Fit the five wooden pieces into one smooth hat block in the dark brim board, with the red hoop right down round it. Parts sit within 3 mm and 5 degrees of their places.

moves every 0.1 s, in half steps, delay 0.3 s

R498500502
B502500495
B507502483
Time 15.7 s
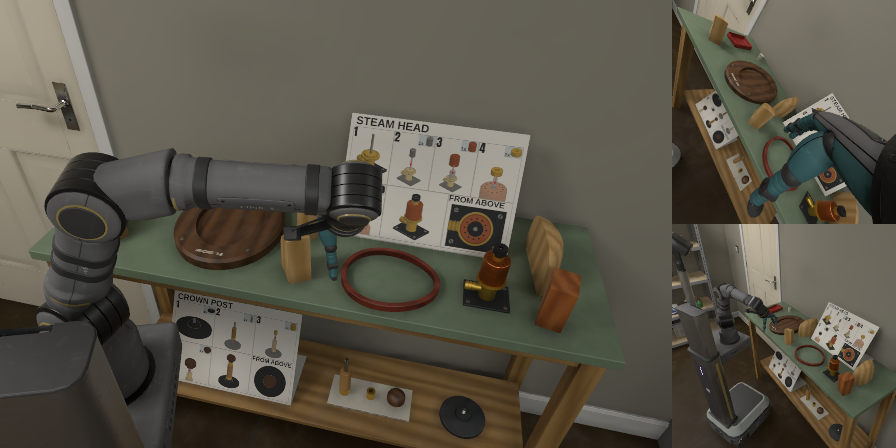C538 R503632395500600500485500599081t513490603i518589604m503590605e433589370

B514503466
B520504450
R499498504 B525505438
B528505431
B529505429
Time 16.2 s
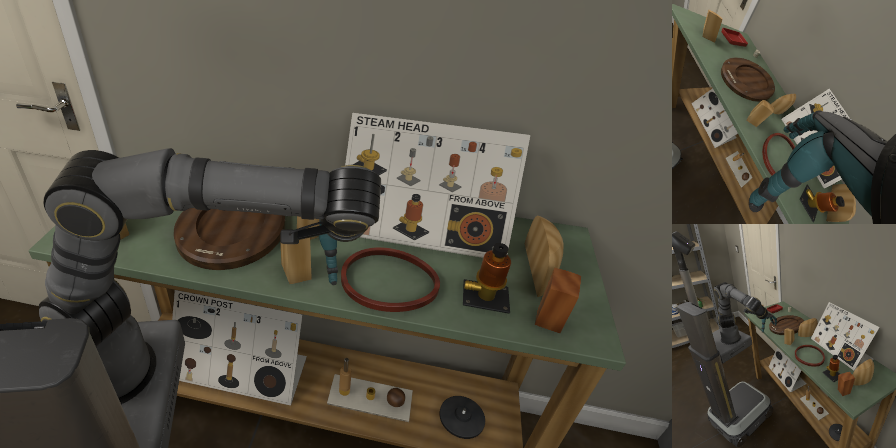C538 R504632393500600500491500600081t513490603i518589604m503590605e432589372

B527505433
B523505442
B518504456
B511502473
hold
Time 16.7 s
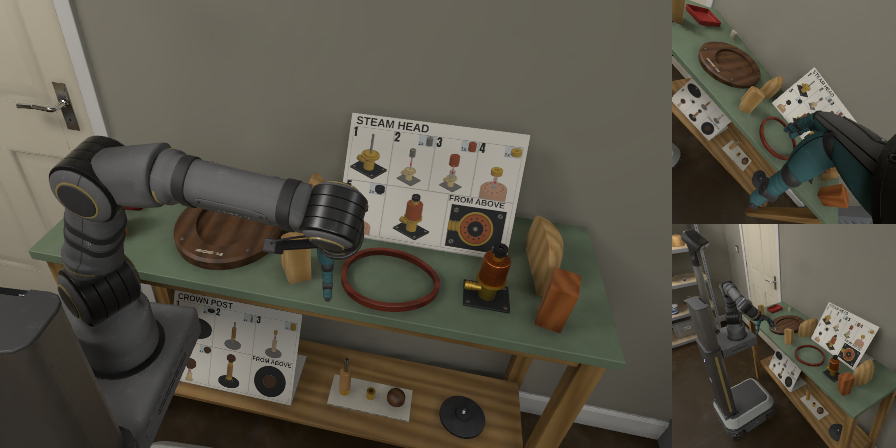C538 R505632384500600500515500599081t513490603i518589604m503590605e430589380

hold
hold
hold
hold
hold
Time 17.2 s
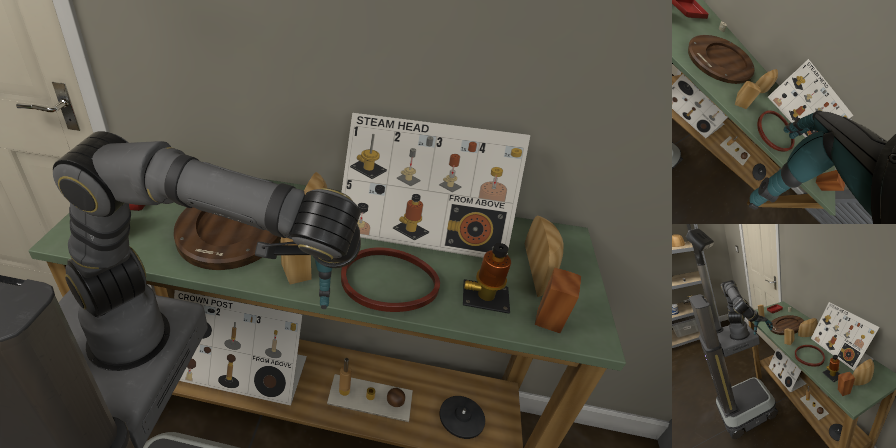C538 R505632381500600500522500598081t513490603i518589604m503590605e430589383

R509500514t500501501i500499501m500498500
R521500532t500507501i500493501m500493500
R540500563t500511501i500488501m500488500
R556500593500498500500t500515501i500490500m500488500
R569502617500496500500t500513500i500494499m500488500
R578506629500494500500t500512500i500493499m500488500
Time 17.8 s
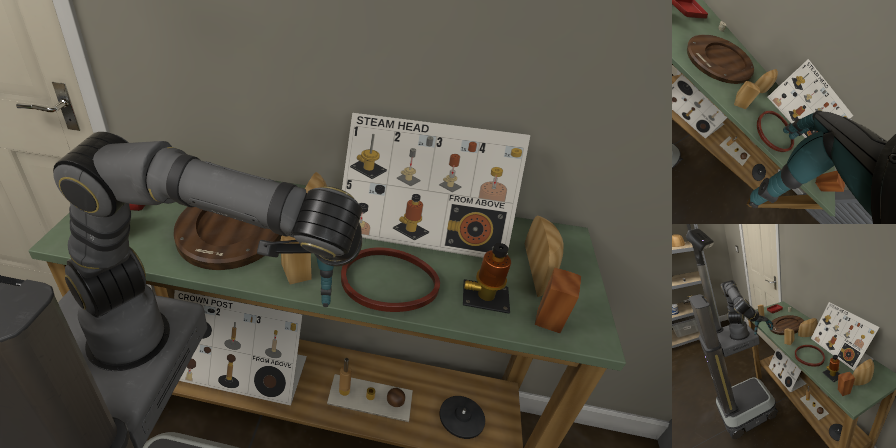C538 R506632383500600500521500598081t513492604i518586605m503587605e430589383

R581518635500494498500t500512500i500490500m500488500
R578536633500494498500t500511500i500489500m500488500
R572564622500494498500t500504500i500489500m500495500
R563588609t500503500i500495500m500495500
R550614586500496498500m500498500
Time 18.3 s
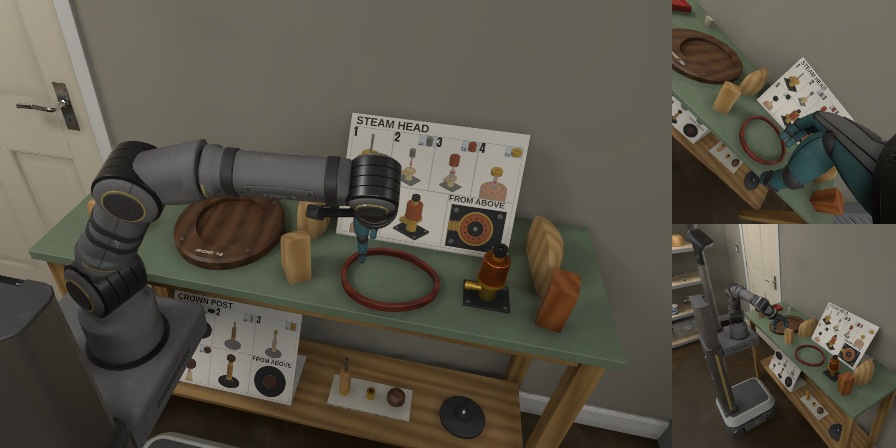C538 R520633404499600500519500598045t513511605i518571606m503568605e441594384

R538634564500496498500t501513497i500492498m500494498
R523648540500496498500t500501500i500498500m500499500
R513654522502496500500t501508498i500493498m500497499
R504650509t499496501i500502501m500502501
R501640504e529538482
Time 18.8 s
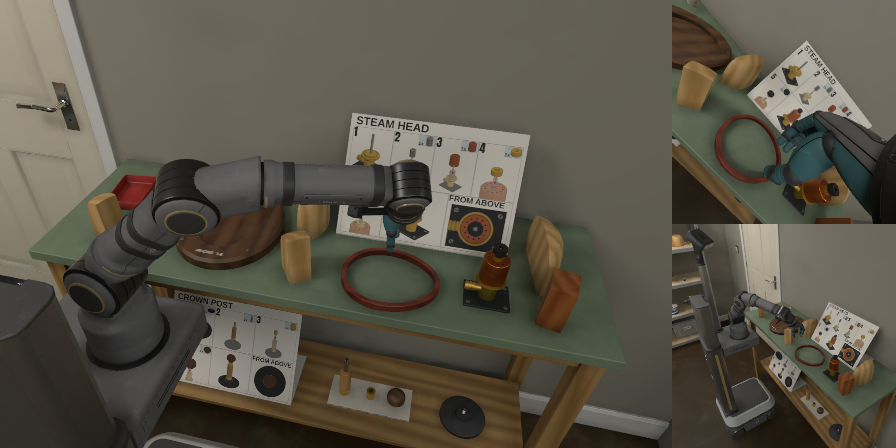C538 R533651425500600499515501599028t513519604i518560605m503559605e455603389

R498612502500500498500i500504501
R498582500
R498546500t500499500
hold
hold
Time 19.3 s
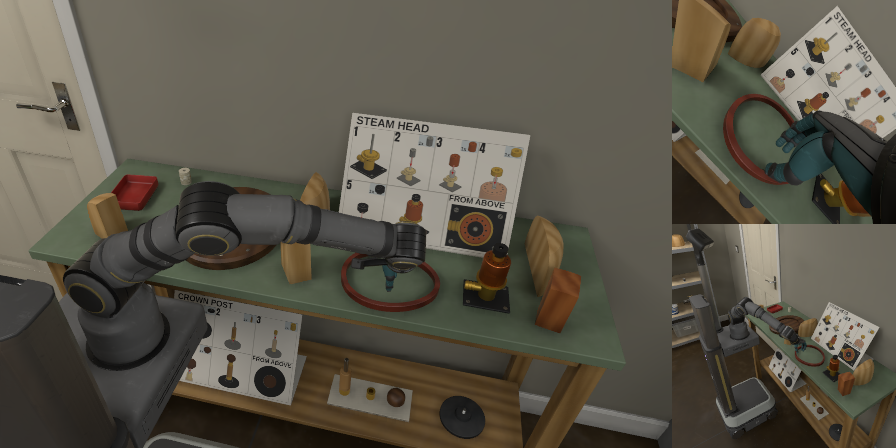C538 R535681428499600500513500599026t513520604i518559606m503559605e461610387

hold
hold
R498510502
R496524503500502500500
R495544503
R496554501
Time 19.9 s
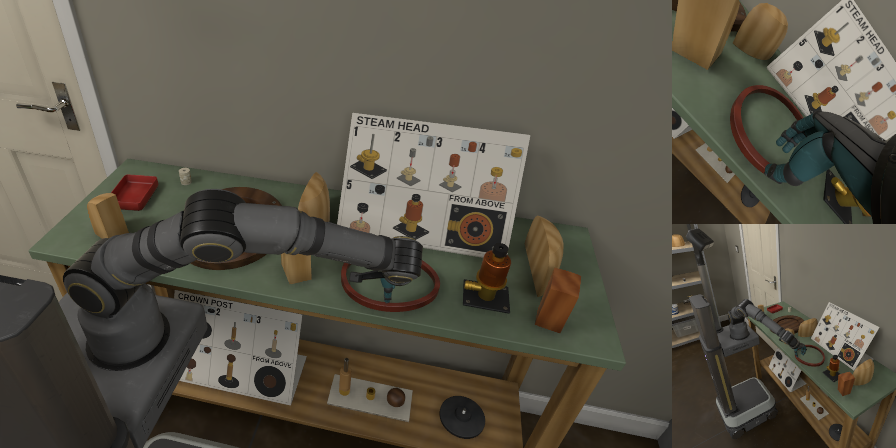C538 R535687428500600500513500599028t512519604i518560605m503560605e463612386

R498550500
R498540500
hold
R498510502
hold
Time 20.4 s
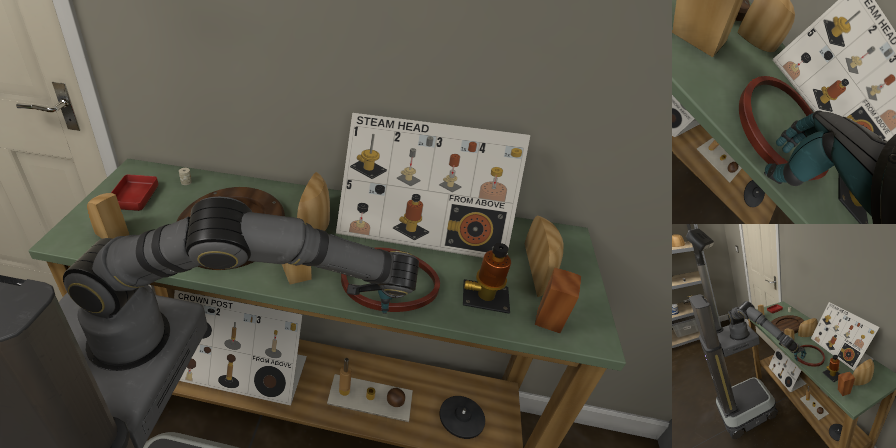C538 R534696428500600500514500599028t512519604i518560605m503560605e464615386

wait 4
R500498502
hold
hold
hold
Rt501512500i500491500m500489500
Rt502517499i500489500m500488499
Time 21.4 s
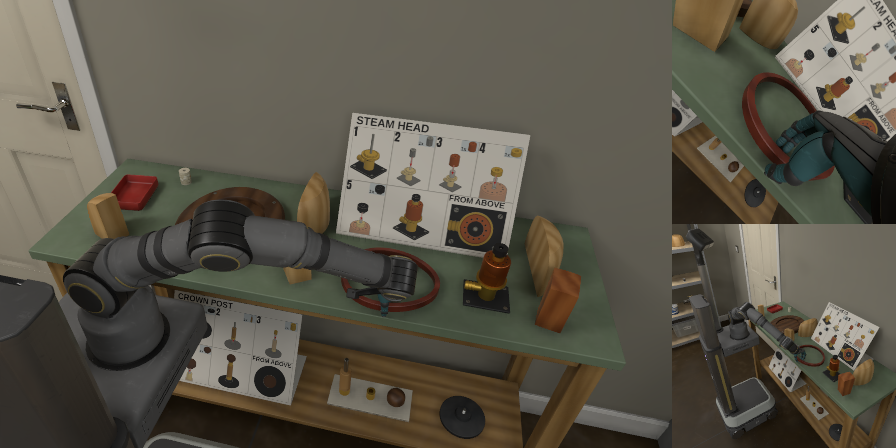C538 R534697428500600500514500599028t512519604i518560605m503560605e465616385

Ri500489499m500487498
Rt501509499i500488497m500490497
Rt501513497i499487496m501485494
Rt502519494i499485495
Rt502526490i499485494
Rt502530488i499483492
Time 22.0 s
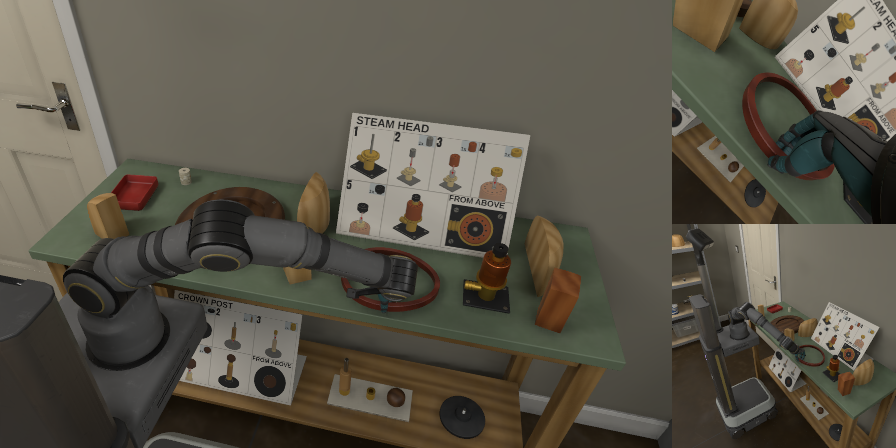C538 R534697428500600500514500599008t514529605i518550605m503550605e465616385

Rt501531487i498482491
Rt501532486
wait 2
R498482502
R498458502500502500500
R493418506500506500500
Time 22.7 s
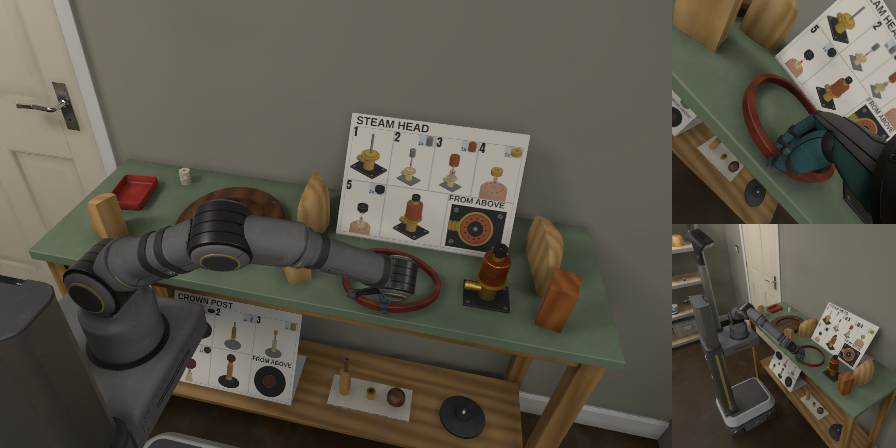C538 R534697428500600500514500599005t514529606i519547605m505547605e465616385

R486386509500510500500
R467362519500520500500
R449356531502532500500
R422368547502542500500
R400386561502548500500
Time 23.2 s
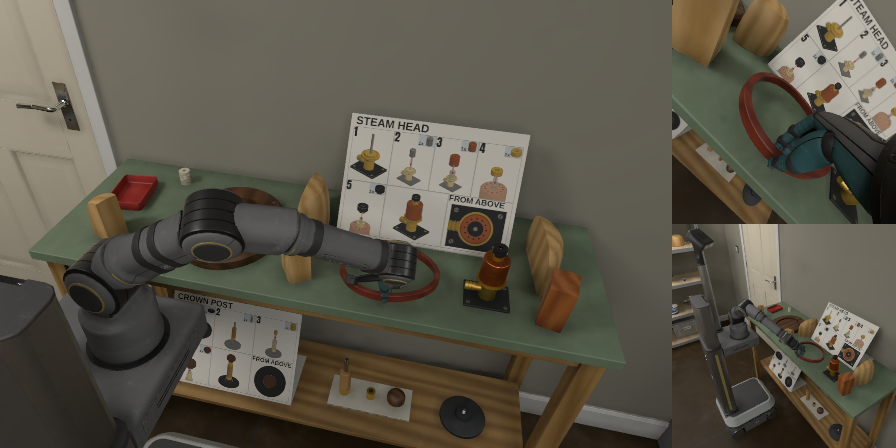C538 R533687428500600500517500599005t513529606i519547605m505548606e461610386

R380416574502550502500
R367442580502550502500
R360468584502550500500
R356484585502552500500
R354492585502552500500e336498548
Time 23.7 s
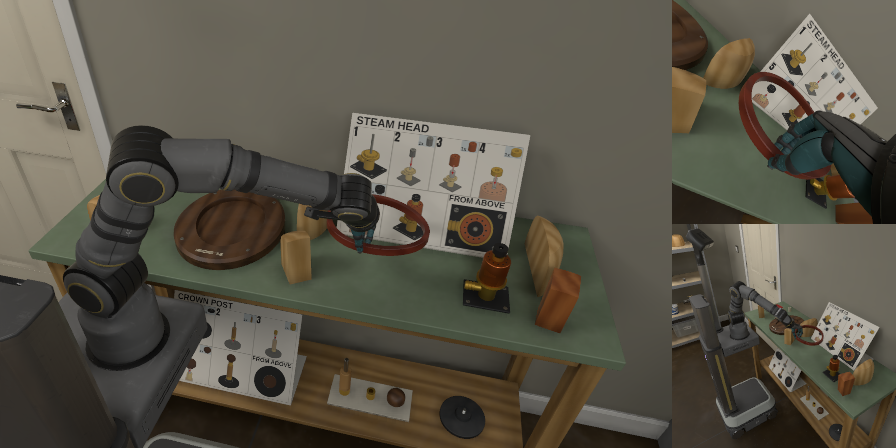C538 R518661438501600500544499590005t513529606i519547605m505548606e437590394

R355496587502552500500e337516550
R356498587502550500500e334538557
R356500587502552500500
R356502587502552500500
R356502587500552500500
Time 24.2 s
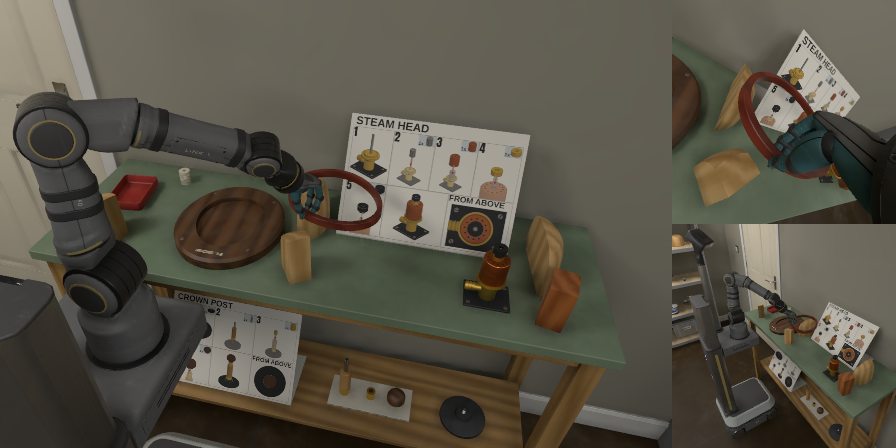C538 R488656456502600502573498568005t513529606i519547605m505548606e403585405

R356502587500552500500e364624552
R356504587500552500500e387628546
R356512587502552500500e412626540
R358522584502552500500
R365544581500550500500e466584532
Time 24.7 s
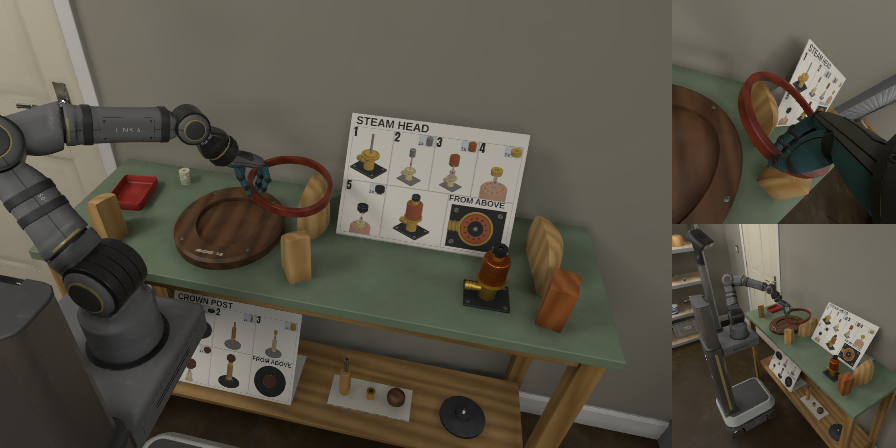C538 R459656475503600501593497537005t513529606i519547605m505548606e370603418

R377568576500548500500e486556529
R400594561500540500500e501526526
R426610546500528500500e505516524
R457602527502516500500e506508517
R479580515502508502500e504504511
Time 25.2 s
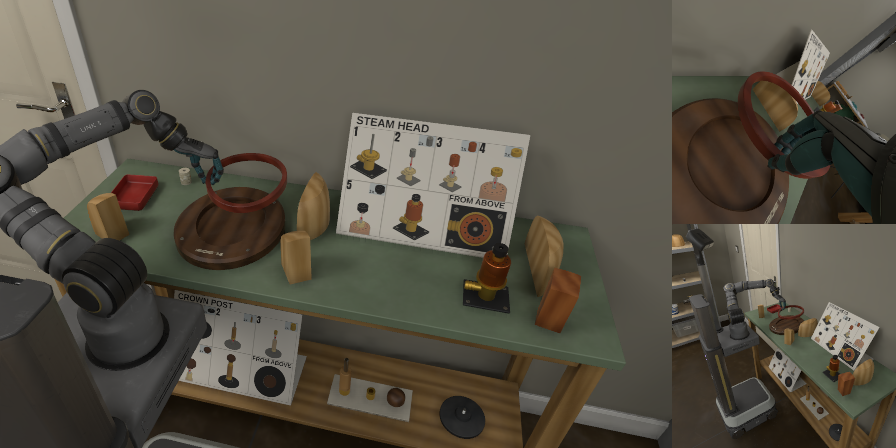C538 R430663492505600500600495501005t512529606i519547605m505548606e357625426

R493546506e505496505
Re505494503
R502504500500500500500
R502500500
hold
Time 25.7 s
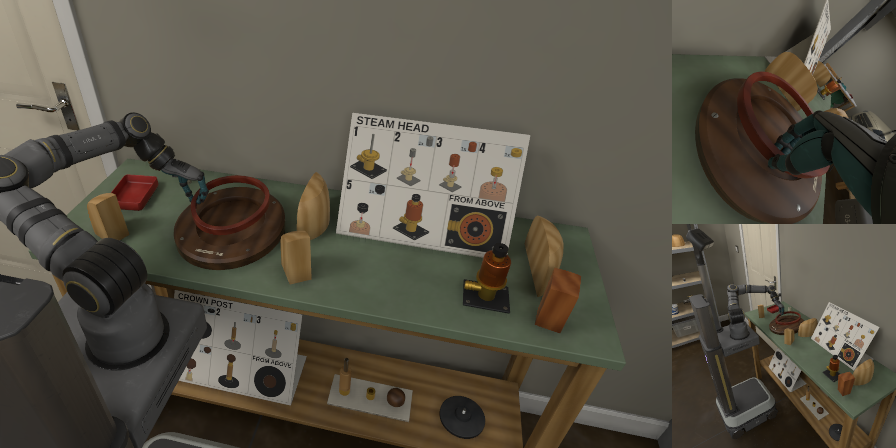C538 R420682499505600499599495487005t512529606i519547605m505548606e358627429

hold
hold
hold
R504498501
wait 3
R500510498498508502500
R498522498496514503500
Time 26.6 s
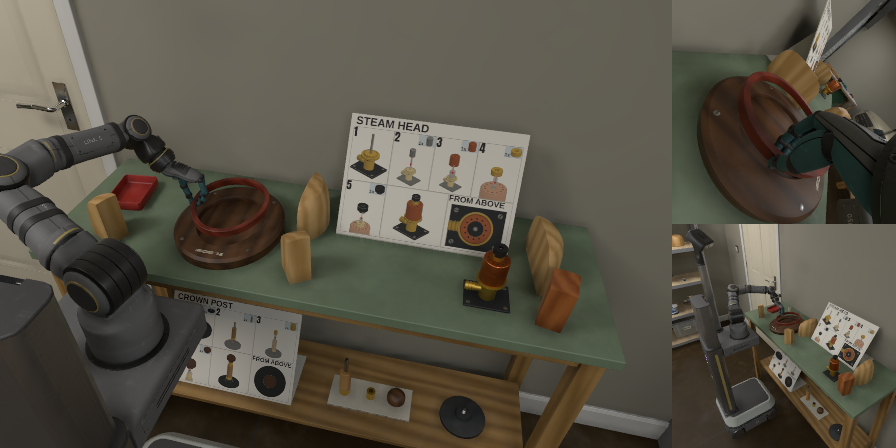C538 R420683499505600499599495487005t512529606i519547605m505548606e358627430

R498530498496514503500
R500528500
R502524500
R502518500
R502512500
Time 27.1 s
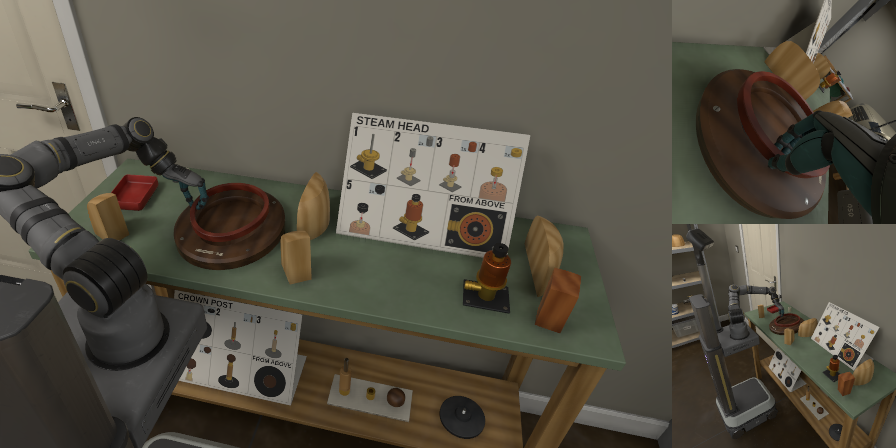C538 R420686498504600497598496481005t512529606i519547605m505548606e359628432

R502508500e504492501
hold
R502502502
R502500502
hold
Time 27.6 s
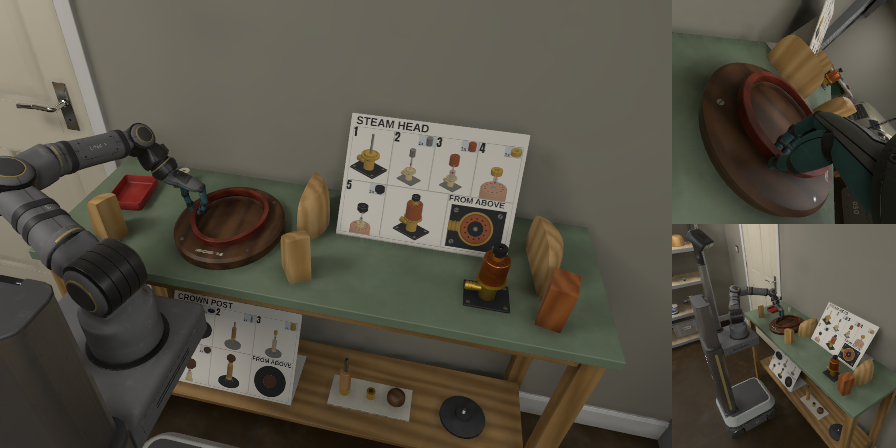C538 R420690498503600497598496480005t512529606i519547605m505548606e359629432

hold
Rt496493499i500507500m500502499
Rt496485499i500509500m501509499
Ri499509500m501509499
R502500500t498483498i500509499m501510499
Rt499495499i500508500m499507500
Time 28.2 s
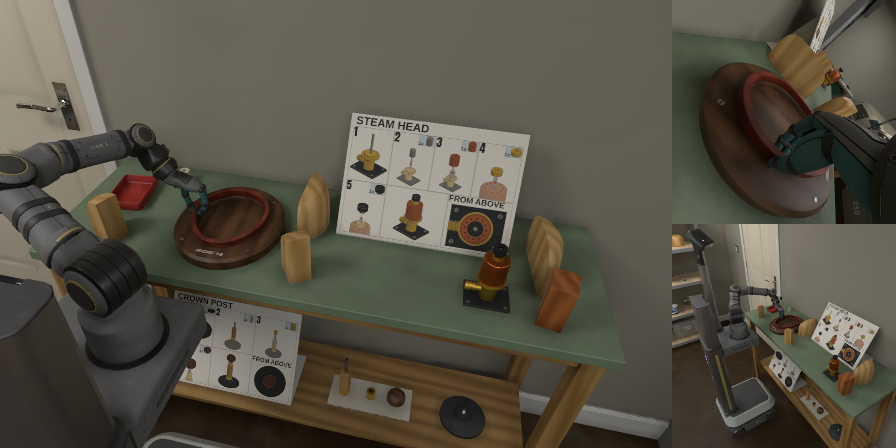C538 R420690499503600497598496480009t511527605i519549605m505550606e359628433

Rt499502499i500504500m498503500
Rt500506500
Rt500506500i499500500
hold
hold
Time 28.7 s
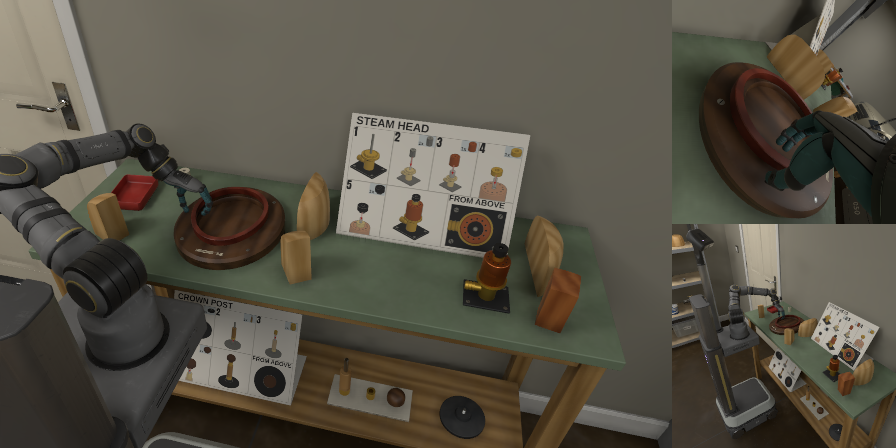C538 R420690499503600497598496480033t508514604i519560605m504561605e359629433

hold
Re506486501
Re516464501
Re529446502
Re538438505
Rt505498501i500502501m500502501e544438503
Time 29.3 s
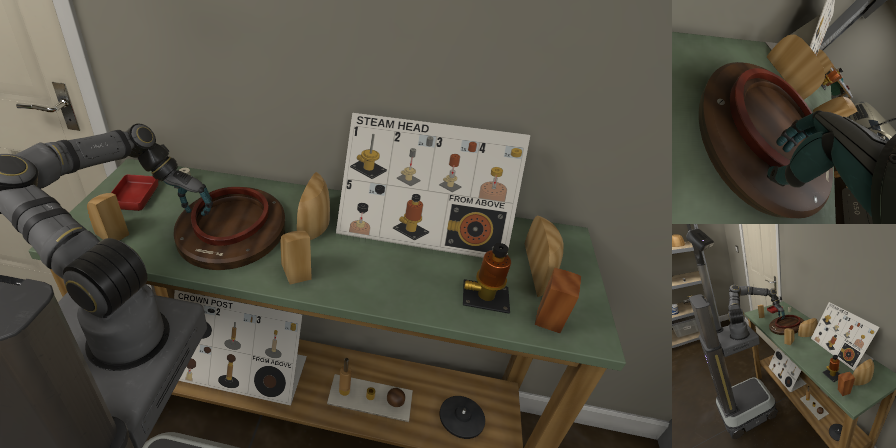C538 R420690499503600497598496480029t508519604i518560605m504560605e359628433

R502486500t505492501i500507501m500507501
R502470500t504487500i500512500m500512500e525458493
R496438499500488502500t501483500i500516500m500516500
R485408497500472502500t500482500i500518500m500518500
R461388488500450502500
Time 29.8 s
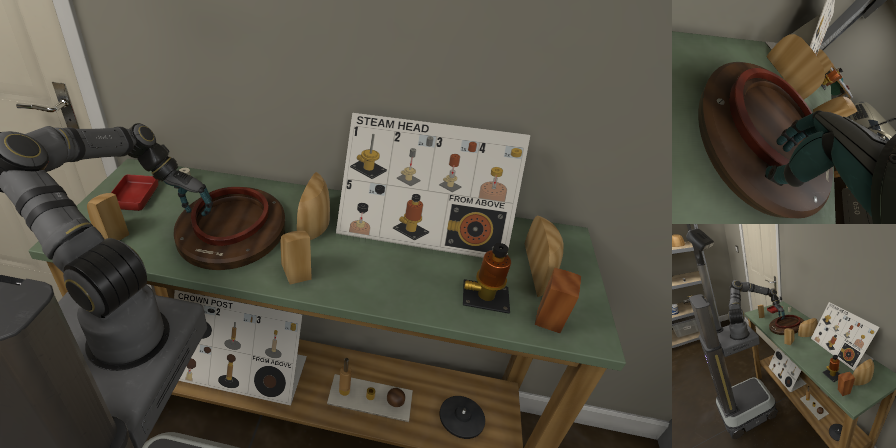C538 R420690498503600497598496480033t511517605i518563606m504563605e366617433

R432382479500432502500t500493499
R402402469500418502500
R378430464501414504500e545432370
R361462459499412504500t500499500e550446384
R355484458499412504500e554458403
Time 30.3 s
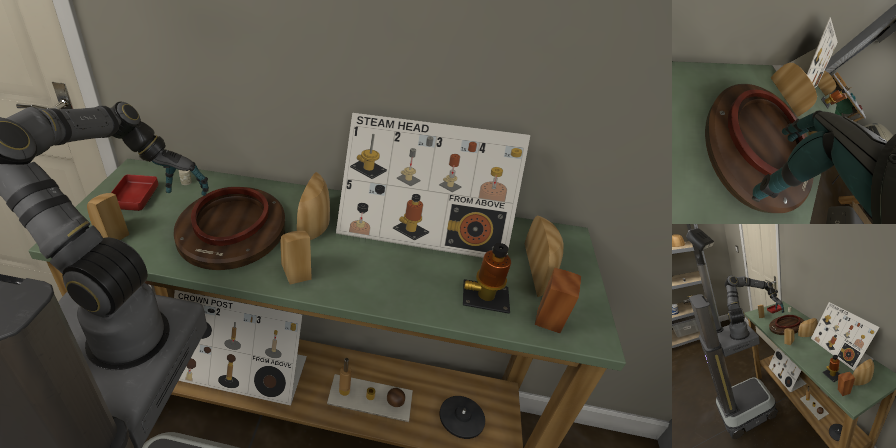C538 R414672497503600499600497504077t512495605i518585606m504584606e369604421

R355496458498416502500e546470425
R361502461498424502500
R385504466498444502500e530486469
R414506477498466502500e518492486
R448504486498484502500
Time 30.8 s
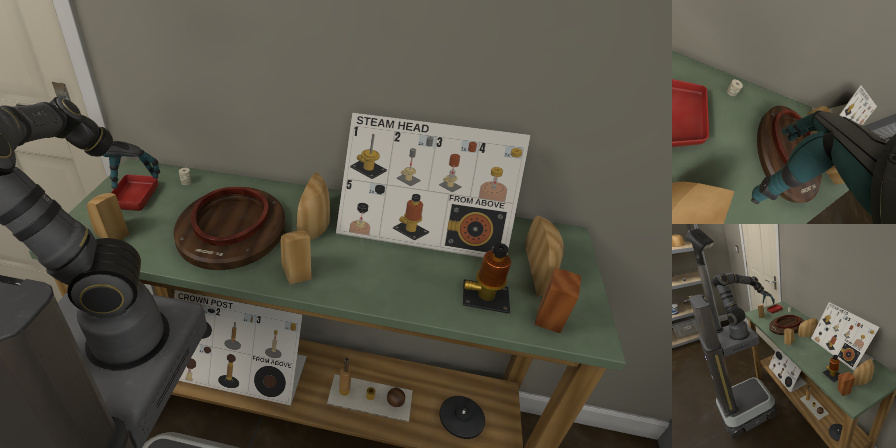C538 R386663490501600501579499561078t512494604i518585606m504584606e378593397

hold
hold
R500500500
hold
hold
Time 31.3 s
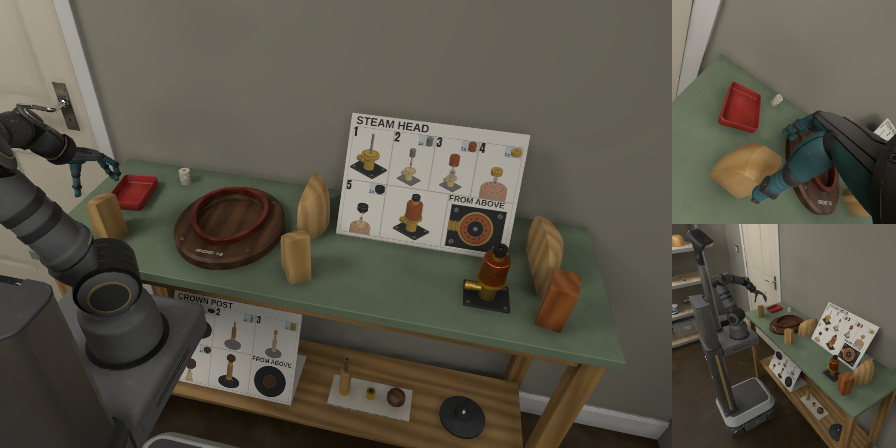C538 R368664485500600500560500580078t512494605i518585606m504584606e381591393

R513492505t500504500i500499500m500497500
R529486514t500509500i500493500m500491500
R563484530500498500500t500511500i500491500m500489500
R597488545500496500500t500510499i500491499m500489499
R626494558500492500500t500510500i500491500m500488500
R642496565500490500500t500512500i500490500m500488500
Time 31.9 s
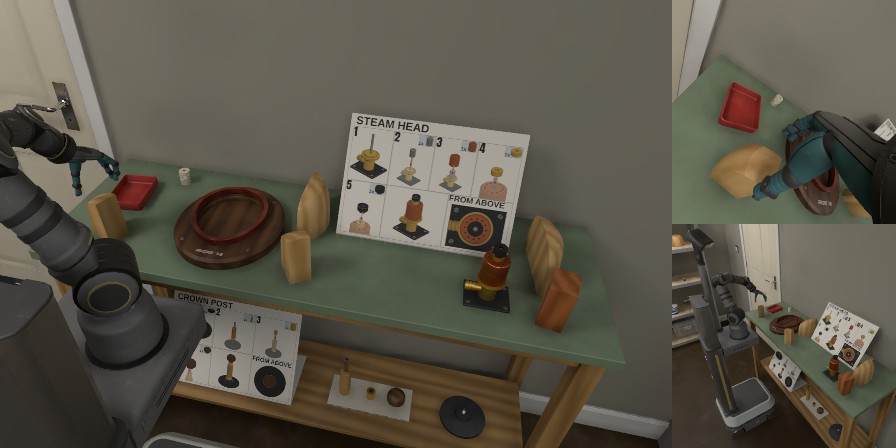C538 R370663486500600500560500580071t513498605i518582606m504581606e382591393

R649498567500488500500t500511500i500489500m500489500
R651498569500488500500t500505500i500490500m500495500
R649498567502488500500t500503500i500494500m500497500e550494555
R649498567502490500500t500500499e518504558
R647502568502488500500t501510498i500493498m500495499e490514569
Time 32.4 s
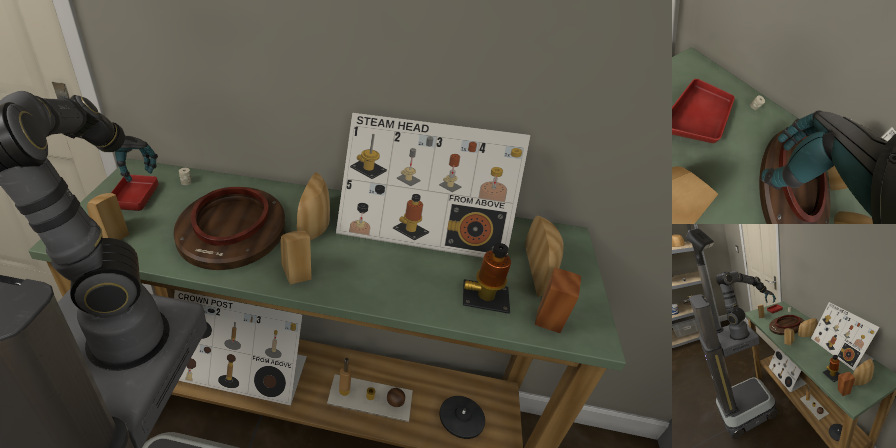C538 R394661496500600499556501583037t513515605i518566606m504563605e392587400

R647510570502488500500t500500499i500499500m499500500e487522586
R647524570502488500500t500506499i500495499m500498499e506528599
R645542568502488500500t500498501i500503500m500502500e522536608
R626568558500490500500i500502500e530544606
R603588546502492500500e529550600
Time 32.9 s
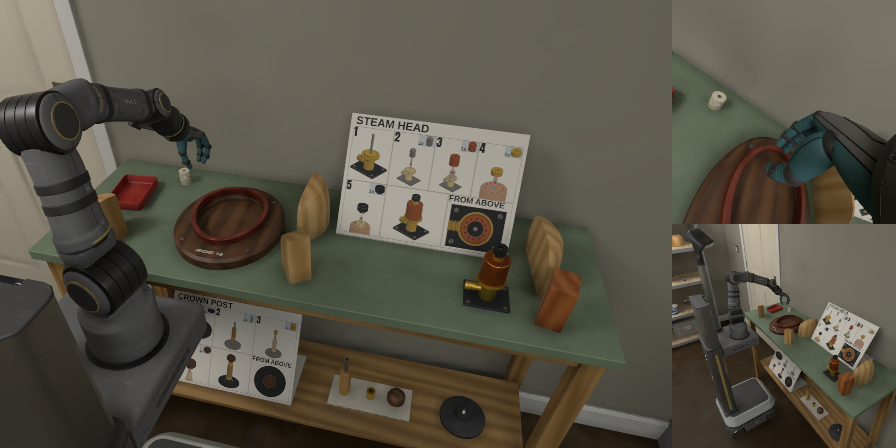C538 R424661509500600499548501587023t513521603i518557605m504558605e397588414

R568590531502494500500e520546578
R536578517t500499500e509536553
R514550507e504522530
R502526502e501510514
hold
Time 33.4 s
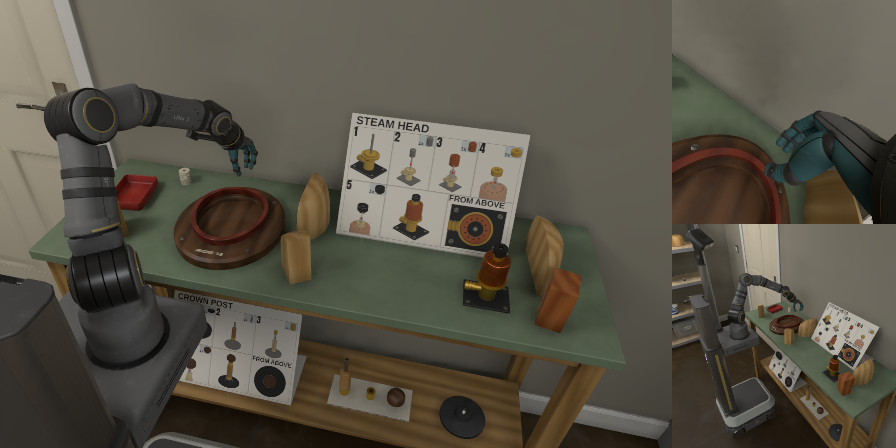C538 R449674520500600499542501591027t513519604i518559605m504560605e402596434

hold
hold
hold
hold
hold
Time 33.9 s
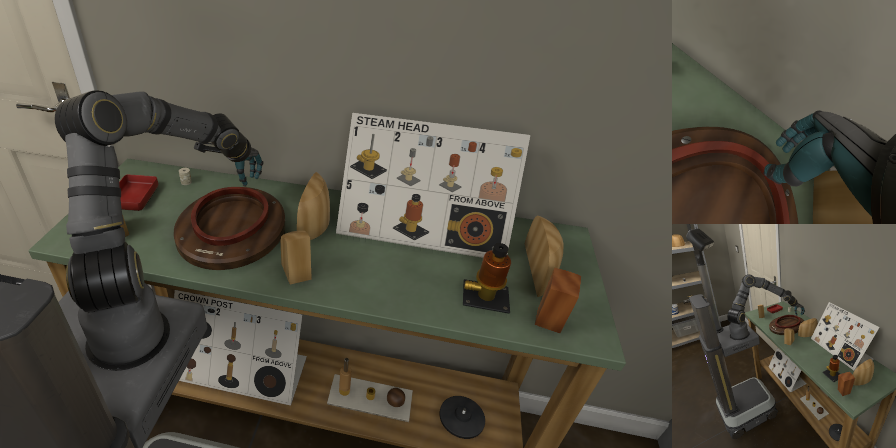C538 R450681521500600500542500591028t513519604i518559605m504560605e403599438

R500500500
hold
hold
R500522500500498502500
R498542500500496502500e504514518
R500558500e501520524
R500554500e497522525
R500538500
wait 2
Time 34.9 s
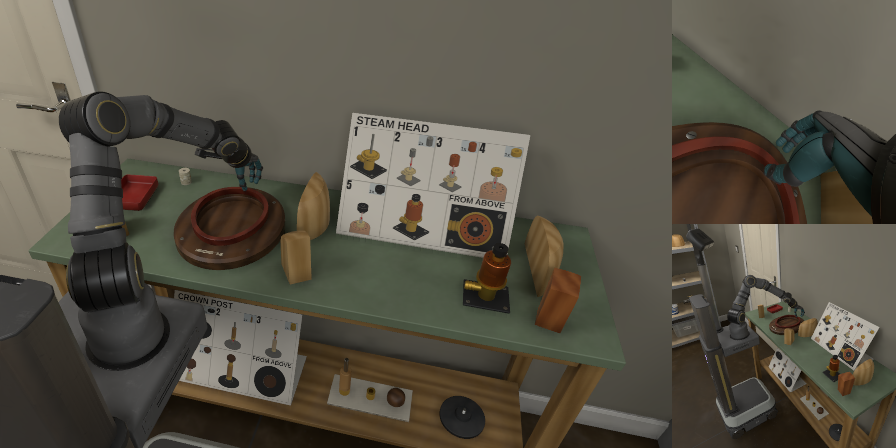C538 R450686521499600500540500591028t513519604i518559605m504560605e403601440

hold
hold
Rt501511501i500491501m500490501
Rt501512501
Rt501510500i500490500m500490500
hold
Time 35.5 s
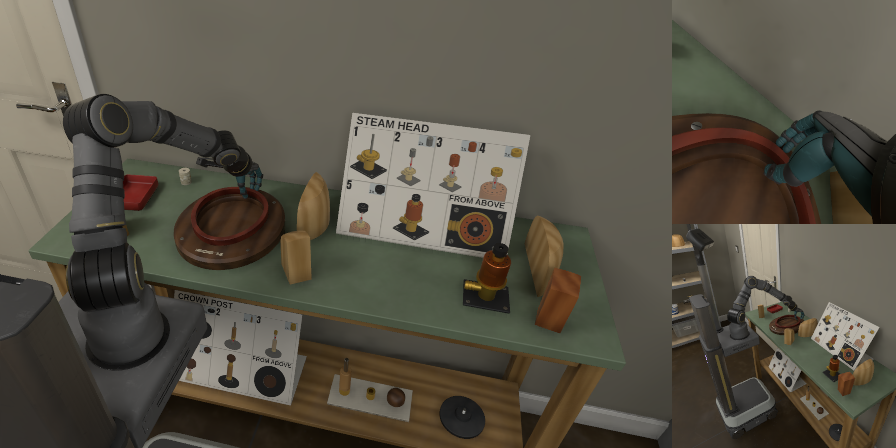C538 R450691521500600500540500592028t513519604i518559605m504560605e403602442

Rt500503499i500497499
Rt500504498i500496498m500497499
Rt499506498i499495498m499496499
Rt499507497i499494497m499495498
Rt499508497i499493497m500495498
Rt500510498i500493498
Rt500512497
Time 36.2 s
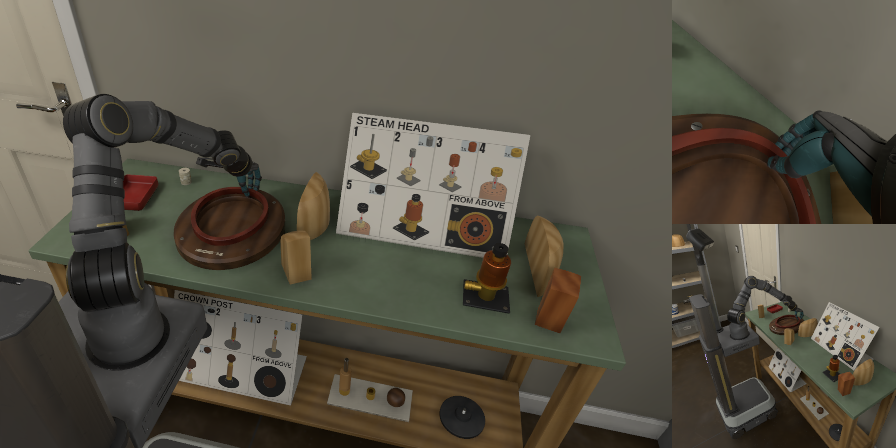C538 R450691521500600500540500592007t513529605i518549605m503548606e403602442

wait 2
R505498497500502500500
R509498492500504500500
R512498489500508500500e486504501
R512500487500510500500e480506502
R512500487500510500500e478506502
R510498488500508500500
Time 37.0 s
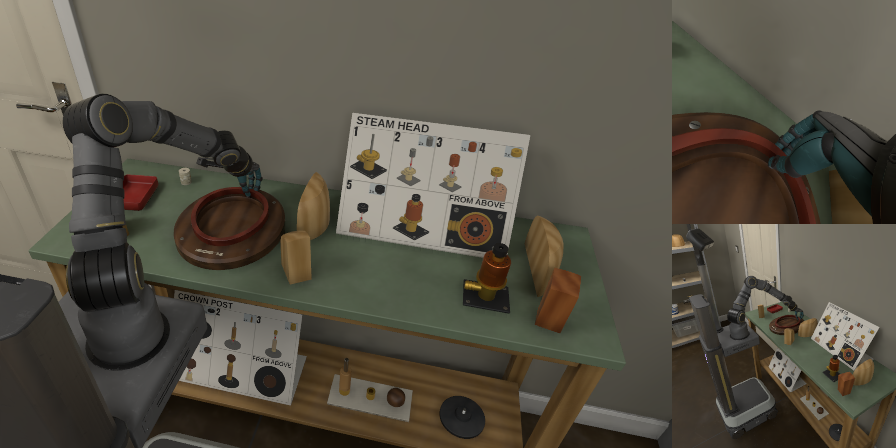C538 R450691520500600500541500591006t513529605i518548605m503548605e403602442

R509498492
hold
hold
hold
hold
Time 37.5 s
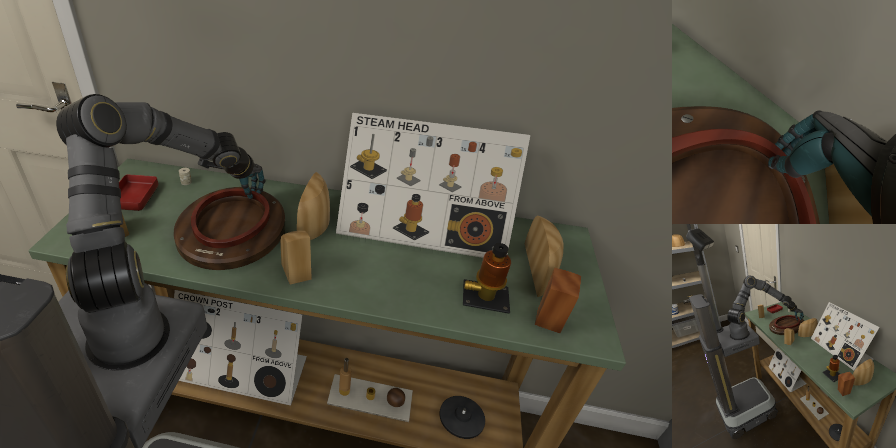C538 R452691518499600500546500589006t513529605i518548605m503548605e400603442

Rt497486500i500509500m500510500
Rt497484499i499509500m500509499
Rt498484498i498509499m501509498
Rt499491499i500509500m500509500
Rt499500500i501505500m500505501
Rt500504501i501502501
Rm500499500
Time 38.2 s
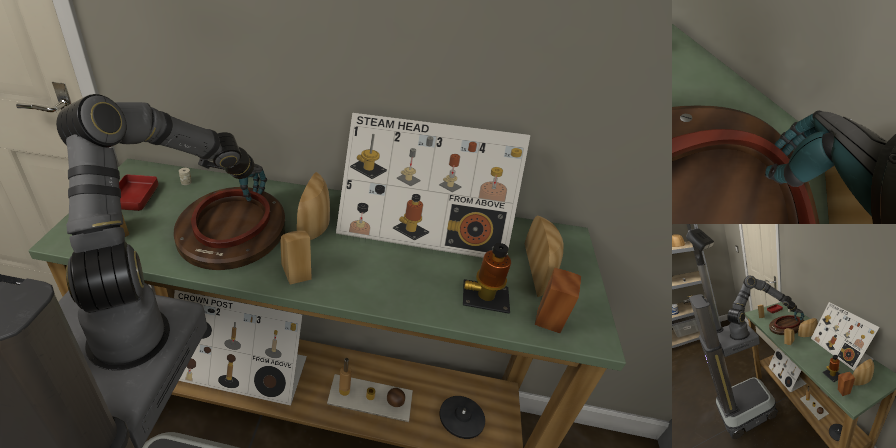C538 R452691518500600500547500589027t510517604i517556605m503556604e400603442

Rt500504500i500499500m500499500
hold
hold
Re504498497
Re519490492
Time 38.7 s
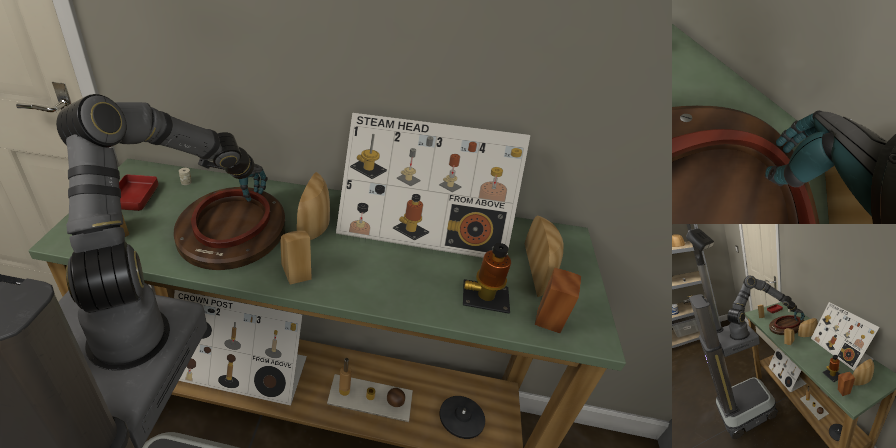C538 R452691518500600500547500589029t510519604i518560605m503560605e400603442

Re532484487
Re540480486
R502494500t503496500i500504500m500504500e534482485
R500480500t503490500i500510500m500509500e517484484
R500458500t502485500i500514500m500514500e498484480
R500424500t501483500i500517500m500517500e482480473
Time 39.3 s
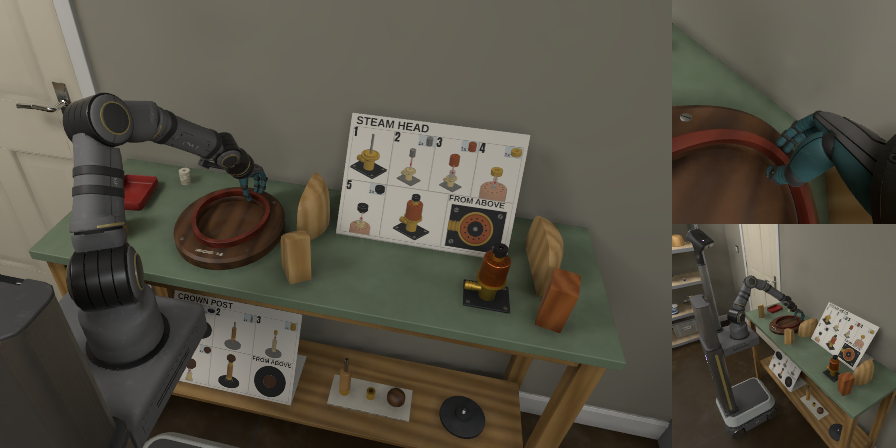C538 R452691518500600500547500588028t510519604i518560605m503560605e404601441

R500392500t500483500i500514500m500516500e476476464
R500366500i500511500e477474456
R502352500e483474455
R502344500e489476457
R494346493e493476456
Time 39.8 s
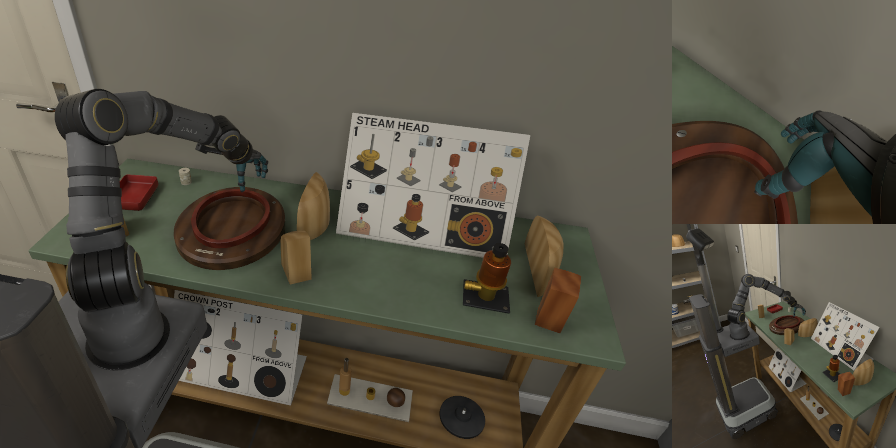C538 R452677518500600500546500589071t513497605i518581606m503581605e404597436

R469368470498502498500e492468432
R448402445
R442444438498504500500
R450476445e535470411
R458494454e582476414
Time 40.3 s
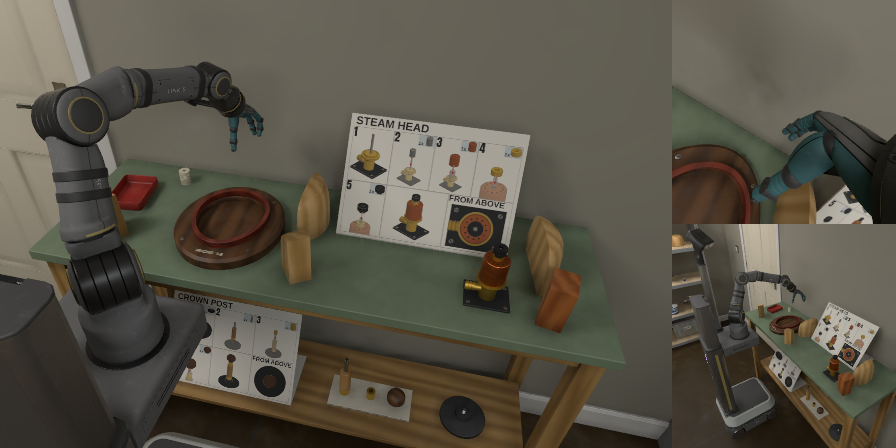C538 R450647516500600500547500588078t512494604i518585606m503584605e401592426

R461508461496502501500
R462508463498502500500e632498436
R457506458e611508443
R434498436502504500500
R409496415502506500500
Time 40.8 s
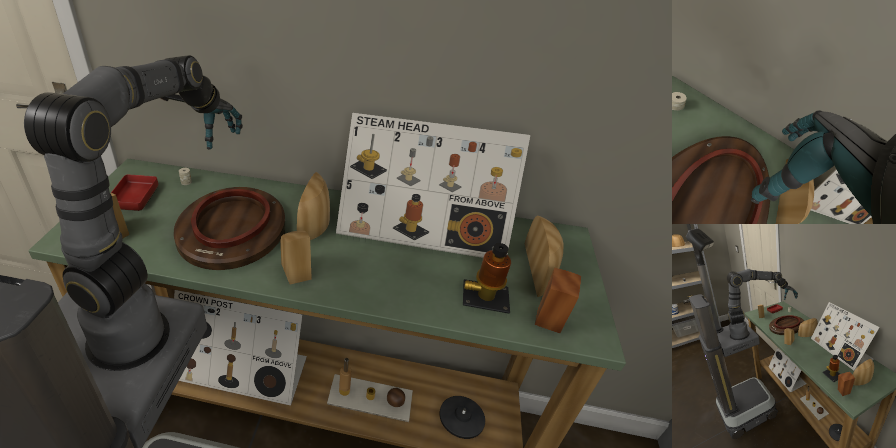C538 R439643505499600499549501587078t513494604i518585606m503584605e411585406

R392494402502508500500
R381496400500510498500e543518450
R373498408498510498500e532514475
R365500421498508500500e520508508
R355502442496508501500e498496541
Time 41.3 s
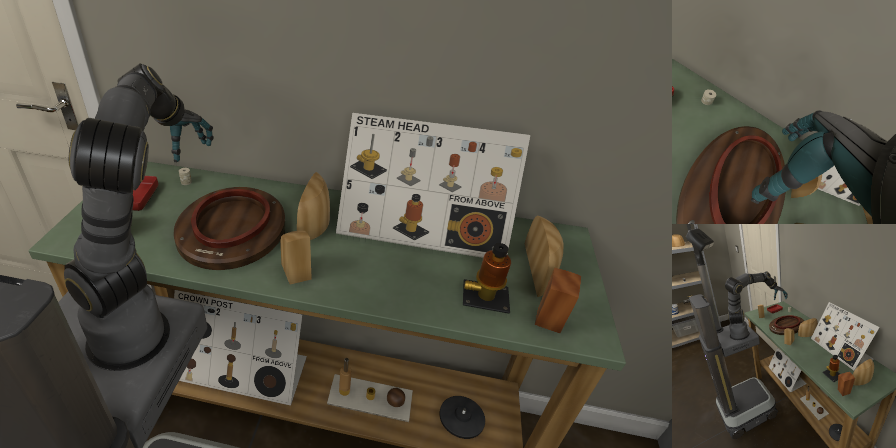C538 R423643490500600501552500586078t513494604i518585606m503584605e430588392

R348504468496508501500e469484570
R345504499496508501500e428476586
R350510525498508500500e391474577
R361524539e360480553
R381548539
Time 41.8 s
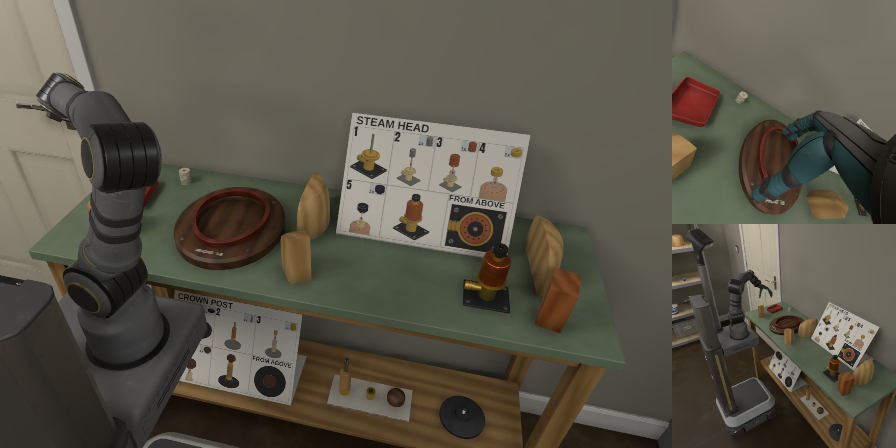C538 R394643478500600500557500582078t513494604i518585606m503584605e433589394

R422582528
R464602515
R493598507500500502500
R503574504
R504540501
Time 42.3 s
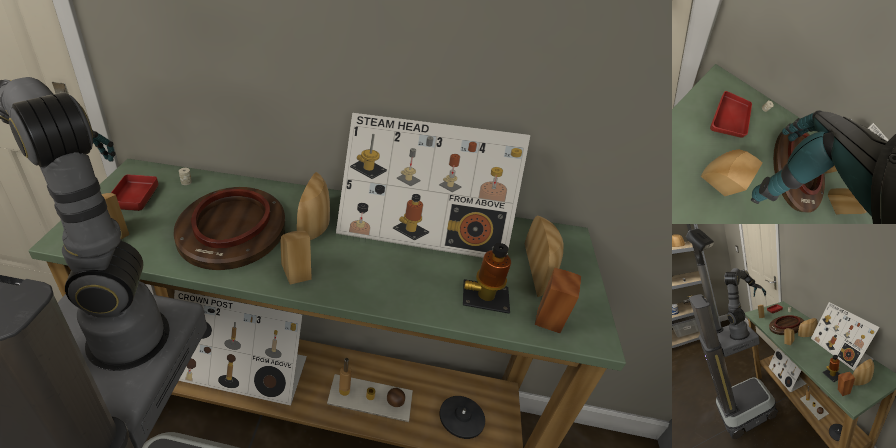C538 R369652485501600499560500580078t513494604i518585606m503584605e406585404

hold
R504504501
hold
hold
hold
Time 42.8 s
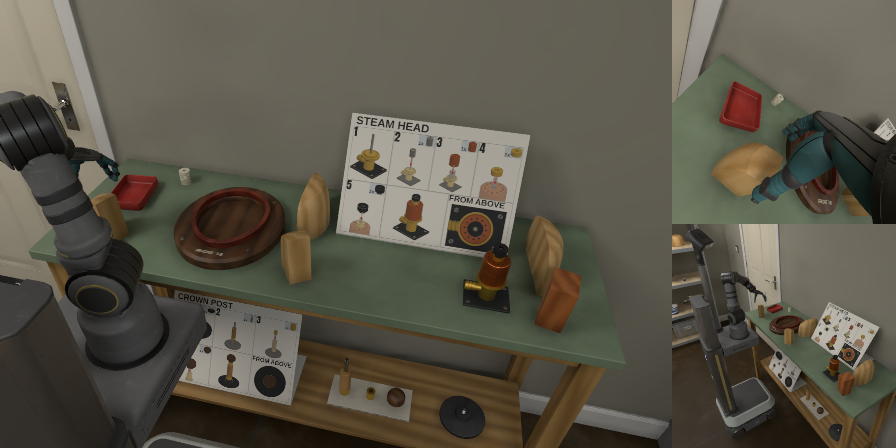C538 R368664485500600500560500580078t513494604i518585606m503584605e397586404

hold
hold
R502500502
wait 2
R502514502t500505500i500497500m500496500
R502534502t500506500i500496500m500495500
R502558502i500496500m500495500
R502574502t500505500i500497500m500495500
R504568501t500505500i500497500m500495500
R504554501t500505500i500497500m500495500
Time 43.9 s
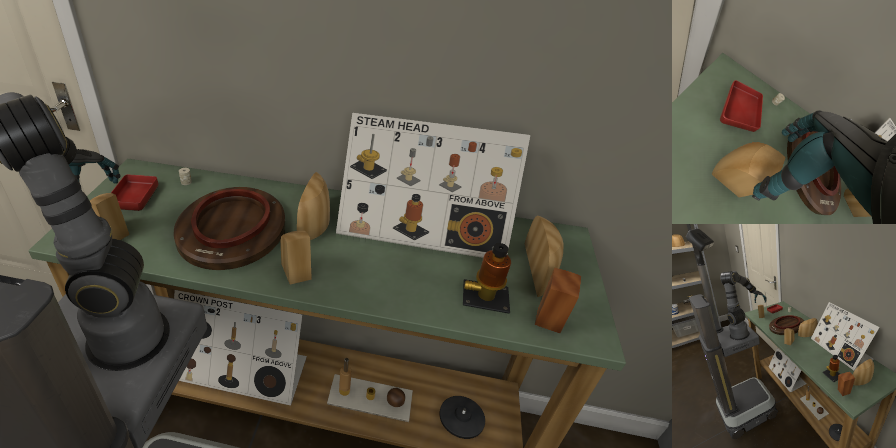C538 R368666485500600499560500580071t513498605i518582606m503581605e395587404

R502530502t500505500i500497500m500495500
R502514500t500505500i500497500m500495500
Rt500505500i500497500m500495500
Rt500505500i500497500m500495500
Rt500504500i500497500m500495500
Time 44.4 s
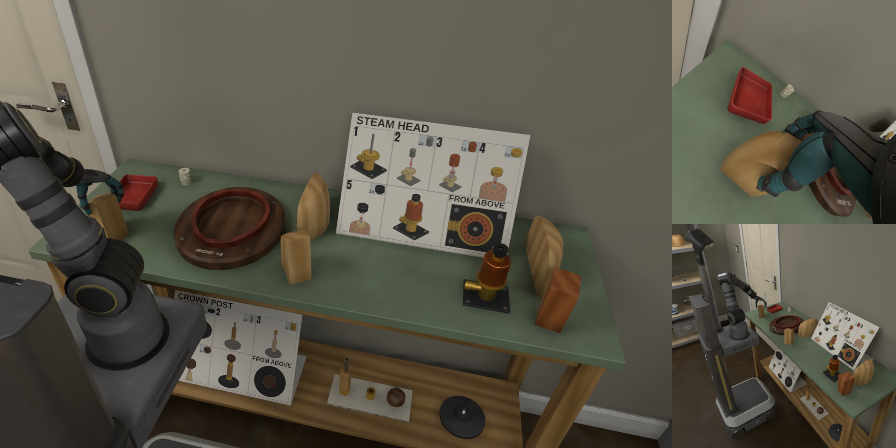C538 R369678485500600500560500580058t513505604i518577606m503574605e386590404

Rt500499500i500497500m500501500
Ri500497500m500501500
Ri500497500
Ri500496500
hold
Rt500503500i500500499m500499500
Rt500509500i500496500m500497500
Rt501516498i500492499m500495499
Rt501517498i500490499m500494499
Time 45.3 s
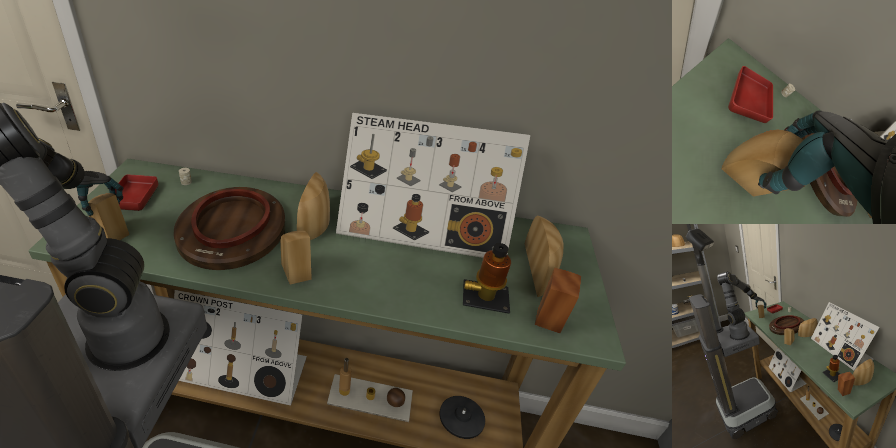C538 R369679485500600500560500580050t513507604i518570606m503571605e385590404

Rt501517498i500488499m500493499
Rm500492499
R502490502
R502474502
R511448502500490500500
R529424500500474500500
R551420500500454500500e683470517
R569434498500436500500e724490526
R582454500500426500500e728520516
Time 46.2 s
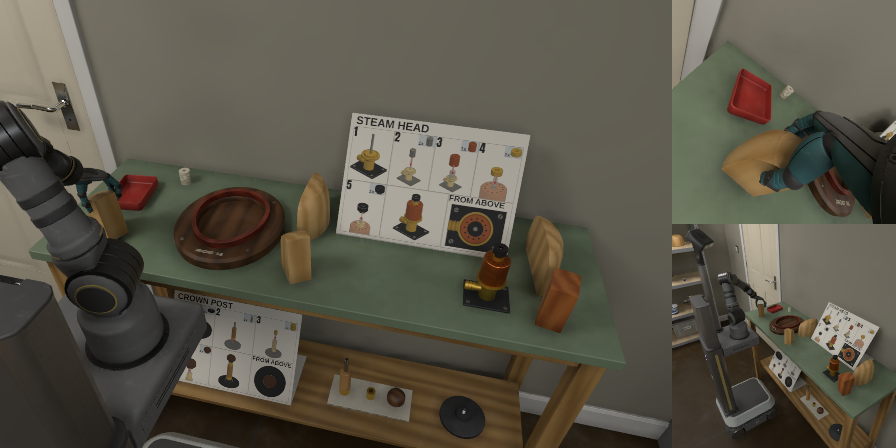C538 R369675485500600500559500581046t513510605i518569605m503569605e388589403

R586470499500422500500e712548497
R589484498500420500500e691570483
R591492498500420500500
R593496497500420500500
R593498497500420500500
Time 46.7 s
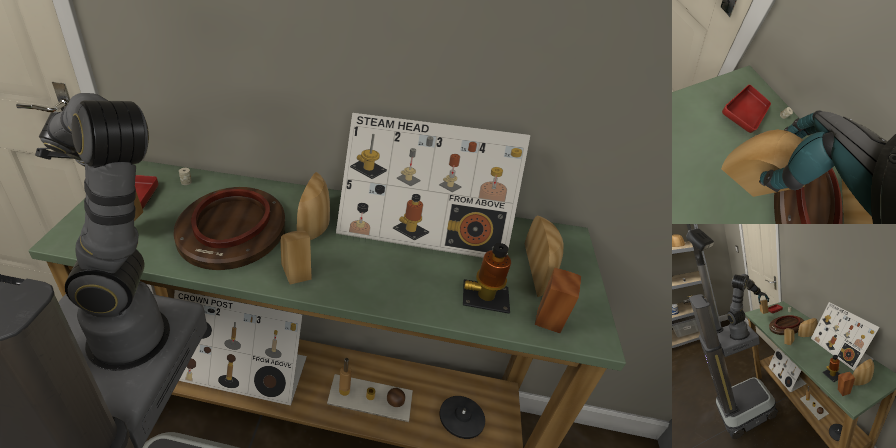C538 R382663485500600499520500598046t513510605i518568605m503569605e430588405

R594500499500420500500
R592500500500420500500
R592500500500418500500
R591500498500418500500
R591500498500418500500
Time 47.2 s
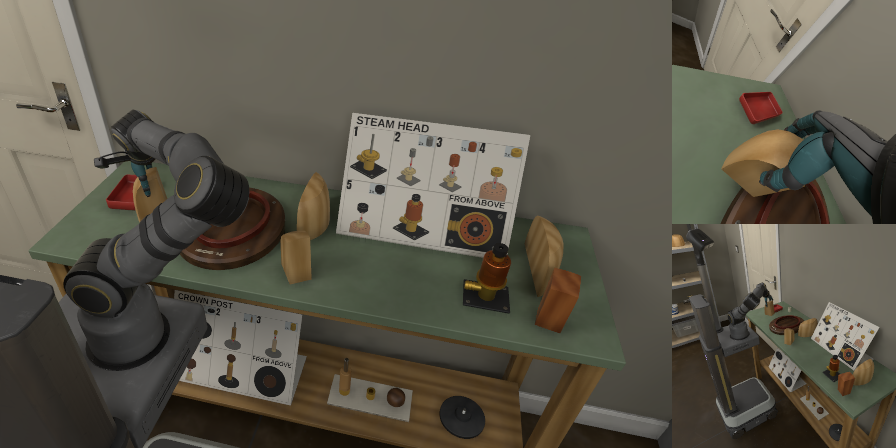C538 R401662484500600500464500593046t513510605i518568605m503569605e462610399

R591500498500418498500
R593500497500420498500e514570536
R598500498500424498500e506552540
R591500498498440500500e501536536
R579502498498460498500
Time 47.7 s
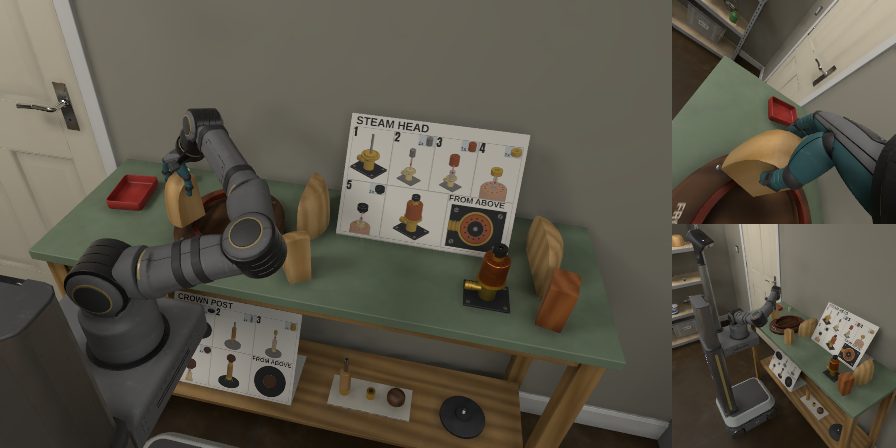C538 R420662483500600501419500558046t513510605i518568605m503569605e474635401

R555502499500478498500
R531500500
R512498500500498498500
hold
hold
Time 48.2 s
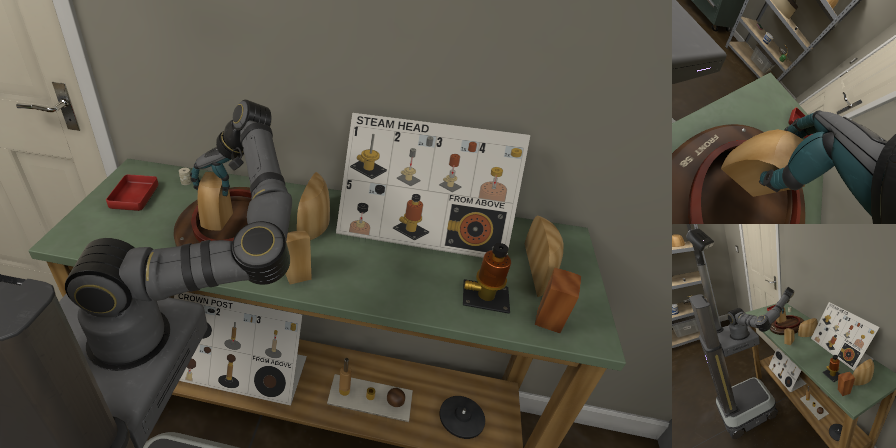C538 R437663482500600500402499522046t513510605i518568605m503569605e475643406

hold
hold
hold
R498498500
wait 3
R498510502
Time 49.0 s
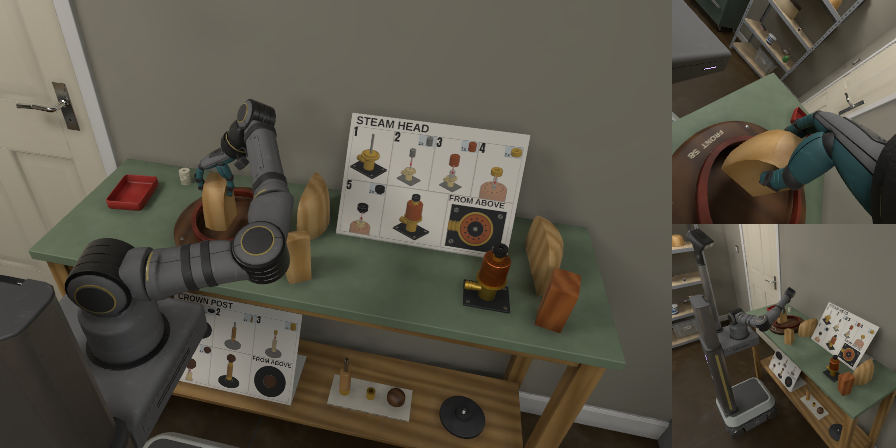C538 R439663482500600500402500521046t513510605i518568605m503569605e475643406

R498524502
R498540502
R500546500496500499500
R498544498
R499536494494498501500
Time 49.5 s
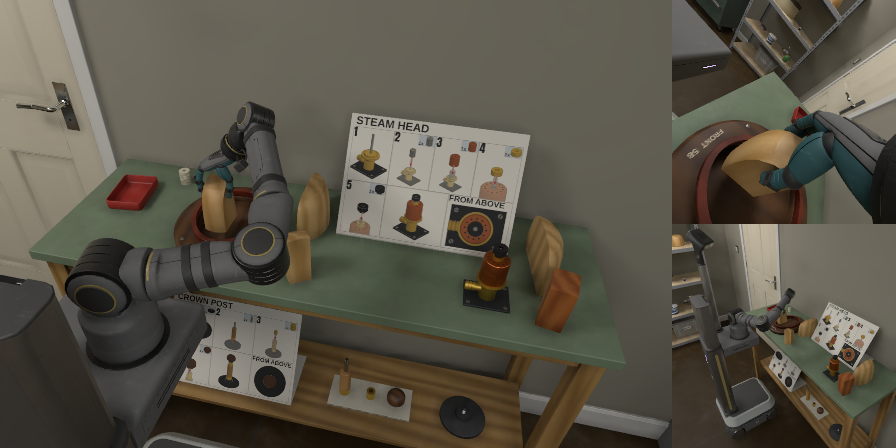C538 R438666482500600500402500521046t513510605i518568605m503569605e475643406

R498524492
R498514488
R498506488
R498504488
R499504494e501510496
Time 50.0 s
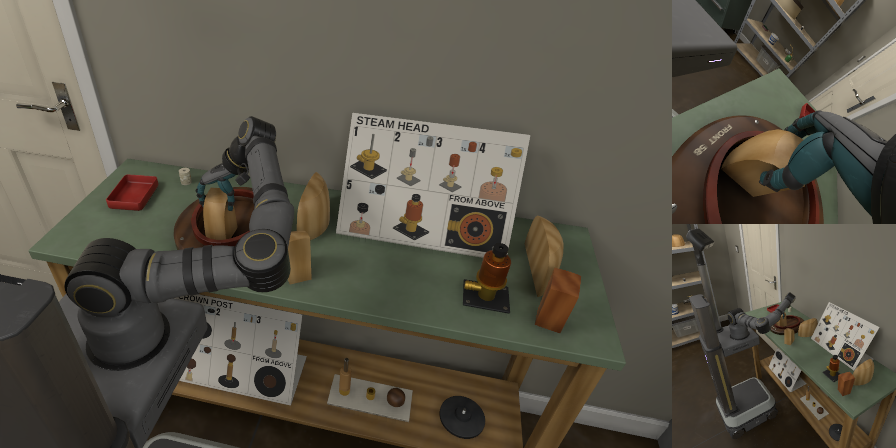C538 R438674481500600497402501521046t513510605i518568605m503569605e475646405

R500506498
hold
R500502500
hold
hold
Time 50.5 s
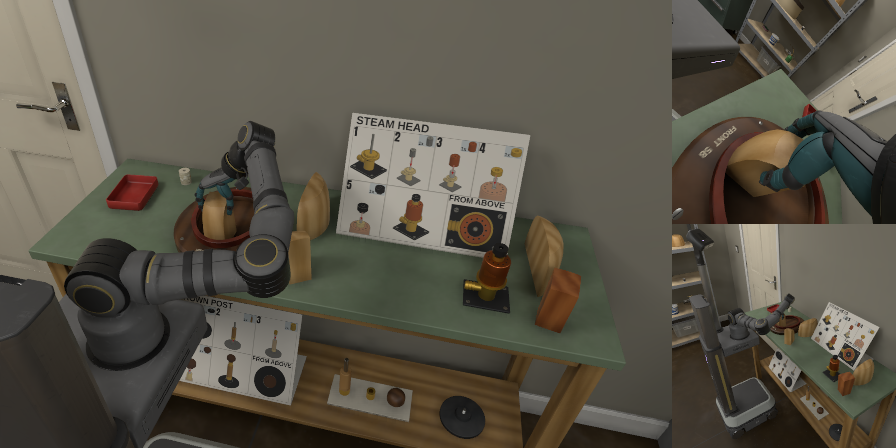C538 R438675479500600497402500521046t513510605i518568605m503569605e476648404

Rt500509499i499495499m500497499
Rt501500500i500499500m500499500
Rt500499500i500501500m500501500
Rt500499500i500502500m500502500
Rt500498500i500502500m500503500
Rt500498500i500503500m500503500
Rt500496500i500504500m500504500
Rt500497500i500503500
Rm500501500
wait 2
Rt500501500
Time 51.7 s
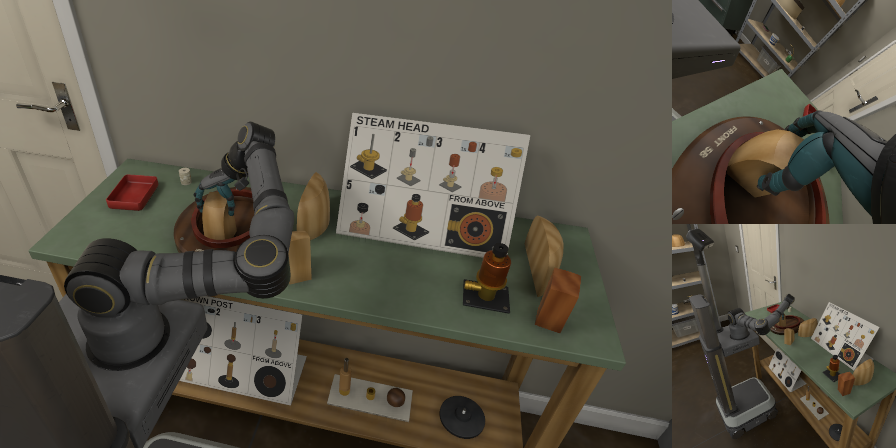C538 R438675479500600497402500521058t513504605i518574605m503574605e476648403

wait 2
R500482500t500494500i500506500m500506500
R500462500500504500500t500490500i500510500m500510500
R505428497500518500500
R513406493500536500500
R528404488500562500500t500498500e497450445
R541420481500584500500e495458415
R552444475500598500500e488462394
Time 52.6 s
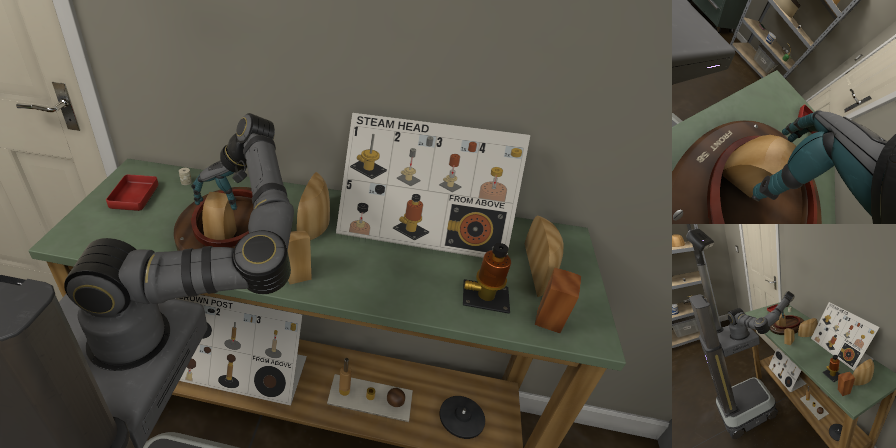C538 R438668479500600497403501525076t513495605i518584605m503583605e475645403

R561460471502604500500e478462384
R567474468502604500500e468462384
R571484467502604500500e459460390
R573492467500604500500e450454398
R575496466500606500500e443448410
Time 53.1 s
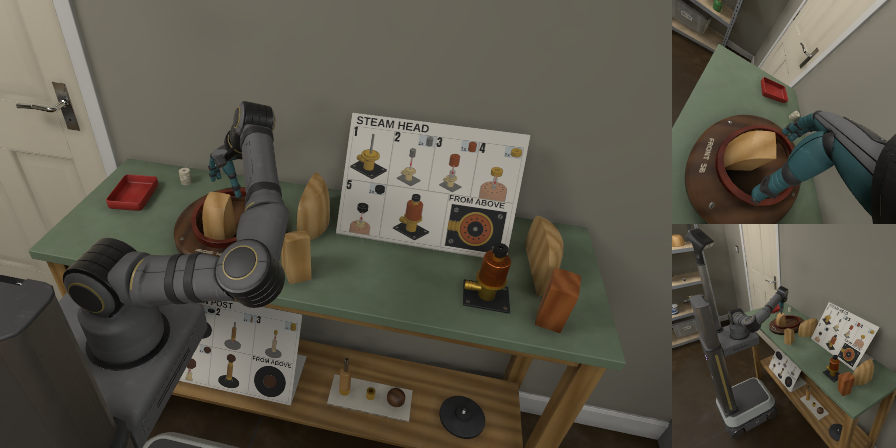C538 R448654474499600498436501577078t513494605i518584605m503584605e473636387

R573498467500606498500
R572500465500604498500
R573502467500604498500
R573502467500604498500
R573506467500606498500e429422494
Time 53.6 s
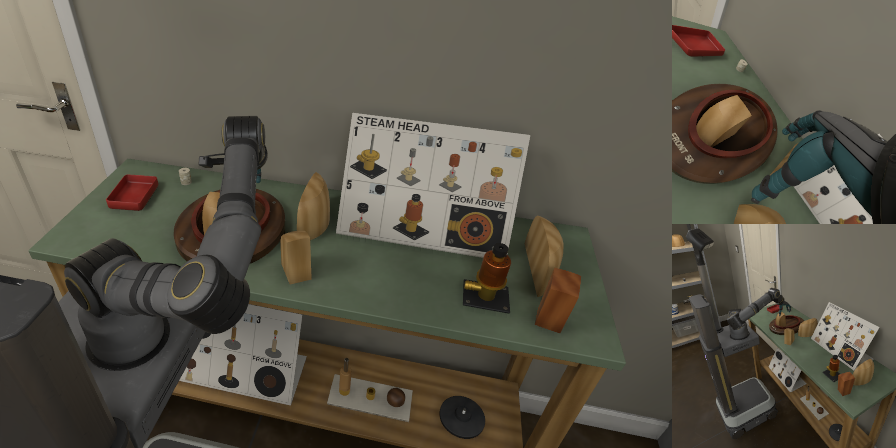C538 R464653466499600499514501599078t513494605i518584605m503584605e460623364

R571514467500604498500e435422513
R567528470500600498500e445426530
R562542473500592498500
R545552481500570498500
R528552488500544498500
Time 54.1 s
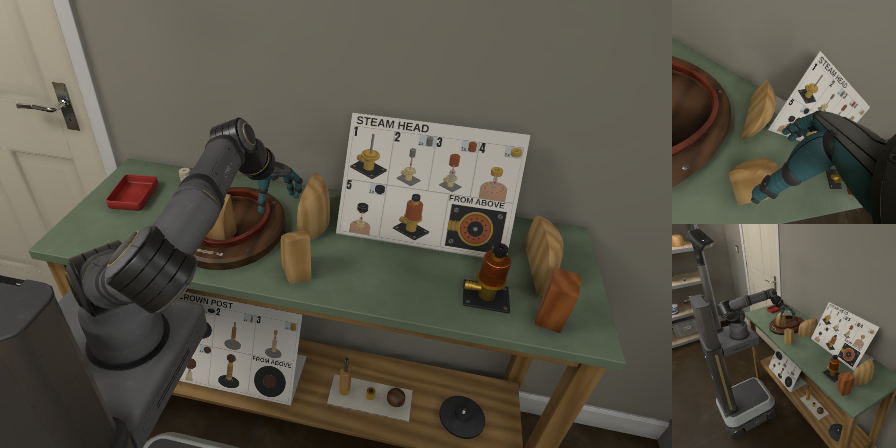C538 R477654459499600500573501568078t513494605i518584605m503584605e448610362

R513536495
R506518499500508500500
hold
R500502502
hold
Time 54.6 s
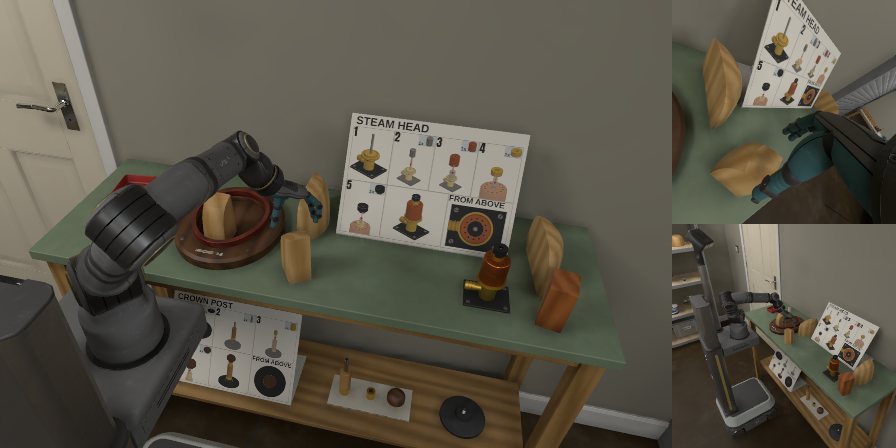C538 R485663455500600500594500535078t513494605i518584605m503584605e442600369

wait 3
R500500502
hold
hold
R500516502t500504500i500495500m500495500
R500534502
R500560502t500504500i500496500
R500574502t500503500i500496500m500495500
R500570500t500504500i500496500m500495500
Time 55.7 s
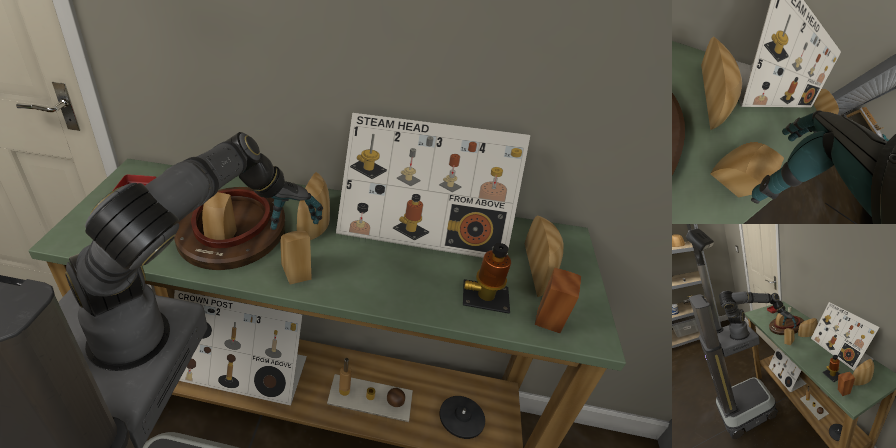C538 R485664455500600500594500534076t513495605i518583606m503583605e442600370

R500554500i500496500m500495500
R500532500t500503500i500496500m500495500
Rt500503500i500496500m500495500
Rt500503500i500496500m500495500
Rt500503500i500496500m500495500
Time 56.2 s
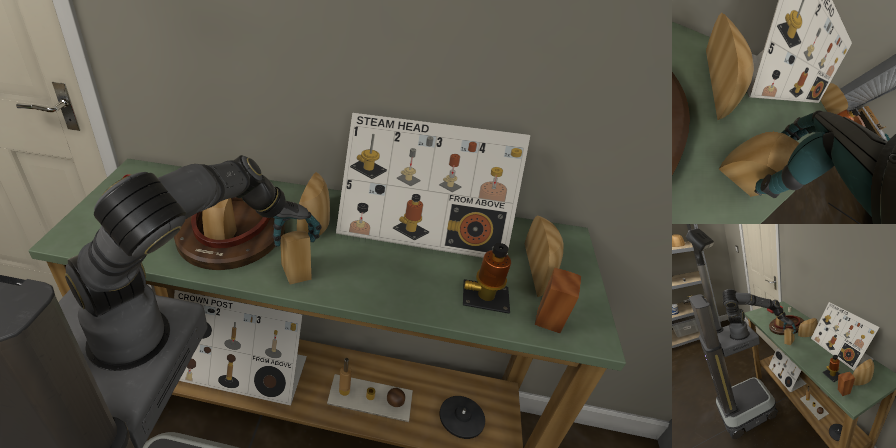C538 R485677455499600500594501534061t513501605i518576605m503575605e443598375

Rt500503500i500496500m500495500
Rt500503500i500495500m500501500
Rt500504500i500495500m500502500
Ri500498500
Ri500498500m500497500
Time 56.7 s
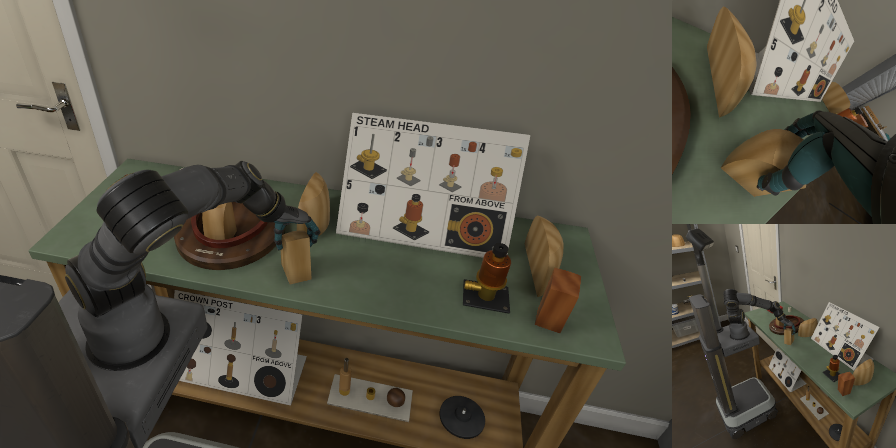C538 R485679455500600500594500534051t513505605i517570605m503569606e444598375

Rt500509499i500494499m500494499
Rt501515499i500489499m500493499
Rt501515499
Rt501517498i500487498m500492499
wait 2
R500482502m501494499
R500458502
R499420504500504500500
R497384507500506500500
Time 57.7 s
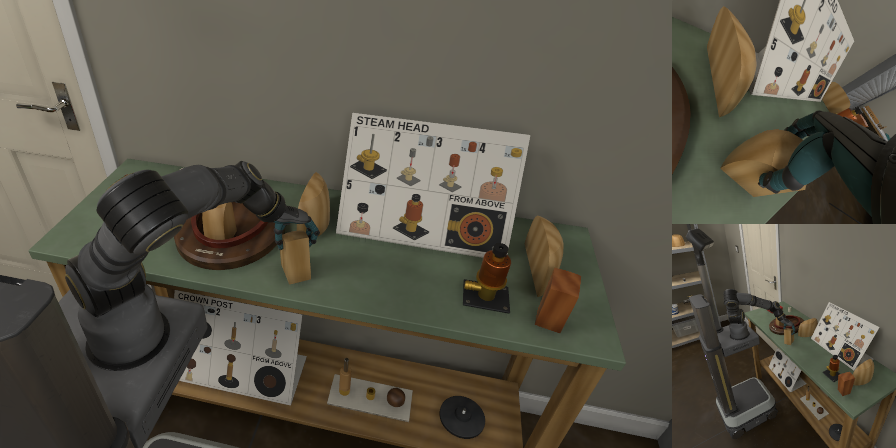C538 R485679455500600500594500534046t513508605i518566605m503567605e444598375

R489360517500512500500
R479346527500518500500
R463350546500524500500
R446360566498528500500
R426388589498528500500
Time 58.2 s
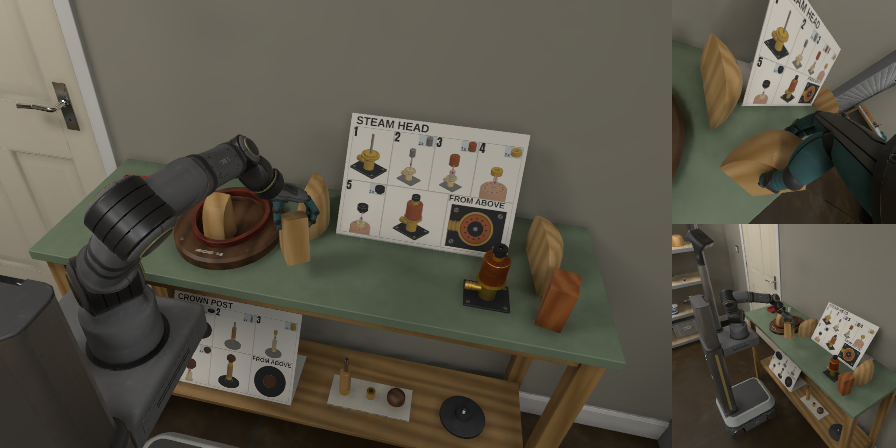C538 R485662456500600500595500531046t513507605i518566605m504567606e441598372

R415416601498528500500
R419450594500522500500
R434474577502518500500
R449490559500514500500
R456494552500512500500e372486581
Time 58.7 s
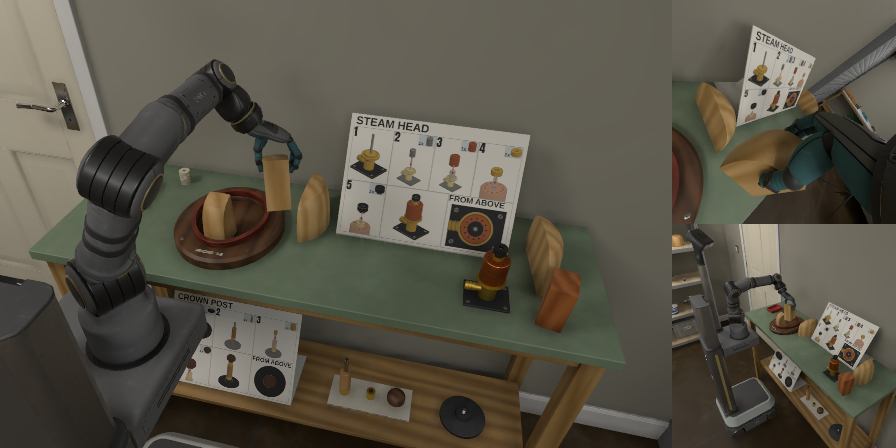C538 R474636470499600499599501513046t513507605i518566605m504567606e434590387

R452494557502512500500e323502602
R436506578504518497500e317530625
R422532600504522497500
R418572609500526500500
R426606597500526502500
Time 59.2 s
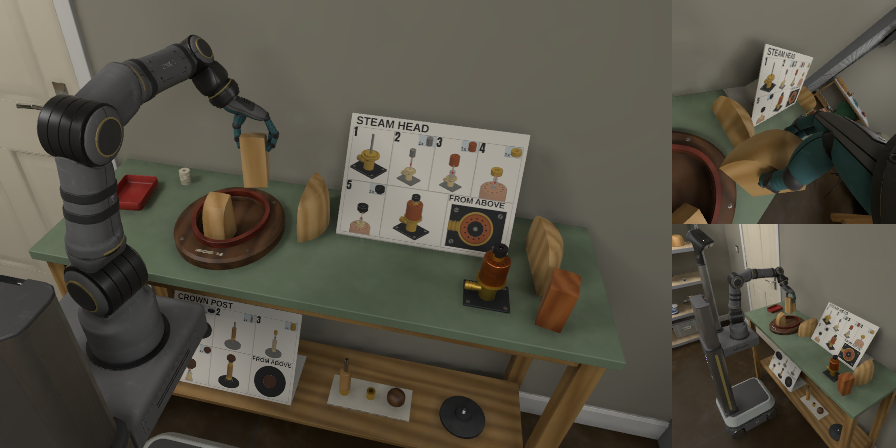C538 R462633483499600499600501502046t513507605i518566605m504567606e412585406

R445626570500524502500
R462630545500520500500
R480610522e480540541
R492580510
R498544502502502502500t502518498i499489498
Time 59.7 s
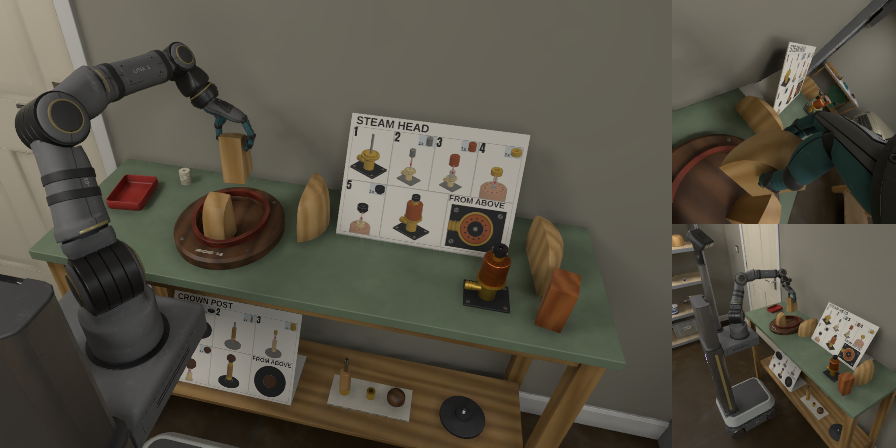C538 R446650504500600500599500483046t513507605i518566605m504567606e388601435

hold
hold
hold
hold
hold
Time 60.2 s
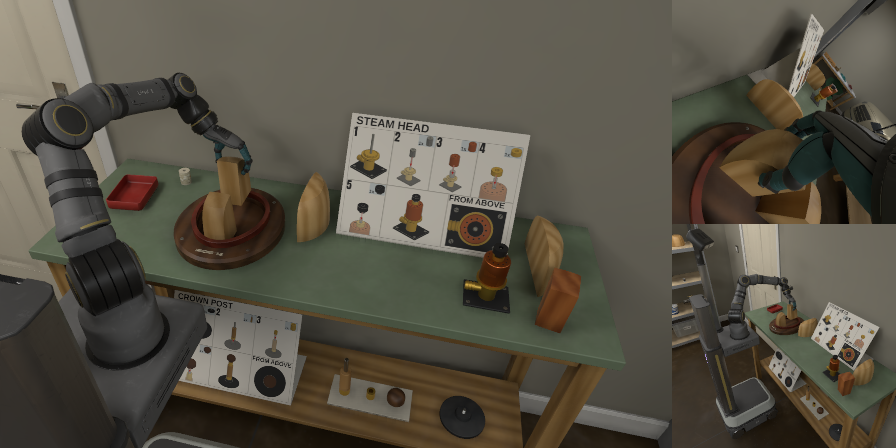C538 R444663506500600500598500479046t514508605i518566605m504567606e387604438

hold
hold
R502496498
hold
hold
R502498500
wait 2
R504508499498500502500
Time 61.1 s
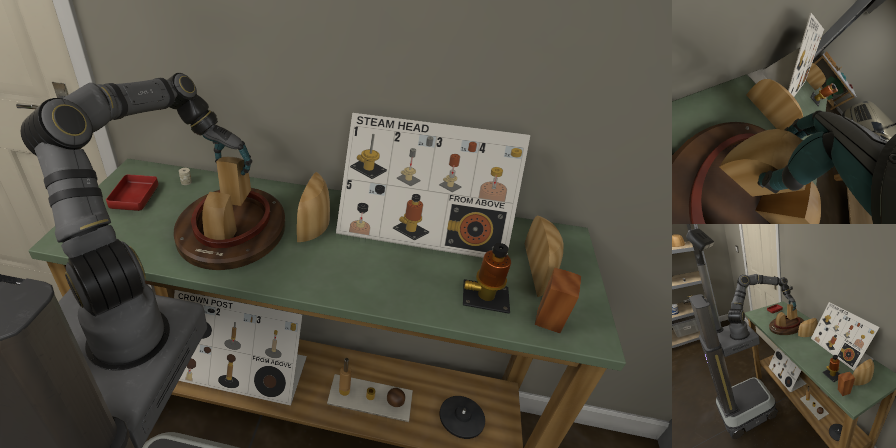C538 R444663506499600500598501479046t514508605i518566605m504567606e387604438

R504520499497498505500
R506534499
R504544499
R504546499502500502500
R503542504506500499500
R503530505
R502518510504500499500t500518498m499494498
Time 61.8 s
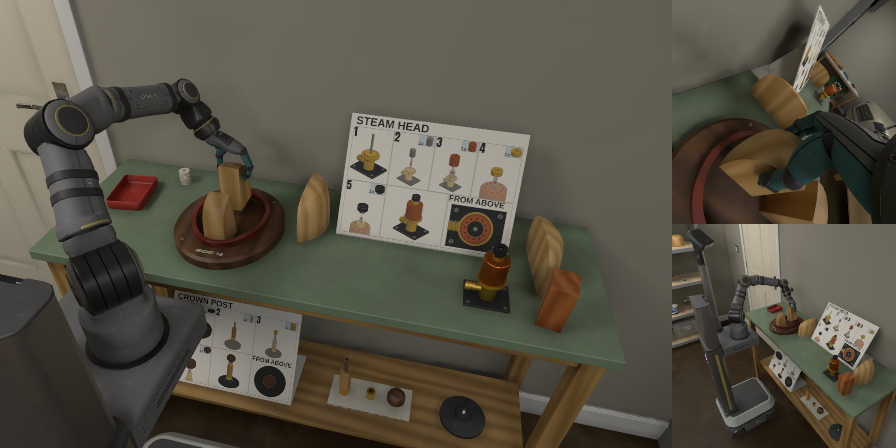C538 R445668506497600499598502480046t514508605i518566605m504567606e387605439

R502508512
R505504513
R504504509
R503504505
R502504502
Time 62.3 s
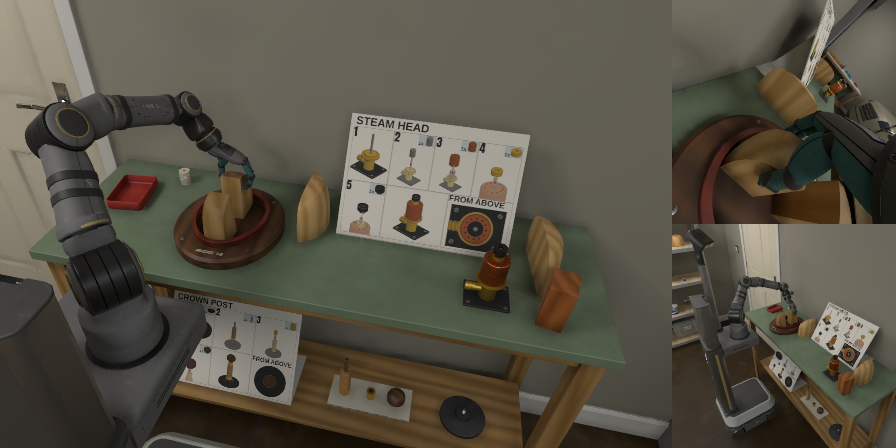C538 R445674507498600502598502480046t514508605i517566605m503567605e386607441

hold
hold
hold
R500500500t500512499i500492499m501496499
Rt500504500i500498500m500499500
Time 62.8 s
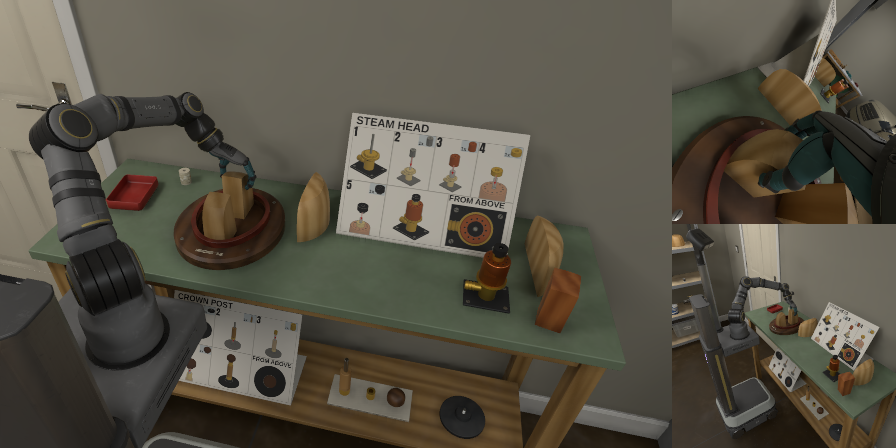C538 R445675509498600502598503480046t513508605i517566605m503567605e386608442

Rt500499500i500501500m500501500
Rt500499500i500501500m500501500
Rt500498500i500502500m500502500
R502500500t500498500i500502500m500502500
Rt500496500i500504500m500504500
Rt500497500m500504500
Rt500499500i500504500m500504500
Rt499501500
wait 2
R502482500t500497500i500504500m501504500
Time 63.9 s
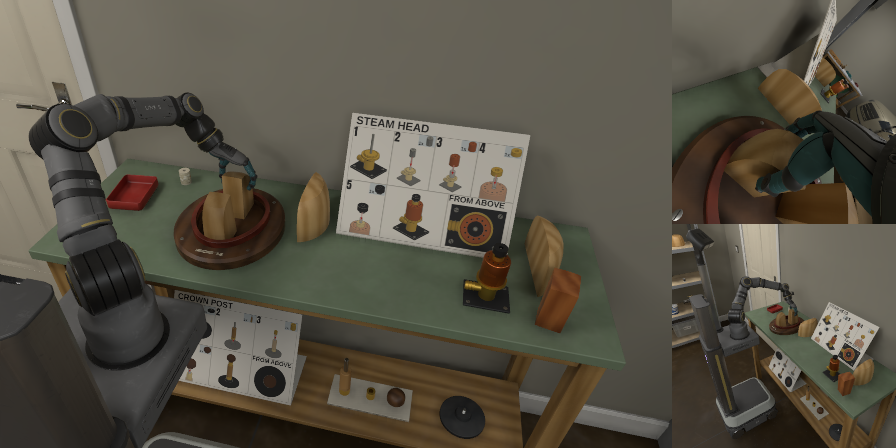C538 R445676509498600502598503480058t513503605i518573605m503573605e386609442

R502462500t500491500i500510500m501510500
R504426499t500491500e515474483
R514404499i500506500m500507500e523470481
R556414493504502499500e534472487
R602440487508502498500e543480499
R639472482511504496500e551488508
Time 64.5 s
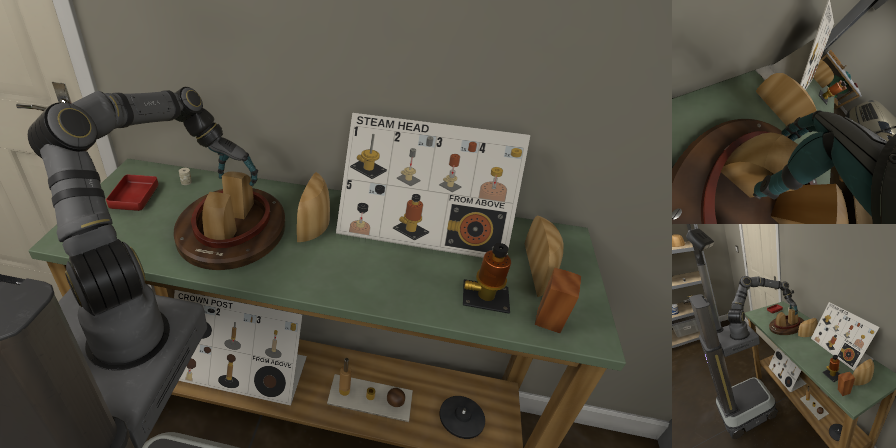C538 R445670509498600502598502480074t513496605i518583605m504582605e387607441

R655488478513506495500e554494515
R659498478515506493500e559500519
R657500478517506492500
R649506480515506493500
R635514480513504495500e557522529
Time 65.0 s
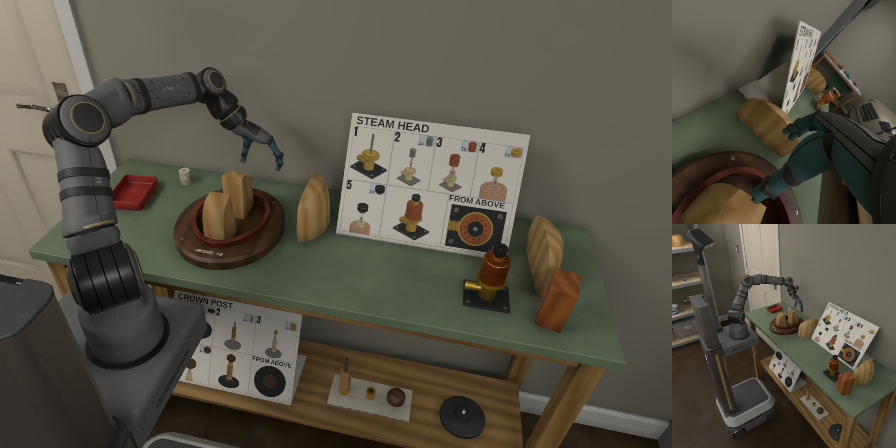C538 R465659506499600507598502478078t513494605i518585605m504585605e396603441

R593528487
R552538493
R518532498502500498500
hold
hold
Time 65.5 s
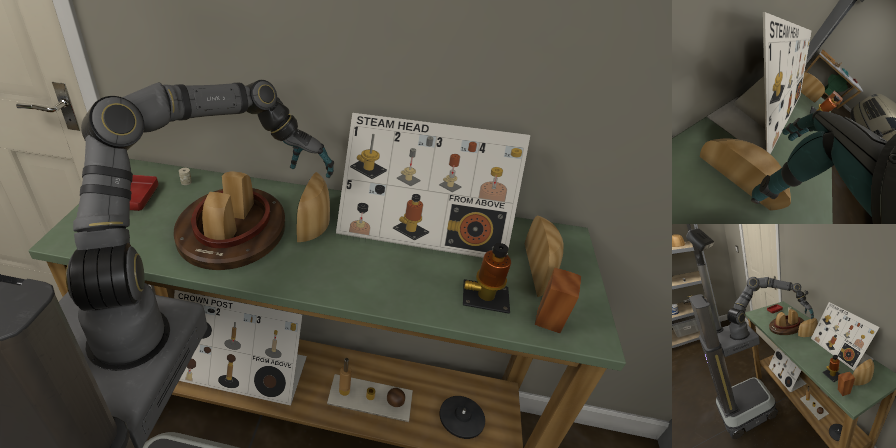C538 R494660502503599516597501474078t513494605i518585605m504585605e408606446

hold
hold
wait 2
R500500502
hold
hold
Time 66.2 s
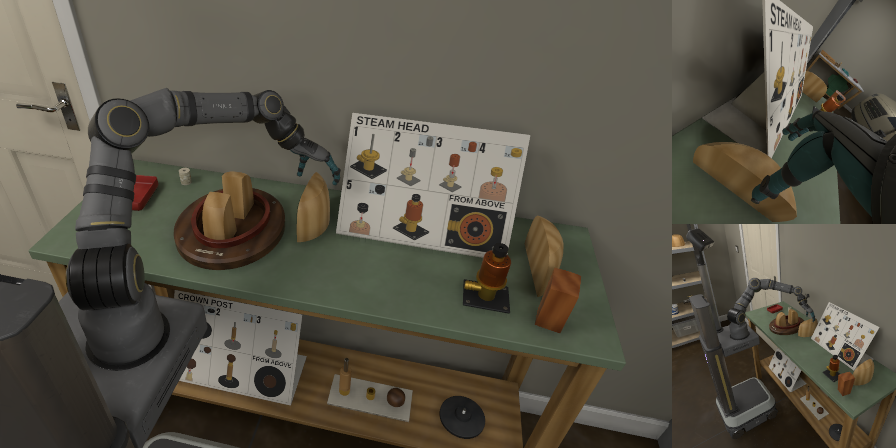C538 R496664501504598517597500474078t513494605i518585605m504585605e409607447

R500500500
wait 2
R500516500t500505500i500495500m500495500
R500534500
R500560500m500495500
R500574500t500503500i500497500m500495500
R500570500t500504500i500496500m500495500e493532524
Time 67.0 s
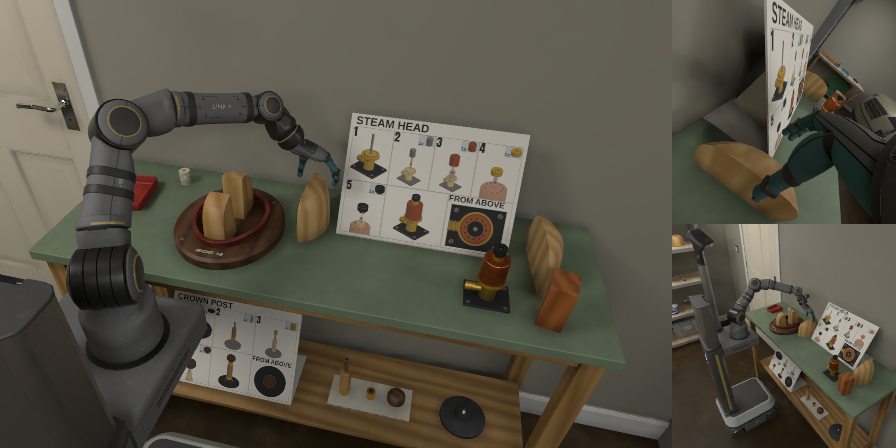C538 R496667501504598517597500475070t513498605i518580606m504581605e408608448

R502554500t500504500i500496500m500495500e492528520
R500532500t500504500i500496500m500495500
Rt500504500i500496500m500495500
Rt500504500i500496500m500495500
Rt500504500i500496500m500495500
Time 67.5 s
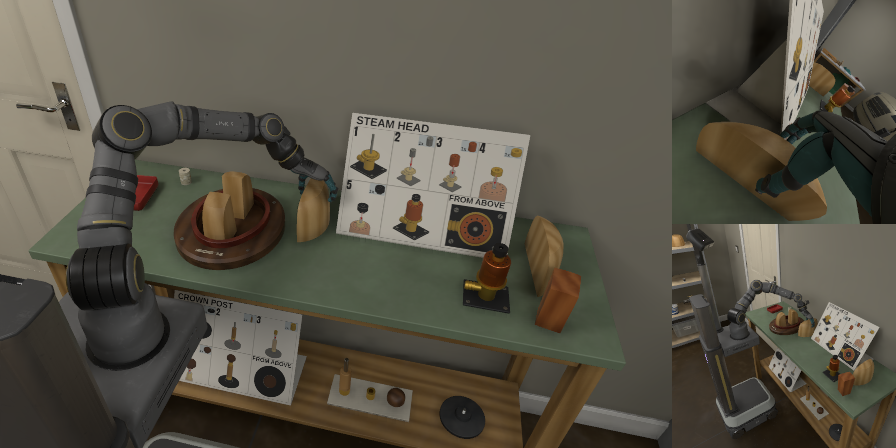C538 R496679502504599517597500474059t513503605i518575606m504574605e407613452

Rt500504500i500496500m499500500
Ri500496500m500501500
Rt500504500i500496500
Ri500501500
Rt500504500
Ri500497500m500498500
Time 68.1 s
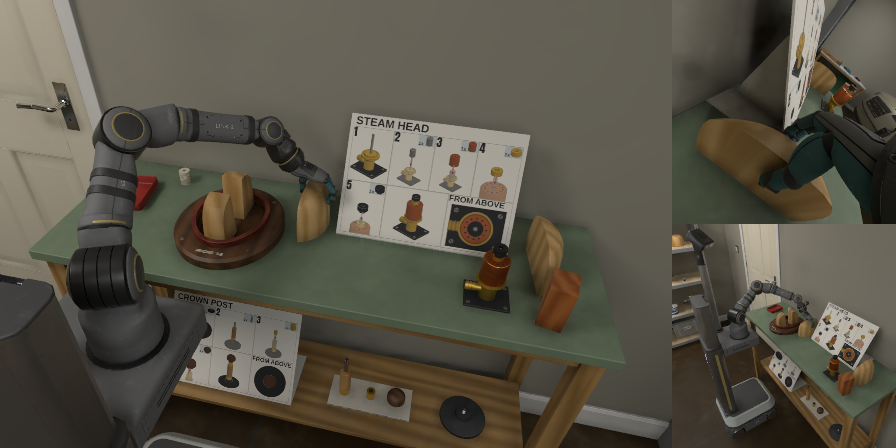C538 R496680502504598517597500474049t513509605i518570606m503572605e407614452

Rt501510499i500490499m500495499
Rt501518497i500485498m500492499
Rt501519497i500485498
Rt501520496i499484498m500491499
Rt501520496
hold
R500490500
R500472500
R502436500
R502396500
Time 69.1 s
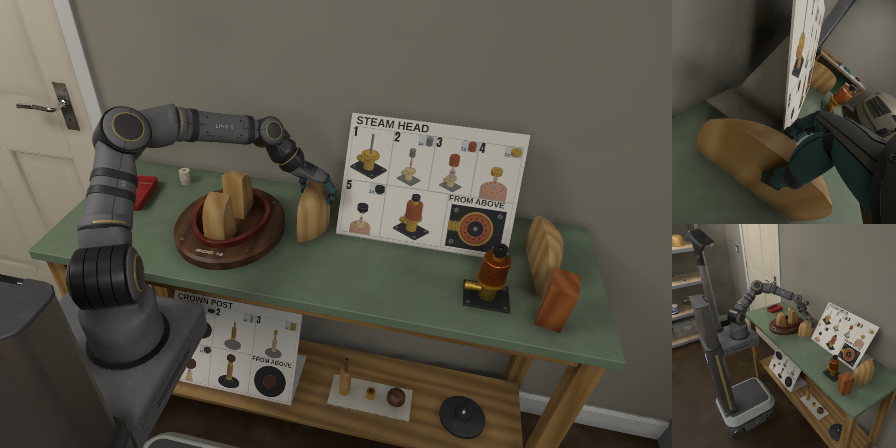C538 R496680502505598517597500475045t513512605i518569605m503570605e407614452

R502360498
R500340498500496500500
R494332493500482502500e516444450
R489332488500460502500e521432432
R483344479501440504500e523424412
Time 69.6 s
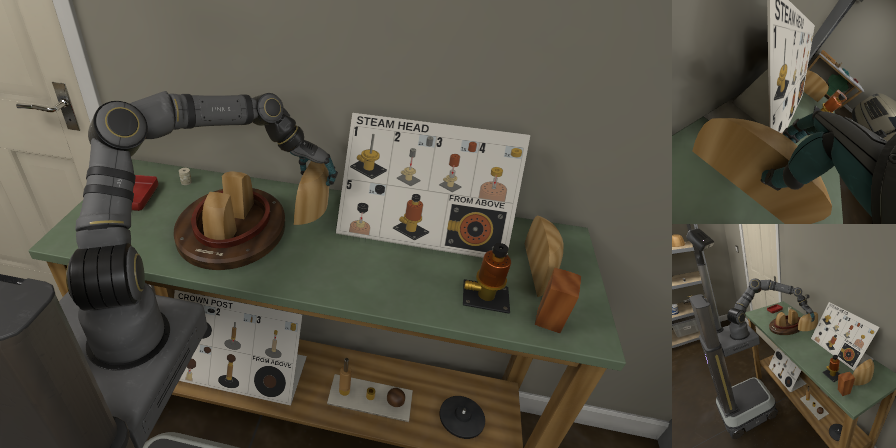C538 R496663502504598517597500475044t512512605i517567605m503569605e407609449

R476362472498426502500e517428405
R466384464498418502500e514436399
R456400456498414502500e511444396
R444416444499414504500e512452387
R434432436499414504500e519458376
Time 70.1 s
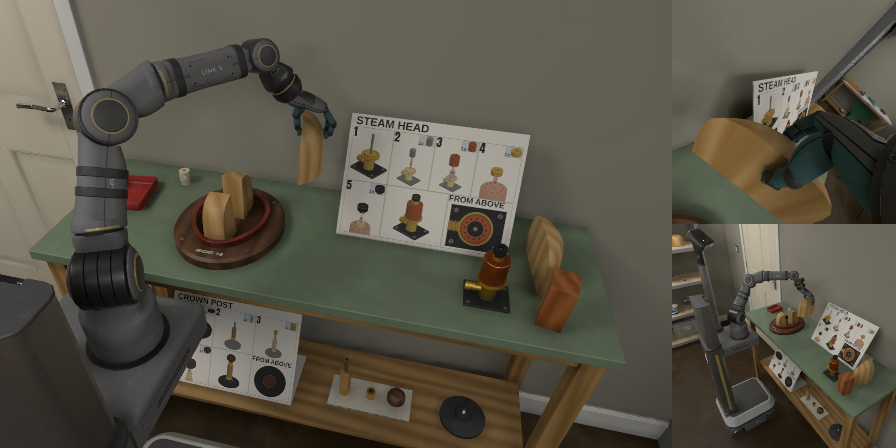C538 R492631498497599517600502509044t512512605i517567605m503569605e410596435

R424452430499414504500
R420474427497414505500
R417490425495414505500t503521496m500494499e593508338
R412496428495414503500e581524367
R405496436496414503500e561530400
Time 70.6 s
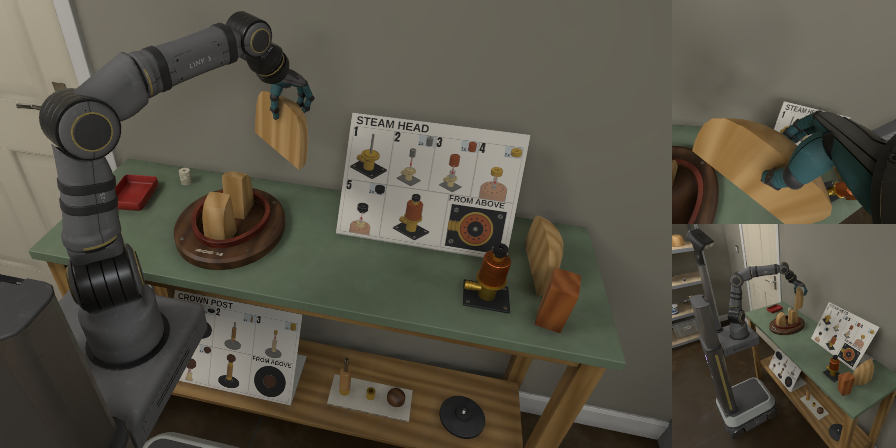C538 R479616487487599511576503565044t512512605i517567605m503569605e413586410

R395496446496412503500e552530426
R391496465496412503500
R385498489494412501500
R387498517494414501500
R393498544494414501500
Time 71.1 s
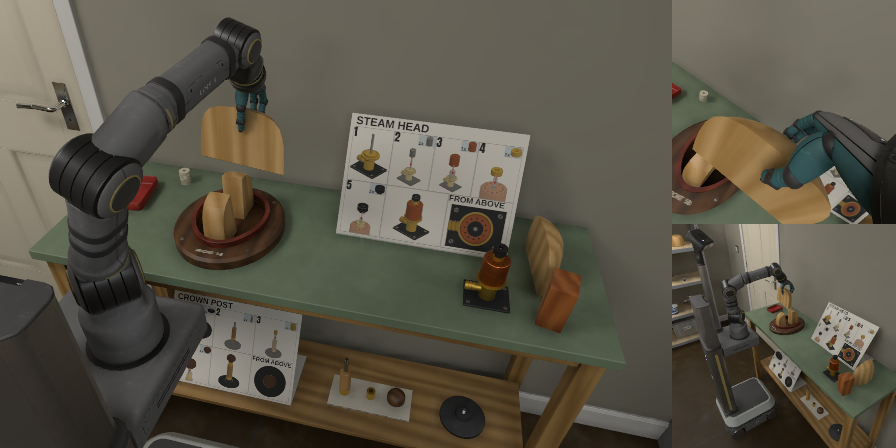C538 R459615473482598499525506597044t513512605i517568605m503569605e429589382

R403500565496416501500
R416504578496420501500e510492616
R427512580498422498500e513502624
R433528581498420498500t501521496
R438548576499418496500
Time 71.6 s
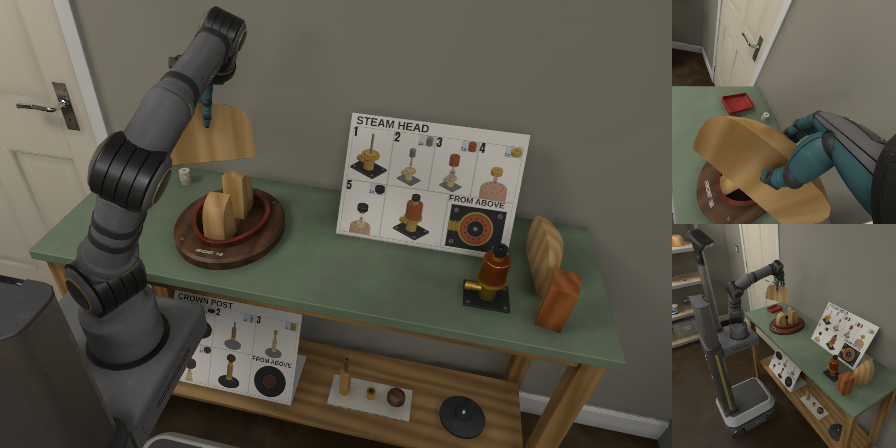C538 R438615479487598486464509593044t513512605i517568605m503569605e437591388

R445574569497416496500
R452596557499416496500
R462622543500420498500
R471640528500430498500
R483648516500452498500
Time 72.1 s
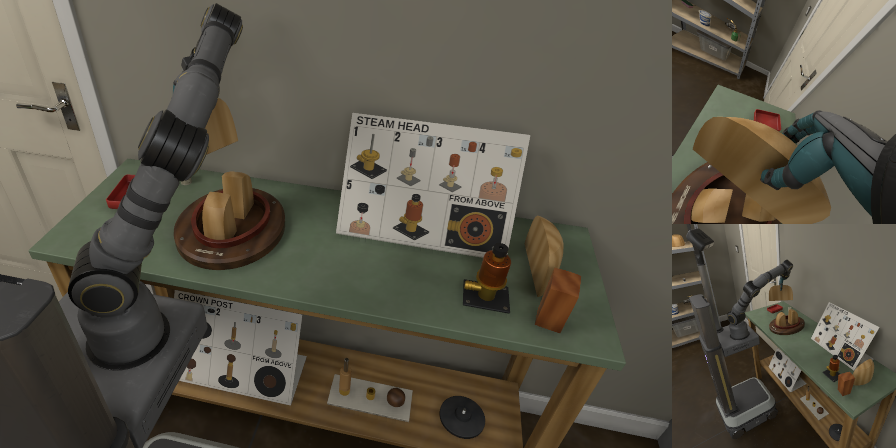C538 R426624494499598479419512557044t513512605i517567605m503569605e444596414

R489640508500472498500
R496612501e526530507
R498578498
R502542498
hold
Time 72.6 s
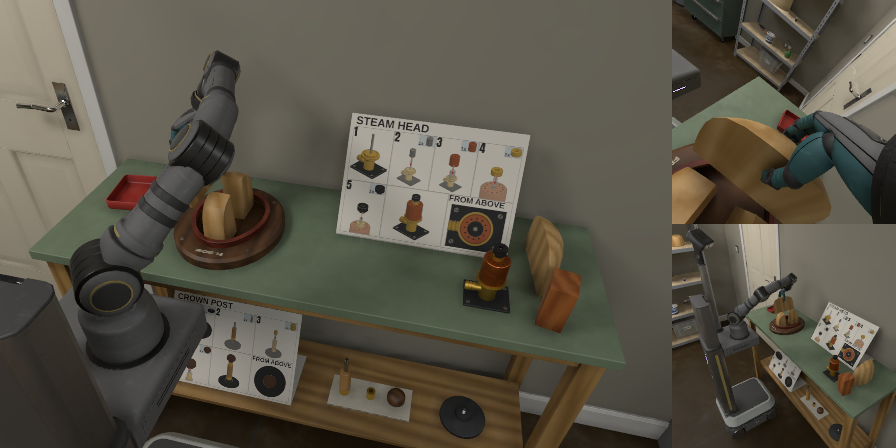C538 R422653499509598480403513521044t513512605i517568605m503569605e450607428

hold
R500496500
hold
hold
hold
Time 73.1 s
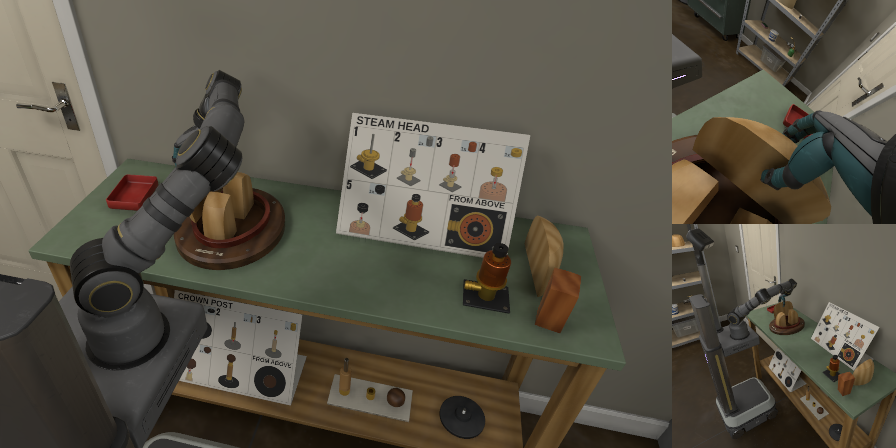C538 R422661499509598480403513521044t513512605i517568605m503569605e452610428

R509506496502498500500
R517514494504494499500
R519522494
R516522497
R510520498
R504518499
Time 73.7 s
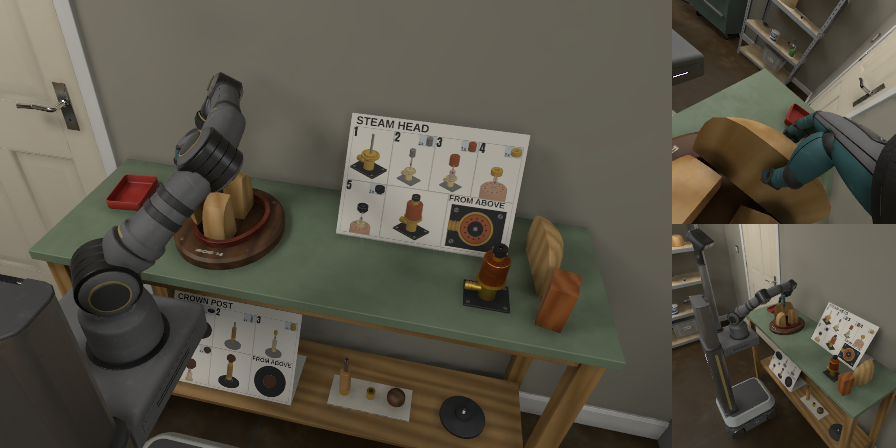C538 R423663499509598481403513519044t513512605i517568605m503569605e453610428

R504518499
R504518499501500504500t500521496
R514516497503500514500
R520514496505500524500
R524514495507500525500
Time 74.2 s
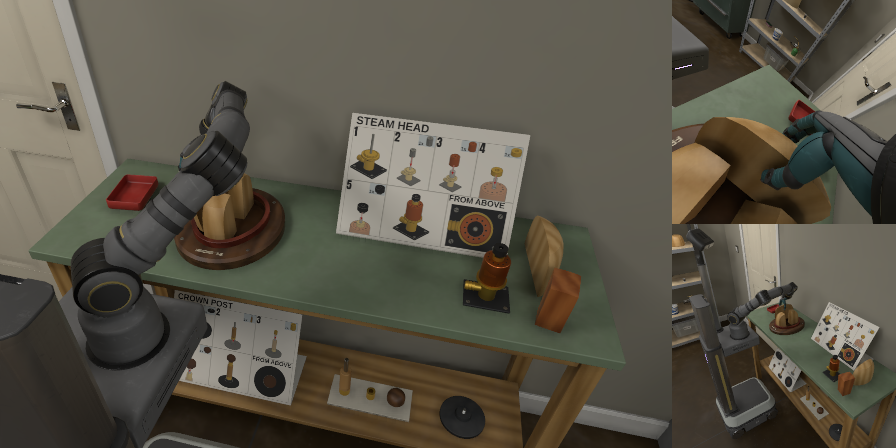C538 R425668498510598482403513518044t513512605i517568605m503569605e454612428

R522516496507500523500
R516518497504500518500
R509518496503500514500
R506516499502500510500
R502512500
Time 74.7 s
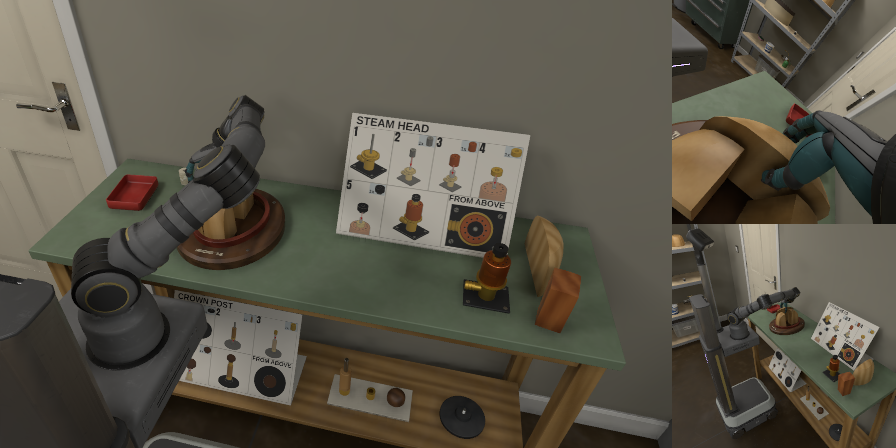C538 R428672498495599486402498519044t512512605i517568605m503569605e460617425

R500508500
R498506500
hold
R500502500
hold
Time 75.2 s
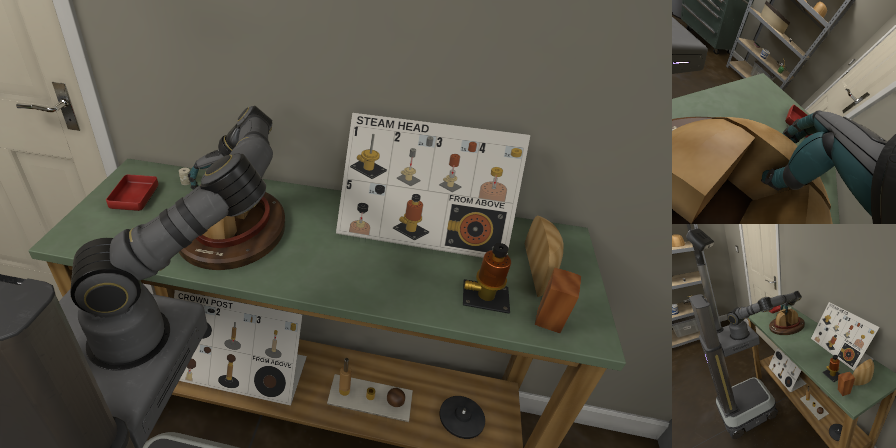C538 R429675498490599487402492519044t512512605i517567605m503569605e462620424

hold
R500496502
hold
Rt502521496
hold
R500498500
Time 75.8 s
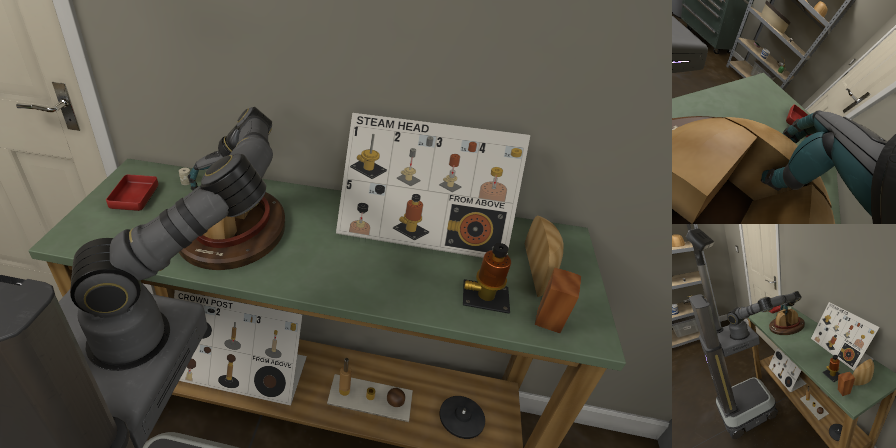C538 R429675497490599487402492519044t512512605i517567605m503569605e462620424

R500500500t501515498i500490499m500495499
Rt500504500i500497500m500499500
R500502500t500499500i500501500m500501500
Rt500499500i500501500m500502500
Rt500499500i500502500m500502500
Rt500498500i500503500m500503500
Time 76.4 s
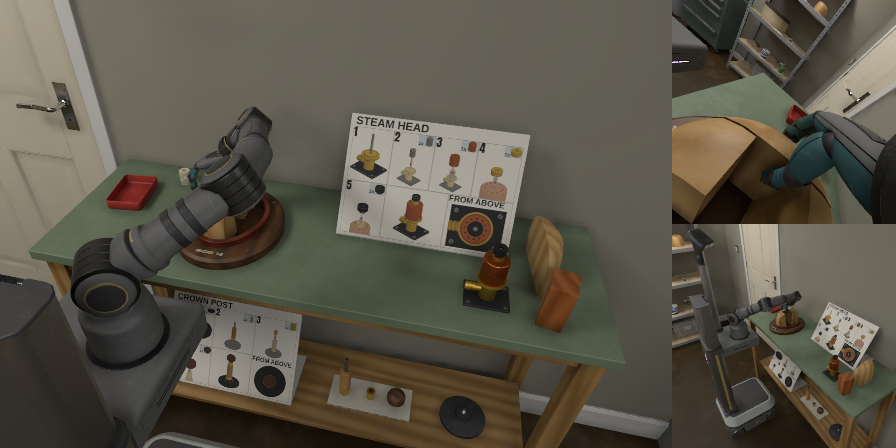C538 R429675497490599487402492519045t513510605i517568606m503569605e462620424

Rt499496500i500504500m500504500
Rm500502500
Rt500497500
Rt500499500
hold
hold
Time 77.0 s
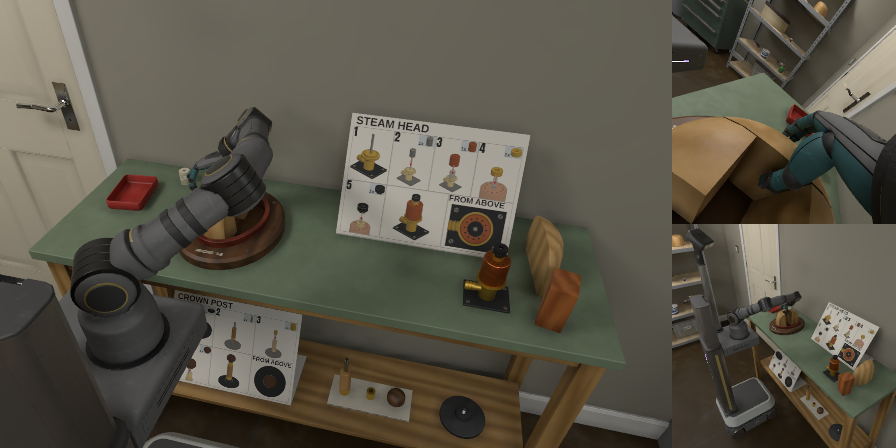C538 R429676497490599487402492519055t512505605i518573606m503573605e462621424

R500482500t500496500i500505500m500504500
R502460500500502500500t500490500i500510500m500510500
R518428498500510500500t500489500i500510500m500511500
R540410494500524500500
R574416491500552500500
R601440485500578500500i500501500
R621468483498596500500
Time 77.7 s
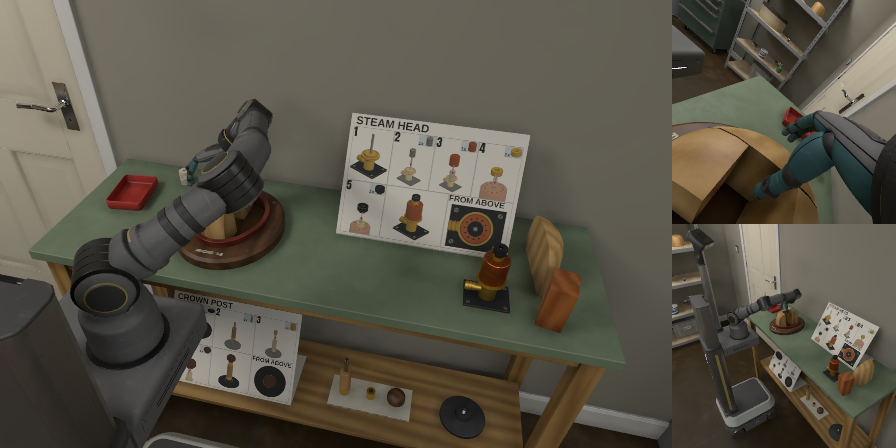C538 R430669497489599487403492522075t512495605i518583606m503583606e462618423

R627486482498604500500
R627494484500606500500
R627498482500606500500e471460420
R627500482500606500500
R627500482500604500500
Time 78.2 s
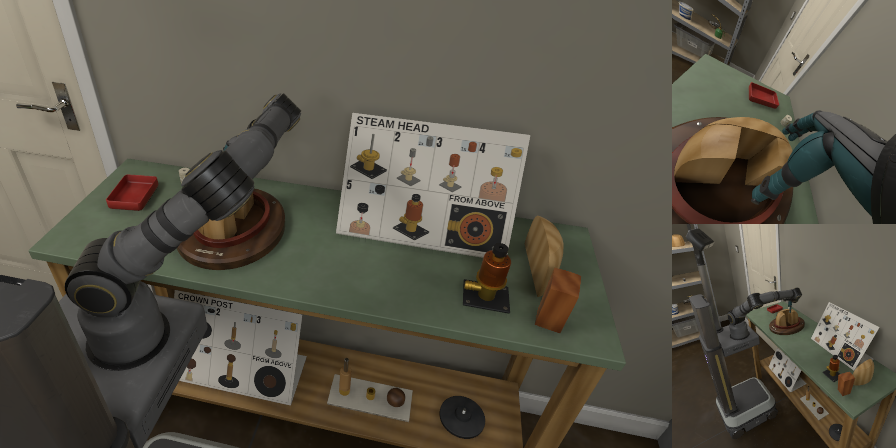C538 R451659494484599495431493572079t512494604i518585606m503585605e460609407

R625500484500604500500
R625500484502604498500
R623500485500606498500
R623500485500604498500
R625498484500598498500
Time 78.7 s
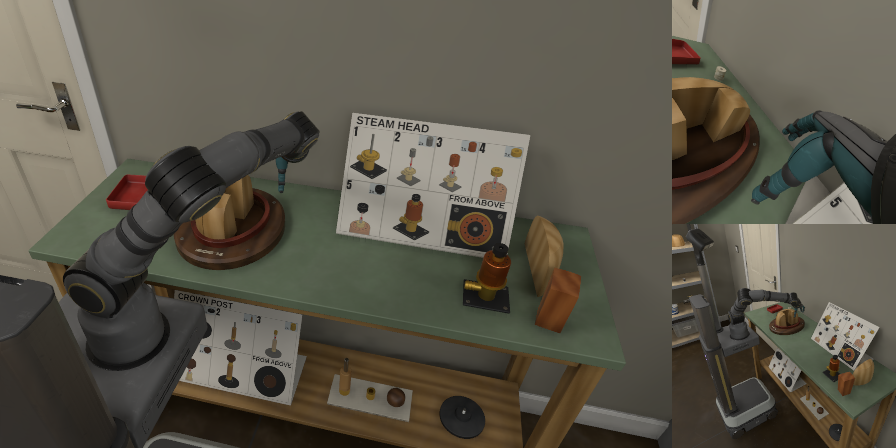C538 R477659491484598507500493600078t512494604i518585606m503585605e452600394

R623496485502586498500
R604496489502560498500
R578496492500534498500
R546500497500514498500
hold
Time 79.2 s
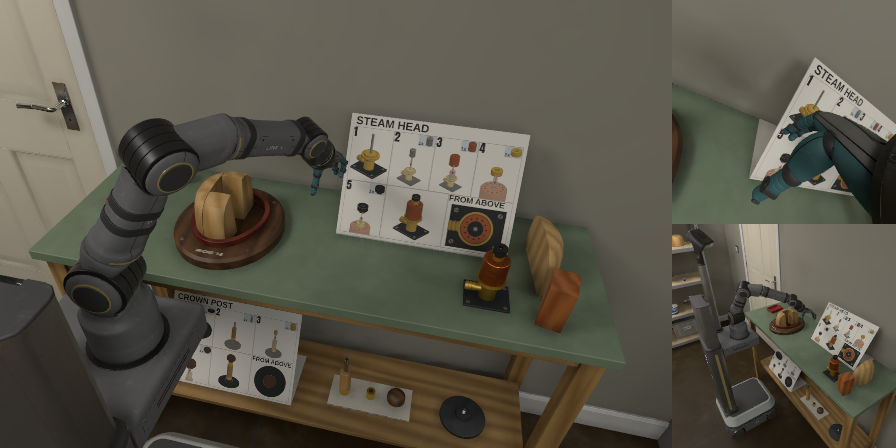C538 R504659487492598515564493577078t512494604i518585606m503585605e443593401

hold
hold
hold
hold
hold
hold
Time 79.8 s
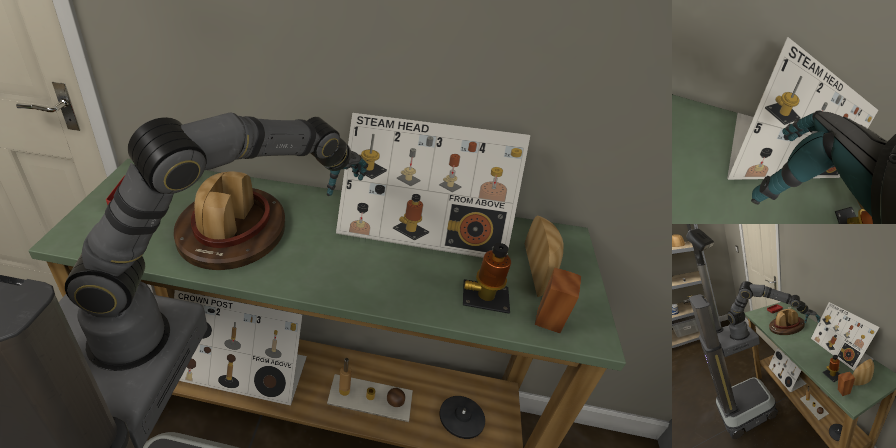C538 R512659486495599516571492570078t512494604i518585606m503585605e444594404

hold
B500497500
B500490500
B500479500
R504500501 B500467500
B499457501
B499448501
B499441501
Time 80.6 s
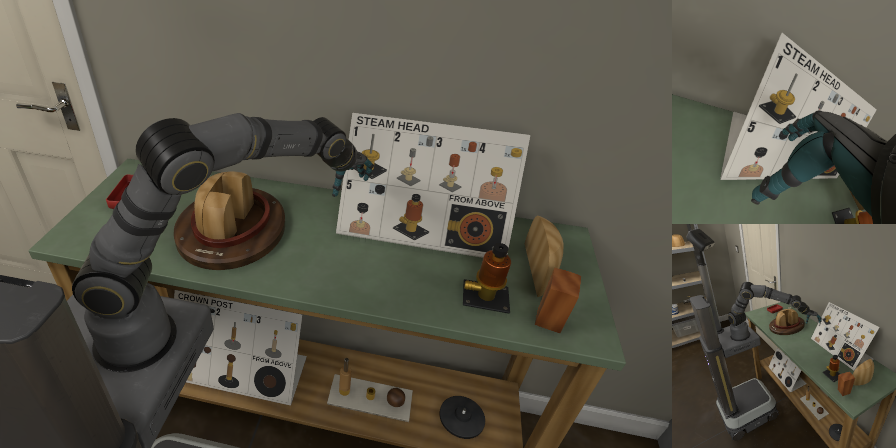C538 R518658484495599516571492570078t512494604i518585606m503585605e452594402

B500435500
B500431501
B500429501
B499429501
B499432501
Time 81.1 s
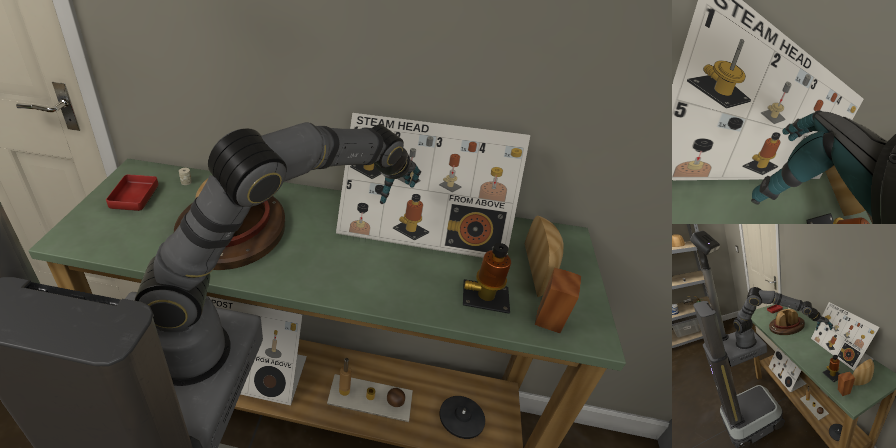C538 R545658478495599516571492570078t512494604i518585606m503585605e474594397

B499436501
B500442500
B500450500
B500460501
B499471501
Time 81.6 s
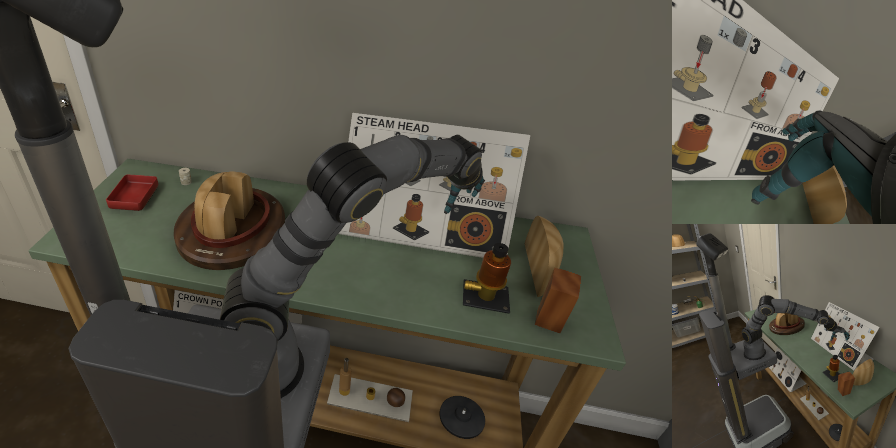C538 R579659471494599516571492570078t512494604i518585606m503585605e509594390

B499482500
hold
hold
hold
hold
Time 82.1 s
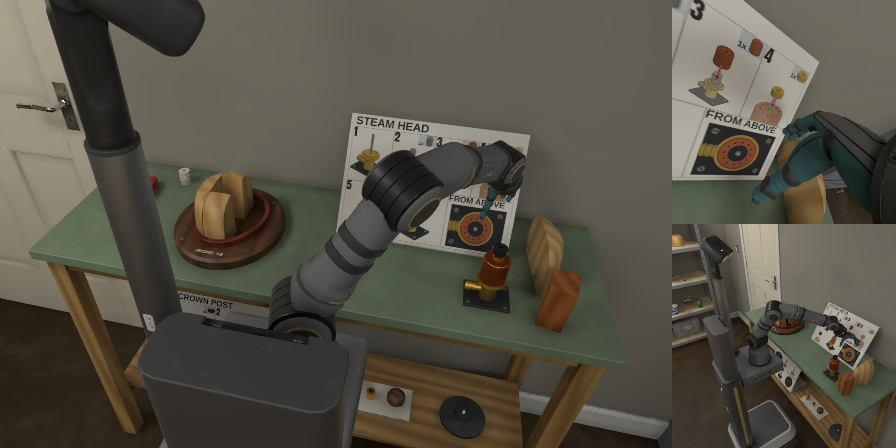C538 R594659467494599516571492570078t512494604i518585606m503585605e527594385

hold
R522500496500506502500
R543500489501518504500
R572500485504542507500
R593500485508564511500
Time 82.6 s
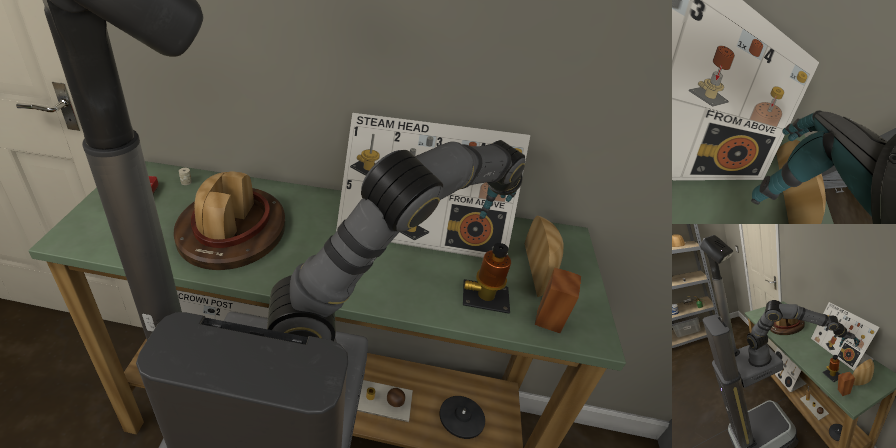C538 R594658467495599516571492570078t512494604i518585606m503585605e528595385

R607502486513584514500
R617504484515594515500
R615508484517598513500
R607516486516592509500
R584526491513570503500
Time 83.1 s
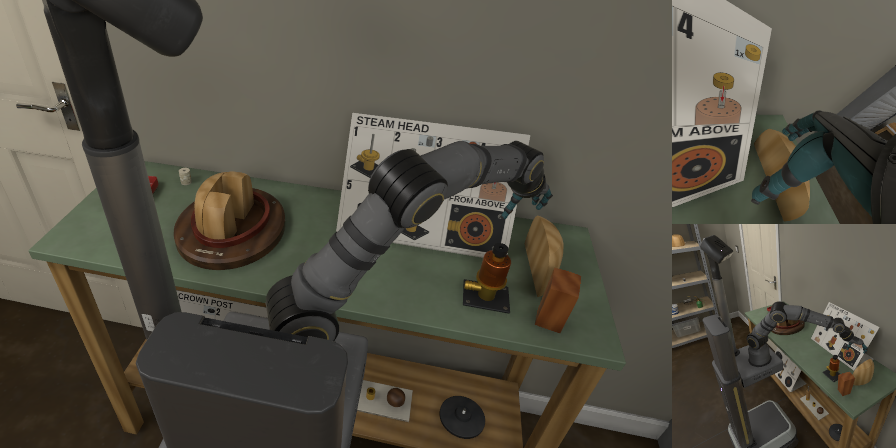C538 R610659465494597523592496539078t512494604i518585606m503585605e530597391

R556534495508546500500
R530528496
hold
hold
hold
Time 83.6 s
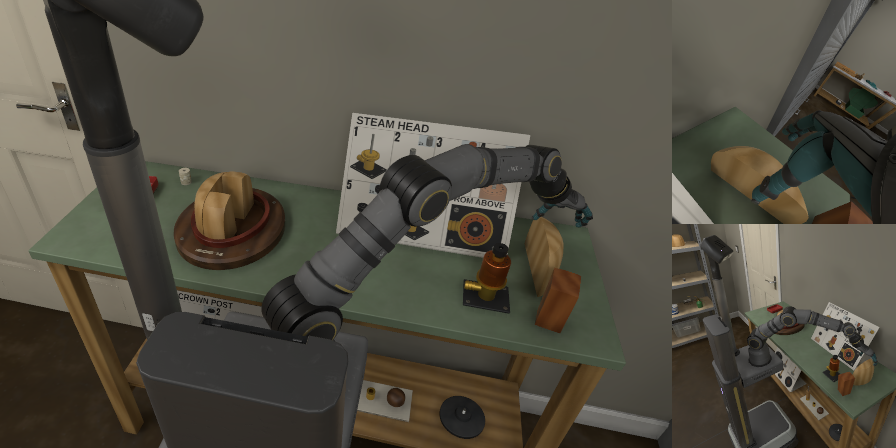C538 R629663462503594533599501488078t512494604i518585606m503585605e536607404

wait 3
R502498500
hold
R502498500502502500500
R500500500
hold
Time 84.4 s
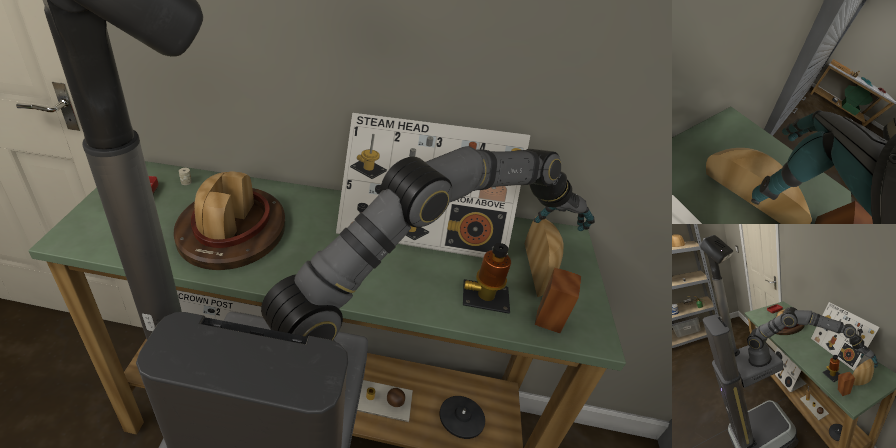C538 R630665462505594533599500486078t512494604i518585606m503585605e536608405

R500500500500500500500
hold
R500508500t501505500i500496500m500495500
R498524500500498500500
R498546500
R500568502t500504500i500497500m500495500
R500572502500498500500t500505500i500496500m500495500
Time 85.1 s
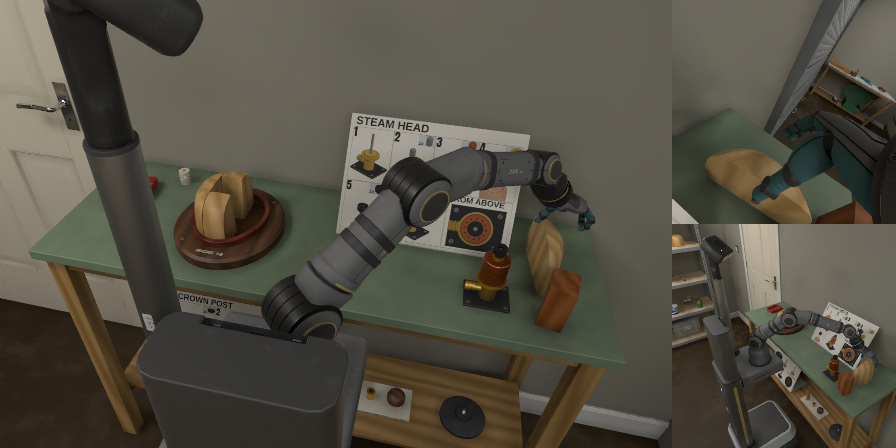C538 R630665462505594534599500485076t512495605i518584606m503584605e536608405

R500564500m500495500
R500542500t500504500i500497500m500495500
Rt500504500i500497500m500495500
Rt500504500i500497500m500495500
Rt500504500i500497500m500495500
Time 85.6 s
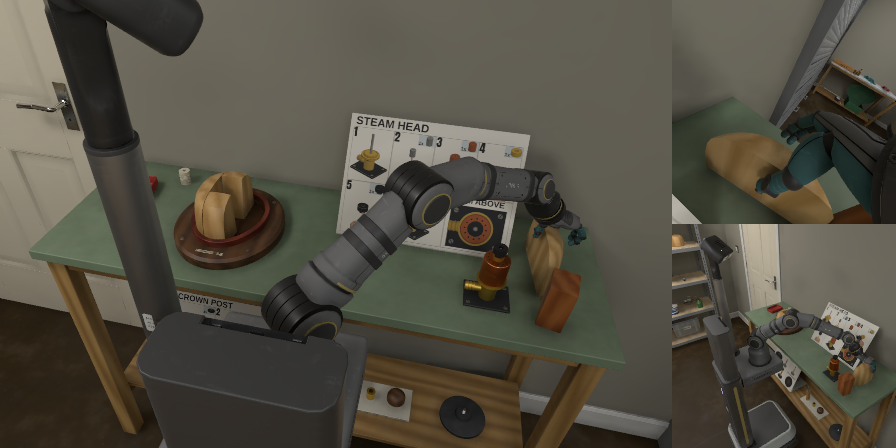C538 R630677462505594534599500486062t513502605i517577606m503576605e538611407

Rt500504500i500497500m500495500
Rt500504500i500497500m500498500
Rt500504500i500497500m500500499
Rt500499500i500497500
Ri500496500
hold
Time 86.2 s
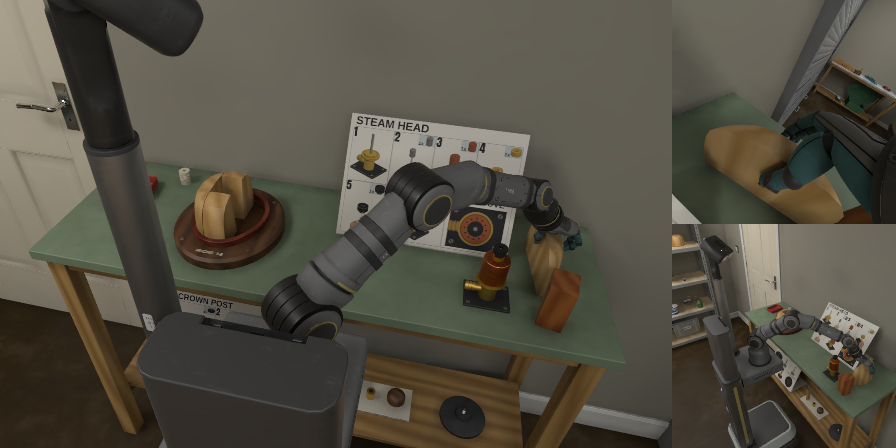C538 R630680462505594534599500486050t513508605i517572606m503569606e538612407

Ri500496500m500500501
R498500500t500504500i500499500m500499501
Rt500512499i500494499m500496500
Rt501520497i500489498m500494498
Rt501520497i500487498m500493498
Rt501521496i500485497m500491498
R500496500i500485498
R500480500
R500456500
R500414502
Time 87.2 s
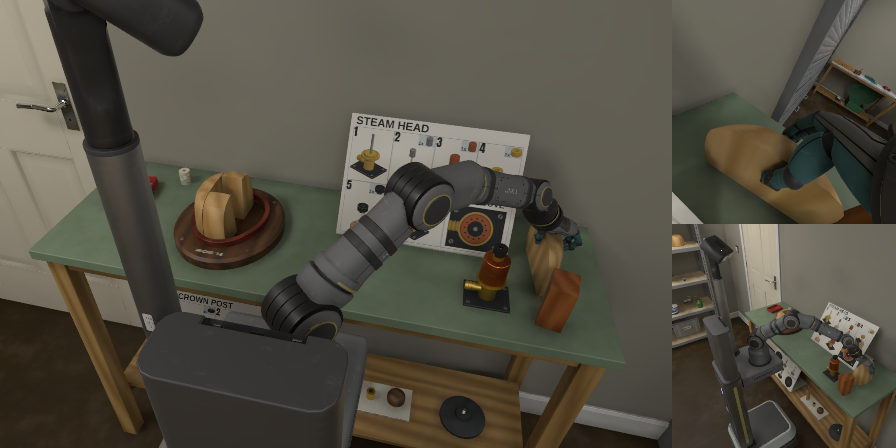C538 R630680462505594534599500486045t513511604i518567605m503569605e538612407

R500378500e491474477
R500348500
R498334498
R490326500t503521496i499486498
R476332503
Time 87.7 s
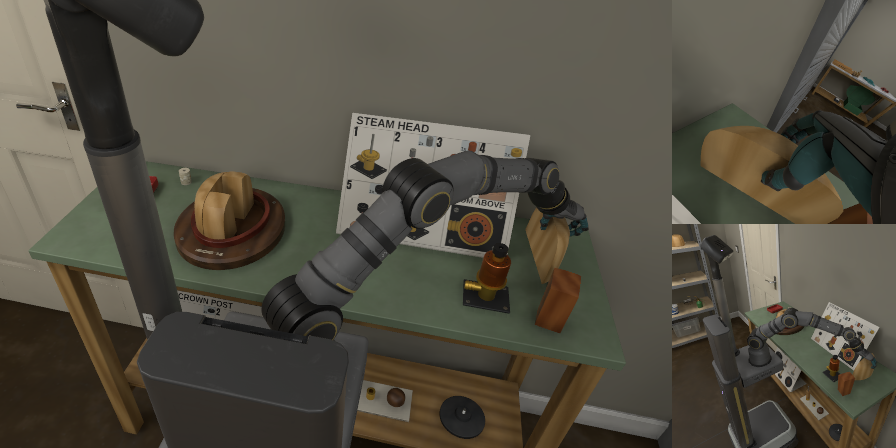C538 R630666462505594534599500486043t512511604i518567605m503568605e537609406

R442350508500500502500
R407376513
R369418519501502504500
R348452523
R335482524499502504500
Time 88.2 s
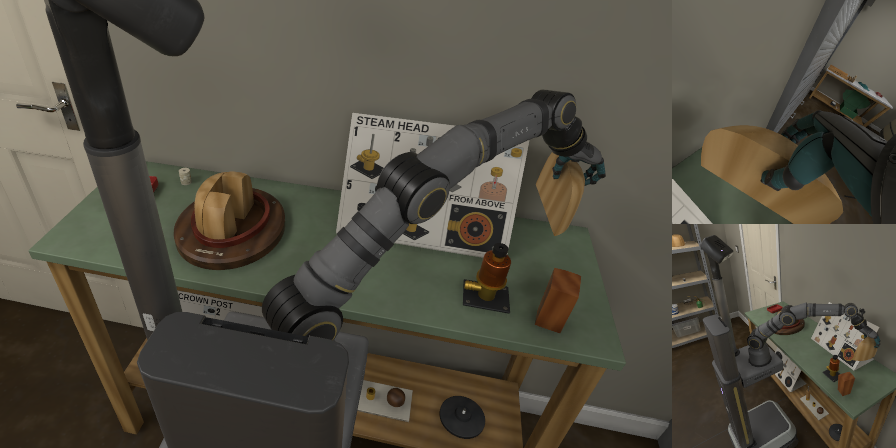C538 R625633463504594534599500486043t512511604i518567606m503568605e534606404

R331494524499502504500
R331498522499502506500
R329500523
R331500524499502506500
R331500524
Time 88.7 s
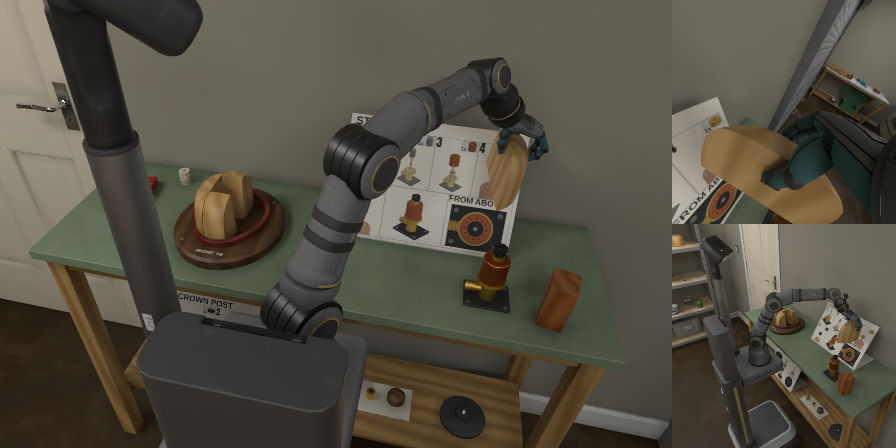C538 R594625468503594534599502485043t512511604i518567606m503568605e514591398

R331500524501504506500
R331500524
R330500525501502506500t504521496
R332500526499502506500
R331500524
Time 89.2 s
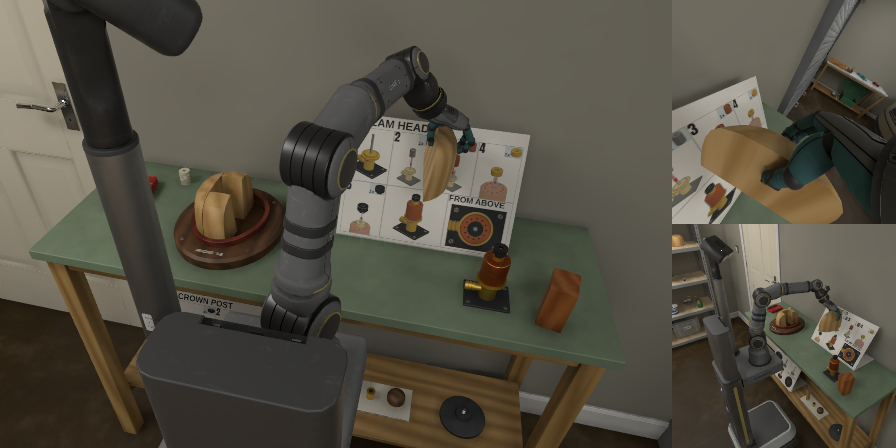C538 R559625474501594535598505483043t512511604i518567606m503568605e499586389

R331500524499502504500
R331500524501502504500
R332498526501502506500
R332498526
R332498526499502506500t501521496i499486497m501493499
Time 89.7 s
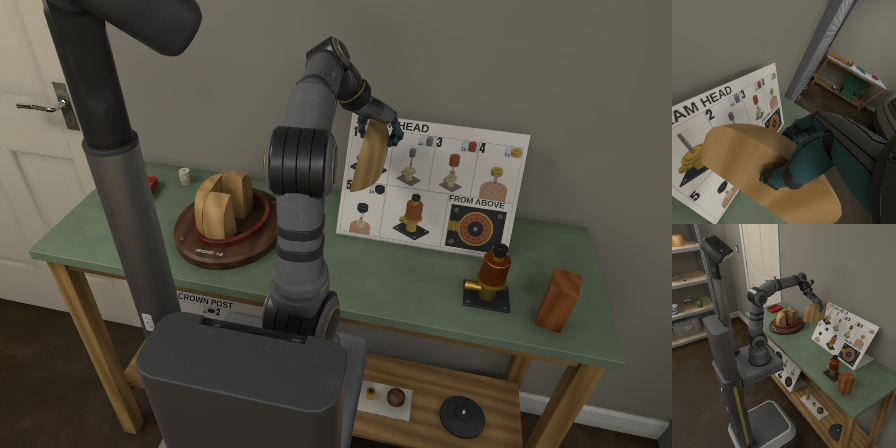C538 R524625479499594535598508482043t514511604i518567606m503567605e494585387

R331500524e492522579
R333502524501502506500
R339518523
R351542522501502506500
R381584518
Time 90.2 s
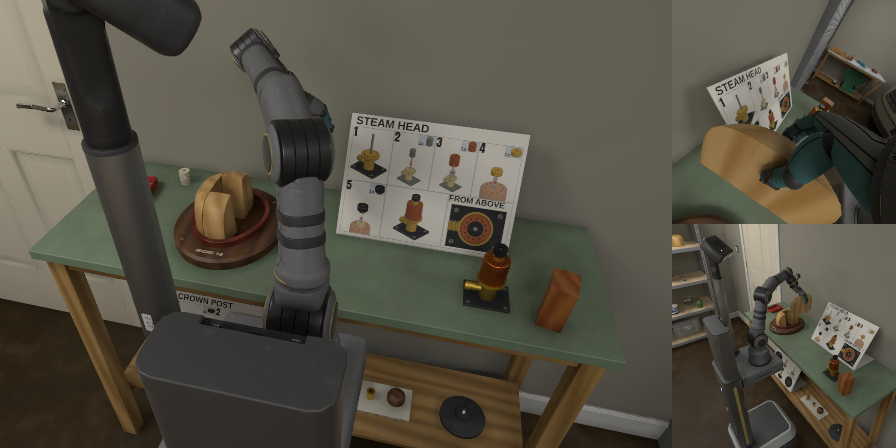C538 R489625485497593535597510480043t514511604i517567605m503568605e492587397

R421620512
R460642506
R486646501
R498620498
R502590498
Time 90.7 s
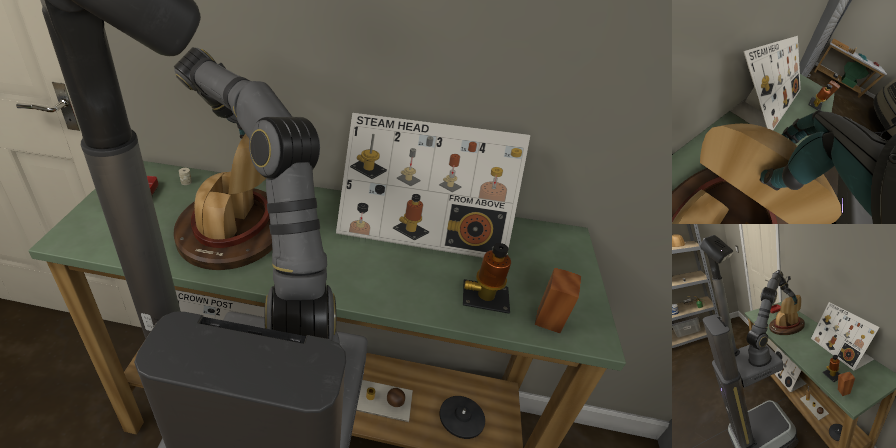C538 R463640490496593536597513479043t513511604i517567605m503568605e486595413

R504548497e506508511
Re506504507
hold
hold
hold
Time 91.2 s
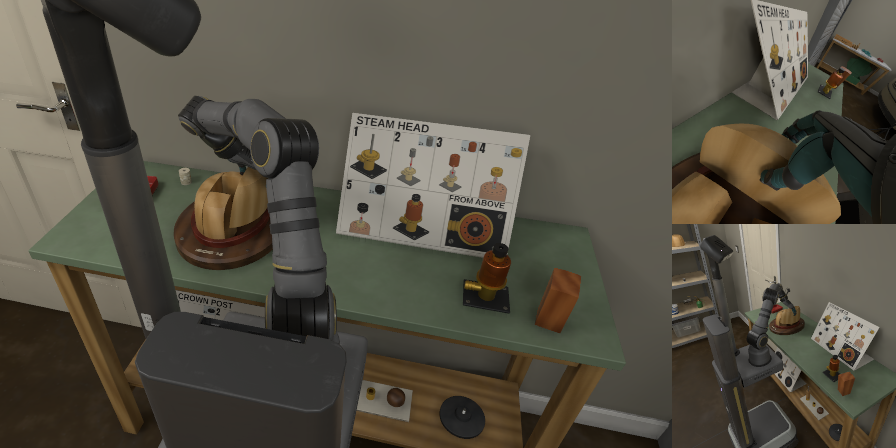C538 R461661490495593536597513479043t513511604i517567605m503568605e486597417

hold
hold
R504496499t501521496
hold
R504496499
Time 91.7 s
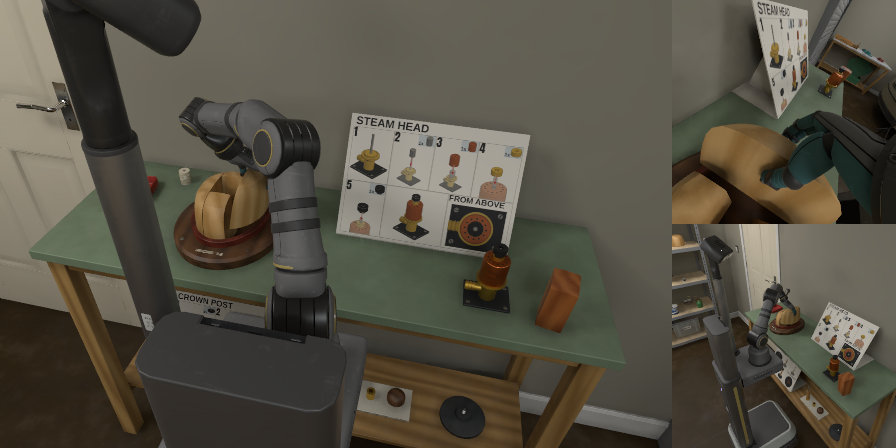C538 R461661490495593536597513479043t513511604i517567605m503568605e486598417

hold
hold
R494506501496502501500
R484514503494502501500
R482522504495502503500
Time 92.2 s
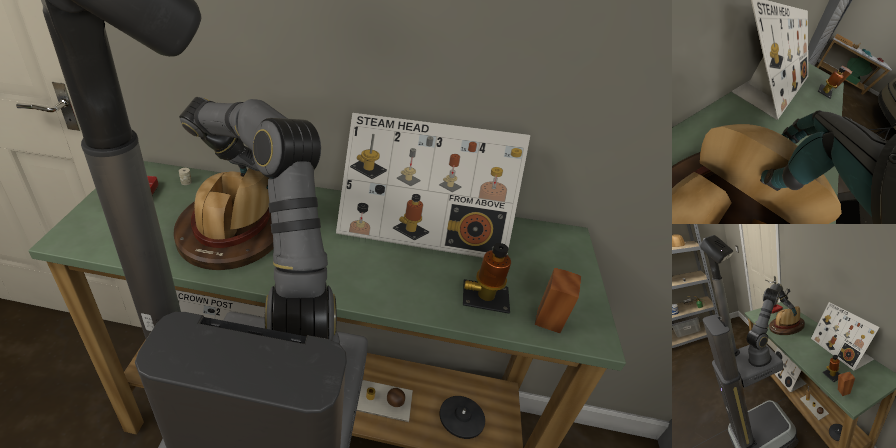C538 R462661490495593536597513479043t513511604i517567605m503568605e486598417

R486522503496500503500
R494520501
R498518500
R500518500500500498500
R498518500499500494500
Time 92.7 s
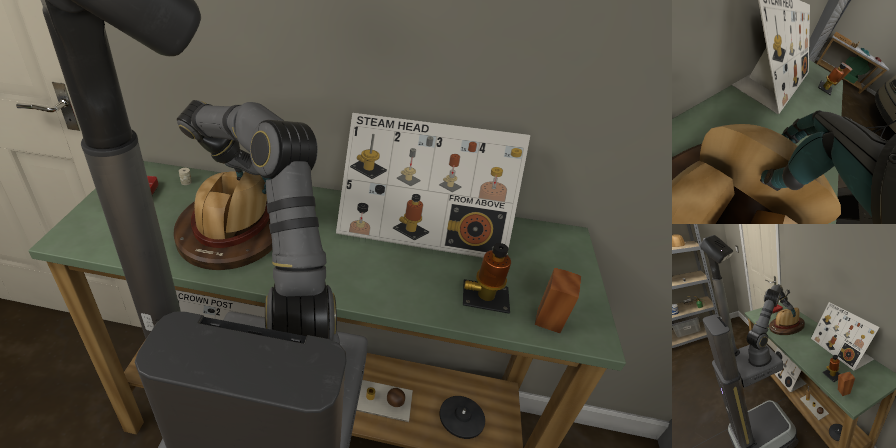C538 R459665491495594533597513478043t513511604i517567605m503568605e485600420

R490516502497500486500
R482514504496500478500
R480514504495500476500
R482516504495500476500
R486518503496500480500
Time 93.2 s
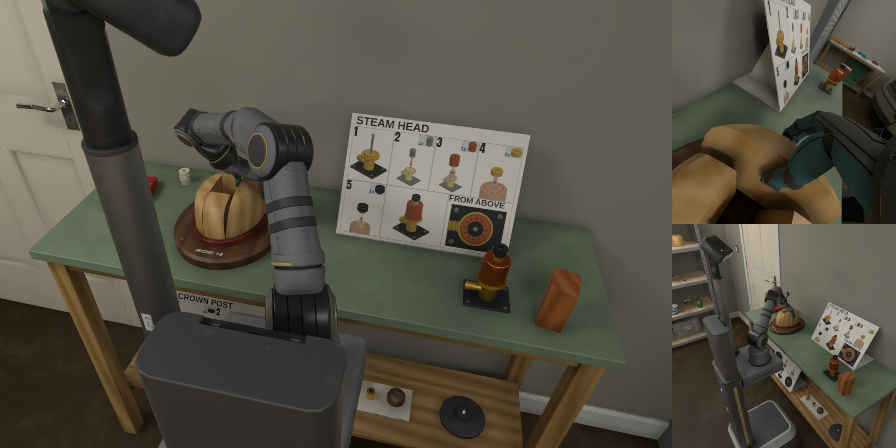C538 R458669491499595532597509478043t513511604i517567605m503568605e483602422

R492518500497500484500
R498516500
R502510498
R504510501
R504508501
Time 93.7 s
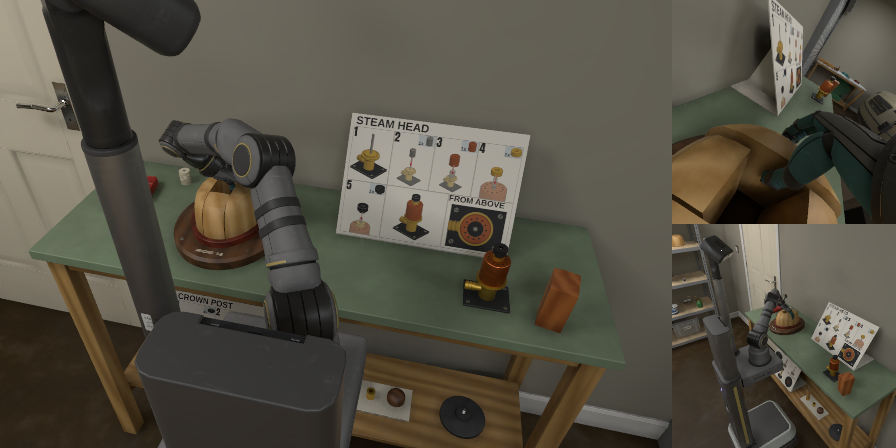C538 R454673492513595529597494478043t513511604i517567605m503568605e476610427

hold
hold
hold
R502502500t501511499i500493500m500497500
Rt500501500i500500501m500500501
Rt500499500i500501500m500501500
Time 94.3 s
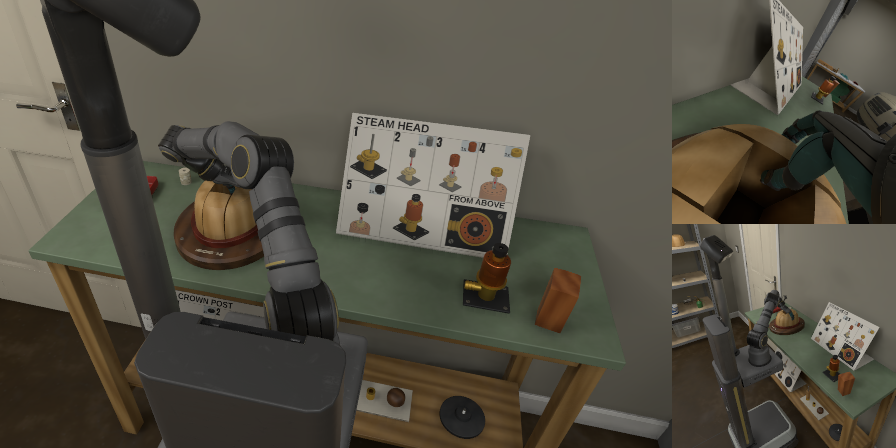C538 R455675492514595529597493478043t513511604i517566605m503567605e475611428

Rt500499500i500502500m500502500
Rt500499500i500502499m500502499
Rt500499500i500503500m500503500
R504498499t500497500i500503500m500503500
hold
hold
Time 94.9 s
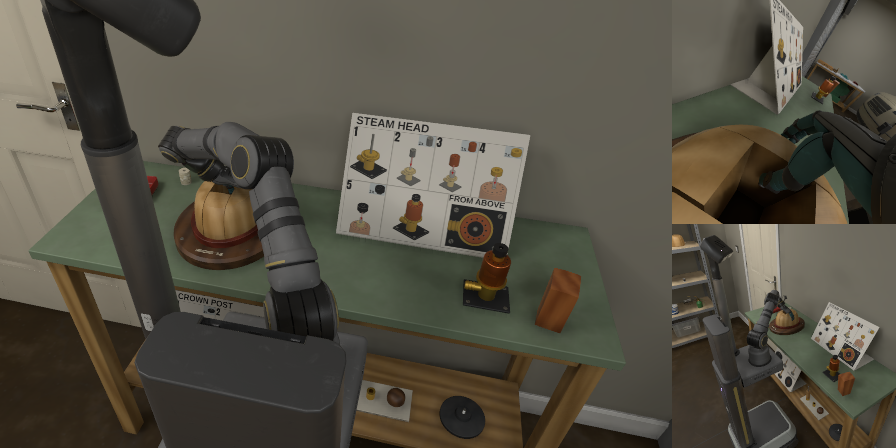C538 R454676492514595529597493478049t513507604i518569605m503569605e475611428

Ri500501500
Rt500501500
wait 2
R502480500t500495500i500506500m500506500
R504458499t500489500i500512500m500512500
R511420496t500485499i500515499m500516500
R529394490500496500500i500511499e528454470
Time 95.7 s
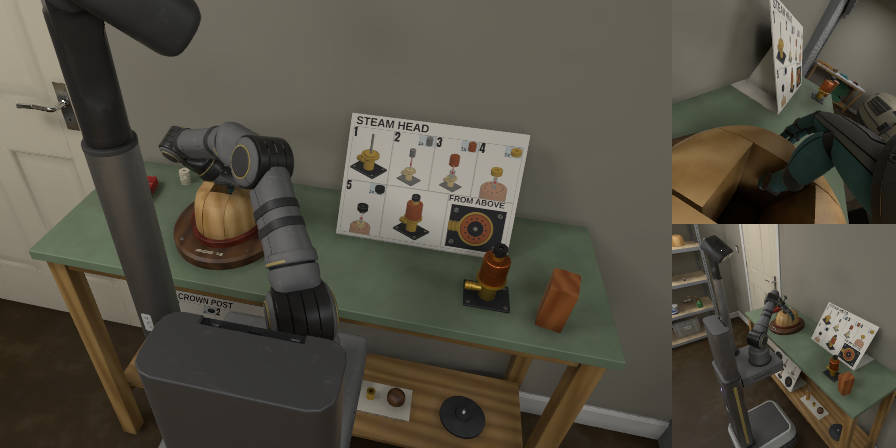C538 R455676492514595529597493478054t513505604i518572605m503572605e475611428

R565390477498490500500i500506499
R602408461496482501500
R634442448494474501500
R651470440492468502500
R659488437490464502500
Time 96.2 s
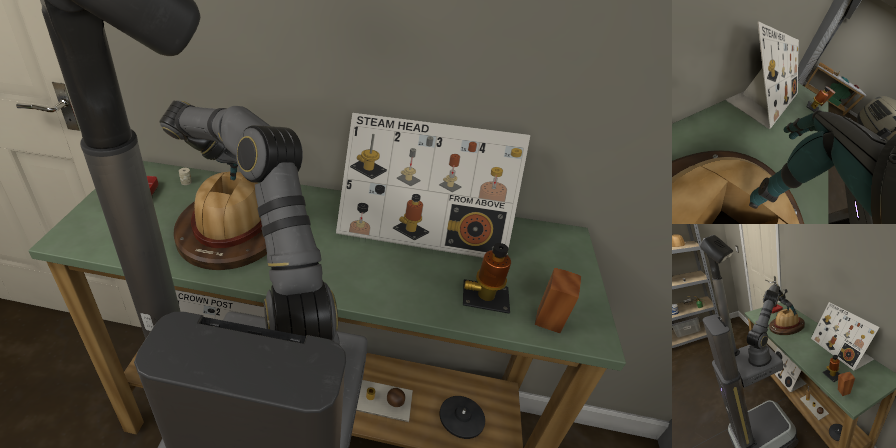C538 R460658490512595529598493481081t513490603i518589604m503589606e479604423

R660496436490464502500
R660498436490462500500
R661500438490462500500
R659498439490462500500
R659498439490462500500
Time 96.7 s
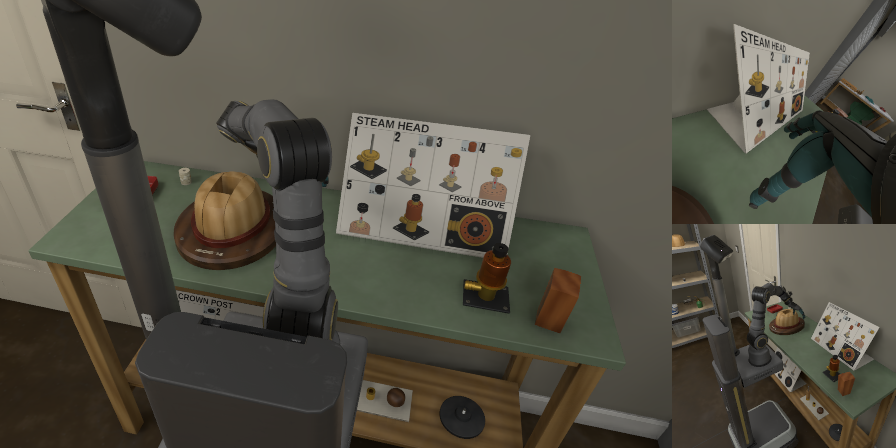C538 R491653477504597526600494505081t513490603i518589604m503589605e491587395

R657498439489462498500
R657498439489460498500
R657500439489460498500
R659500439491460496500
R659500439491460496500
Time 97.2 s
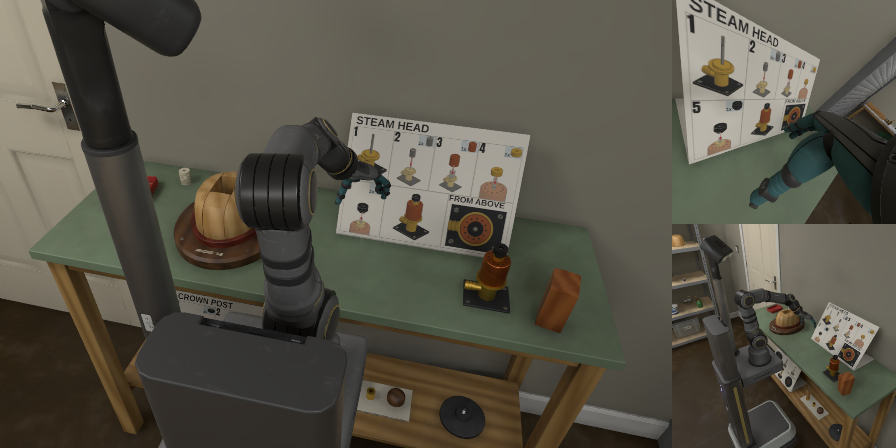C538 R523653463497598519594496533081t513490603i518589604m503589605e488585370

R659500441491462494500
R659500441491462494500
R659500439491462494500
R647502441493464493500
R632502446493468495500
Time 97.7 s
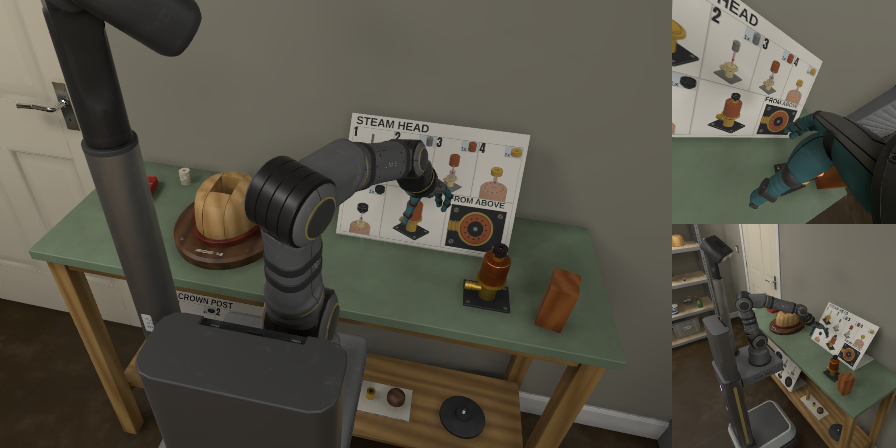C538 R555653450494599511581498558081t513490603i518589604m503589605e492586366

R624498450493470493500e516506650
R631492451494468491500e532526683
R643492450496466489500
R653502448498464490500
R654512444496466493500
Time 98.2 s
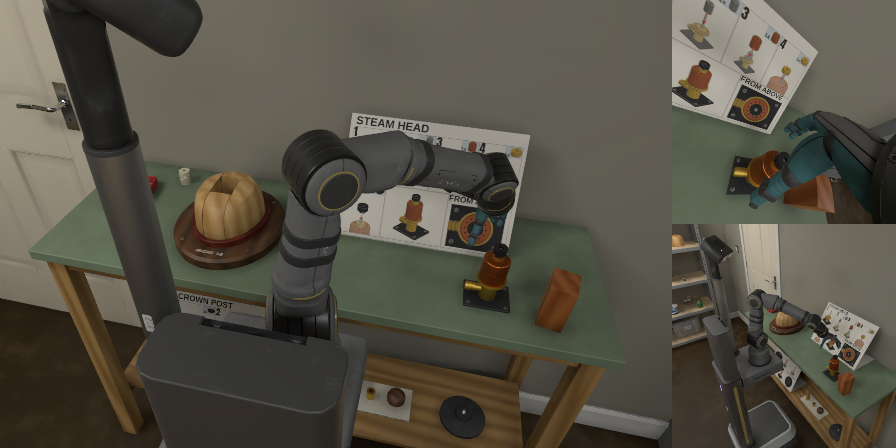C538 R583653437494600504565501576081t513490603i518589604m503589605e501585381

R644534444497472495500
R623552450499480496500
R585562464
R547558480502496498500
R517538492
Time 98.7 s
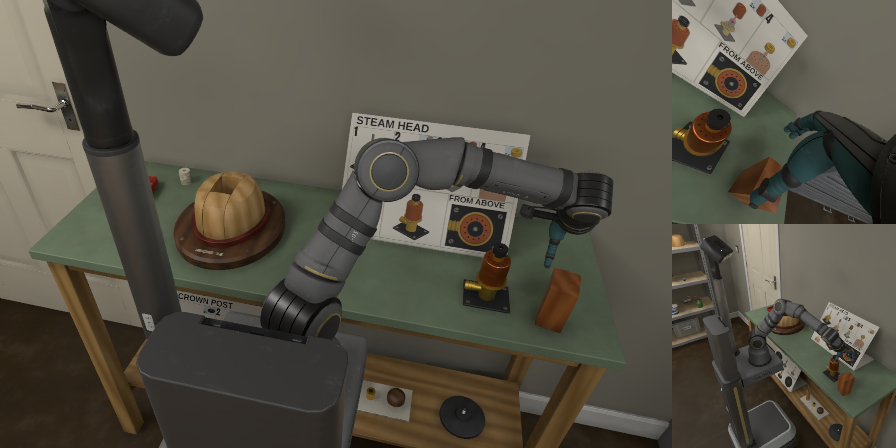C538 R613655426499600499546501589081t513490603i518589604m503589605e524598405

R504520499
hold
hold
hold
hold
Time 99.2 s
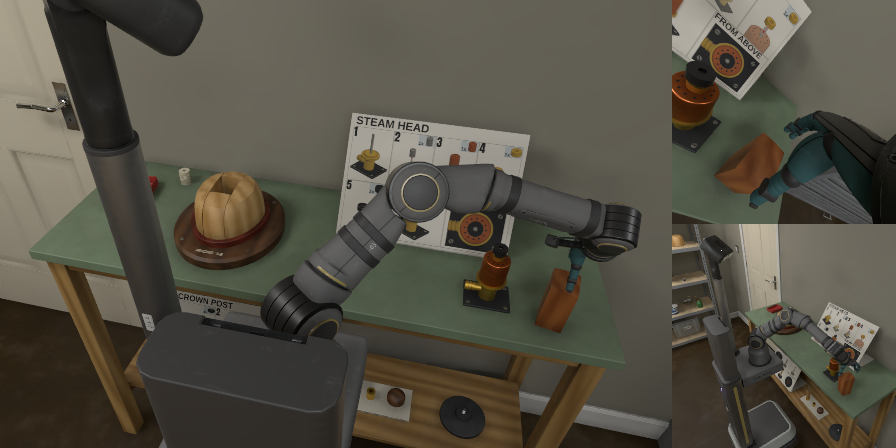C538 R622664422500600500543500590081t513490603i518589604m503589605e536607404

hold
hold
R496500503
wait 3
R500500500i500498501
R500514500t500504501i500492501m500496500
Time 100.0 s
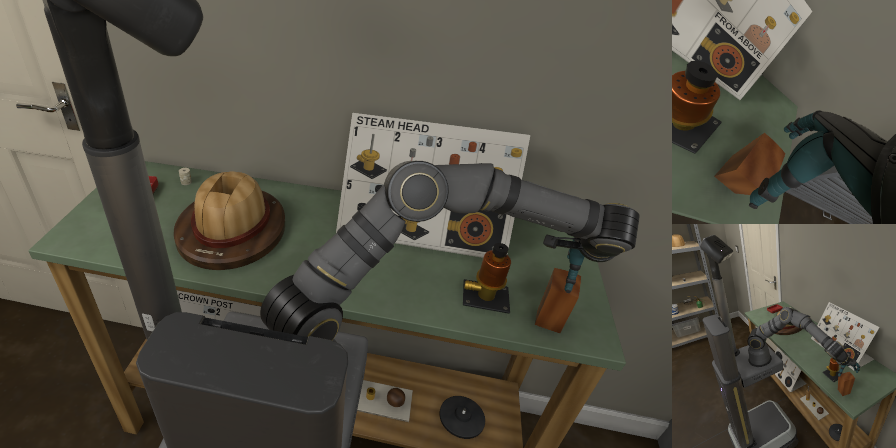C538 R621664422500600500543500590081t513490603i518589604m503589605e535607404

R500528500i500493501
R500538500t500506501i500496500m500496500
R500538500t500506500i500501499m500495500
R498526500t500505500i500503498
Rt500505500i500503498m500495500
Rt500505500i500508498m500495500
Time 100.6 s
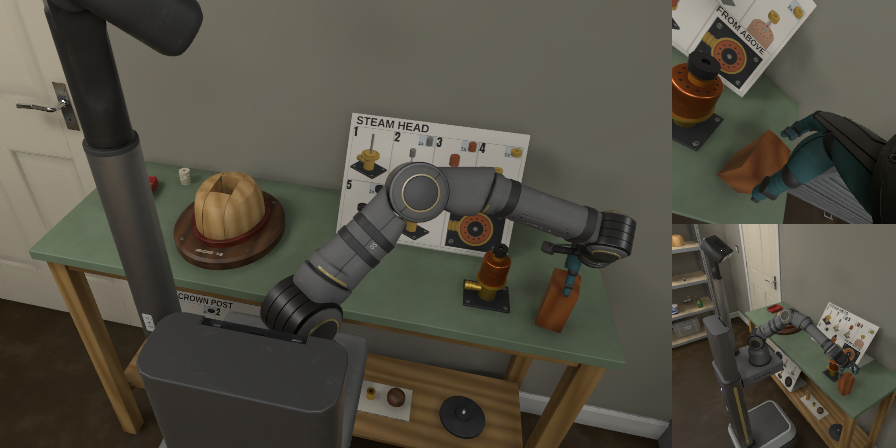C538 R621669422500600500543500590074t513495605i517579607m503585605e536608405

Rt500505500m500495500
Rt500505500m500495500
R500500502t500503500i500501500m500499500
Rt500509501i500495502m500497500
Rt500516500i500490502m500495499
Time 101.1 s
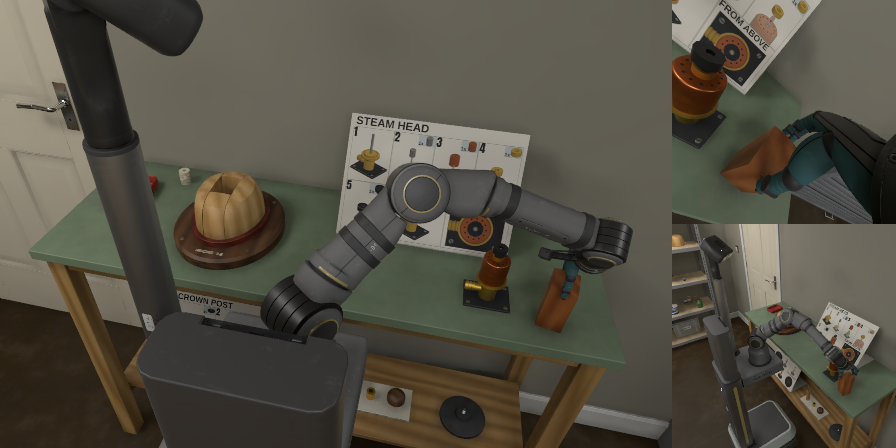C538 R621671422500600500543500590068t513502604i517586605m503579605e536608405

Rt500517500i500490502m500494500
Rm500492499
Rt500517499
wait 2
R500482500
R500458500
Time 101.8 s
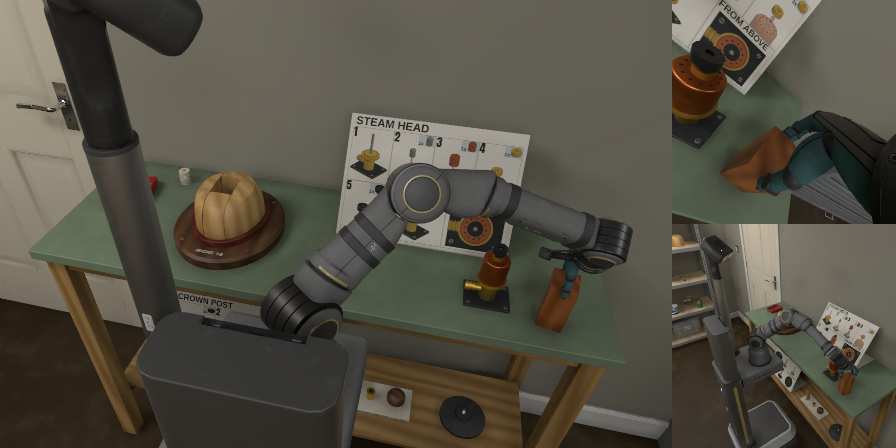C538 R621671422500600500543500590063t513503605i517580607m503578605e536608405

R500418500
R498382502e490484490
R496354503
R489342506
R464346514500498502500
R434360526
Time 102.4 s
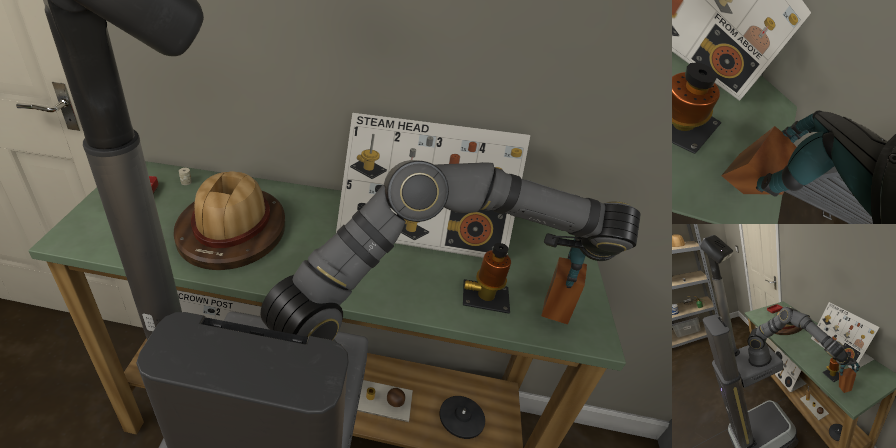C538 R621658422500600500543500590063t513504605i517580607m503578605e535605403

R398396539500496502500
R369434549500496502500e380428492
R352468555501494504500
R343488559501494506500
R342498557501492506500
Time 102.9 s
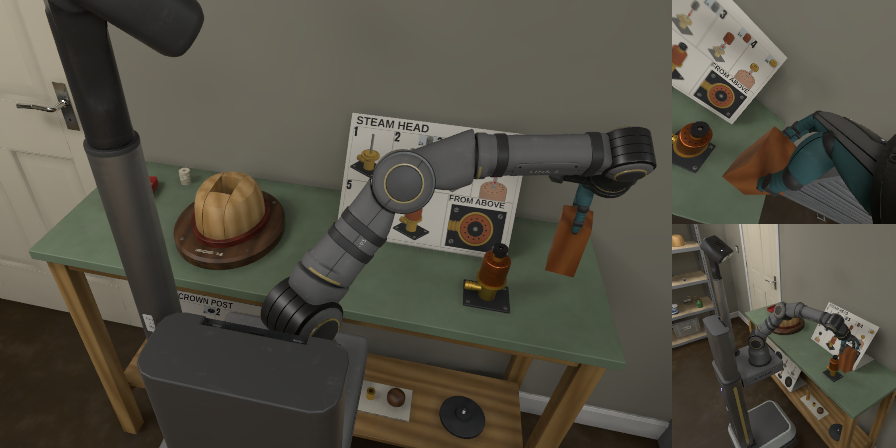C538 R613631425500600500542500591063t513504605i517580607m503578605e528599401

R343504559501492506500
R345504558501492506500
R345500560501492506500
R345496560503492504500
R343496561
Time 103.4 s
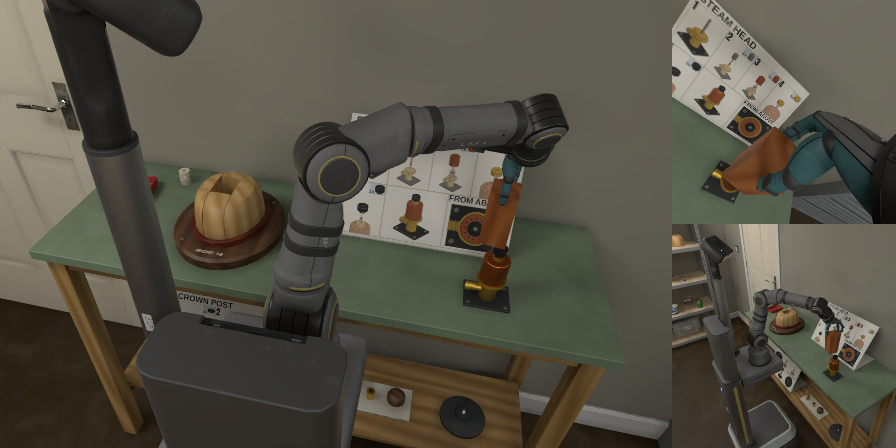C538 R581627438497600501539500592063t513504605i517580607m503578605e502586385

R343496561501494504500
R343498559501494504500
R343498559501494506500
R345500558501494506500
R345498560501494506500
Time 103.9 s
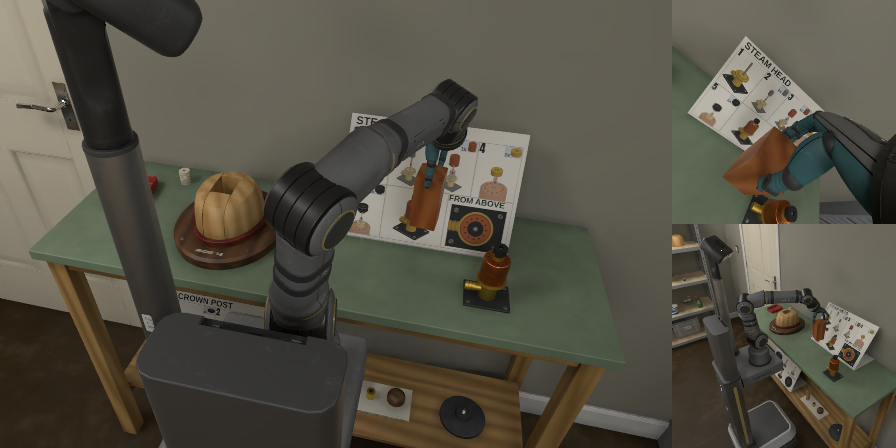C538 R549627451495600502534500594063t513504605i517580607m503578605e497587363

R345498560501492506500
R345500560t501517499i499497500m501493500
R345500560501492506500
R345500560
R345498560501494506500
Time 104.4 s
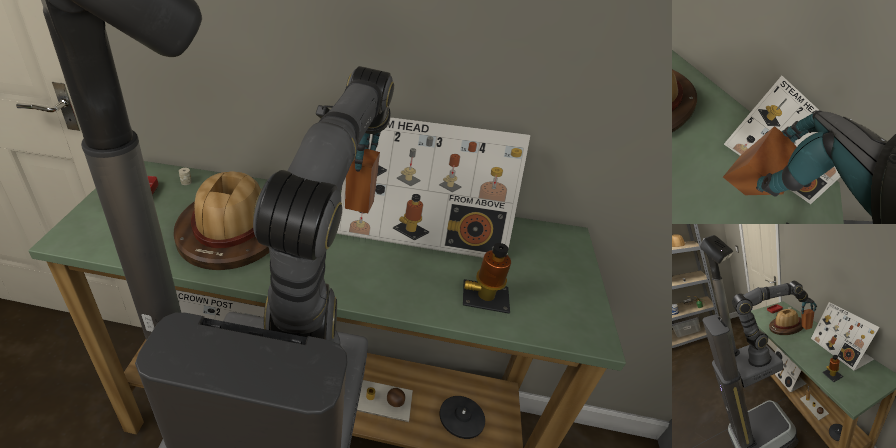C538 R517627464492600502530500595063t513504605i517580607m503578605e494587362

R345498560501494506500
R345498558503492505500
R345500558
R345502558503494504500
R350508557501496504500
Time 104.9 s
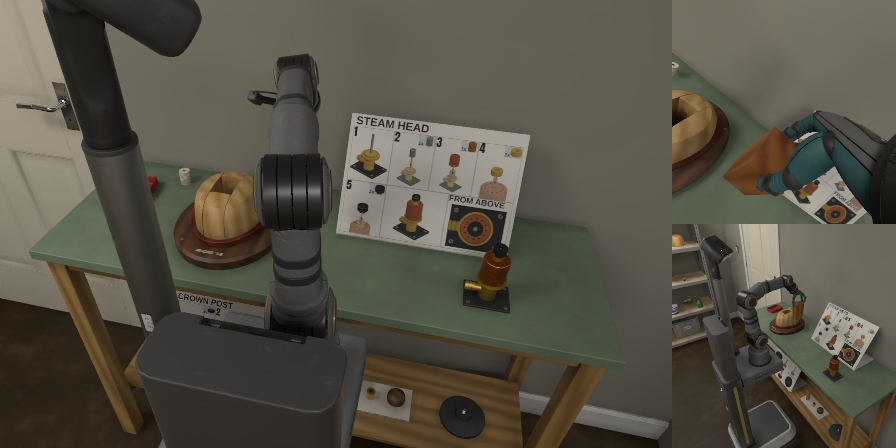C538 R484627477490599502526501597063t513504605i517580607m503578605e492585372

R364516552501496504500
R398528539
R434534526
R470526512
R491514506
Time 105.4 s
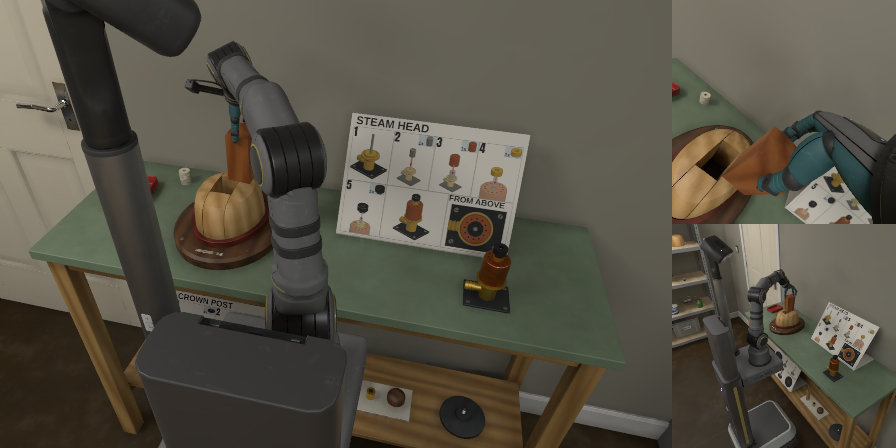C538 R453629489487599502522501597063t513504605i517580607m503578605e489586391

hold
hold
hold
hold
hold
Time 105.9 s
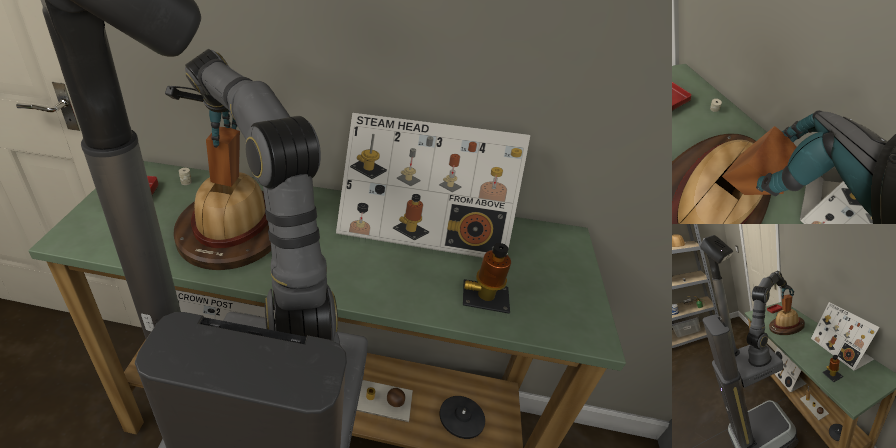C538 R444634493487599503522500598063t513504605i517580607m503578605e487588398

hold
R506498499
hold
hold
hold
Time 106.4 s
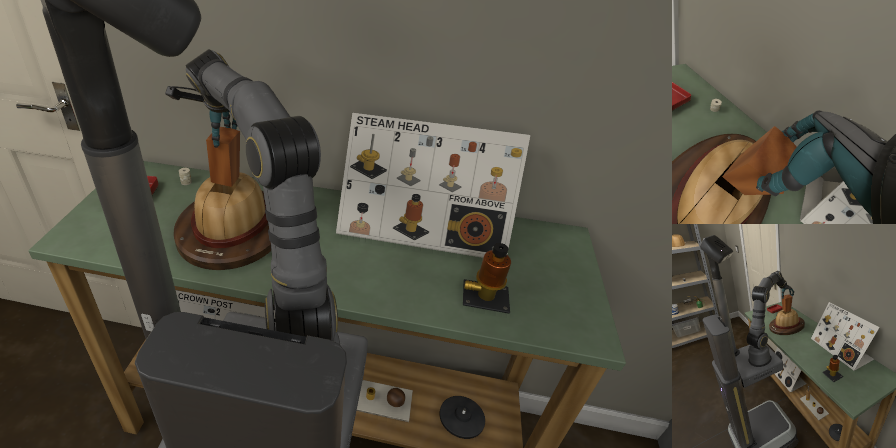C538 R444634493487599503522500598063t513504605i517580607m503578605e487588398

hold
R504504501504498507500
R504512501507498513500
R508516498507498513500
R508514498
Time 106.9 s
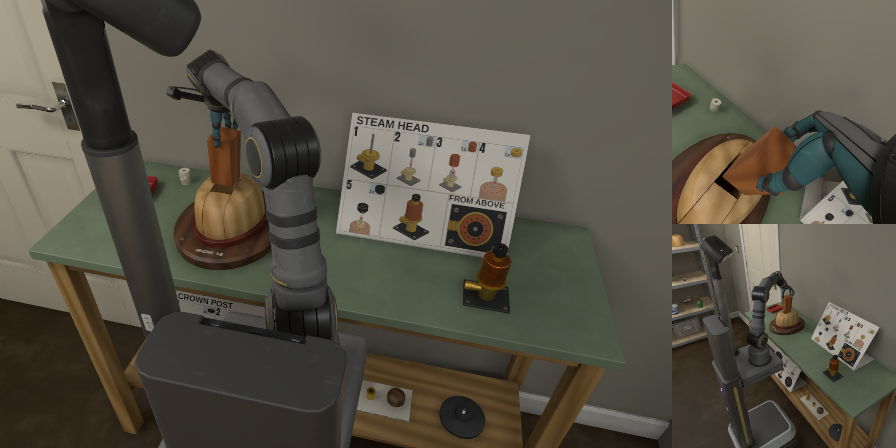C538 R444634493487599503522500598063t513504605i517580607m503578605e487588397

R510512498
R510512498
R510512500
R508514498
R498518500499500494500t500516499i501497501m500492500
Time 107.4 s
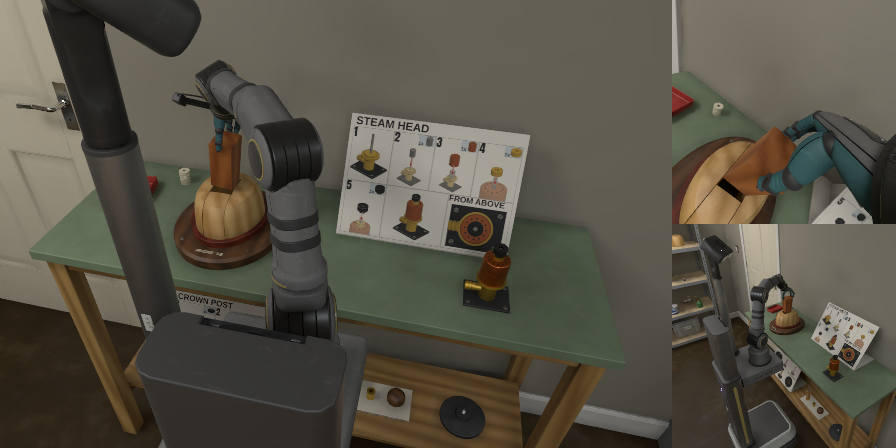C538 R445637493481598506521498598063t513504605i517580607m503578605e488587394

R486522503497500486500
R476534505496500482500
R475546507496500480500
R481562506497500484500
R489574504498500488500
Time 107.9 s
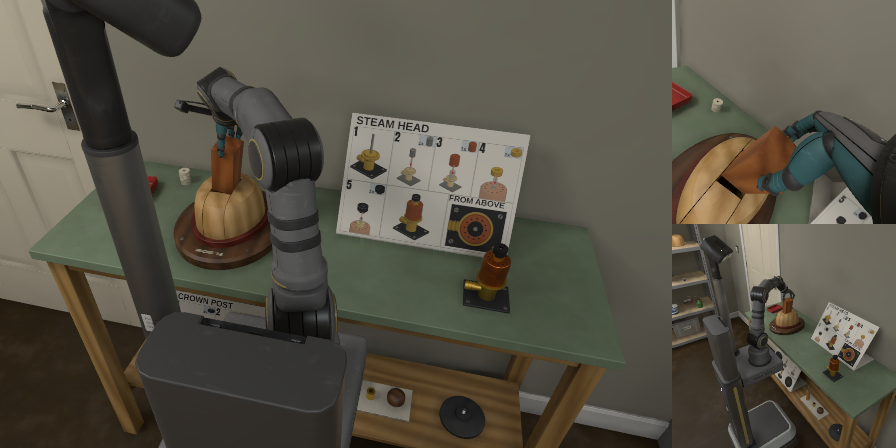C538 R445640492483598505521498598063t513505605i518581607m503579605e488587395

R494582501
R498582500
R502570498
R504552499
R502534498
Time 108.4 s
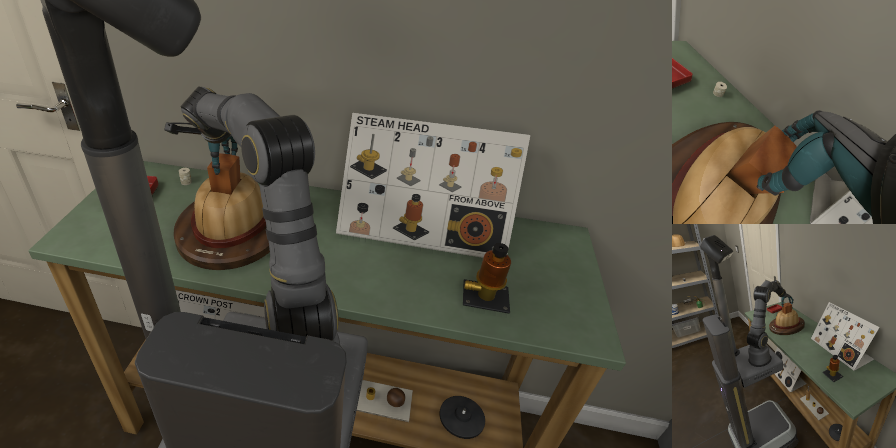C538 R441653494494600503520499598063t513505605i518581607m503579606e485590402

R502520500
R502510500
hold
hold
hold
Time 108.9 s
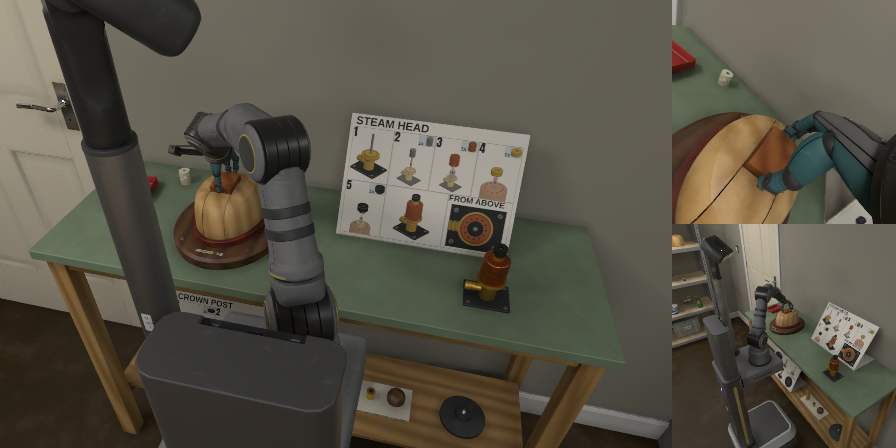C538 R441664493494600503520499598063t513505605i518581607m503579606e483591405

Rt500507500i500498500m500495500
Rt500499500i500501500m500499500
Rm500501500
Rt500499500i500502499m500502500
Rt500499500m500503500
Rt500492500i500504499m500505500
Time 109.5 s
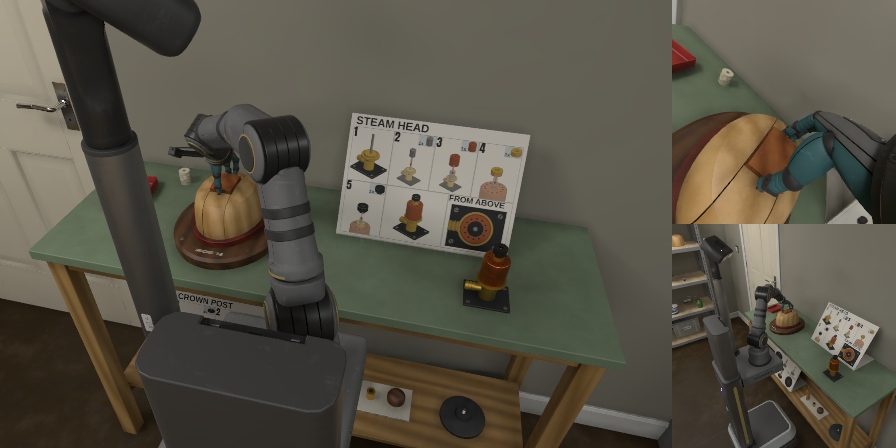C538 R441665493494600503521498598066t513502604i518581607m503580606e483591405

Rt500492500i500507498m500503500
Ri500507498
hold
Ri500501500
Ri500499500
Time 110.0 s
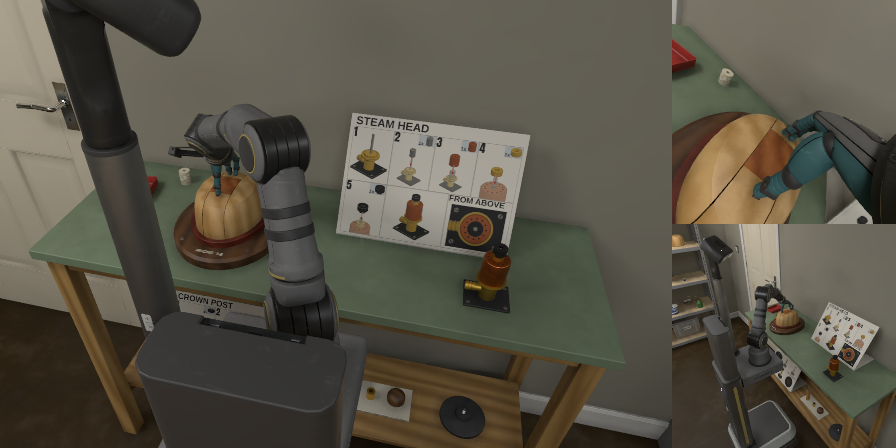C538 R441665493494600503520499598076t513496605i518585606m503584606e483591405

Ri500498501
Ri500498500
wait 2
R502486502t500495499i500505499m500506500
R502468498
R499442486
R496424470
R491424445
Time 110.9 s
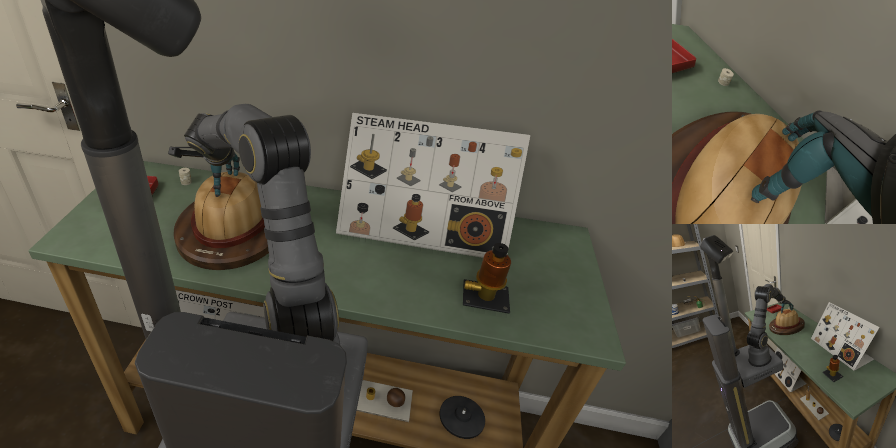C538 R441665493494600503520499598079t513494604i518586605m503585606e483591405

R487434427
R487454429
R491468445
R496482468
hold
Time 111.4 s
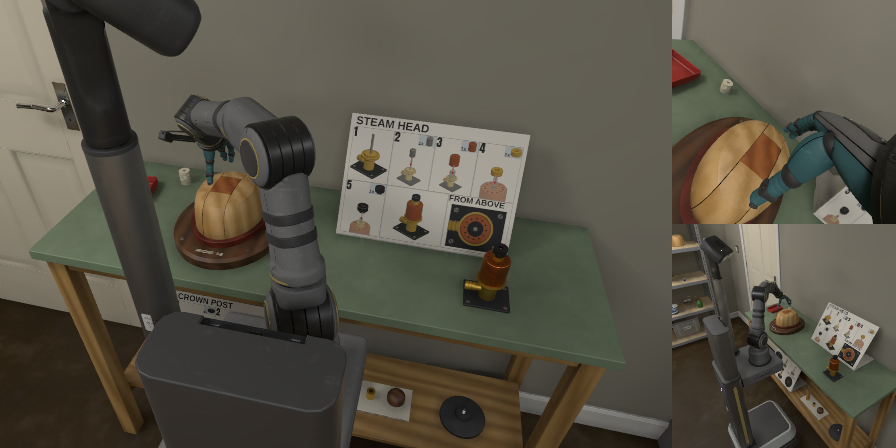C538 R440652486494600503520498598081t513490603i518589604m503590606e485588397

hold
hold
hold
hold
hold
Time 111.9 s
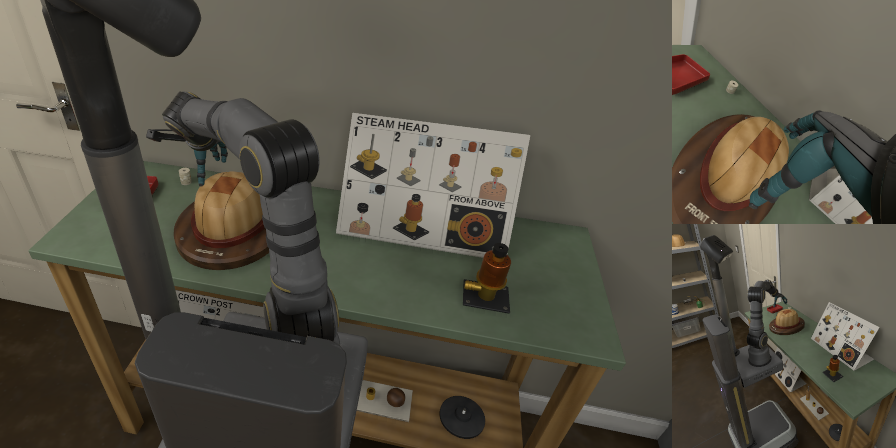C538 R438647479494600503521498598081t513490603i518589604m503590606e486586391

hold
hold
hold
hold
hold
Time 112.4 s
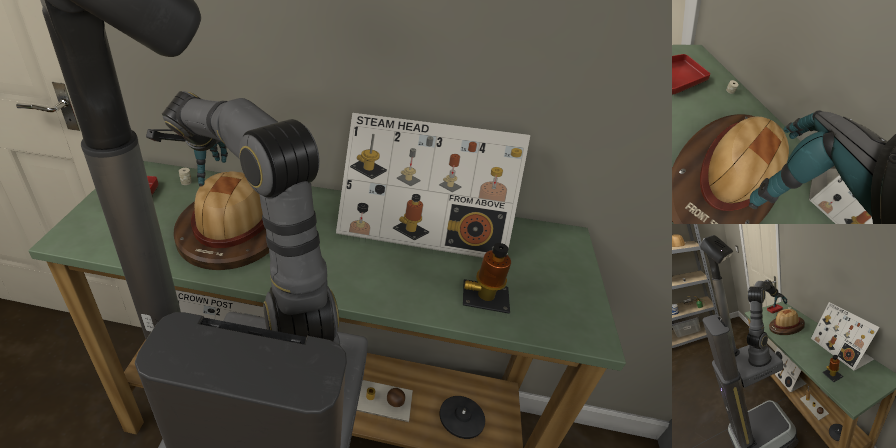C538 R438647479494600503520499598081t513490603i518589604m503590606e486586391

hold
hold
hold
hold
hold
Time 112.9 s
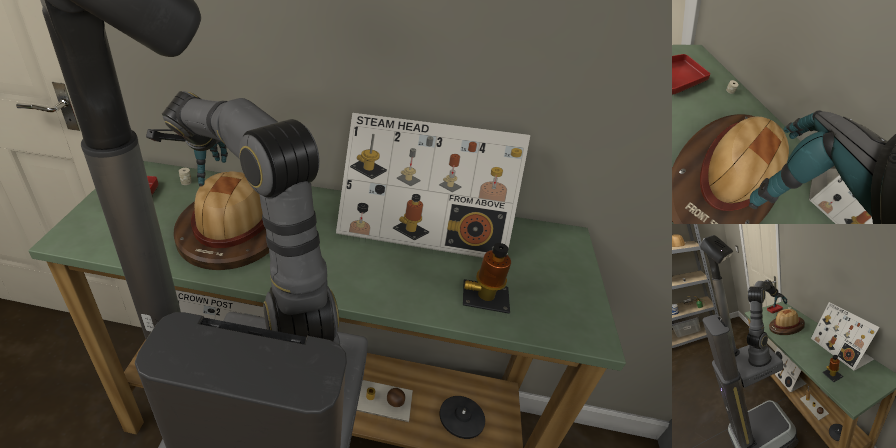C538 R438647479494600503520499598081t513490603i518589604m503590606e486586391

done
